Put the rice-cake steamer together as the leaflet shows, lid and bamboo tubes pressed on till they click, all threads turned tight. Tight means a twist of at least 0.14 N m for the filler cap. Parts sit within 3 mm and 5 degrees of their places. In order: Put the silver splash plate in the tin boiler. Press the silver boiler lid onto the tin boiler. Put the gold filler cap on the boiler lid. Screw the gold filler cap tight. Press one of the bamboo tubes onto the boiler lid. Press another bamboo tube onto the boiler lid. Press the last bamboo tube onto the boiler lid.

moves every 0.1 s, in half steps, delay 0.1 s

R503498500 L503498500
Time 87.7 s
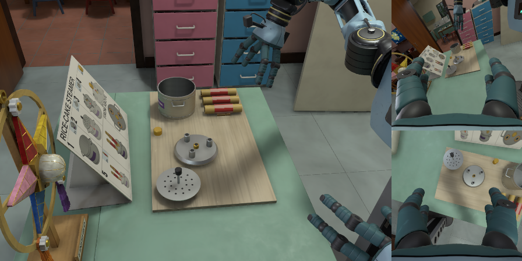C540 R534619457463590478463507593112t519434631i519566631m481566631r481434631e609589519 L559613335472518594589542518111t519566631i519434631m481434631r481566631e637644296

B501497495
B505487483
L500500503 B510475467
B513464453
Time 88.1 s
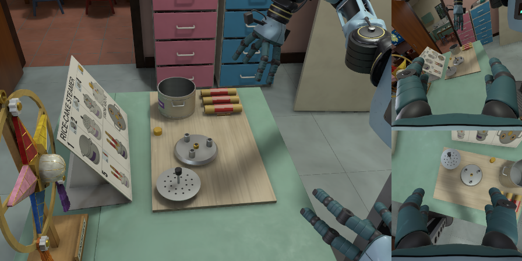C540 R535618462462590480466506594112t519434631i519566631m481566631r481434631e609589522 L555613340476518595590542515111t519566631i519434631m481434631r481566631e633644298

B515456442
B517450435
B518448432
B517450434
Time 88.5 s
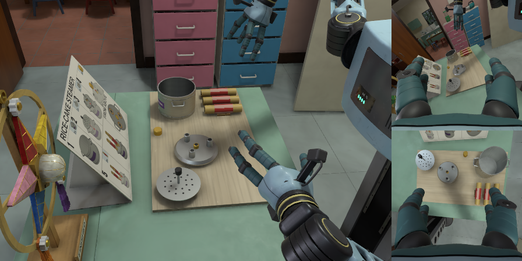C540 R531619499460591487484507598112t519434631i519566631m481566631r481434631e616589540 L529613375494518598591541498111t519566631i519434631m481434631r481566631e601644316

B515455441
B513463451
B510473464
B506485480
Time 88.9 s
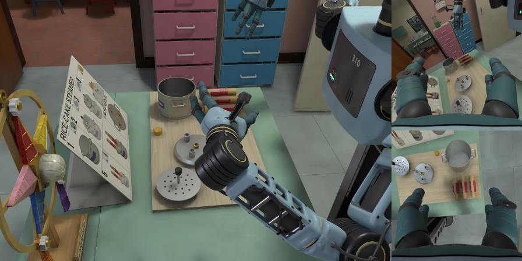C540 R535619532458590493501508600112t519434631i519566631m481566631r481434631e627589559 L512613410510519598589541483111t519566631i519434631m481434631r481566631e571644340

hold
hold
hold
hold
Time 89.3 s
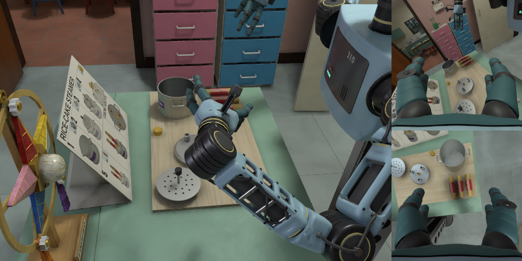C540 R536618534458590495503507600112t519434631i519566631m481566631r481434631e629589562 L510613412512518598589542481111t519566631i519434631m481434631r481566631e566644346

hold
hold
hold
hold
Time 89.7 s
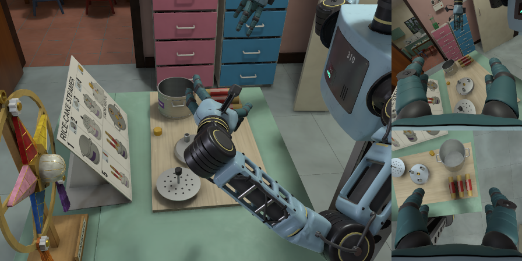C540 R536619535458591494503507600112t519434631i519566631m481566631r481434631e629589562 L510613414512518598589541481111t519566631i519434631m481434631r481566631e566644346

R488502486500498500500t500504500i500496500m500496500r500504500 L501502490500494497500
R470508473501496499500t500512500i500488500m500488500r500512500 L499508483497486494500
R449518449503490497500t500512500 L496512475494476489500
R438526425504484496500t500511500i500489500m500489500r500511500 L496518466492470485500
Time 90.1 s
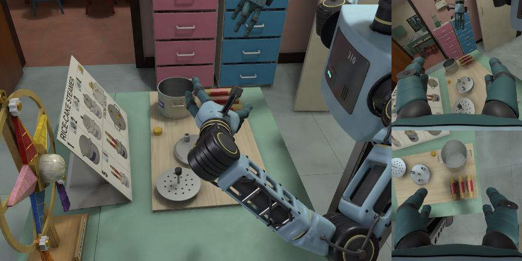C540 R533619532459591494501507600100t519442632i519558632m481558632r481442632e625588564 L510613412508519598591540485111t519566631i519434631m481434631r481566631e567645345

R432534405505474494500t500511500i500489500m500489500r500511500 L495520458492464482500
R433538393507466493500t500511500i500489500m500489500r500511500 L495522455491460481500
R434542388508460494500t500511500i500490500m500490500r500510500 L494522454489458479500
R437544385508458494500t500511500i500490500m500490500r500510500 L494522454489458479500
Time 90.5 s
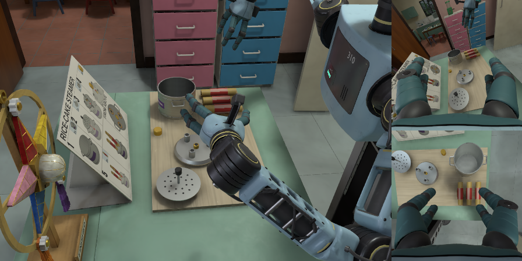C540 R521625516464593492486503599073t519456631i519546632m481546632r481454632e600592570 L508617405489524596596529504111t519566631i519434631m481434631r481566631e576645339

R439546385510458492500t500511500i500489500m500489500r500511500e322590457 L494522454489458479500
R441546384508458491500t500512500i500489500m500489500r500511500 L495522455489458479500
R444546384510458492500t500512499i500489499m500489499r500511499 L495522455491458481500
R445548382510458492500t500506499i500488499m500488499r500512499 L494522456491458481500
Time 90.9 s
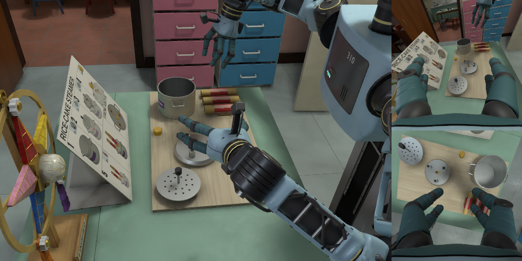C540 R511633497472595488462500592047t519471632i519534632m481534632r481466632e569607565 L506621397469533589595518526111t519566631i519434631m481434631r481566631e586643333

R446550384510458492500t500504500i500494500m500494500r500506500 L494522456491458481500
R446550384511458491500i500495500m500495500r500505500 L494522456489458479500
R449552383510456492500t500504499i500494499m500494499r500506499 L494522456489458479500
R451554385510456492500t500514496i500480494m500480494r500520494 L492522458489458479500
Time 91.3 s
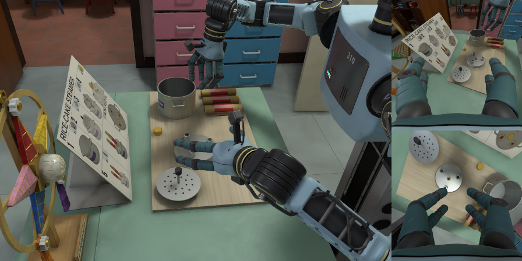C540 R501642477481597488440498580032t519476631i519525631m481525631r481475631e548615548 L504626389453543577587509549111t519566631i519434631m481434631r481566631e594640328

R452556386510456492500t500500501i500499500m500499500r500501500 L492522458489458479500
R454556387510458492500t500496501 L492520458489458479500
R457558387510458492500 L492520458489458479500
R459562387508458494500 L492522458489456479500
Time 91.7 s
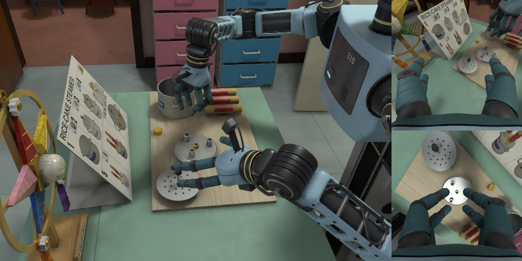C540 R492653454491599491420498560027t519478631i519521631m481521631r481479631e534618524 L502630380440555558571501571111t519566631i519434631m481434631r481566631e599634324

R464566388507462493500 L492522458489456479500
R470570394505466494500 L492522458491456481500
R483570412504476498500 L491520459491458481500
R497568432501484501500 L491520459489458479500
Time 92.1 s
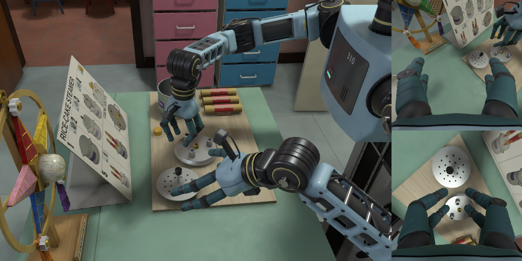C540 R488664437497600493410501544029t519477631i519523631m481523631r481477631e531618507 L500634373435564541553498585111t519566631i519434631m481434631r481566631e600631323

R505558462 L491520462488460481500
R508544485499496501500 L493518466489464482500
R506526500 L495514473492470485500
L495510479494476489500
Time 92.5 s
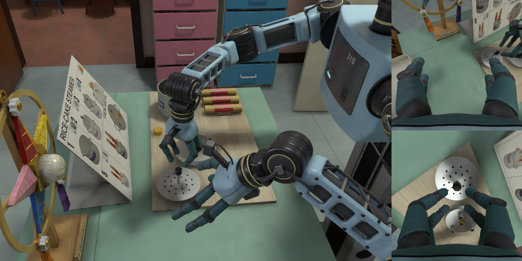C540 R488673430498600494408500539029t519477631i519523631m481523631r481477631e532620498 L498638366436574523532499595111t519566631i519434631m481434631r481566631e598624320

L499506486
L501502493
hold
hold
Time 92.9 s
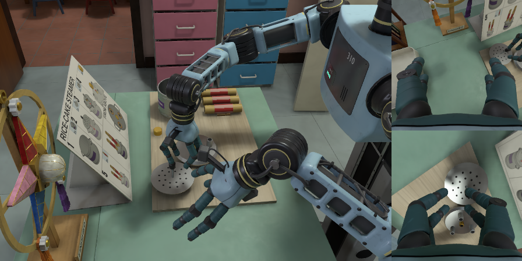C540 R488674430497600494408500539029t519477631i519523631m481523631r481477631e532621498 L498639363437576516524500597111t519566631i519434631m481434631r481566631e596621319

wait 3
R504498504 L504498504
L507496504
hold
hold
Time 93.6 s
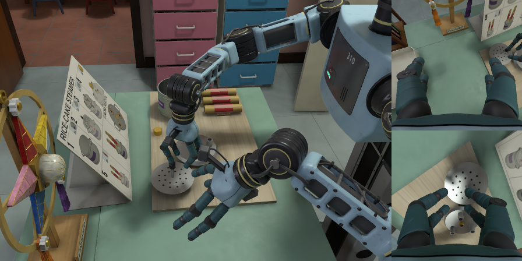C540 R489674430497600494408500539029t519477631i519523631m481523631r481477631e532621498 L498639363437576516524500597111t519566631i519434631m481434631r481566631e596621319

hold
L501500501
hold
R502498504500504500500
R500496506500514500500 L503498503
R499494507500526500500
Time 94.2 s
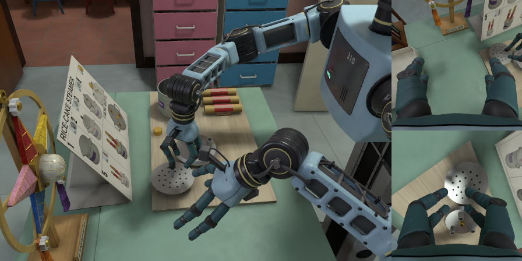C540 R489674430497600494408500540029t519477631i519523631m481523631r481477631e532621498 L498639363437576516524500597111t519566631i519434631m481434631r481566631e596621319

R498492509500540500500
R498492509500552500500
R498490509500560500500
R498490509500564500500
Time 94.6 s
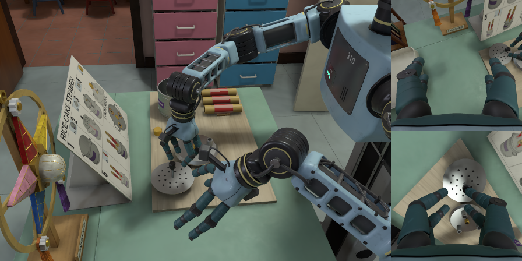C540 R488673431496600495418500558029t519477631i519523631m481523631r481477631e532621499 L498639364437576516524500597111t519566631i519434631m481434631r481566631e596621319

R498492509500566500500e504508496
R496494510501564501500
R496496510501558501500
R498502509500544503500
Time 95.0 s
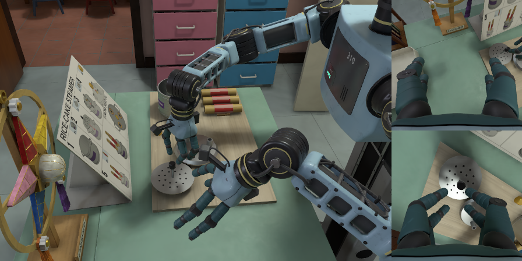C540 R487672433495600496446500584029t519477631i519523631m481523631r481477631e532622499 L498639364437576516524500597111t519566631i519434631m481434631r481566631e596620319

R499512507500528500500
R500516506500514500500
R500512503
hold
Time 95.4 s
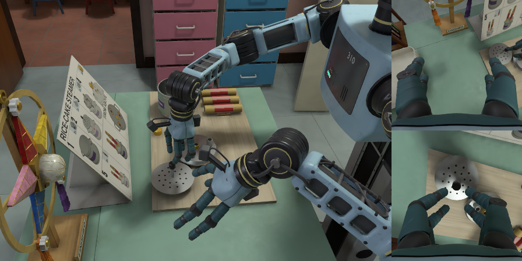C540 R486673434494600498465500594029t519477631i519523631m481523631r481477631e533623499 L498639364437576516524500597111t519566631i519434631m481434631r481566631e596620319

hold
R503500503
hold
R503502503
R501516501499500501500
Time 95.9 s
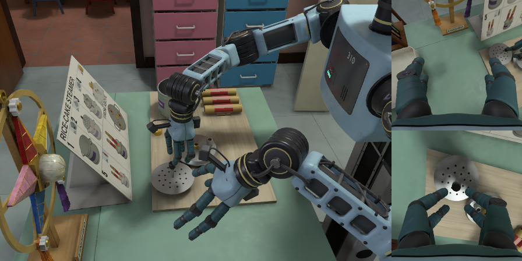C540 R486674434494600498465500594029t519477631i519523631m481523631r481477631e533623498 L498639364437576516524500597111t519566631i519434631m481434631r481566631e596620319

R501532501
R501540501
R501536501
R501524501
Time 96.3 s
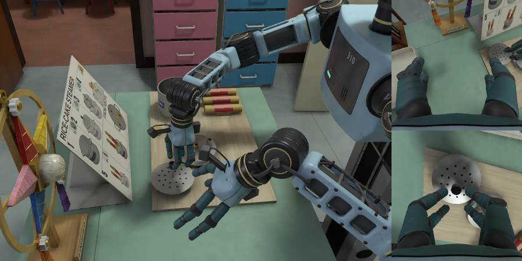C540 R486679434493600498465500594029t519477631i519523631m481523631r481477631e533625498 L498639364437576516524500597111t519566631i519434631m481434631r481566631e596620319

hold
hold
Rt500504500i500495500m500495500r500505500
hold
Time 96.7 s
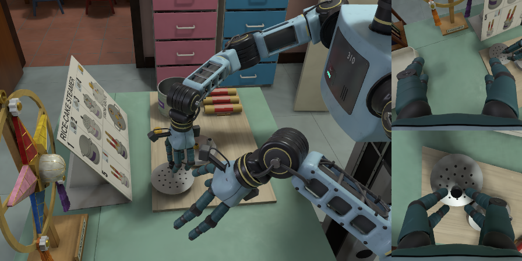C540 R486682433493600498465500594029t519477631i519523631m481523631r481478631e534626498 L498639364437576516524500597111t519566631i519434631m481434631r481566631e596620319

Rt500504500
Rt500504500i500495500m500495500r500505500
Rt500504500
Rt500504500i500496500m500496500r500504500
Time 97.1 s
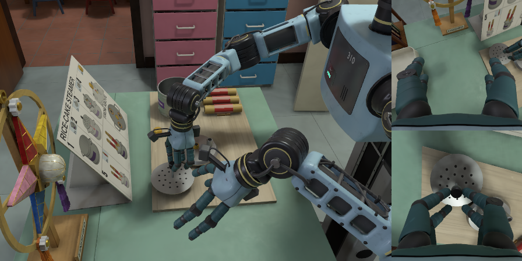C540 R486682433493600498465500594018t519483631i519517631m481517631r481483631e534626498 L498639364437576516524500597111t519566631i519434631m481434631r481566631e596620319

Rt500499500i500501500m500495500r500505500
hold
Rm500495500r500505500
Rm500495500r500505500
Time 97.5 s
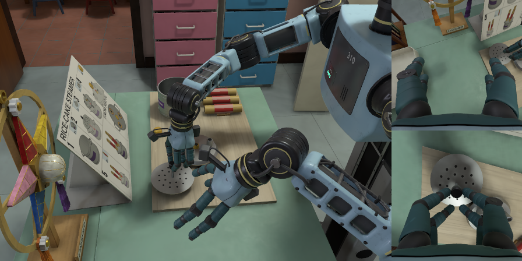C540 R486682434493600498465500594019t519482631i519517631m481512631r481488631e534626498 L498639364437576516524500597111t519566631i519434631m481434631r481566631e596620319

Rm500495500r500505500
Rm500495500r500505500
Rt500502500i500496499m500497499r500503499
Rt500509497i500486495m500488494r500512494
Rt500505500i500495500m500497500r500503500
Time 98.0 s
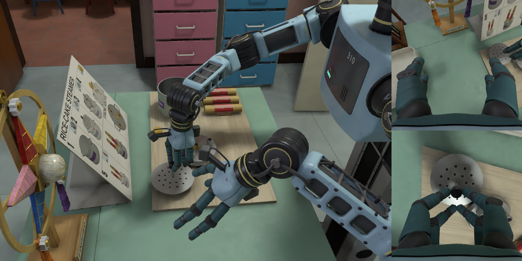C540 R486682434493600498465500594018t519483631i519517631m481507631r481493631e534626498 L498639364437576516524500597111t519566631i519434631m481434631r481566631e596620319

Rt500503499i500495499m500494498r500506498
Rt500509497i500486495m500485493r500515493
Rt500514493i500477488m500477486r500523486
Rt500514493i500477488m500477486r500523486
Rt500515493i500476488m500476486r500524486
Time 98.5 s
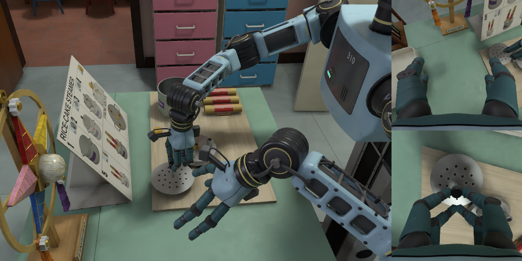C540 R486682434493600498465500594013t519485630i519514631m481505631r481495631e534626498 L498639364437576516524500597111t519566631i519434631m481434631r481566631e596620319

Rt500515494i500477489
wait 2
R503480503
R502460507
R501440528
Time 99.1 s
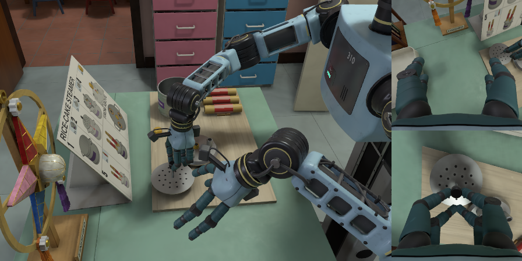C540 R486681434493600498465500594013t519485630i519514631m481505631r481495631e534626498 L498639364437576516524500597111t519566631i519434631m481434631r481566631e596620319

R502430554
R502426583499502499500
R503430606
R503438622e512488597
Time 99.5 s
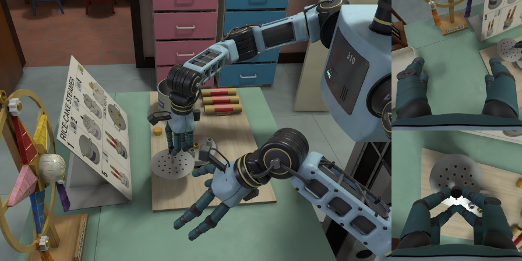C540 R486669443493600497466500594013t519485630i519514631m481505631r481495631e533622510 L498639363437576516524500597111t519566631i519434631m481434631r481566631e596621319

R502444629501502499500e520492597
R502450632
R503454633501504499500
R503458636
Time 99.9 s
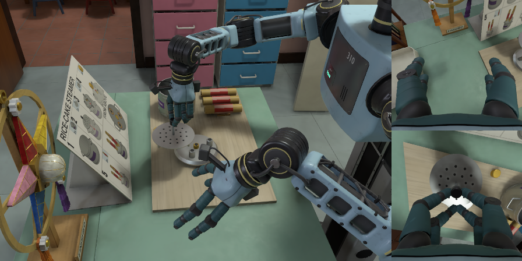C540 R486661461493600497466501594013t519485630i519514631m481505631r481495631e535621523 L498639364437576516524500597111t519566631i519434631m481434631r481566631e596621319

R503462636
R502466637500502500500
R502470637
R504474639501504499500
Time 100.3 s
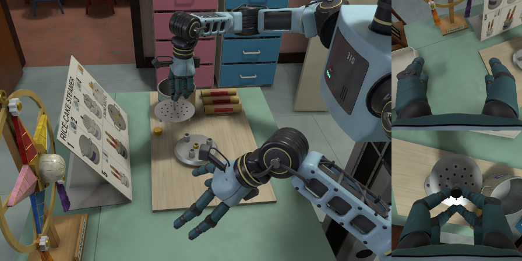C540 R486654484493600497468501595013t519485630i519514631m481505631r481495631e542618539 L498639364437576516524500597111t519566631i519434631m481434631r481566631e596621319

R504476639
R502482637
R502488634
R504502623501502501500
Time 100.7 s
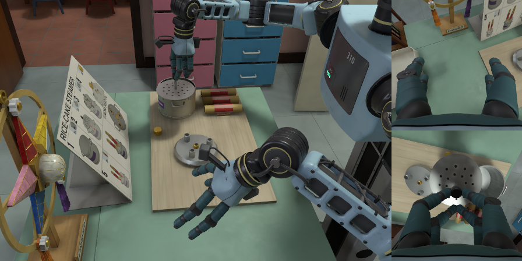C540 R485650508494600497469501595013t519485630i519514631m481505631r481495631e551614551 L498639364437576516524500597111t519566631i519434631m481434631r481566631e596621319

R505514605
R503532571
R502544540
R502548515
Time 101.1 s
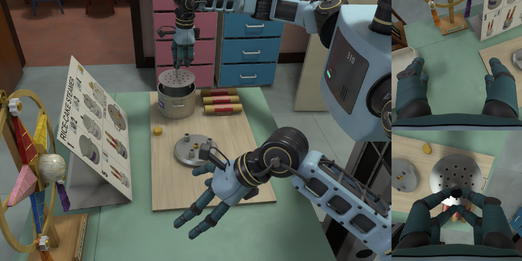C540 R485652526493600497470501595013t519485630i519514631m481505631r481495631e558613557 L498639364437576516524500597111t519566631i519434631m481434631r481566631e596621319

R502544504
R503528500
R503514500
hold
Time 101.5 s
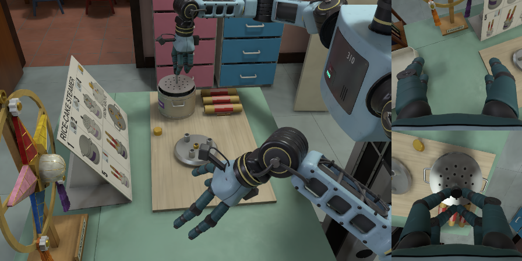C540 R485660528493600498470500595013t519485630i519514631m481505631r481495631e560615558 L498639364437576516524500597111t519566631i519434631m481434631r481566631e596621319

hold
hold
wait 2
R503498497
hold
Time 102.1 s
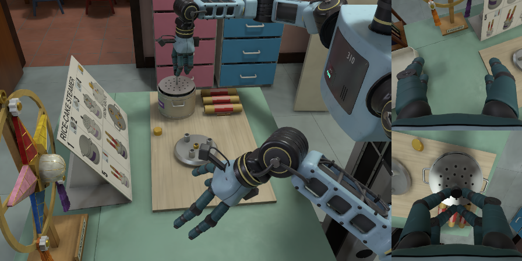C540 R485661528493600498470500595013t519485630i519514631m481505631r481495631e560615558 L498639364437576516524500597111t519566631i519434631m481434631r481566631e596621319

R503498497
hold
hold
hold
R500508500
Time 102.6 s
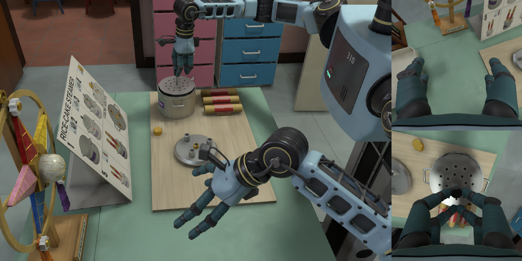C540 R485661528493600498470500595013t519485630i519514631m481505631r481495631e560615558 L498639364437576516524500597111t519566631i519434631m481434631r481566631e596621319

R500522500
R501538501
R503550500
R503558500
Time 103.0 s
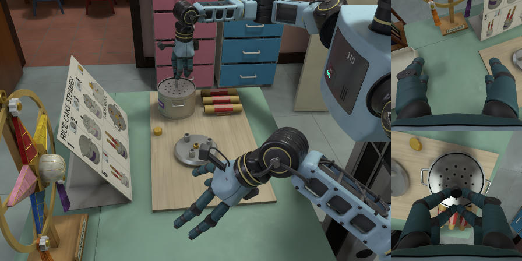C540 R485665528493600498470500595013t519485630i519514631m481505631r481495631e560616558 L498639364437576516524500597111t519566631i519434631m481434631r481566631e596621319

R503562500i500476488
R503560500
R503554500
R503542500
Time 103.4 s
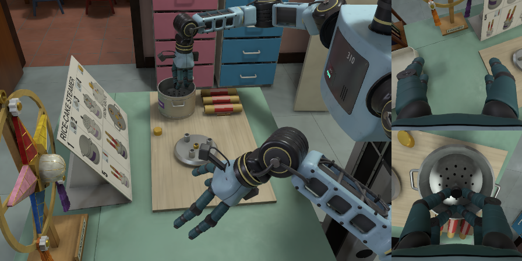C540 R485676528493600498470500595013t519485630i519514631m481505631r481495631e560619557 L498639364437576516524500597111t519566631i519434631m481434631r481566631e596621319

R503528500
R503514500
hold
hold
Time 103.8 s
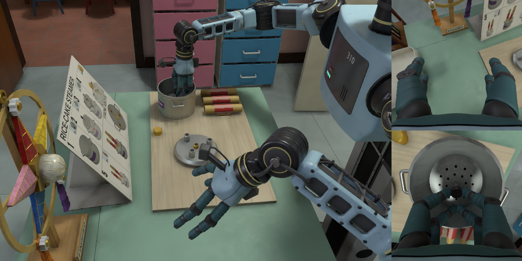C540 R485681528493600498470500595013t519485630i519514631m481505631r481495631e560620557 L498639364437576516524500597111t519566631i519434631m481434631r481566631e596621319

hold
R501500501t500507498i500487495m500488494r500512494
Rt500500499i500500499m500499500r500499500
Rt500498500i500502500m500502500r500498500
Rt500496500i500504500m500504500r500496500
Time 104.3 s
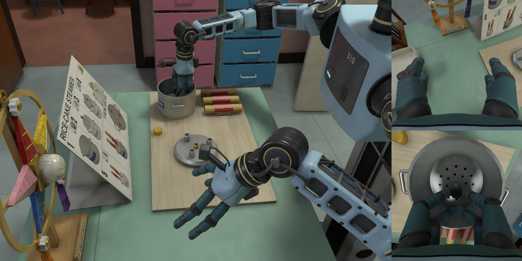C540 R485681528493600498470500595016t519483630i519515631m481506631r481493631e560621557 L498639364437576516524500597111t519566631i519434631m481434631r481566631e596621319

Rt500493500i500507500m500512499r500489499
Rt500493501m500513500r500487500
Rt500498501i500502501
Rt500502500
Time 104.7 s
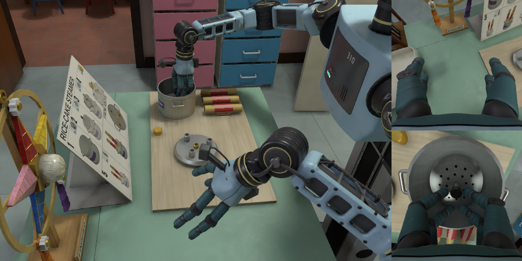C540 R485681528493600498470500595028t519477630i519521631m481515631r481485631e561621557 L498639364437576516524500597111t519566631i519434631m481434631r481566631e596621319

R501488499t500503500i500499500
R501470499
R503454494500498500500t500498500i500503500m500504500r500497500
R505444486500496500500t500497500
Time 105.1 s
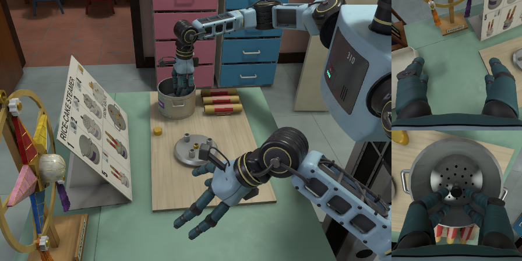C540 R485679528493600498470500595025t519479631i519521631m481520631r481479631e560620557 L498639364437576516524500597111t519566631i519434631m481434631r481566631e596621319

R511446461497486503500i500503500
R517454428493472505500
R524466400490458508500
R527478381488448510500
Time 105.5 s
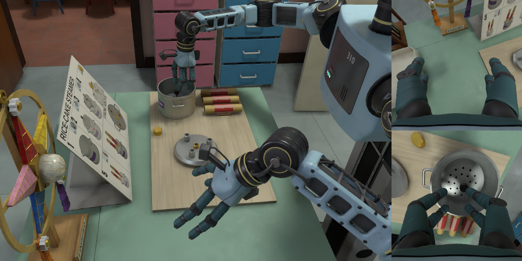C540 R486670522492600496463501593031t519476631i519524631m481524631r481477631e560618557 L498639364437576516524500597111t519566631i519434631m481434631r481566631e596621319

R529490373486442512500
R529500370486438512500
R528506368486438512500
R528512368485438513500
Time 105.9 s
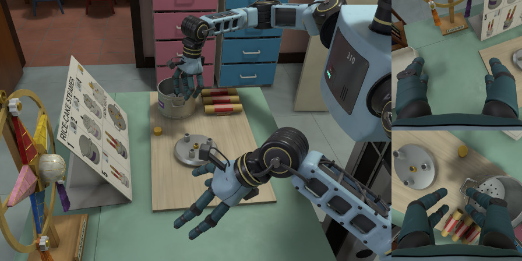C540 R491668501488598486435503576032t519476631i519524631m481524631r481476631e558620555 L498639364437576516524500597111t519566631i519434631m481434631r481566631e596621319

R528518371485438513500
R527526373485438513500
R524534381486446512500
R521544397489460509500
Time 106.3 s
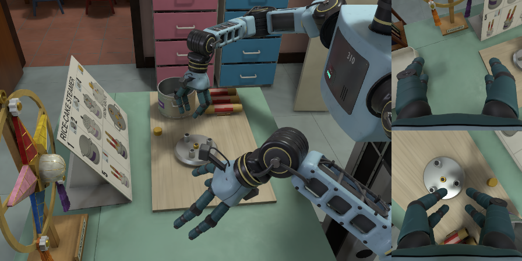C540 R496672476489595473410502543032t519476631i519524631m481524631r481476631e552626547 L498639364437576516524500597111t519566631i519434631m481434631r481566631e596621319

R516548423493474505500
R509548454497486503500
R505538477
R501524493499498501500
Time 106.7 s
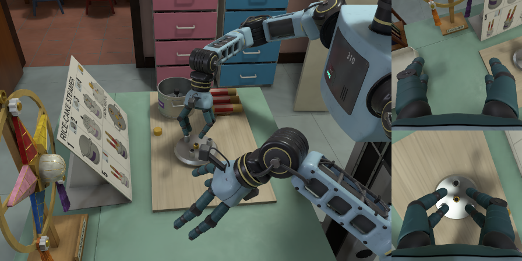C540 R498680463491594468404500529032t519476631i519524631m481524631r481476631e550631542 L498639364437576516524500597111t519566631i519434631m481434631r481566631e596621319

hold
hold
hold
hold
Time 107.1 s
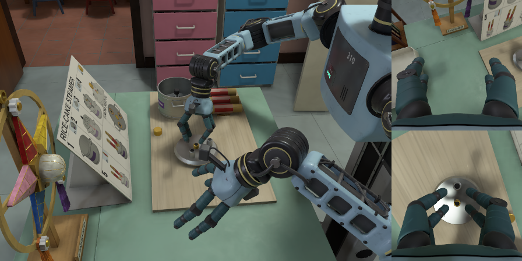C540 R498682462491594467404500528032t519476631i519524631m481524631r481476631e550631541 L498639364437576516524500597111t519566631i519434631m481434631r481566631e596621319

hold
hold
R503498503
hold
hold
R501500501
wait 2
R500512500
R500526497
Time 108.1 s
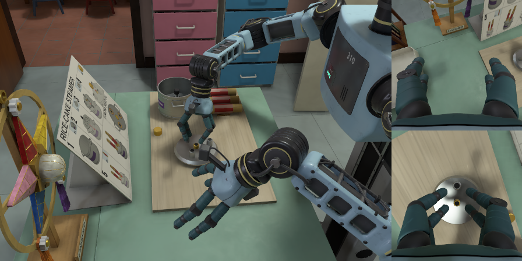C540 R498682463490594467404500528032t519476631i519524631m481524631r481476631e550631542 L498639364437576516524500597111t519566631i519434631m481434631r481566631e596621319

R500538497
R500542494
R500538494
R501530496
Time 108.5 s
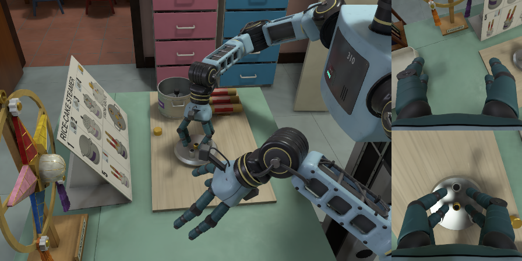C540 R498688462491594467404500528032t519476631i519524631m481524631r481476631e550633540 L498639364437576516524500597111t519566631i519434631m481434631r481566631e596621319

hold
R503508500
hold
Rt500505500i500495500m500494500r500506500
hold
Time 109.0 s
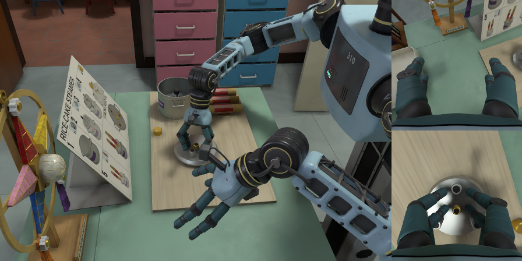C540 R497691461490594467404500528032t519476631i519524631m481524631r481476631e550634539 L498639364437576516524500597111t519566631i519434631m481434631r481566631e596621319

Rt500505500i500495500
Rt500505500i500495500m500494500r500506500
Rt500505500i500495500m500494500r500506500
Rt500505500i500495500m500494500r500507499
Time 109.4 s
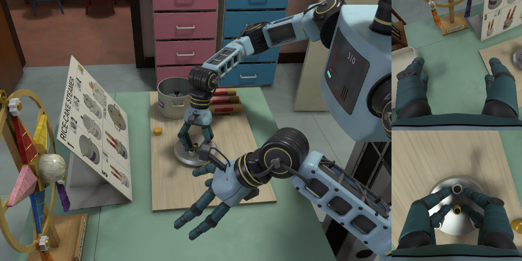C540 R498691461491594467404500528020t519482631i519518631m481519631r481480632e550634539 L498639364437576516524500597111t519566631i519434631m481434631r481566631e596621319

Rt500505500i500500499m500499500r500507499
Rt500501500m500500499r500507499
Rt500500499i500501500r500506500
Rt500507497i500488496m500488495r500509496
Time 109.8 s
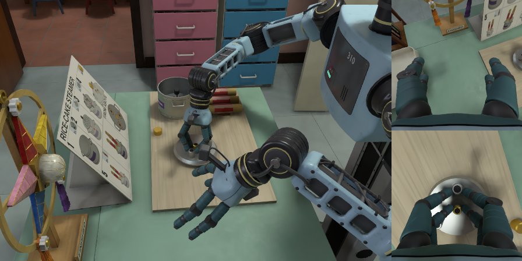C540 R497691461490594467404500528015t519486631i519518631m481516632r481486631e550634539 L498639364437576516524500597111t519566631i519434631m481434631r481566631e596621319

Rt500520491i500469485m500468484r500527485
Rt500530482i500457470m500456469r500541468
Rt500532479i500455465m500455464r500543463
hold
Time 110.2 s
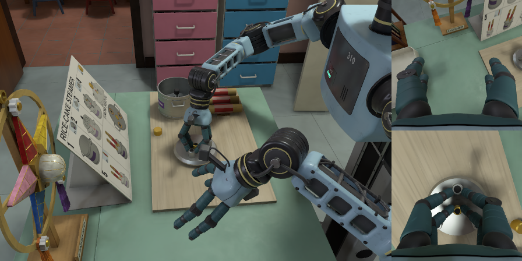C540 R497691461490594467404500528010t518488630i519515630m481514630r481489630e550634539 L498639364437576516524500597111t519566631i519434631m481434631r481566631e596621319

hold
R501480501
R502458504
R496426516499502501500t501528483i500459470m500458469r500540469
R493402534499504501500t501527483i500460471m500459470r500539470
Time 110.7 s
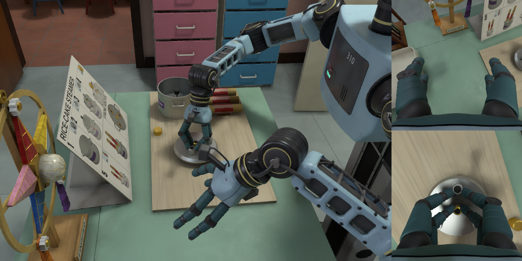C540 R497688462490594467404500528010t518488630i519515630m481514631r481489630e550634540 L498639364437576516524500597111t519566631i519434631m481434631r481566631e596621319

R486394560500504500500t500528483i500459470m500458469r500540469
R478400583500506500500t500531480i500456465m500455464r500542464
R472414602500506500500
R468426612500506500500
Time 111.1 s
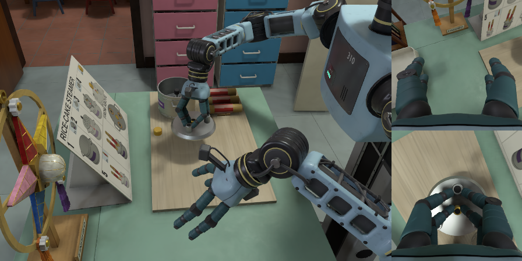C540 R494671472489594467405500531010t518489630i519515630m481514631r481489630e551627546 L498639364437576516524500597111t519566631i519434631m481434631r481566631e596621319

R467438619500506500500
R466446623501506499500
R465456628501506499500
R465466630500506500500
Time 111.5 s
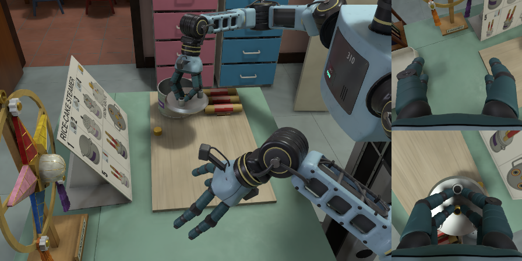C540 R488661492488594467406500535010t518489630i519515630m481514631r481489630e556620554 L498639364437576516524500597111t519566631i519434631m481434631r481566631e596621319

R465478630501506501500
R466492626501506501500
R472510605
R478524580501504501500
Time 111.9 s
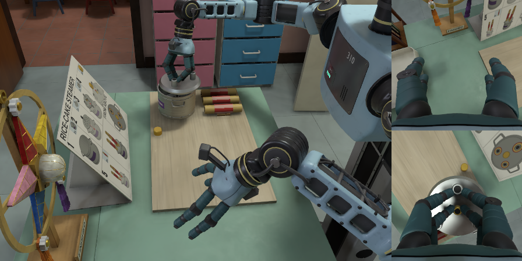C540 R482658514487594468407500538010t518489630i519515630m481514631r481489630e560616558 L498639364437576516524500597111t519566631i519434631m481434631r481566631e596621319

R488536546
R497538521
R500528506
hold
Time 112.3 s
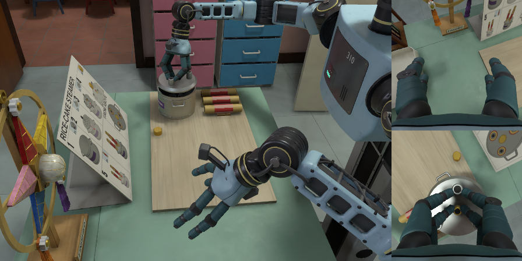C540 R479664522486594468408500539010t518489630i519515630m481514631r481489630e561617558 L498639364437576516524500597111t519566631i519434631m481434631r481566631e596621319

hold
R503498500
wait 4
R504496498
hold
hold
hold
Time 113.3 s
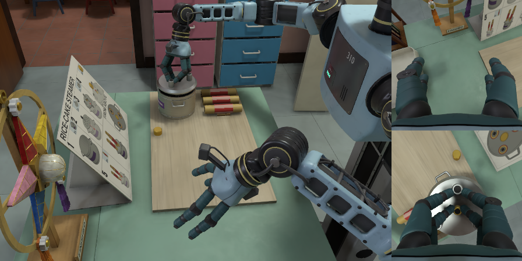C540 R479665522486594468408500539010t518489630i519515630m481514631r481489630e561617558 L498639364437576516524500597111t519566631i519434631m481434631r481566631e596621319

R501510499
R500522497
R500528497
R501528499501500501500
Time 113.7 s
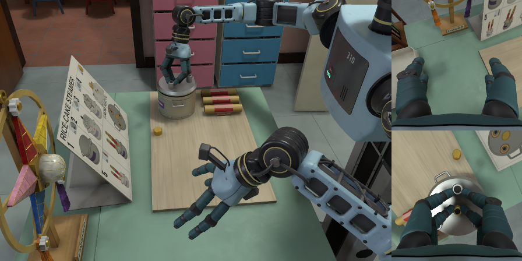C540 R479667521486594468408500539010t518489630i519515630m481514631r481489630e561618558 L498639364437576516524500597111t519566631i519434631m481434631r481566631e596621319

R503526500
R503532500r499542466
Rr500542465
R501528501
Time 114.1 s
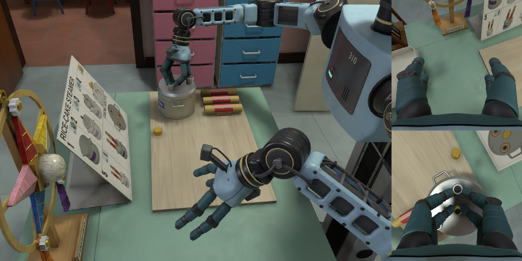C540 R479669521485594469408498539010t518489630i519515630m481514631r481489630e561619558 L499639363437576516524500597111t519566631i519434631m481434631r481566631e596621319

R501512501
R501498501
R503494500
R503494500
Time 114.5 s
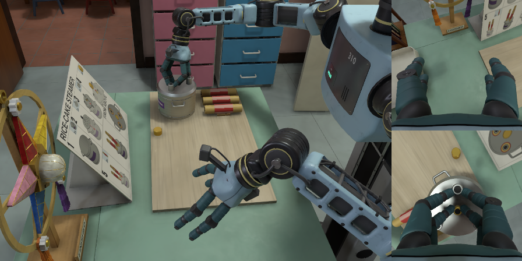C540 R479669521486594469408499539010t518489630i519515630m481514631r481489630e561619558 L498639364437576516524500597111t519566631i519434631m481434631r481566631e596621319

R503494500
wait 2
Rt500524486i500464476m500463475r500535475
Rt500509496i500486494m500486494r500513494
Rt500499500i500501500m500501500r500499500
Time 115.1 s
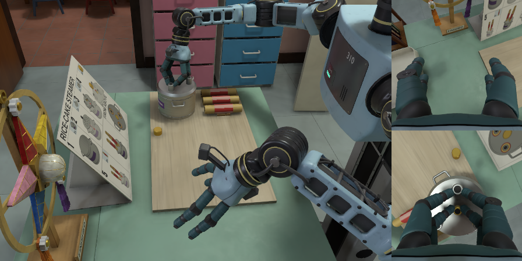C540 R479668521486594469408499539011t518488630i519515631m481514631r481488630e561618558 L498639364437576516524500597111t519566631i519434631m481434631r481566631e596621319

R503496500t500497500i500503500m500503500r500497500
Rt500496500i500505500m500505500r500496500
Rt501492501i500508500m500507500r500490500
Rt501492501i500506500
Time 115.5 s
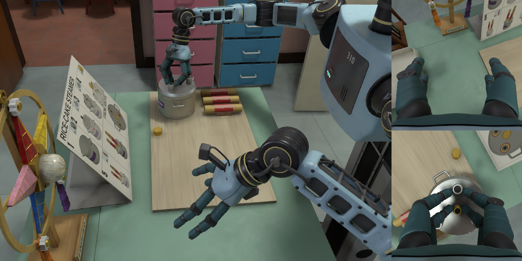C540 R479668521486594469408499539022t518483630i519521631m481519631r481483631e561618558 L498639364437576516524500597111t519566631i519434631m481434631r481566631e596621319

Ri500502500r500494500
hold
hold
R503496500
R501482499
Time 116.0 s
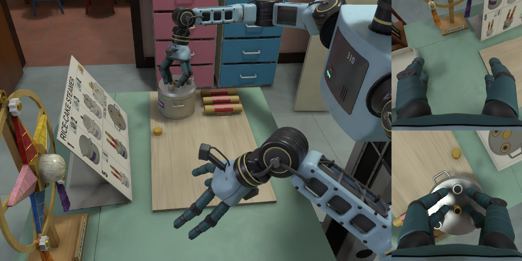C540 R479668521486594469408499539030t519477631i519523631m481523631r481477631e561618558 L498639364437576516524500597111t519566631i519434631m481434631r481566631e596621319

R501462499t500504500i500496500m500495500r500504500
R498440493501500499500t500508498i500488497m500487497r500512497
R495428485506502497500t500504500i500496500m500496500r500504500
R487440467508504494500t500511496i500484494m500483493r500516494
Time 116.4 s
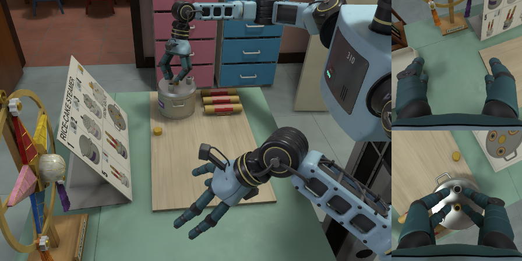C540 R479661521486594469408499539018t519482630i519517630m481516630r481483630e560617558 L498639364437576516524500597111t519566631i519434631m481434631r481566631e596621319

R481464450512504492500t500498501i500502501m500501501r500498501
R471504431515506489500i500505502m500505502r500495502
R466538415518508489500t500495502i500508503r500492503
R463564410521510489500
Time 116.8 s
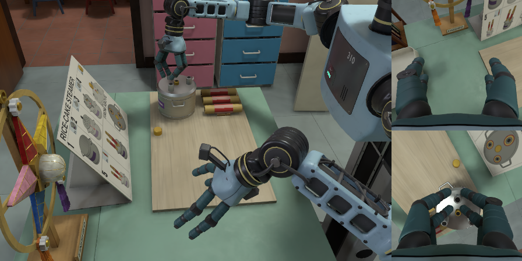C540 R475657512490597477409501542018t519482631i519516630m481515630r481484630e553616552 L498639364437576516524500597111t519566631i519434631m481434631r481566631e596621319

R465580411524510489500
R468592417524510489500
R471598425524510489500
R476602437521510492500
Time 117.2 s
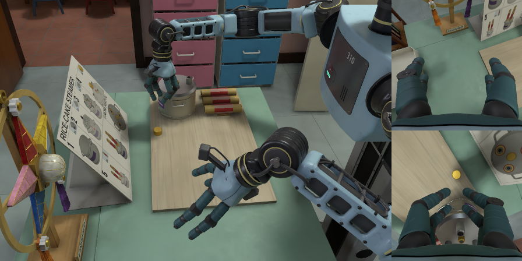C540 R468673496498600492412502548020t519482631i519518631m481518631r481482631e539620533 L498639364437576516524500597111t519566631i519434631m481434631r481566631e596621319

R482600451518508495500
R490584469
R497564486506502500500
R500538497
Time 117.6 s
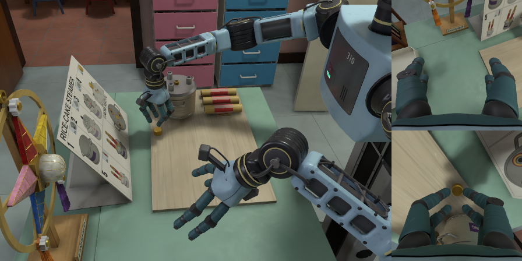C540 R466687489501600499414501551020t519482631i519518631m481518631r481482631e535623522 L498639363437576516524500597111t519566631i519434631m481434631r481566631e596621319

hold
hold
hold
hold
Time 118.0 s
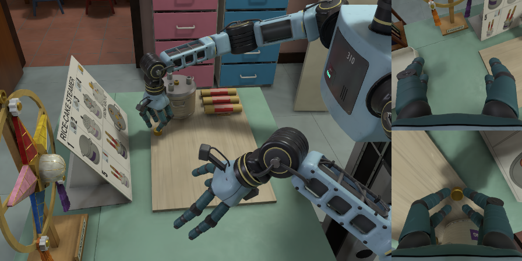C540 R465690489501600500414500551020t519482631i519518631m481518631r481482631e535624519 L498639364437576516524500597111t519566631i519434631m481434631r481566631e596621319

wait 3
R503500503
hold
hold
R503498503
hold
hold
R501514501
R501530501501502501500
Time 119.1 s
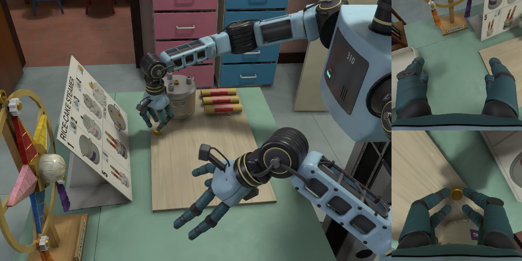C540 R465691489500600500414500551020t519482631i519518631m481518631r481482631e535624519 L498639364437576516524500597111t519566631i519434631m481434631r481566631e596621319

R501536501
R503532500
R503520503
hold
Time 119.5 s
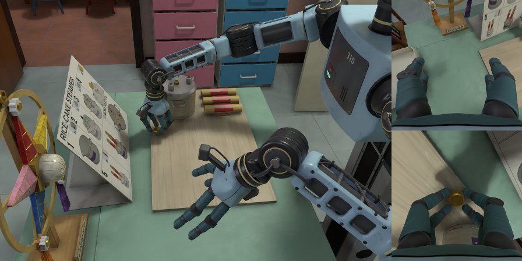C540 R465696489500600501414500552020t519482631i519518631m481518631r481482631e535626517 L498639364437576516524500597111t519566631i519434631m481434631r481566631e596621319

hold
R503500500t500504500i500495500m500495500r500505500
hold
Rt500504500i500495500m500494500r500505500
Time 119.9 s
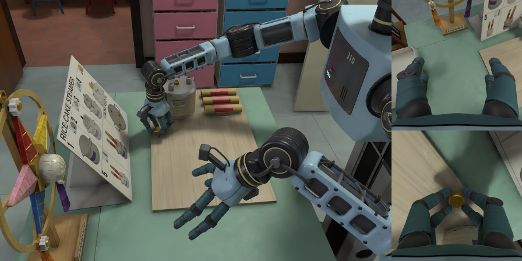C540 R465697489500600501414500552016t519484631i519516631m481516631r481484631e535626517 L498639364437576516524500597111t519566631i519434631m481434631r481566631e596621319

Rt500504500i500495500m500494500r500505500
Rt500504500i500495500m500494500r500505500
Rt500504500i500495500m500494500r500505500
Rt500505500i500499500m500494499r500501500
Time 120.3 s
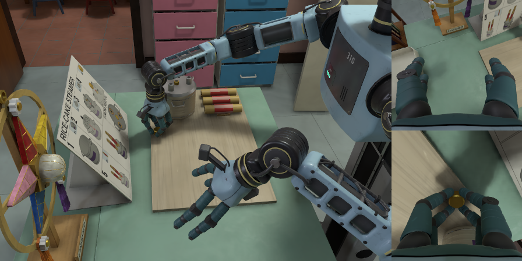C540 R465697489500600501414500552007t519488631i519511631m481510632r481489631e535627517 L498639364437576516524500597111t519566631i519434631m481434631r481566631e596621319

Rt500502499i500497498m500496498r500503498
Rt500504498i500492497m500491496r500508497
Rt500507496i500487494m500487493r500513494
Ri500487494r500513494
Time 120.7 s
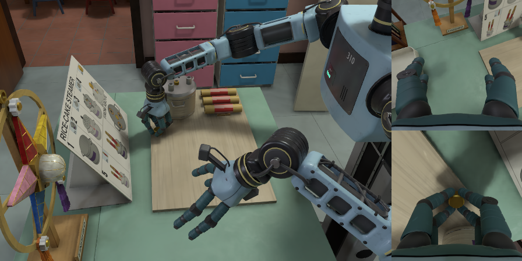C540 R465697489500600501414500552002t519490630i519509630m481507631r481490631e535627517 L498639364437576516524500597111t519566631i519434631m481434631r481566631e596621319

Ri500489495
hold
Rr500511495
Rt499505498
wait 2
R503478503
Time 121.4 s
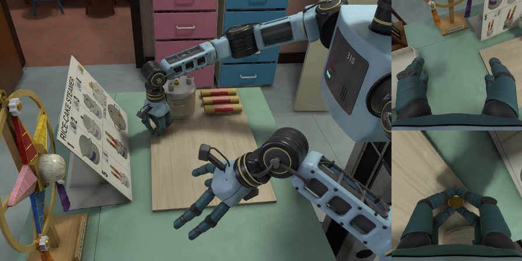C540 R465697489500600501414500552000t519491630i519508630m481506630r481491630e535627517 L498639364437576516524500597111t519566631i519434631m481434631r481566631e596621319

R503454503500498500500
R505422510500492500500
R508396518500484500500
R516380533500476500500
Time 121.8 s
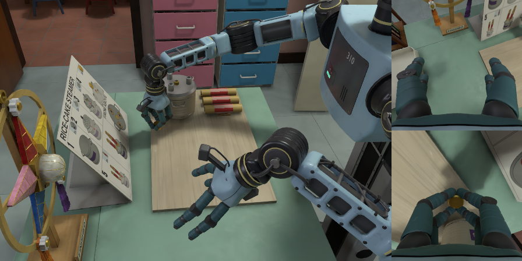C540 R465689490500600501413499549000t519491630i519508630m481506630r481491630e535624520 L498639364437576516524500597111t519566631i519434631m481434631r481566631e596621319

R522376547499470499500
R530382565499466499500
R535392580499464499500
R541406597499464499500
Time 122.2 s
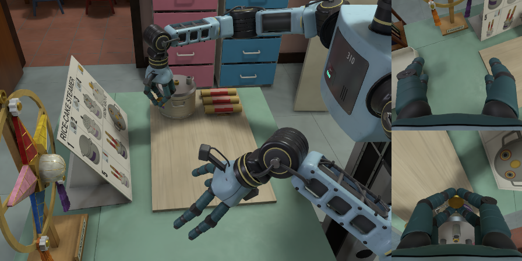C540 R470666500499600500405499531000t519491630i519508630m481506630r481491630e539616535 L498639364437576516524500597111t519566631i519434631m481434631r481566631e596621319

R546422607499464499500
R549446612499468499500
R548472611501470499500
R540506590501478499500
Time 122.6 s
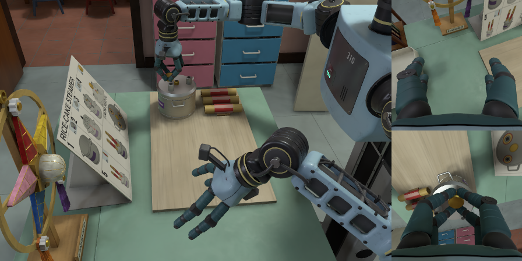C540 R476656516499600499401499514000t519491630i519508630m481506630r481491630e545612545 L498639364437576516524500597111t519566631i519434631m481434631r481566631e596621319

R528532564501486499500
R517546535
R508546515
R503532506500498500500
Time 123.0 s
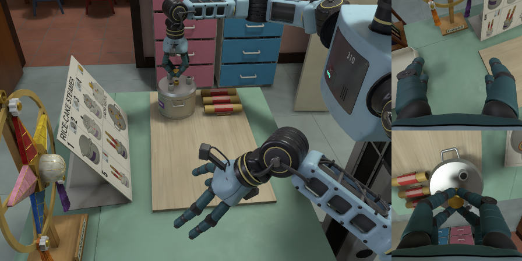C540 R480662527500600500400500506000t519491630i519508630m481506630r481491630e552613553 L498639364437576516524500597111t519566631i519434631m481434631r481566631e596621319

hold
R503504500
hold
hold
hold
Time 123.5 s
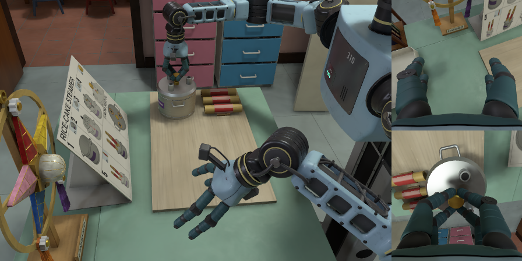C540 R480665527500600500400500505000t519491630i519508630m481506630r481491630e553613553 L498639364437576516524500597111t519566631i519434631m481434631r481566631e596621319

hold
R501498499
hold
R501498499
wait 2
R503506500
R504512498
R504518498
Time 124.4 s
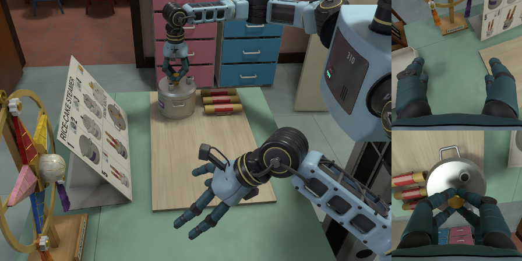C540 R480665526500600500400500505000t519491630i519508630m481506630r481491630e552613553 L498639364437576516524500597111t519566631i519434631m481434631r481566631e596621319

R503518500501504499500
R503514500501524499500
R503506500500550500500
R503502500500584500500
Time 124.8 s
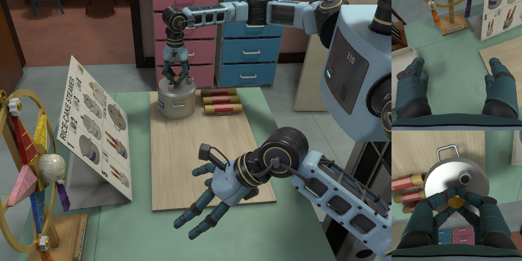C540 R480668526500600500401500513000t519491630i519507630m481506630r481491630e552615552 L498639364437576516524500597111t519566631i519434631m481434631r481566631e596621319

R503500500500612500500
R501500499500630500500
R501500499500638500500
R501500499501642501500
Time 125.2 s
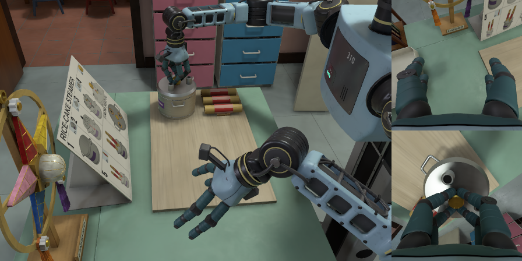C540 R480668526501600500429500570000t519491630i519507630m481506630r481492630e552615552 L498639364437576516524500597111t519566631i519434631m481434631r481566631e596621319

R501500499501642501500
R501500499500642500500
R501500499500640500500
R501500499500640500500
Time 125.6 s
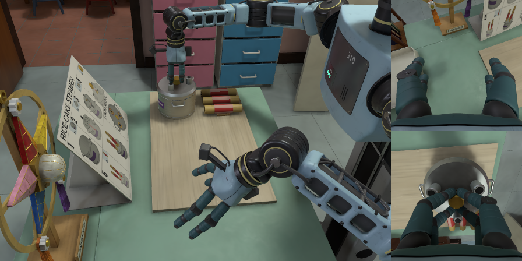C540 R481668526500600500504500600000t519491630i519507630m481507630r481492630e553616552 L498639364437576516524500597111t519566631i519434631m481434631r481566631e596621319

R499500499501642501500
R499500499501642501500
R500500500500642500500e498516493
R500500500500642500500
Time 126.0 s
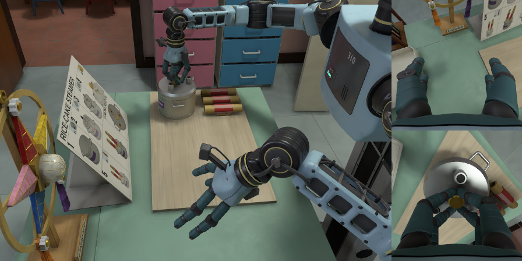C540 R481668526500600500577500564000t519491630i519508630m481507630r481492630e553618551 L498639364437576516524500597111t519566631i519434631m481434631r481566631e596621319

R500500500500636500500
R500498500501610501500
R500498500501580501500
R500498500500560500500
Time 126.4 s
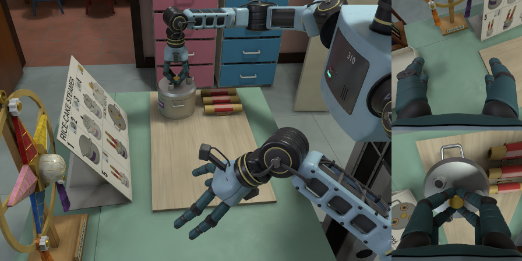C540 R481668526500600500600500496000t519491630i519508630m481507630r481492630e553620551 L498639364437576516524500597111t519566631i519434631m481434631r481566631e596621319

R500500500500550500500
R499500501500548500500
R500498500500552500500
R500498500500578500500
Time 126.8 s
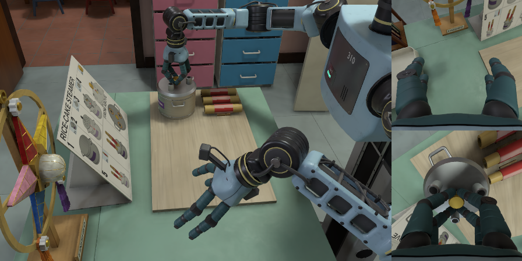C540 R481668526500600500594500465000t519491630i519508630m481507630r481492630e553621550 L498639364437576516524500597111t519566631i519434631m481434631r481566631e596621319

R499500501500606500500
R499500501501628501500
R501498501501632501500
R501498501500610500500
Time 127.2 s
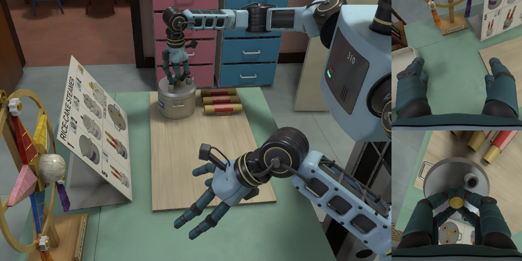C540 R480668526500600500556500417000t519491630i519508630m481507630r481492630e553622550 L498639364437576516524500597111t519566631i519434631m481434631r481566631e596621319

R501500501500580500500
R501498501500560500500
R501498501500550500500
R501500501500548500500
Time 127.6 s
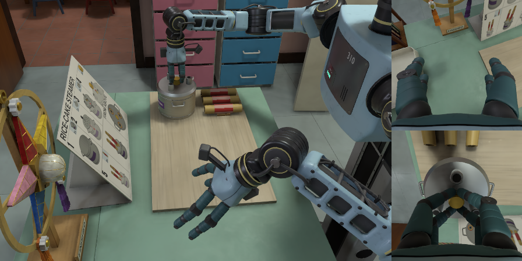C540 R480668526500600500511500401000t519491630i519508630m481507630r481492630e553623550 L498639364437576516524500597111t519566631i519434631m481434631r481566631e596621319

R501500501500552500500
R501498501500578500500
R501498501500604500500
R501500501500614500500
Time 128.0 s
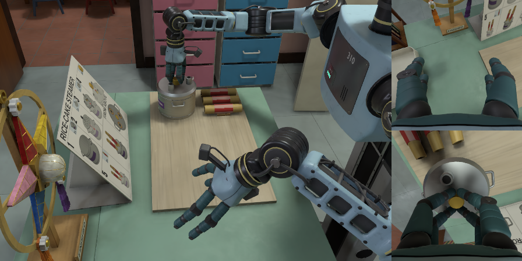C540 R480668526500600500473500404000t519491630i519508630m481507630r481492630e553624549 L498639364437576516524500597111t519566631i519434631m481434631r481566631e596621319

R501498501500606500500m500489495
R501496501500572500500t500503499i500494497m500493497r500506497
R501494501500538500500t500498501i500501500m500501500r500499500
Rt499495501i500506501m500507501r500494501
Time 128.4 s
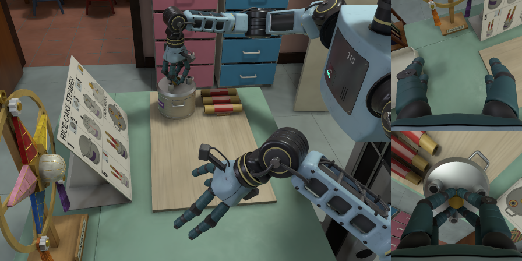C540 R480668526500600500427500432001t519491630i519508630m481507630r481492630e553625548 L498639364437576516524500597111t519566631i519434631m481434631r481566631e596621319

Rt499495501i500507501m500508501r500494501
Rt499495501i500506501m500507501r500494501
Rm500503500
Ri500501500r500499500
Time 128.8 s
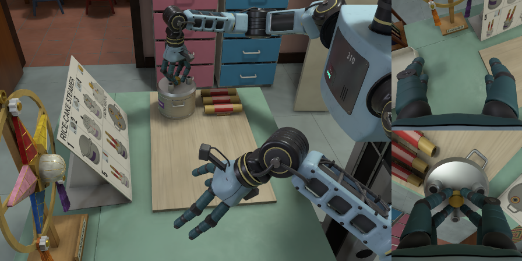C540 R480668526500600500424500434013t518485631i519515631m481515631r481485631e553625548 L498639364437576516524500597111t519566631i519434631m481434631r481566631e596621319

Rt500501500
R503496500500492500500r500501500
R503490500500478500500
R503488500500448500500
R503490500500410500500
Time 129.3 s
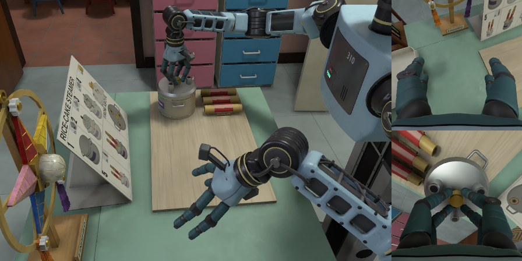C540 R480667526500600500430500429013t518485632i519515631m481515631r481485631e552625548 L498639364437576516524500597111t519566631i519434631m481434631r481566631e596621319

R501492499500382500500
R501494499500366500500
R501498501499362501500
R501498501499360501500
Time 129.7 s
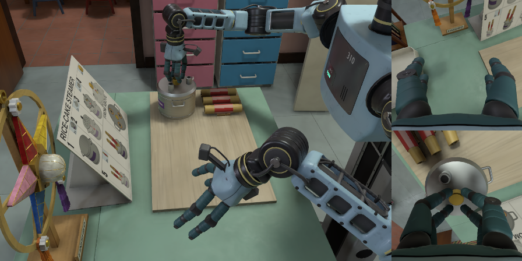C540 R480666526501600500480500402013t518485632i519515631m481515631r481485631e552623549 L498639364437576516524500597111t519566631i519434631m481434631r481566631e596621319

R503498500500360500500
R503498500500360500500
R503498500500358500500
R501500501500358500500
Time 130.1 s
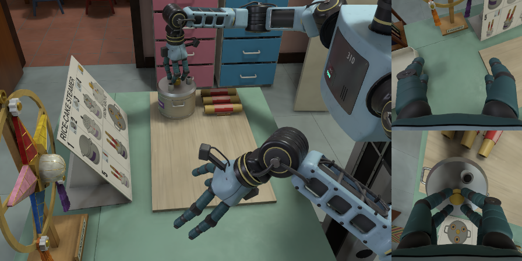C540 R480666526500600500559500419013t518485632i519515631m481515631r481486631e552621550 L498639364437576516524500597111t519566631i519434631m481434631r481566631e596621319

R503500500500358500500
R503498500499360501500
R503498500499360501500
R503498500500360500500
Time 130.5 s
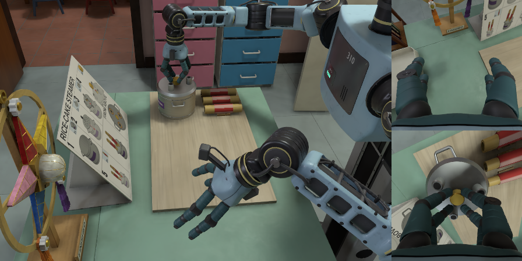C540 R480666526500600500599500489013t518485632i519515631m481515631r481486631e552619551 L498639364437576516524500597111t519566631i519434631m481434631r481566631e596621319

R503498500500358500500
R501498501500358500500
R501500501500360500500
R501500501499360501500
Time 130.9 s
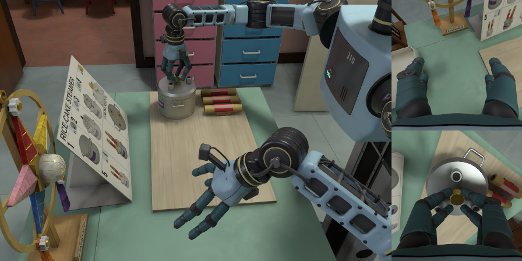C540 R480666526500600500567500574013t518485632i519515631m481515631r481486631e552617551 L498639364437576516524500597111t519566631i519434631m481434631r481566631e596621319

R503500500499360501500
R503500500500358500500
R503502500500358500500
R503504500500358500500
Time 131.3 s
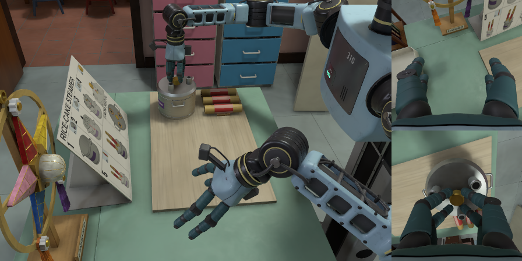C540 R480666526500600500501500600013t518485632i519515631m481515631r481486631e552616552 L498639364437576516524500597111t519566631i519434631m481434631r481566631e596621319

R501504501500360500500
R503504500500360500500
R503504500500360500500t500506500i500495500m500495500r500505500
R501504499499358499500
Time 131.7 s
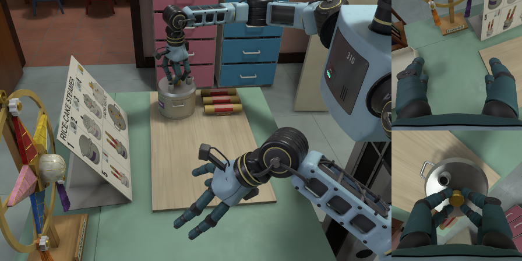C540 R480667526500600500427500568013t518485632i519515631m481515631r481486631e552615552 L498639364437576516524500597111t519566631i519434631m481434631r481566631e596621319

R500502500499384499500t500506500i500495500m500495500r500505500
R501502501500428500500t500501500i500495500m500495500r500501500
R501500501500480500500i500495500m500495500
R501502501500524500500i500500499m500495500r500500499
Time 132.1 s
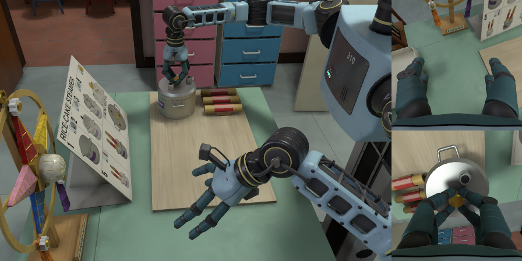C540 R480667526500600500400500504002t519491632i519510632m481509631r481488632e552615552 L498639364437576516524500597111t519566631i519434631m481434631r481566631e596621319

R503502500500566500500t500504499i500496498m500497499r500505498
R503502500500600500500t500507497i500492496m500493496r500511496
R503502500500626500500t500510495i500487494m500488493r500515494
R503502500500638500500t500509496i500487494m500487493r500514494
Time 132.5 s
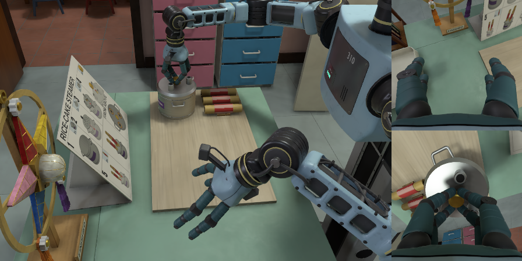C540 R480668526500600500406500533000t519492631i519508631m481509632r481490631e552615552 L498639364437576516524500597111t519566631i519434631m481434631r481566631e596621319

R503500500500640500500
R501500499500640500500
R501500499501640501500
R501500499501642501500
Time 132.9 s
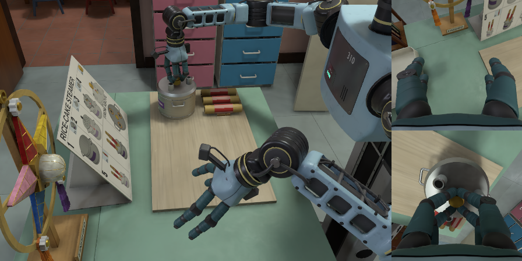C540 R480668526501600500460501592000t519494630i519507630m481508631r481492630e552616552 L498639364437576516524500597111t519566631i519434631m481434631r481566631e596621319

R501500499500642500500
R501502499500642500500
R500502500500640500500
R500500500500640500500
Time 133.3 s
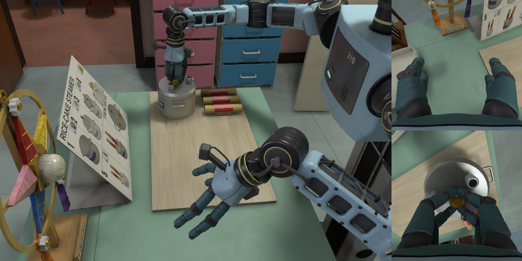C540 R480668526500600500541500591000t519494630i519507630m481508631r481492630e553617552 L498639364437576516524500597111t519566631i519434631m481434631r481566631e596621319

R500500500500642500500
R500500500500642500500
R500500500500642500500
R500502500500642500500
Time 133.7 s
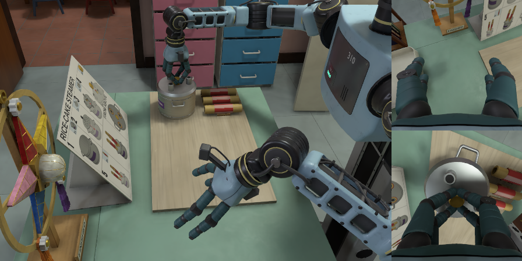C540 R480668526500600500595500531000t519494630i519507630m481508631r481492630e553619551 L498639364437576516524500597111t519566631i519434631m481434631r481566631e596621319

R500502500500642500500
R500502500500640500500
R500500500500640500500
R500500500500642500500
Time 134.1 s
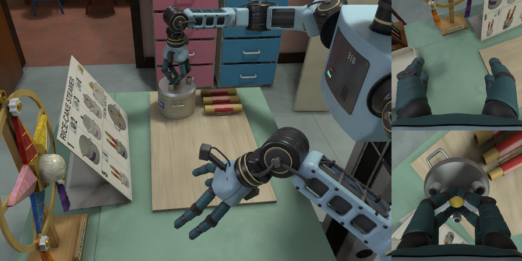C540 R480668526500600500581500442000t519494630i519507630m481508631r481493630e553621551 L498639364437576516524500597111t519566631i519434631m481434631r481566631e596621319

R500502500500642500500e497518489
R500502500500642500500
R501502501500642500500
R501502501500642500500
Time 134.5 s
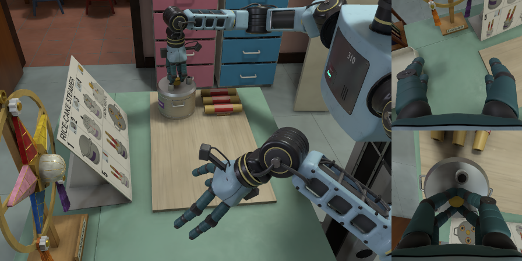C540 R480668526500600500522500402000t520494630i519507630m481507630r481494629e553623550 L498639364437576516524500597111t519566631i519434631m481434631r481566631e596621319

R501502501500640500500
R501502501500636500500
R501500501499610501500t499505498i500490496m500490496r500507497
R501498501499568501500t499500499i500497498m500497498r500501499
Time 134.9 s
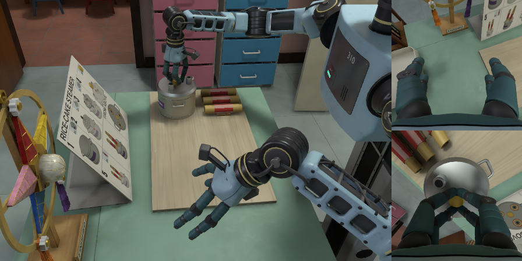C540 R480668526500600500443501418000t520494630i519507630m481507630r481494629e552625548 L498639364437576516524500597111t519566631i519434631m481434631r481566631e596621319

Rt499494500i500505500m500504500r500494501
Rt499492501i500507501m500507501r500492502
Rt499492501i500508501m500507501r500491502
R504498501t499494501r500491502
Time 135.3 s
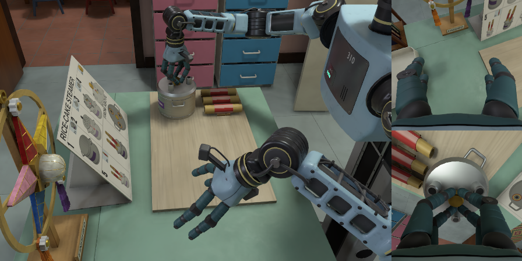C540 R480668526500600500421500438005t519489630i519510630m481510630r481492629e553626548 L498639364437576516524500597111t519566631i519434631m481434631r481566631e596621319

R503498500500500500500t499496500i500502500m500502500r500493501
Rt500499500r500498501
R501498499500498500500t500501500r500501500
R503496500500486500500
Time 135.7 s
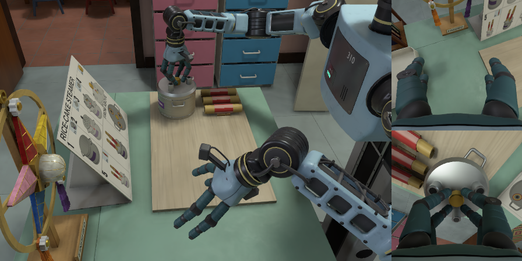C540 R480668526500600500421500439015t518483631i519515631m481515631r481483631e553626548 L498639364437576516524500597111t519566631i519434631m481434631r481566631e596621319

R503492500500466500500
R501492501500430500500t500501500
R501492501500394500500r500501500
R501496501500372500500
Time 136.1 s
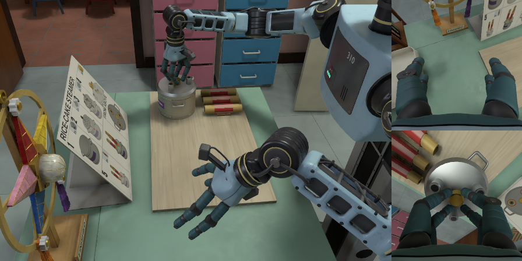C540 R480667526500600500434500425014t518485631i519515631m481515631r481485631e553625548 L498639364437576516524500597111t519566631i519434631m481434631r481566631e596621319

R503496500500364500500
R503498500500360500500
R503498500500360500500
R503498500500358500500
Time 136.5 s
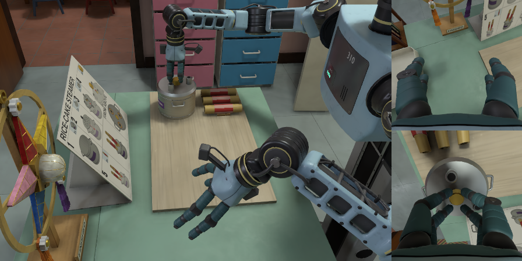C540 R480666526500600500516500401013t518485631i519515631m481515631r481485631e552622550 L498639364437576516524500597111t519566631i519434631m481434631r481566631e596621319

R503500500500358500500
R501500501500360500500
R501498501500360500500
R501498501500360500500
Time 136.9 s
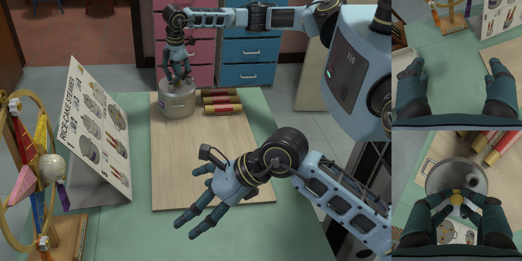C540 R480666526500600500578500437013t518485631i519515631m481515631r481485631e552620550 L498639364437576516524500597111t519566631i519434631m481434631r481566631e596621319

R503498500500358500500
R503500500500358500500
R503500500499360501500
R503498500499360501500
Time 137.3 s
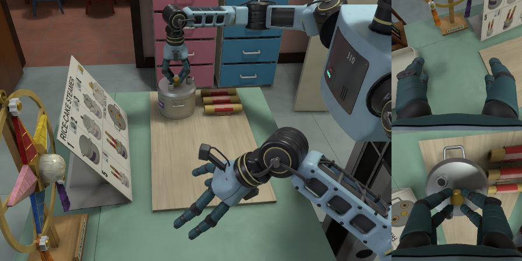C540 R480666526500600500599500515013t518485631i519515631m481515631r481485631e552619551 L498639364437576516524500597111t519566631i519434631m481434631r481566631e596621319

R503498500500360500500
R501498501500358500500
R501498501500358500500
R501500501500358500500
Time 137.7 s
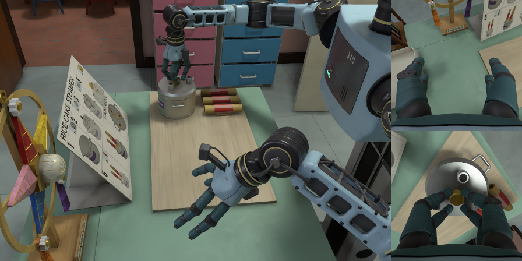C540 R480666526500600500556500583013t518485631i519515631m481515631r481485631e552617552 L498639364437576516524500597111t519566631i519434631m481434631r481566631e596621319

R503502500500360500500
R503504500500360500500
R503504500500360500500
R501504499499358499500
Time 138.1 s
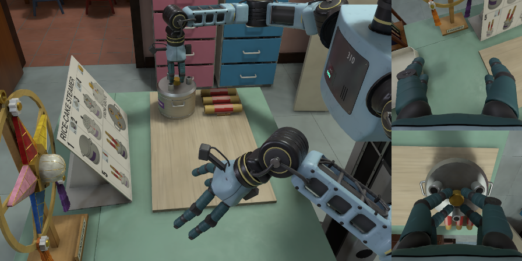C540 R480667526500600500466500594013t518485631i519515631m481515631r481485631e553616552 L498639364437576516524500597111t519566631i519434631m481434631r481566631e596621319

R501504499499358499500t500505500i500496500m500495500r500505500
R501504499500358500500
R501504501499368501500t500505500i500496500m500495500r500505500
R501502501500406500500t500505500i500496500m500501500r500500499
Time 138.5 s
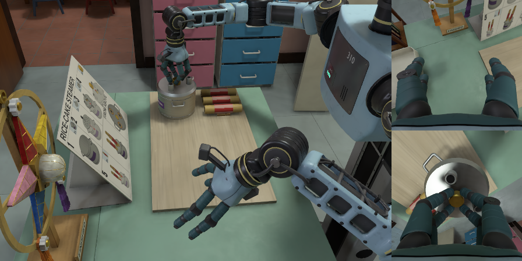C540 R480668526500600500412500547007t518489631i519512631m481512631r481488631e552615552 L498639364437576516524500597111t519566631i519434631m481434631r481566631e596621319

R501502501500454500500t500505500i500496500r500500499
R500502500500504500500t500501500i500499500m500499500r500503499
R501502501500544500500t500503498i500495498m500493498r500509497
R501502501500584500500t500506496i500491495m500488495r500514495
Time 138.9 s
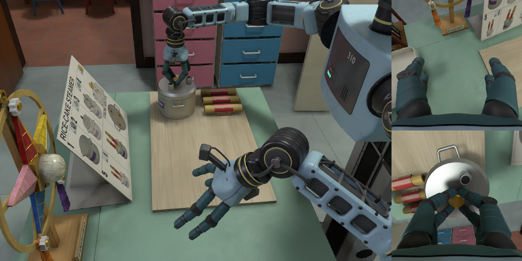C540 R480668526500600500401500514001t519492631i519510631m481511631r481488631e552615552 L498639364437576516524500597111t519566631i519434631m481434631r481566631e596621319

R501502501500614500500t500508496i500489494m500486494r500515494
R501500501500632500500
R503500500500640500500i500490496
R501500499500642500500
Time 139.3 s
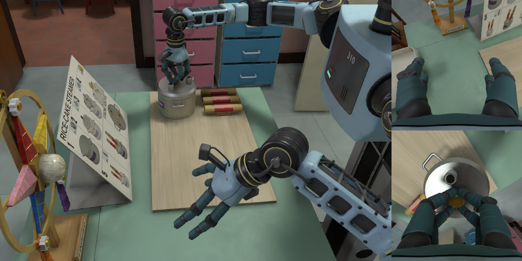C540 R480668526500600500430500571000t519494630i519507629m481509630r481491631e552616552 L498639364437576516524500597111t519566631i519434631m481434631r481566631e596621319

R501500499500642500500
R500500500500640500500
R500500500501640501500
R500500500501640501500
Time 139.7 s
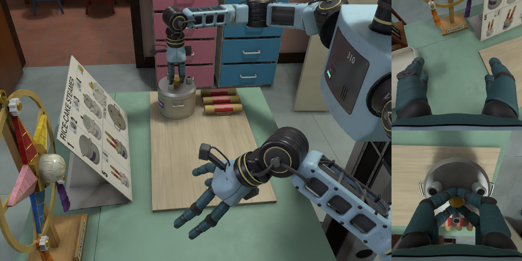C540 R480668526500600499506500600000t519494630i519507630m481509630r481491631e553617552 L498639364437576516524500597111t519566631i519434631m481434631r481566631e596621319

R500500500500642500500
R500500500500642500500
R501500501500642500500
R501500501500642500500
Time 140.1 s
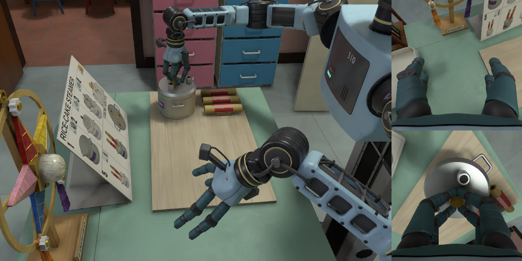C540 R480668526500600500571500570000t519494630i519507630m481509631r481492631e553618551 L498639364437576516524500597111t519566631i519434631m481434631r481566631e596621319

R500500500500642500500
R500500500500642500500
R500500500500640500500
R501500501500640500500
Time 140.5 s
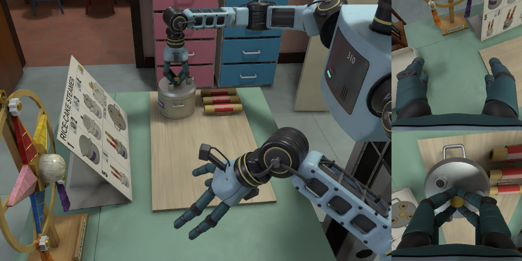C540 R480668526500600500600500494000t519494630i519507630m481509631r481492630e553620551 L498639364437576516524500597111t519566631i519434631m481434631r481566631e596621319

R501500501500640500500
R503502500500642500500
R503502500500642500500
R503502500500642500500
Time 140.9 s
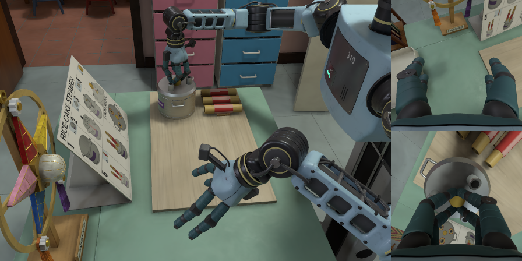C540 R480668526500600500563500423000t519494630i519507630m481507630r481493630e553621550 L498639364437576516524500597111t519566631i519434631m481434631r481566631e596621319

R501500499499642501500e498520490
R501502499499642501500
R501502499499640501500
R501502499500632500500
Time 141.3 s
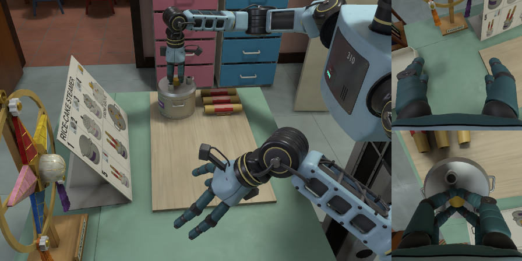C540 R480668526500600500485500401000t519494630i519507630m481506630r481493630e553624549 L498639364437576516524500597111t519566631i519434631m481434631r481566631e596621319

R501500499500616500500r500511495
R501498499500580500500t499503498i500495497m500494497r500507496
R501496499t499496500i500502500m500502500r500499499
Rt499492501i500507501m500508501r500494500
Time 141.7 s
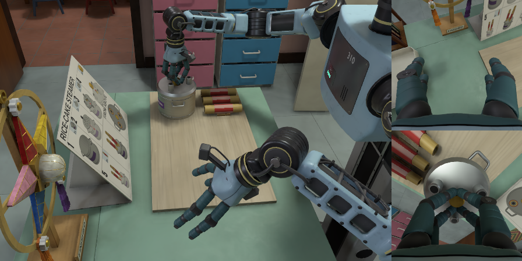C540 R480668526500600500423500436000t519493630i519507629m481506630r481492630e553626548 L498639364437576516524500597111t519566631i519434631m481434631r481566631e596621319

Rt499492502i500508502m500508502r500493501
Rt500493501i500508502m500508502r500494501
Rt500497501m500505501
Rt501500500i500501500m500502500r500499500
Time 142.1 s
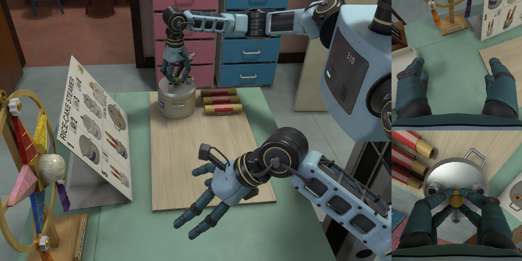C540 R480668526500600500421500438012t518485631i519514631m481514631r481486631e553626548 L498639364437576516524500597111t519566631i519434631m481434631r481566631e596621319

Rt500501500m500499500
Rm500499500
R501498501500498500500
R501496501500486500500
R501494501500468500500
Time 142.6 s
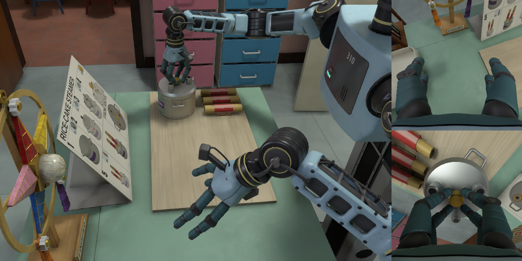C540 R480668526500600500422500438013t519485631i519515631m481515631r481485631e553626548 L498639364437576516524500597111t519566631i519434631m481434631r481566631e596621319

R503492500500430500500
R503492500500396500500
R503496500500374500500
R503496500500366500500
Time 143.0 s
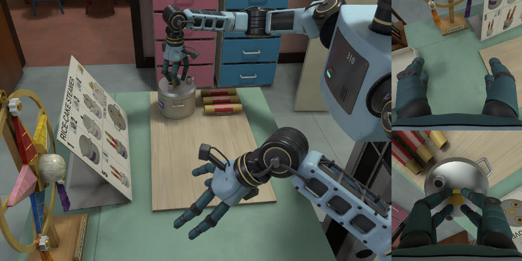C540 R480667526500600500455500411013t519485631i519515631m481515631r481485631e552624549 L498639364437576516524500597111t519566631i519434631m481434631r481566631e596621319

R501498501500362500500
R501498501499362501500
R503498500499362501500
R503500500500360500500
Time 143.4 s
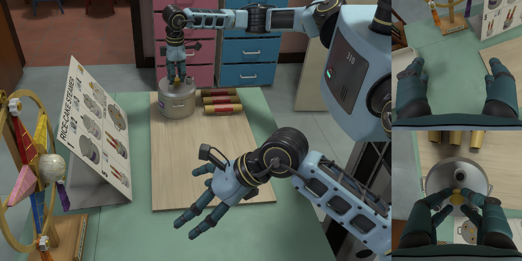C540 R480667526500600500534500406013t519485631i519515631m481515631r481485631e552622550 L498639364437576516524500597111t519566631i519434631m481434631r481566631e596621319

R503500500500360500500
R501498501500360500500
R503498500500362500500
R503498500500362500500
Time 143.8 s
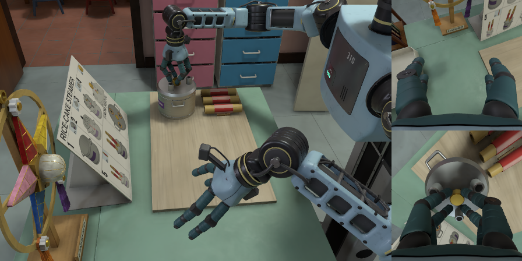C540 R480667526501600500592500461013t519485631i519515631m481515631r481485631e552620550 L498639364437576516524500597111t519566631i519434631m481434631r481566631e596621319

R503498500499362501500
R501500501499360501500
R503500500499360501500
R503502500500362500500
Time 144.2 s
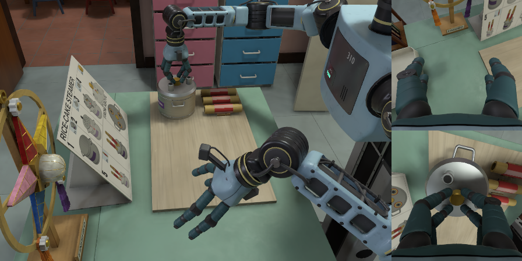C540 R480667526500600500591500541013t519485631i519515631m481515631r481485631e552619551 L498639364437576516524500597111t519566631i519434631m481434631r481566631e596621319

R503502500500362500500
R501504501500362500500
R501504501500360500500
R501504501499360501500t500506500i500495500m500494500r500505500
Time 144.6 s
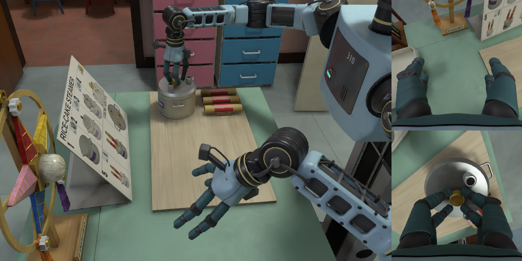C540 R480668526501600500532500595013t519485631i519515631m481515631r481485631e552617552 L498639364437576516524500597111t519566631i519434631m481434631r481566631e596621319

R503504500499360501500
R503504500500368500500t500506500m500494500r500505500
R501502499500408500500t500502500m500494500r500505500
R500502500500454500500t500501499m500498499r500501499
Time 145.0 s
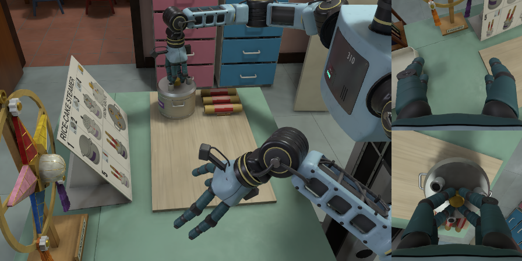C540 R480668526500600500455500589004t519491631i519511631m481509631r481489631e553616552 L498639364437576516524500597111t519566631i519434631m481434631r481566631e596621319

R500502500500506500500t500504498i500494497m500494497r500506497
R500502500500544500500t500506497i500491496m500492496r500508496
R501502499500584500500i500492497
R501502499500614500500i500495498
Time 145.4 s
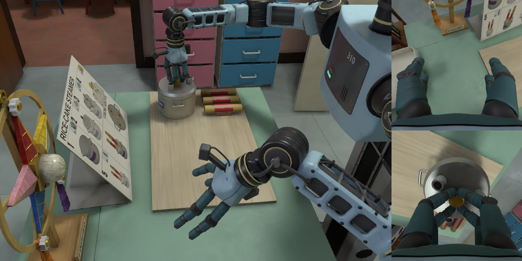C540 R480668526500600500459500591000t519492630i519508630m481508631r481491630e552616552 L498639364437576516524500597111t519566631i519434631m481434631r481566631e596621319

R503502500500632500500
R501502501500638500500r500506498
R501502501500642500500
R500502500500642500500
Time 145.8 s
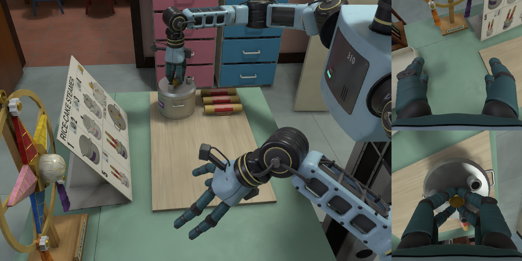C540 R480668526501600500532500595000t519493630i519508630m481508631r481491630e552617551 L498639364437576516524500597111t519566631i519434631m481434631r481566631e596621319

R500502500501642501500
R501502501501642501500
R501502501500642500500
R501502501500642500500
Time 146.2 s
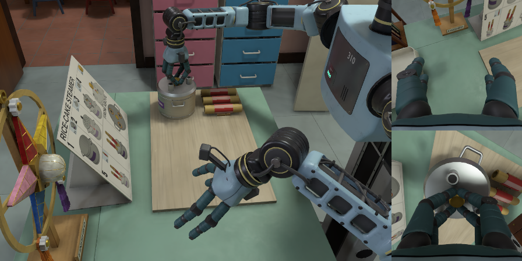C540 R480668526500600500592500539000t519493630i519508630m481508631r481491630e553619551 L498639364437576516524500597111t519566631i519434631m481434631r481566631e596621319

R500502500500642500500
R501502499500642500500
R503500500500642500500
R503500500500638500500
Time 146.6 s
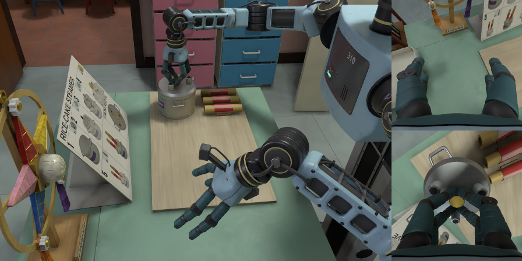C540 R480669526500600500591500458000t519493630i519508630m481508631r481492630e553620551 L498639364437576516524500597111t519566631i519434631m481434631r481566631e596621319

R500502500500624500500
R500500500500606500500
R500500500500584500500
R500500500500564500500
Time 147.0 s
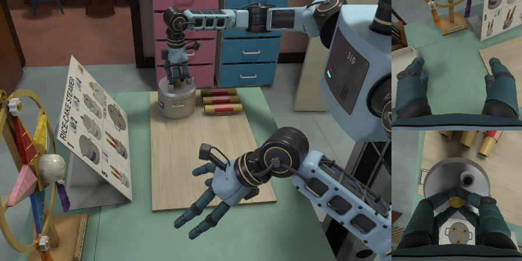C540 R481669526500600500542500409000t519493630i519506629m481509631r481494629e553622550 L498639364437576516524500597111t519566631i519434631m481434631r481566631e596621319

R500500500501540499500i500497499
hold
R501500501500508500500
hold
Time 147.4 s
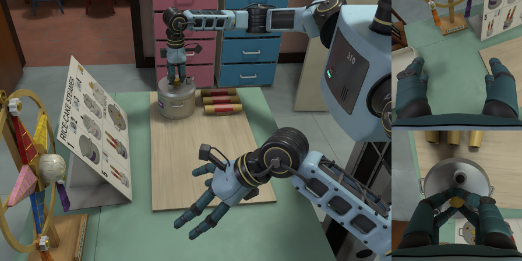C540 R480669526500600500521500402000t519493630i519505629m481510631r481495629e553622550 L498639364437576516524500597111t519566631i519434631m481434631r481566631e596621319

hold
hold
R500500500501516499500
R500500500501534499500
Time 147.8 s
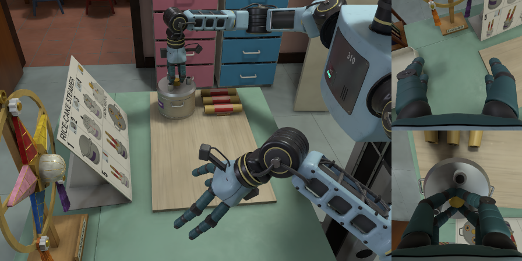C540 R480669526500600500520500402000t519493630i519505629m481510631r481495629e553622550 L498639364437576516524500597111t519566631i519434631m481434631r481566631e596621319

R500500500500558500500
R500500500500570500500
R501500501500556500500
hold
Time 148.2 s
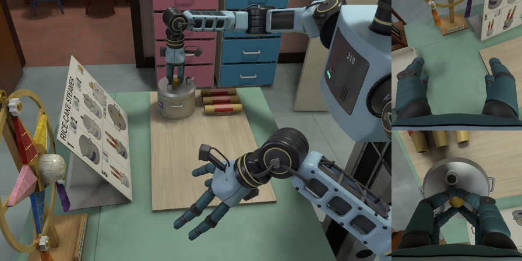C540 R480669526500600500489500401000t519493630i519505629m481508631r481496629e553623549 L498639364437576516524500597111t519566631i519434631m481434631r481566631e596621319

R501500501
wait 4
Rt499503499i500499499m500494497
Rt499499500i500503501m500499499r500496501
Rt499495501i500508502m500505500r500491502
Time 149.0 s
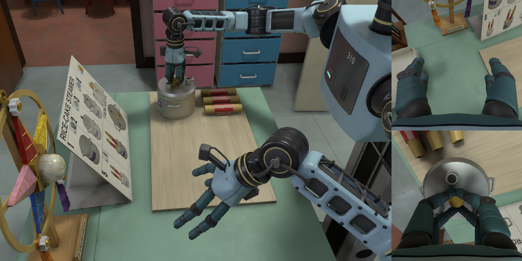C540 R480669526500600500482500402000t519493630i519505629m481508631r481496629e552623549 L498639364437576516524500597111t519566631i519434631m481434631r481566631e596621319

Rt500493501i500510502m500506500r500489502
Rt500493501i500512503m500507501r500488503
Rt500494501i500511503m500504501r500488503
Ri500504501r500490503
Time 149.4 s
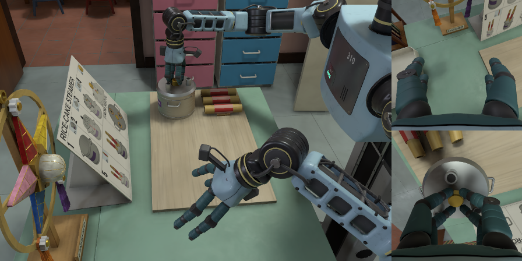C540 R480669526500600500481500402011t519486631i519513631m481514631r481488630e552623549 L498639364437576516524500597111t519566631i519434631m481434631r481566631e596621319

Rt499499500i500500501m500501500
R504490501t500501500i500499500
R504472501t500502500i500499500r500494502
R507450501500492500500t500489500i500512500m500513500r500481500
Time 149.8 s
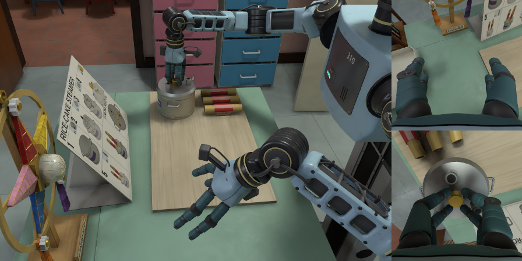C540 R480667526500600500480500402014t519485631i519515631m481515631r481483632e553623549 L498639364437576516524500597111t519566631i519434631m481434631r481566631e596621319

R515434498500476500500m500513500r500486499
R531436496500450500500r500492499
R546454494501420499500r500500499
R561476493501396499500r500502500
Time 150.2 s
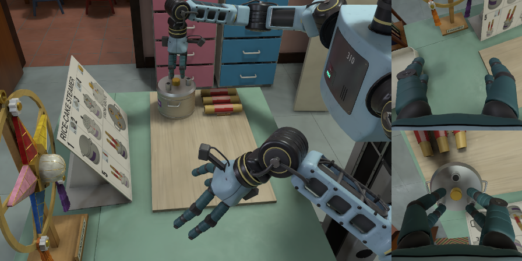C540 R483658525500600500499500400037t519473631i519526632m481526631r481470631e553620551 L498639364437576516524500597111t519566631i519434631m481434631r481566631e596621319

R566494493501382499500
R568506491501376499500
R568514491503374497500
R565520491501374496500
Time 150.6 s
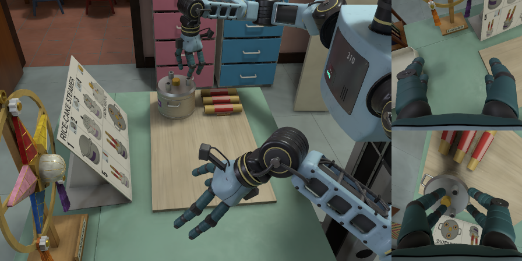C540 R494657524499600502562502422038t519473631i519527632m481527631r481472631e560618557 L498639364437576516524500597111t519566631i519434631m481434631r481566631e596621319

R565524491501374496500
R563528493501374496500
R562530491501374496500
R559534492501374496500
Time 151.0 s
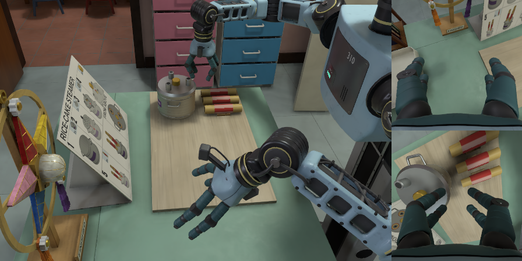C540 R504661523499600503599501485038t519473631i519527632m481528631r481472631e568616562 L498639364437576516524500597111t519566631i519434631m481434631r481566631e596621319

R558536493501376496500
R555540493501376496500
R552542493501374496500
R549544493501374496500
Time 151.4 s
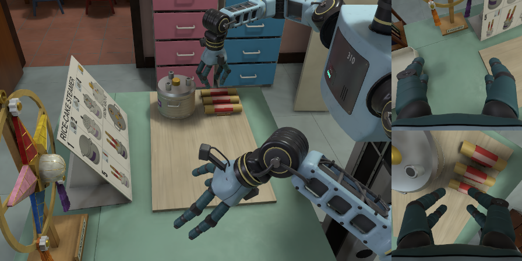C540 R514668522500600504583498556038t519473631i519527632m481528631r481472631e574613566 L498639364437576516524500597111t519566631i519434631m481434631r481566631e596621319

R546548494503374494500
R542556495503378494500
R538568497503386494500
R531572499501410496500
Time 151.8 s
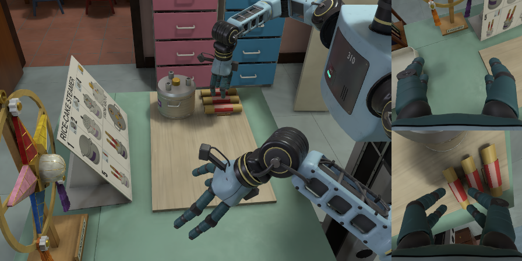C540 R521677521500600505524495597038t519473631i519527632m481528631r481472631e579612567 L498639364437576516524500597111t519566631i519434631m481434631r481566631e596621319

R520566499500442497500
R511548499
R504528498500490500500
hold
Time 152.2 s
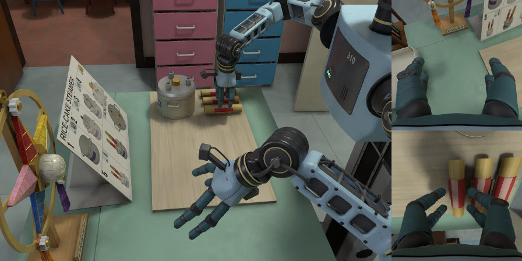C540 R524687521500600505491495599038t519473631i519527632m481528631r481472631e580614567 L498639364437576516524500597111t519566631i519434631m481434631r481566631e596621319

hold
R501498501
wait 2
Re504510498
Re511526497
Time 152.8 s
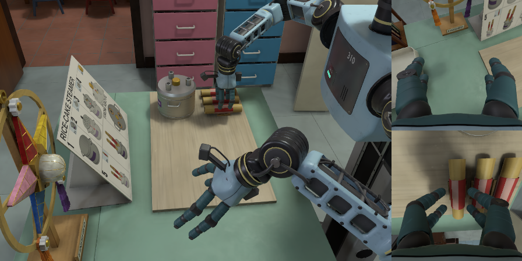C540 R524688521500600505490495599038t519473631i519527632m481528631r481472631e580614567 L498639364437576516524500597111t519566631i519434631m481434631r481566631e596621319

Re515536495
Re518546492
Re522556488
R501500499e525566482
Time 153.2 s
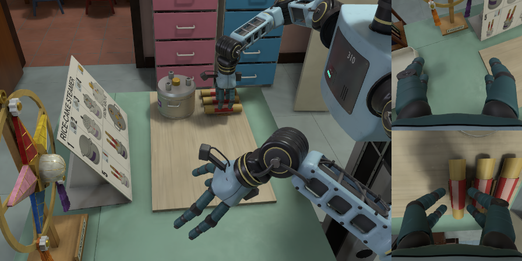C540 R524688521500600505490495599038t519473631i519527632m481528631r481472631e582619567 L498639364437576516524500597111t519566631i519434631m481434631r481566631e596621319

Re529578475
Re531588463
Re533598452
R503500503e531594445
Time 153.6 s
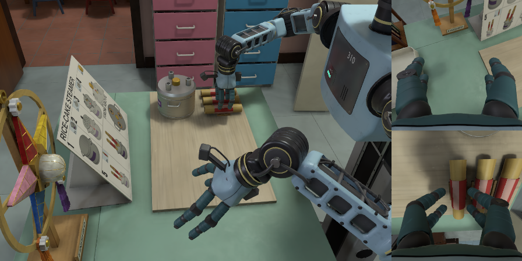C540 R524688520500600505490495599038t519473631i519527632m481528631r481472631e586631563 L498639364437576516524500597111t519566631i519434631m481434631r481566631e596621319

Re521566457
hold
hold
hold
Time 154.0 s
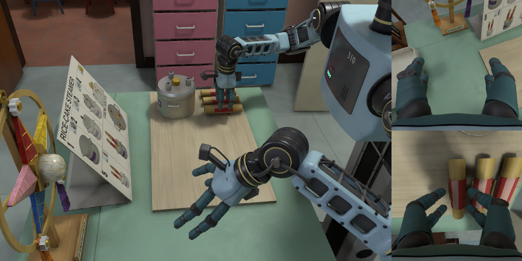C540 R524688521500600505490495599038t519473631i519527632m481528631r481472631e590643555 L498639364437576516524500597111t519566631i519434631m481434631r481566631e596620319

hold
R500508503499498501500
R499518507500496503500e502488510
R499528507e501482514
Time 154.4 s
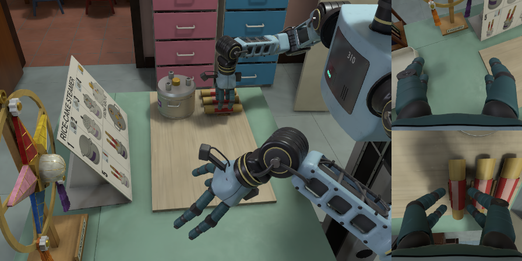C540 R524689521500600505490495599038t519473631i519527632m481528631r481472631e591644555 L498639364437576516524500597111t519566631i519434631m481434631r481566631e596621319

R500534506e499488510
R502532504
R503528503
R501516501
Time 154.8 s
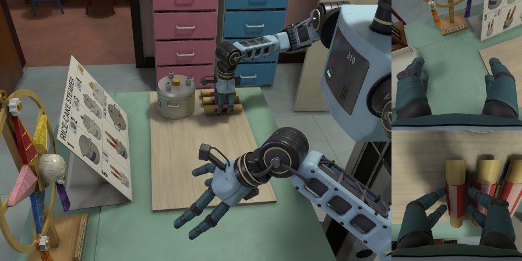C540 R524694522499600505489494599038t519473631i519527632m481528631r481472631e591642557 L498639364437576516524500597111t519566631i519434631m481434631r481566631e596621319

hold
hold
Rt500506500i500494500m500495500r500505500
hold
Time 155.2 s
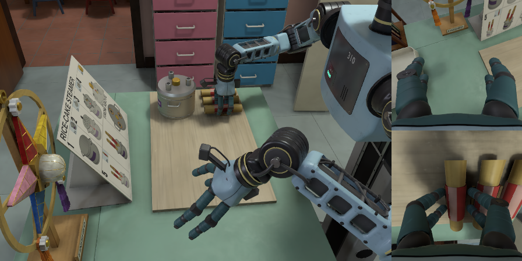C540 R524696522499600505488495599038t519473631i519527632m481527631r481472631e591642557 L498639364437576516524500597111t519566631i519434631m481434631r481566631e596621319

Rt500506500i500494500m500495500r500505500
Rt500500499i500499499m500499500r500502500
Rt500514495i500478492m500480493r500520493
Rt500527488i500460479m500462481r500538481
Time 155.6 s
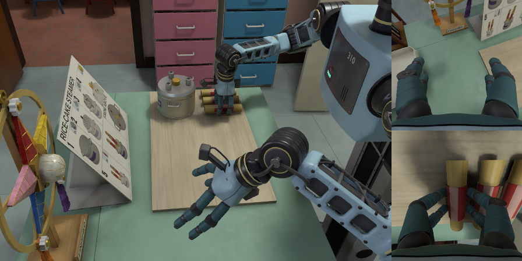C540 R524696522499600505488495599032t519476631i519524632m481524631r481476631e591642557 L498639364437576516524500597111t519566631i519434631m481434631r481566631e596621319

Rt500535481i500451466m500452468r500548468
hold
Rr500546468
Rm500453468
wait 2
R503480500
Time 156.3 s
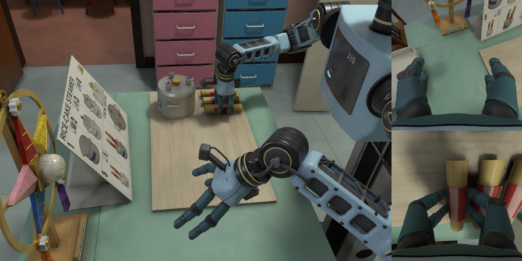C540 R524696522499600505488495599027t519479630i519523631m481522631r481479631e591642557 L498639364437576516524500597111t519566631i519434631m481434631r481566631e596621319

R501456499499500501500
R494424497493496510500
R484402499488492522500e515470522
R475396501482486538500e541472521
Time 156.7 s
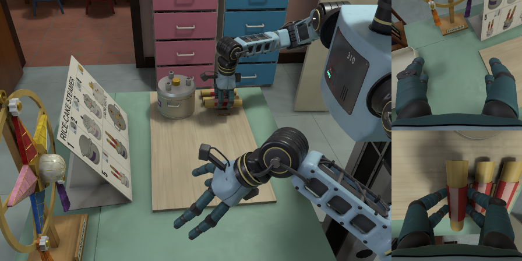C540 R523688522495600503488496599027t519479630i519523631m481522631r481479631e591640558 L498639364437576516524500597111t519566631i519434631m481434631r481566631e596621319

R466402502475480551500e566488508
R459410503473476559500e578510492
R455414505472476564500
R449418505470478565500
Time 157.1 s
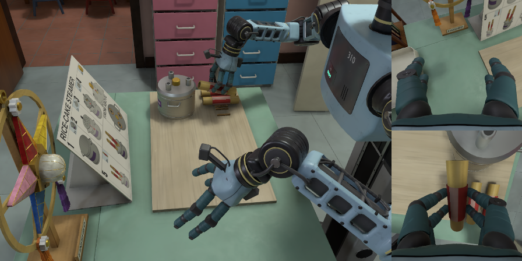C540 R516671521468594486476506597027t519479630i519523631m481522631r481479631e600637560 L498639364437576516524500597111t519566631i519434631m481434631r481566631e596621319

R445422507470478565500
R441426508470478565500
R438428509472478566500
R434430507471478568500t500532483m500453467
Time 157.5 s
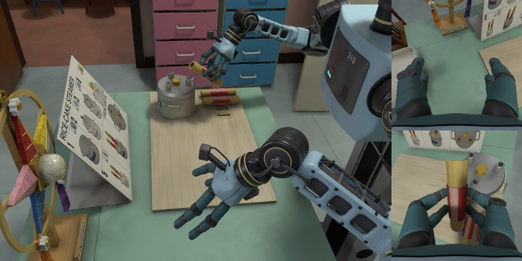C540 R506657521440572465459511591027t519479630i519523631m481522631r481479631e609644554 L498639364437576516524500597111t519566631i519434631m481434631r481566631e596621319

R431434505469478567500
R427440503469478567500e461550454
R422446502470478565500e440552450
R416458500470480562500
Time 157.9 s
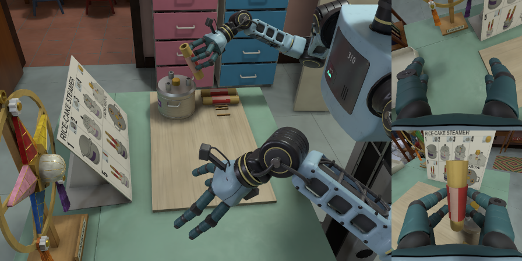C540 R492645521425533443442507581027t519479630i519523631m481522631r481479631e604653546 L498639364437576516524500597111t519566631i519434631m481434631r481566631e596621319

R416472497474482555500
R426500495479486543500
R441524490487490529500
R460538485492496517500
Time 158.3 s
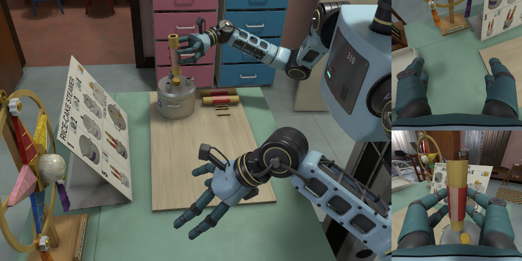C540 R480642520426507434434501575027t519479630i519523631m481522631r481479631e594658539 L498639364437576516524500597111t519566631i519434631m481434631r481566631e596621319

R474538484
R487526488
R495512493500500500500
hold
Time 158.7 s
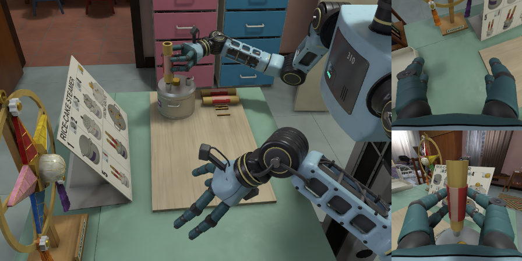C540 R475647518426501433433499574027t519479630i519523631m481522631r481479631e588661534 L498639364437576516524500597111t519566631i519434631m481434631r481566631e596621319

hold
hold
R501512501
R501524501
R503534500
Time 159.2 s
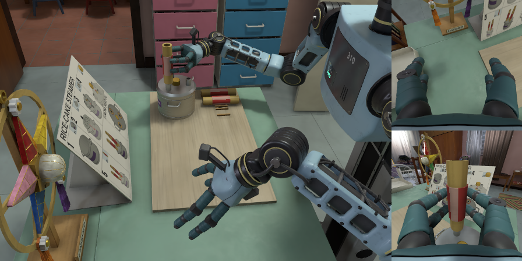C540 R475649518426501432432499574027t519479630i519523631m481522631r481479631e588661533 L498639364437576516524500597111t519566631i519434631m481434631r481566631e596621319

R503538500
R503536500
R503530500
R503526500
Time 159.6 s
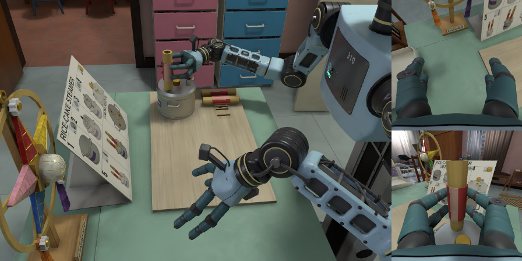C540 R475655518426501432432500574027t519479630i519523631m481522631r481479631e588662532 L498639364437576516524500597111t519566631i519434631m481434631r481566631e596621319

R503524500
hold
hold
R500508503
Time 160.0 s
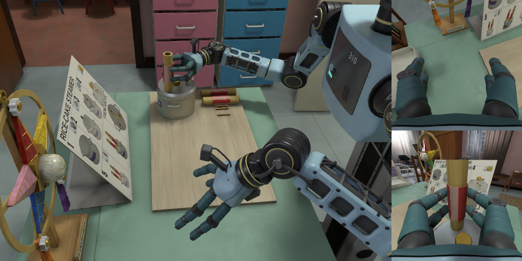C540 R475656517426500433433499574027t519479630i519523631m481522631r481479631e588662531 L499639363437576516524500597111t519566631i519434631m481434631r481566631e596621319

R500496503
R501494501
R501494501
hold
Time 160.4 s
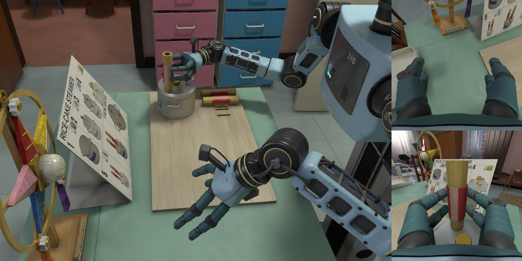C540 R475656517426501432432499574027t519479630i519522631m481522631r481479631e588662532 L498639364437576516524500597111t519566631i519434631m481434631r481566631e596621319

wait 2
Rt500526488i500461478m500462479r500538479
Rt500509497i500485495m500486495r500514495
Rt500499500i500501500m500501500r500499500
Rt500497500i500503500m500503500r500497500
Rt500496500i500505500m500505500r500496500
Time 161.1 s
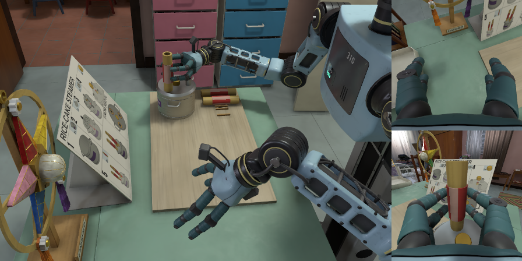C540 R475656518426501433433500574031t518477630i519524631m481524631r481476631e588662532 L498639364437576516524500597111t519566631i519434631m481434631r481566631e596621319

Rt500494500i500506500m500505500r500494500
Ri500504500
Rt500497501i500502500r500497500
R503500503
R516500512
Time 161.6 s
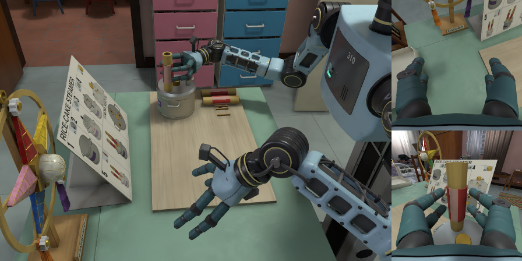C540 R475655518426501433433499574043t518470631i519530631m481529631r481471631e588662532 L498639364437576516524500597111t519566631i519434631m481434631r481566631e596621319

R531498525
R543496533501500499500
R550496535503502494500t500501500i500499500m500499500r500501500
R557500533510508480500t500507498i500489498m500490498r500510498
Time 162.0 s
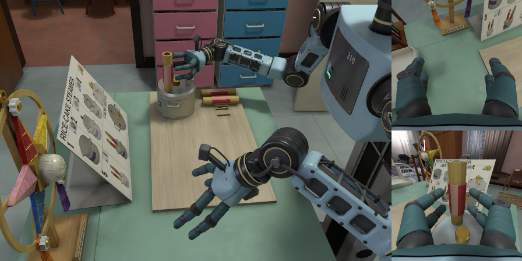C540 R479655521426502433433499574043t518470631i519530631m481529631r481471631e591662533 L498639364437576516524500597111t519566631i519434631m481434631r481566631e596621319

R565508527517514464500t500501500i500498500m500499500r500501500e575476539
R568514521523518451500t500509498i500486497m500487497r500514497e582462550
R566520517526520445500t500498501i500503501m500503501r500497501
R563524514528522442500
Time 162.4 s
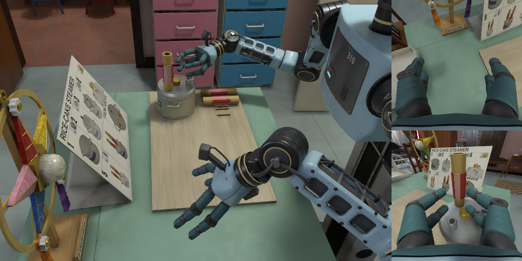C540 R489657526424521439438504579032t518475630i519523630m481524630r481476630e603658539 L498639364437576516524500597111t519566631i519434631m481434631r481566631e596621319

R561528513528522439500i500507501
R560530511528522439500
R559532513530524438500
R557532512530524438500
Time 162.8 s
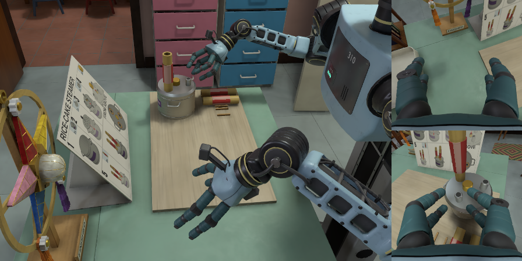C540 R501663529432560457453510588038t518472631i519527631m481527631r481473631e613646552 L498639364437576516524500597111t519566631i519434631m481434631r481566631e596621319

R556534510530524438500e472450548
R553538510528524436500
R551540509528524436500
R550542510530524438500
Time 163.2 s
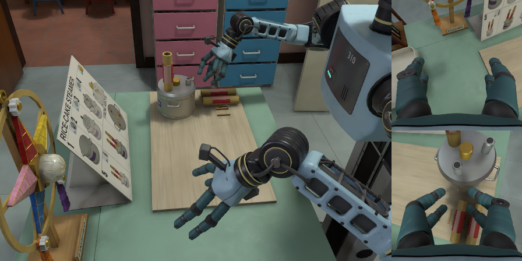C540 R509669531451584476468508594039t518472631i519527631m481527631r481473631e610639558 L498639364437576516524500597111t519566631i519434631m481434631r481566631e596621319

R550546510528522439500
R550554510527522441500
R546562512525520449500e433462517
R536560511517514464500e455490502
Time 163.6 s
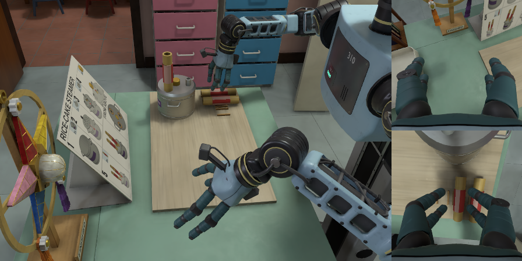C540 R519679533487599499484499599039t518472631i519527631m481527631r481473631e595627566 L498639364437576516524500597111t519566631i519434631m481434631r481566631e596621319

R523552507510508480500e478510494
R513534504
hold
hold
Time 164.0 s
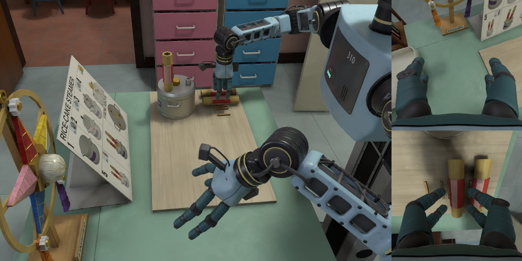C540 R523687535499600505489495599039t518472631i519527631m481527631r481473631e592628565 L498639364437576516524500597111t519566631i519434631m481434631r481566631e596620319

hold
hold
R500516500
R499534501
R499542501
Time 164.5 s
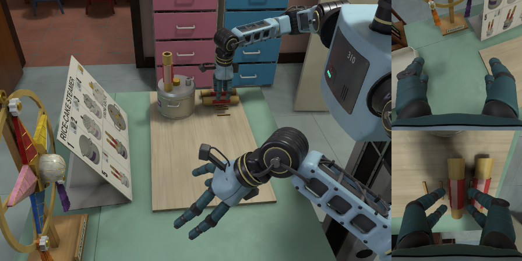C540 R523689535500600505489495599039t518472631i519527631m481527631r481473631e592628565 L498639364437576516524500597111t519566631i519434631m481434631r481566631e596620319

R499540501
R500526500499498501500
hold
hold
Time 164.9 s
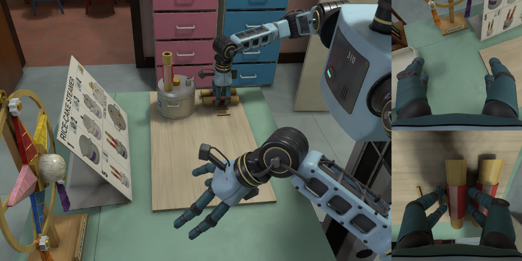C540 R522695535500600505488495599039t518472631i519527631m481527631r481473631e592631563 L498639364437576516524500597111t519566631i519434631m481434631r481566631e596620319

R503500500500500500500t500505500i500495500m500495500r500505500
hold
Rt500505500i500495500m500495500r500505500
Rt500501500i500499500m500499500r500501500
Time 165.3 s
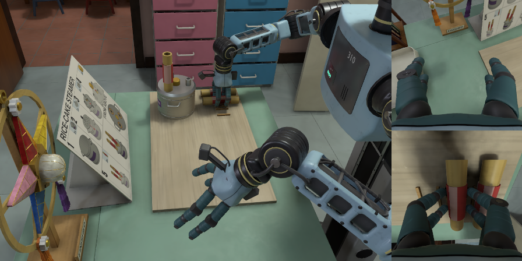C540 R522696535499600505488495599033t518476631i519525631m481525631r481475631e592631563 L498639364437576516524500597111t519566631i519434631m481434631r481566631e596620319

Rt500514495i500479493m500479493r500521493
Rt500526488i500462480m500461480r500538480
Rt500534481i500452467m500452467r500548467
Rt500532483
Rr500546468
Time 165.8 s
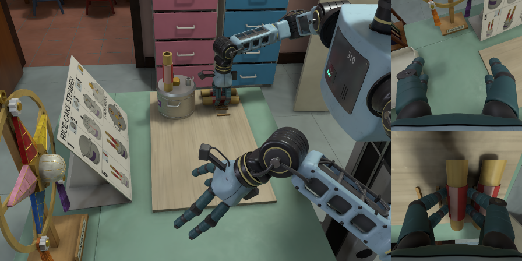C540 R522696535499600505488495599027t518479630i519523631m481523631r481479631e592631563 L498639364437576516524500597111t519566631i519434631m481434631r481566631e596620319

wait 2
R503480500
R501460499500500503500
R497430500496498510500e514466518
R493410499493494523500e533464517
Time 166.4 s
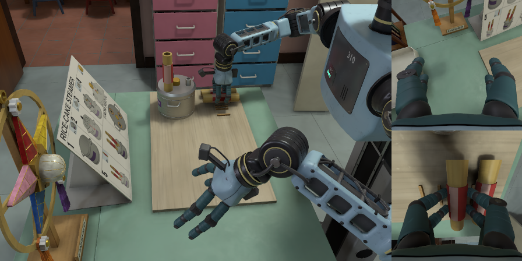C540 R522692535498600505488495599027t518479630i519523631m481523631r481479631e592630564 L498639364437576516524500597111t519566631i519434631m481434631r481566631e596620319

R486404498485490538500e564490504
R479408502480486552500
R472416510480486560500
R465422514479486565500
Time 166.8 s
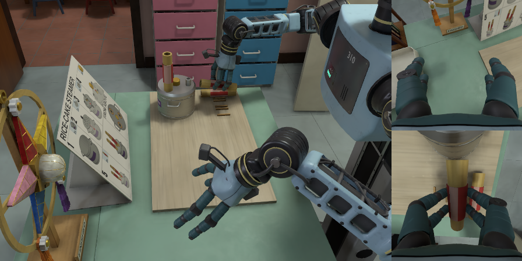C540 R519676534476597494482502598027t518479630i519523631m481523631r481479631e601628565 L498639364437576516524500597111t519566631i519434631m481434631r481566631e596620319

R460428515479486565500
R452434514479484565500
R448438512479484568500
R444440511479486568500
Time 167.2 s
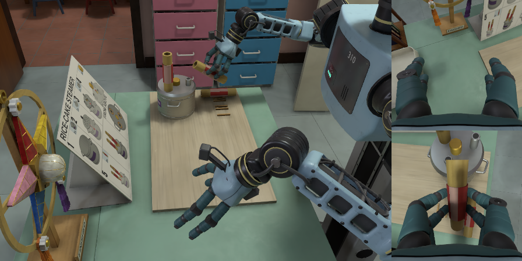C540 R511664536444580478472506596027t518479630i519523631m481523631r481479631e614637558 L498639364437576516524500597111t519566631i519434631m481434631r481566631e596620319

R441442511478486566500
R438446511478486566500
R434452513478486566500
R430456512476486568500
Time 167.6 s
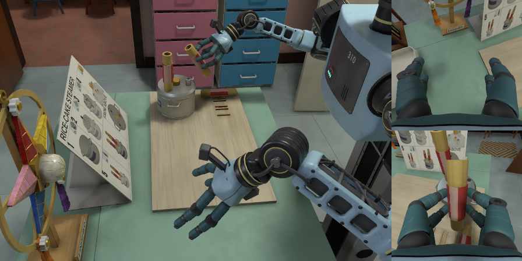C540 R500654537422550463460506592027t518479630i519523631m481523631r481479631e617645550 L498639364437576516524500597111t519566631i519434631m481434631r481566631e596620319

R424458509478486566500
R421464506479486562500
R422474502482490549500
R429486498487492535500
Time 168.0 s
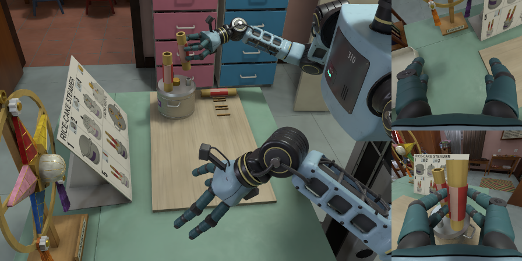C540 R486646539414513452451501587027t518479630i519523631m481523631r481479631e607655543 L498639364437576516524500597111t519566631i519434631m481434631r481566631e596620319

R446504491494496519500
R464516489
R483516489t500530485i500452467m500453466r500545469
hold
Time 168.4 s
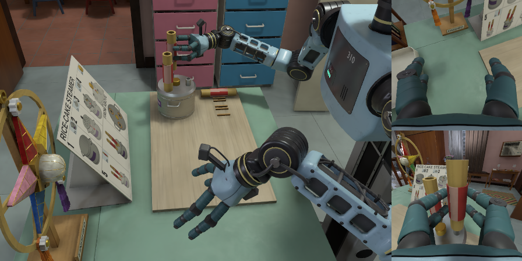C540 R477647537414501449449499586027t518479630i519523631m481523631r481479631e595659538 L498639364437576516524500597111t519566631i519434631m481434631r481566631e596620319

hold
hold
hold
R501512501
R500524500
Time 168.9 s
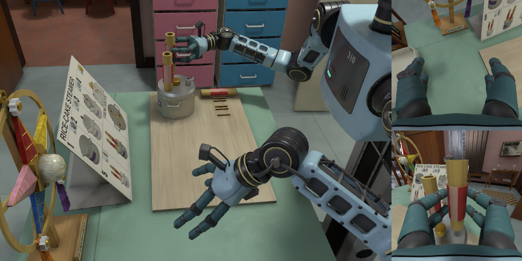C540 R477648537414501449449499586027t518479630i519523631m481522631r481479631e595659538 L498639364437576516524500597111t519566631i519434631m481434631r481566631e596620319

R500534500499500501500
R500538500
R503536500
R503532500
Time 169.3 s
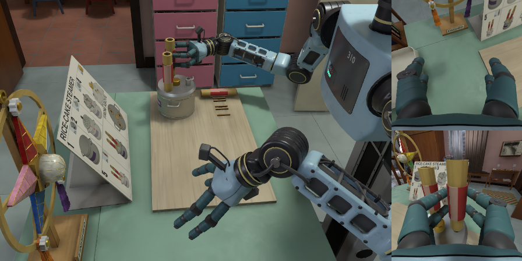C540 R476653537414501449449500586027t518479630i519523631m481522631r481479631e594660536 L498639364437576516524500597111t519566631i519434631m481434631r481566631e596620319

R503528500
R501524499
R500524500
R500520500t500531483i500453468m500453468r500546468
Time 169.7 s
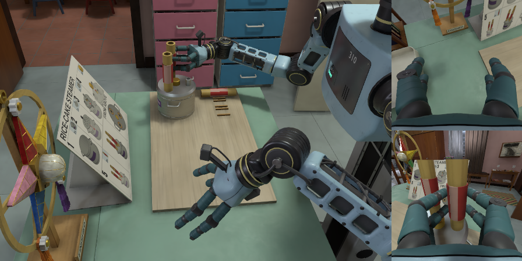C540 R477656537414499449449499586027t519479630i519523631m481522631r481479631e593661534 L499639363437576516524500597111t519566631i519434631m481434631r481566631e596620319

R500508500
R501496501
R501494501
hold
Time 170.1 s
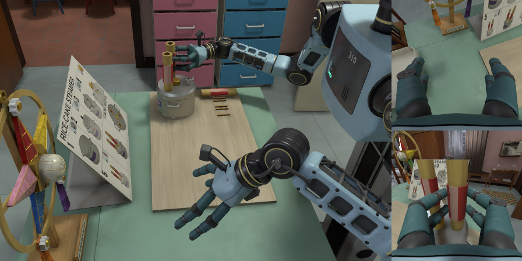C540 R476656537414501449449499586027t519479630i519523631m481522631r481479631e594661534 L498639364437576516524500597111t519566631i519434631m481434631r481566631e596621319

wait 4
R501494501
hold
hold
hold
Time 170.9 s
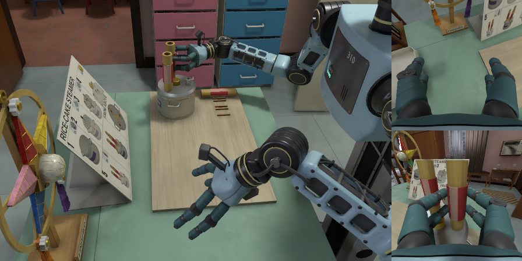C540 R476656537414501449449500586027t518479630i519523631m481522631r481479631e594661535 L498639364437576516524500597111t519566631i519434631m481434631r481566631e596620319

hold
R503498500500500500500
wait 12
Rt500519493i500470487m500470487r500529487
Rt500502499i500497499m500497499r500503499
Rt500498500i500502500m500502500r500498500
Rt500496500i500504500m500503500r500496500
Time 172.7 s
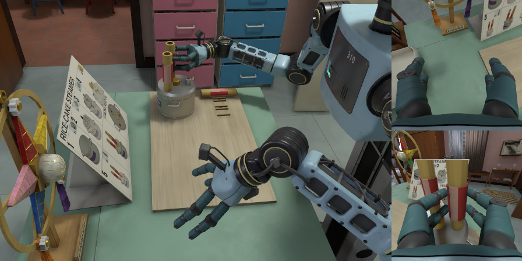C540 R476656537414501449449500586030t518478630i519524631m481524631r481477631e594661535 L498639364437576516524500597111t519566631i519434631m481434631r481566631e596620319

Rt500495500i500504500m500505500r500494500
Rt500494501i500504500m500505500r500494500
Rt500496501m500503500r500496500
hold
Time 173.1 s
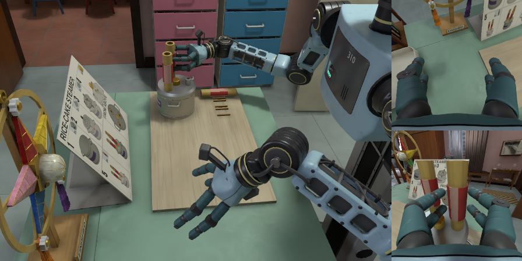C540 R476656537414501449449500586041t518472630i519529631m481529631r481472631e594661535 L498639364437576516524500597111t519566631i519434631m481434631r481566631e596620319

R509500505
R523498513
R541498521
R554500524501502496500
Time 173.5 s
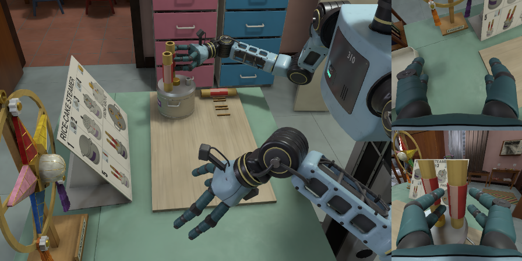C540 R478656538414501449449500586043t518471631i519530631m481529631r481471631e595661535 L498639364437576516524500597111t519566631i519434631m481434631r481566631e596620319

R561508526506504484500t500502500i500496500m500496500r500504500
R562516521513508468500t500510498i500484496m500484496r500515497
R560522517516512453500t500505499i500493499m500493499r500507499
R557526512520514442500t500498501i500503501m500503501r500497501
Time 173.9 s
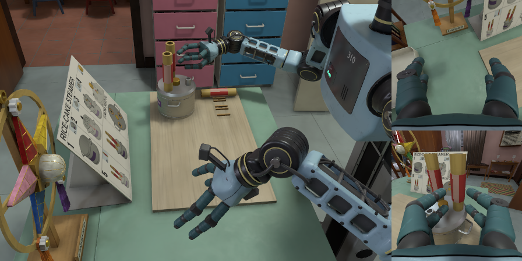C540 R488658542413514452452501588029t518476630i519521630m481521630r481478630e604659538 L498639364437576516524500597111t519566631i519434631m481434631r481566631e596620319

R556526507521516438500m500508502
R554528506521516438500t500497501m500506501e540424566
R551528506523516437500e520430559
R550530505523516437500i500501500r500499500e501434555
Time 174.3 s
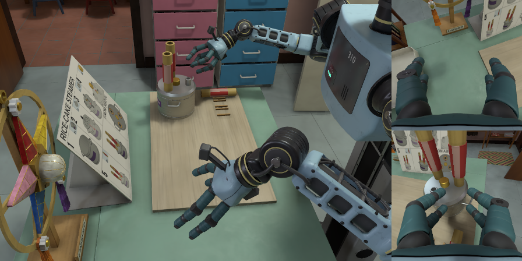C540 R498664544421549464462506592038t518473631i519527631m481527631r481473631e616647550 L498639364437576516524500597111t519566631i519434631m481434631r481566631e596620319

R548532506521516435500
R548534506521516435500
R548536506522516434500
R547536505524516435500
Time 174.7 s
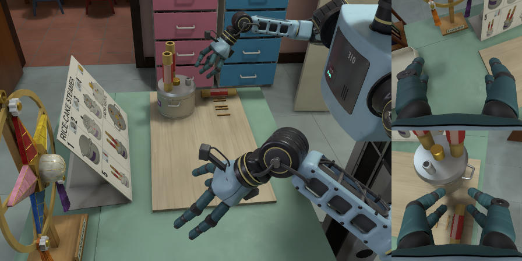C540 R506670546443579479472506596038t518473631i519527631m481528631r481473631e615636559 L498639364437576516524500597111t519566631i519434631m481434631r481566631e596621319

R546536506524516435500
R546538506524516435500
R546540506521516438500
R546546506519514447500
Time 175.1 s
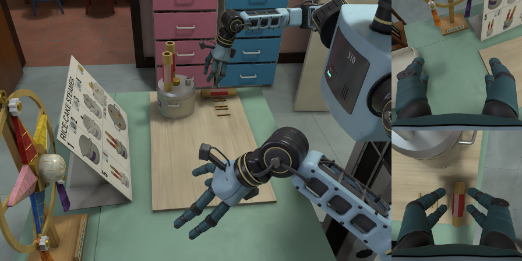C540 R514678547476597496483500598038t518473631i519527631m481528631r481473631e604624566 L498639364437576516524500597111t519566631i519434631m481434631r481566631e596621319

R541548508515512460500
R530546509510508474500e433398512
R517536508
R507520504
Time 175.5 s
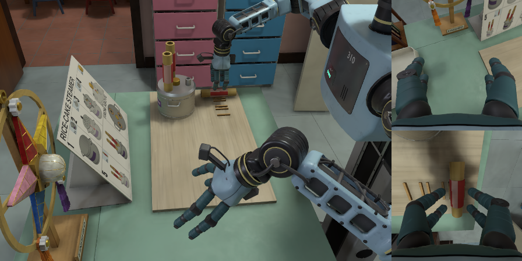C540 R521686548498600505488495599038t518473631i519527631m481528631r481473631e591609570 L498639364437576516524500597111t519566631i519434631m481434631r481566631e596621319

hold
hold
hold
hold
hold
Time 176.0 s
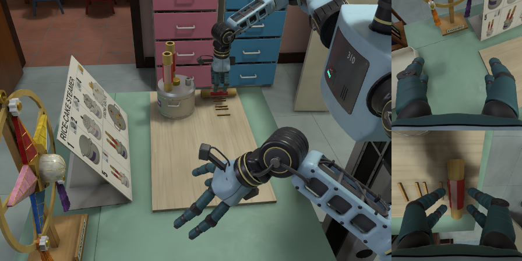C540 R521688549499600505489495599038t518473631i519527631m481528631r481473631e586601570 L498639364437576516524500597111t519566631i519434631m481434631r481566631e596621319

Re506508500
hold
hold
hold
hold
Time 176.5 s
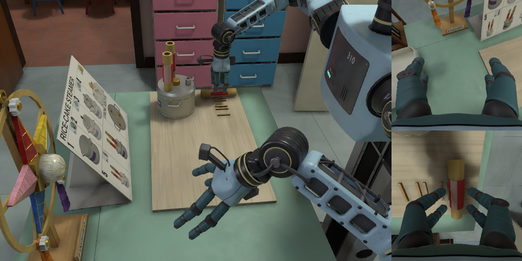C540 R521688549499600505489495599038t518473631i519527631m481528631r481473631e587602570 L498639364437576516524500597111t519566631i519434631m481434631r481566631e596621319

R504516501
R504534501
R504542501
R503540500
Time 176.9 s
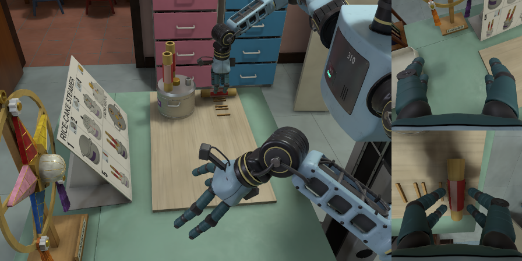C540 R521690549499600505489495599038t518473631i519527631m481528631r481473631e584598570 L498639364437576516524500597111t519566631i519434631m481434631r481566631e596621319

R501526499
hold
hold
Rt500505500i500495500m500495500r500505500
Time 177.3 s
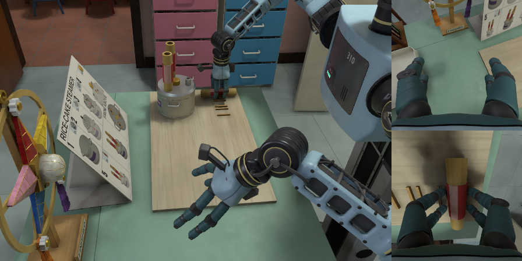C540 R521696549500600505489495599038t518473631i519527631m481528631r481473631e578595568 L498639364437576516524500597111t519566631i519434631m481434631r481566631e596621319

hold
Rt500505500i500495500m500495500r500505500
Rt500501500i500499500m500499500r500501500
Rt500514495i500479493m500479493r500520493
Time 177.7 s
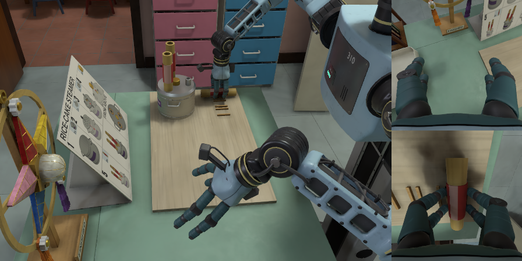C540 R521696549499600505489495599029t518478631i519523631m481523631r481478631e578595568 L498639364437576516524500597111t519566631i519434631m481434631r481566631e596621319

Rt500526488i500461480m500462480r500538480
Rt500534481i500451466m500452467r500548467
hold
Rt500532483r500546468
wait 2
R503478500
R501458501
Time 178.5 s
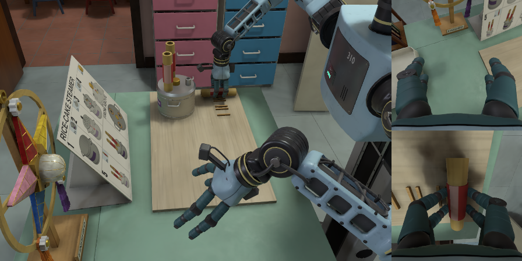C540 R521696549499600505489495599027t518479630i519523631m481523631r481479630e578595568 L498639364437576516524500597111t519566631i519434631m481434631r481566631e596621319

R490438502499498507500e584594515
R479428500498498517500e598636505
R467420500496500537500
R462416506497504554500
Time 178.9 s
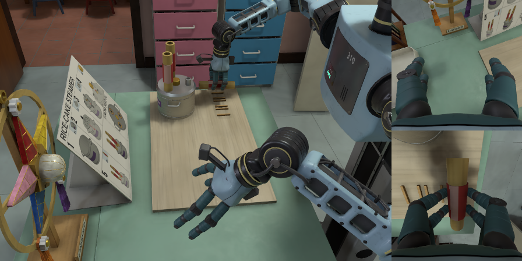C540 R518686548493600504488496599027t518479630i519523631m481523631r481479630e590607570 L498639364437576516524500597111t519566631i519434631m481434631r481566631e596621319

R459414509499506567500
R456414506499506572500
R455416499498506574500
R451418491496504575500
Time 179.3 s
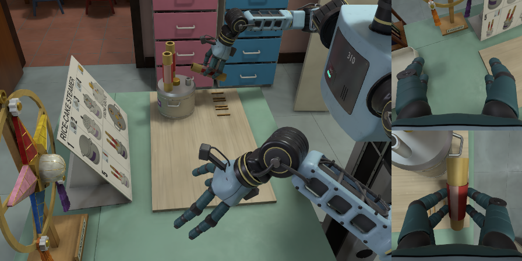C540 R510671549457590502492495600027t518479630i519523631m481523631r481479630e606627565 L498639364437576516524500597111t519566631i519434631m481434631r481566631e596621319

R451422482496504575500
R449424475498504577500
R450428465498504577500
R451430458497504578500
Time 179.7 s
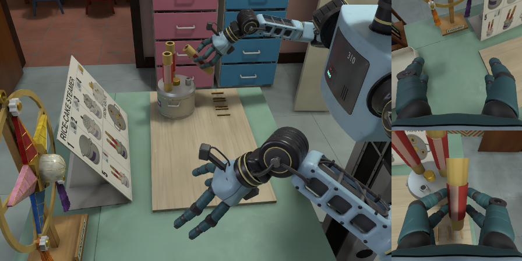C540 R499656545420560501498495600027t518479630i519523631m481523631r481479630e617640555 L498639364437576516524500597111t519566631i519434631m481434631r481566631e596621319

R454436447495502577500
R459442438495502574500e505594394
R474456430496502567500e504596368
R491472427497502560500e510582355
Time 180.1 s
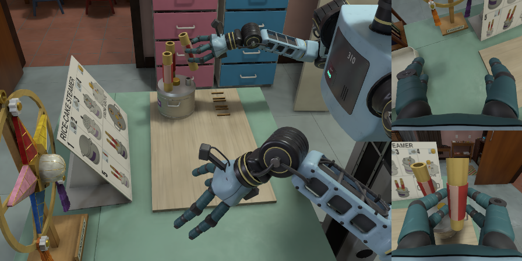C540 R492647537403526501501497600027t518479630i519523631m481523631r481479630e618651544 L498639364437576516524500597111t519566631i519434631m481434631r481566631e596621319

R514490434498500544500e525552371
R529506448498500528500e536524401
R521518471e525510437
R504524487499500507500e505508464
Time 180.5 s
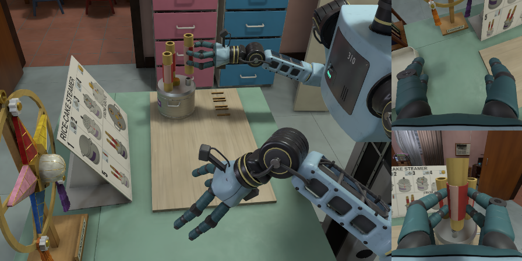C540 R494645526400502502502499600027t518479630i519523631m481523631r481479630e622662522 L498639363437576516524500597111t519566631i519434631m481434631r481566631e596621319

R494518497
R494512500t500531484i500452466m500453467r500545469
hold
hold
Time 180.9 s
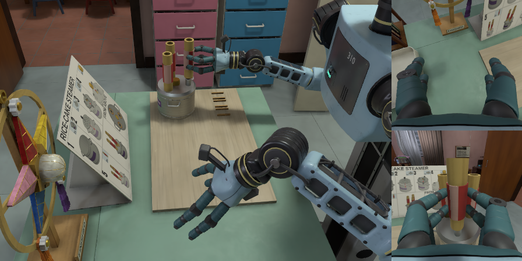C540 R493648525400500502502499600027t518479630i519523631m481523631r481479630e623663518 L498639364437576516524500597111t519566631i519434631m481434631r481566631e596621319

hold
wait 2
R502500504
hold
hold
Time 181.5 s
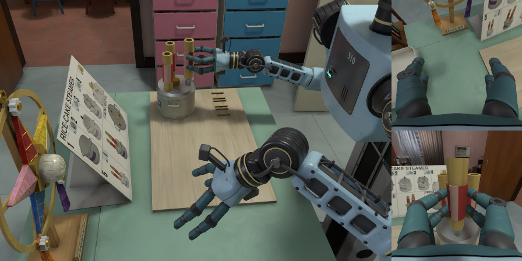C540 R493648525400500502502499600027t518479630i519523631m481523631r481479630e623663518 L498639364437576516524500597111t519566631i519434631m481434631r481566631e596621319

hold
hold
R500510500
R500522500501500499500
R500534500e501502490
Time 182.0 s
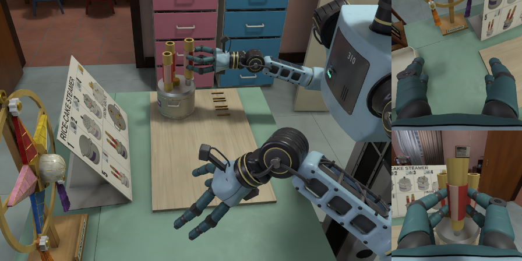C540 R493648525400500502502499600027t518479630i519523631m481523631r481479630e623662518 L498639364437576516524500597111t519566631i519434631m481434631r481566631e596621319

R501538501e502502489
R501538501
R501532501
R501528501
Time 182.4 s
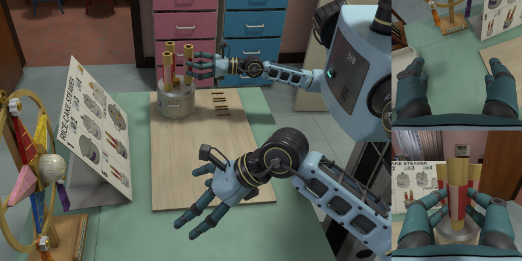C540 R492655525400501502502499600027t518479630i519523631m481523631r481479630e623663517 L498639364437576516524500597111t519566631i519434631m481434631r481566631e596621319

R501524501
R501522501
Rt500532482i500453467r500546468
R497508503e499504483
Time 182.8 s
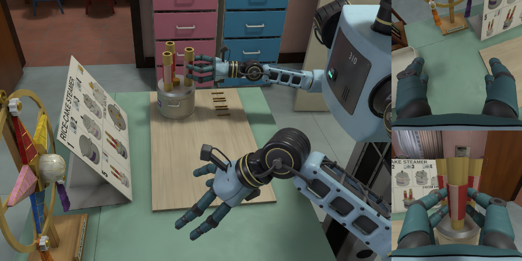C540 R493657525400499502502498600027t519479630i519523631m481523631r481479630e623662518 L499639363437576516524500597111t519566631i519434631m481434631r481566631e596621319

R500496503e499506477
R501492501e499504483
hold
hold
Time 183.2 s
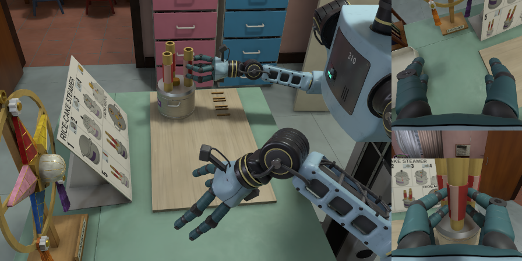C540 R492657525400501502502499600027t519480630i519523631m481523631r481479630e623663515 L498639364437576516524500597111t519566631i519434631m481434631r481566631e596621319

hold
R503498500
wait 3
Rt500528486i500457474m500458474r500541475
Rt500512496i500480493m500480493r500519493
Rt500499500i500501500m500501500r500499500
Rt500497500i500503500m500503500r500497500
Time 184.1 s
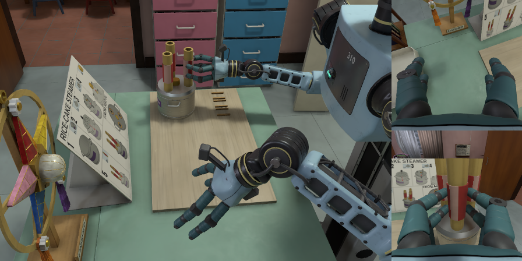C540 R492657525400501502502499600029t519479630i519524631m481523631r481478631e623663515 L498639364437576516524500597111t519566631i519434631m481434631r481566631e596621319

Rt500496500i500504500m500504500r500496500
Rt500494500i500505500m500505500r500494500
Rt500495501
Ri500502500m500502500
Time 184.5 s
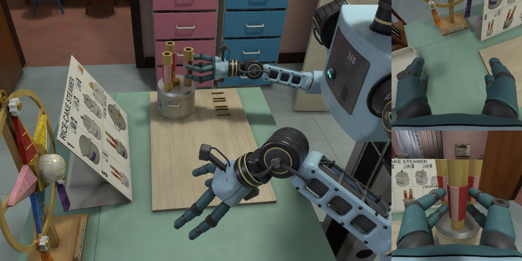C540 R493656525400501502502499600039t519473630i519529631m481528631r481473631e623663515 L498639364437576516524500597111t519566631i519434631m481434631r481566631e596621319

R504500501
R517498502
R537496501t500496500i500503500m500504500r500496500
R558494504500500497500t500494500i500506500m500506500r500494500
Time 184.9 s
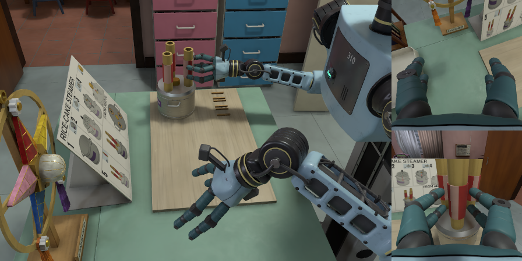C540 R494656525400501502502499600043t518471631i519530631m481529631r481471631e624663515 L498639364437576516524500597111t519566631i519434631m481434631r481566631e596621319

R576492512500500494500
R572488531499500483500t500497500
R559484551499500472500
R543480572498500463500
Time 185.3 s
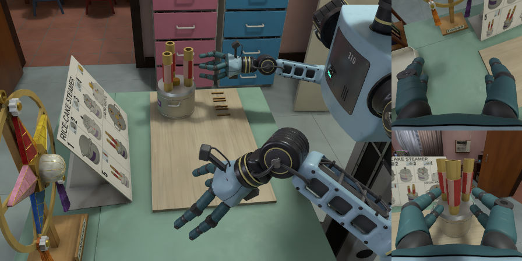C540 R505655528400507502502499600054t518465631i519535631m481535631r481465631e635656517 L498639364437576516524500597111t519566631i519434631m481434631r481566631e596621319

R532478581498500458500
R528476585498502455500
R528476588498502455500
R527476584498502455500
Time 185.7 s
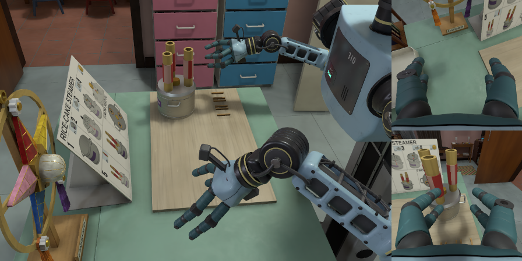C540 R511652544406535501501499600054t518465631i519535631m481535631r481465631e636650530 L498639364437576516524500597111t519566631i519434631m481434631r481566631e596621319

R525476580498502458500
R520478567500502465500
R515482552499502475500
R510488531501502484500
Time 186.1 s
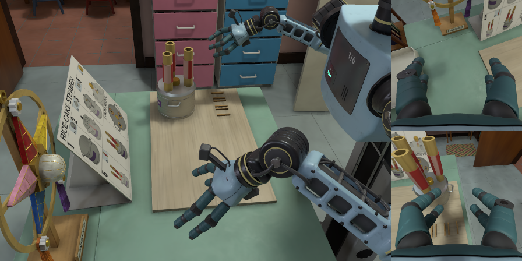C540 R515649555415553501501500600054t518465631i519535631m481535631r481465631e633645541 L498639364437576516524500597111t519566631i519434631m481434631r481566631e596621319

hold
hold
hold
R501500501500500500500
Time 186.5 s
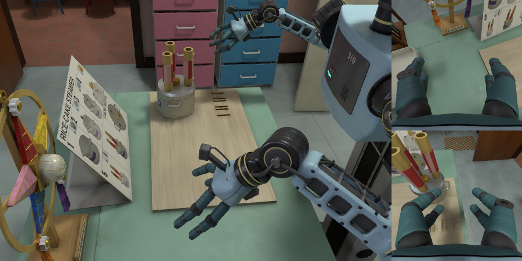C540 R516648557418557502502500600054t518465631i519535631m481535631r481465631e632643545 L498639364437576516524500597111t519566631i519434631m481434631r481566631e596621319

hold
hold
hold
hold
hold
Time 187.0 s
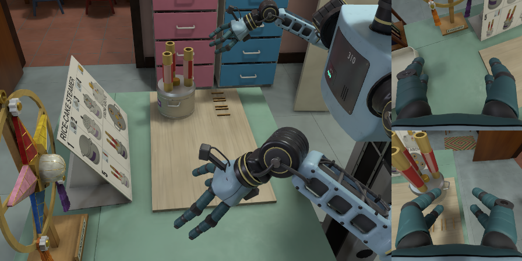C540 R515648558418558502502500600054t518465631i519535631m481535631r481465631e631643545 L498639364437576516524500597111t519566631i519434631m481434631r481566631e596621319

hold
hold
hold
hold
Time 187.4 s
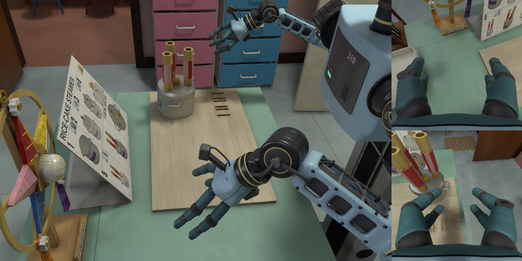C540 R515648558418558502502500600054t518465631i519535631m481535631r481465631e631643545 L498639364437576516524500597111t519566631i519434631m481434631r481566631e596621319

hold
hold
hold
hold
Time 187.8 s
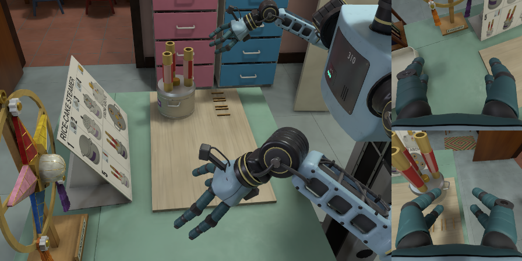C540 R515648558418558502502500600054t518465631i519535631m481535631r481465631e631643545 L498639364437576516524500597111t519566631i519434631m481434631r481566631e596621319

done
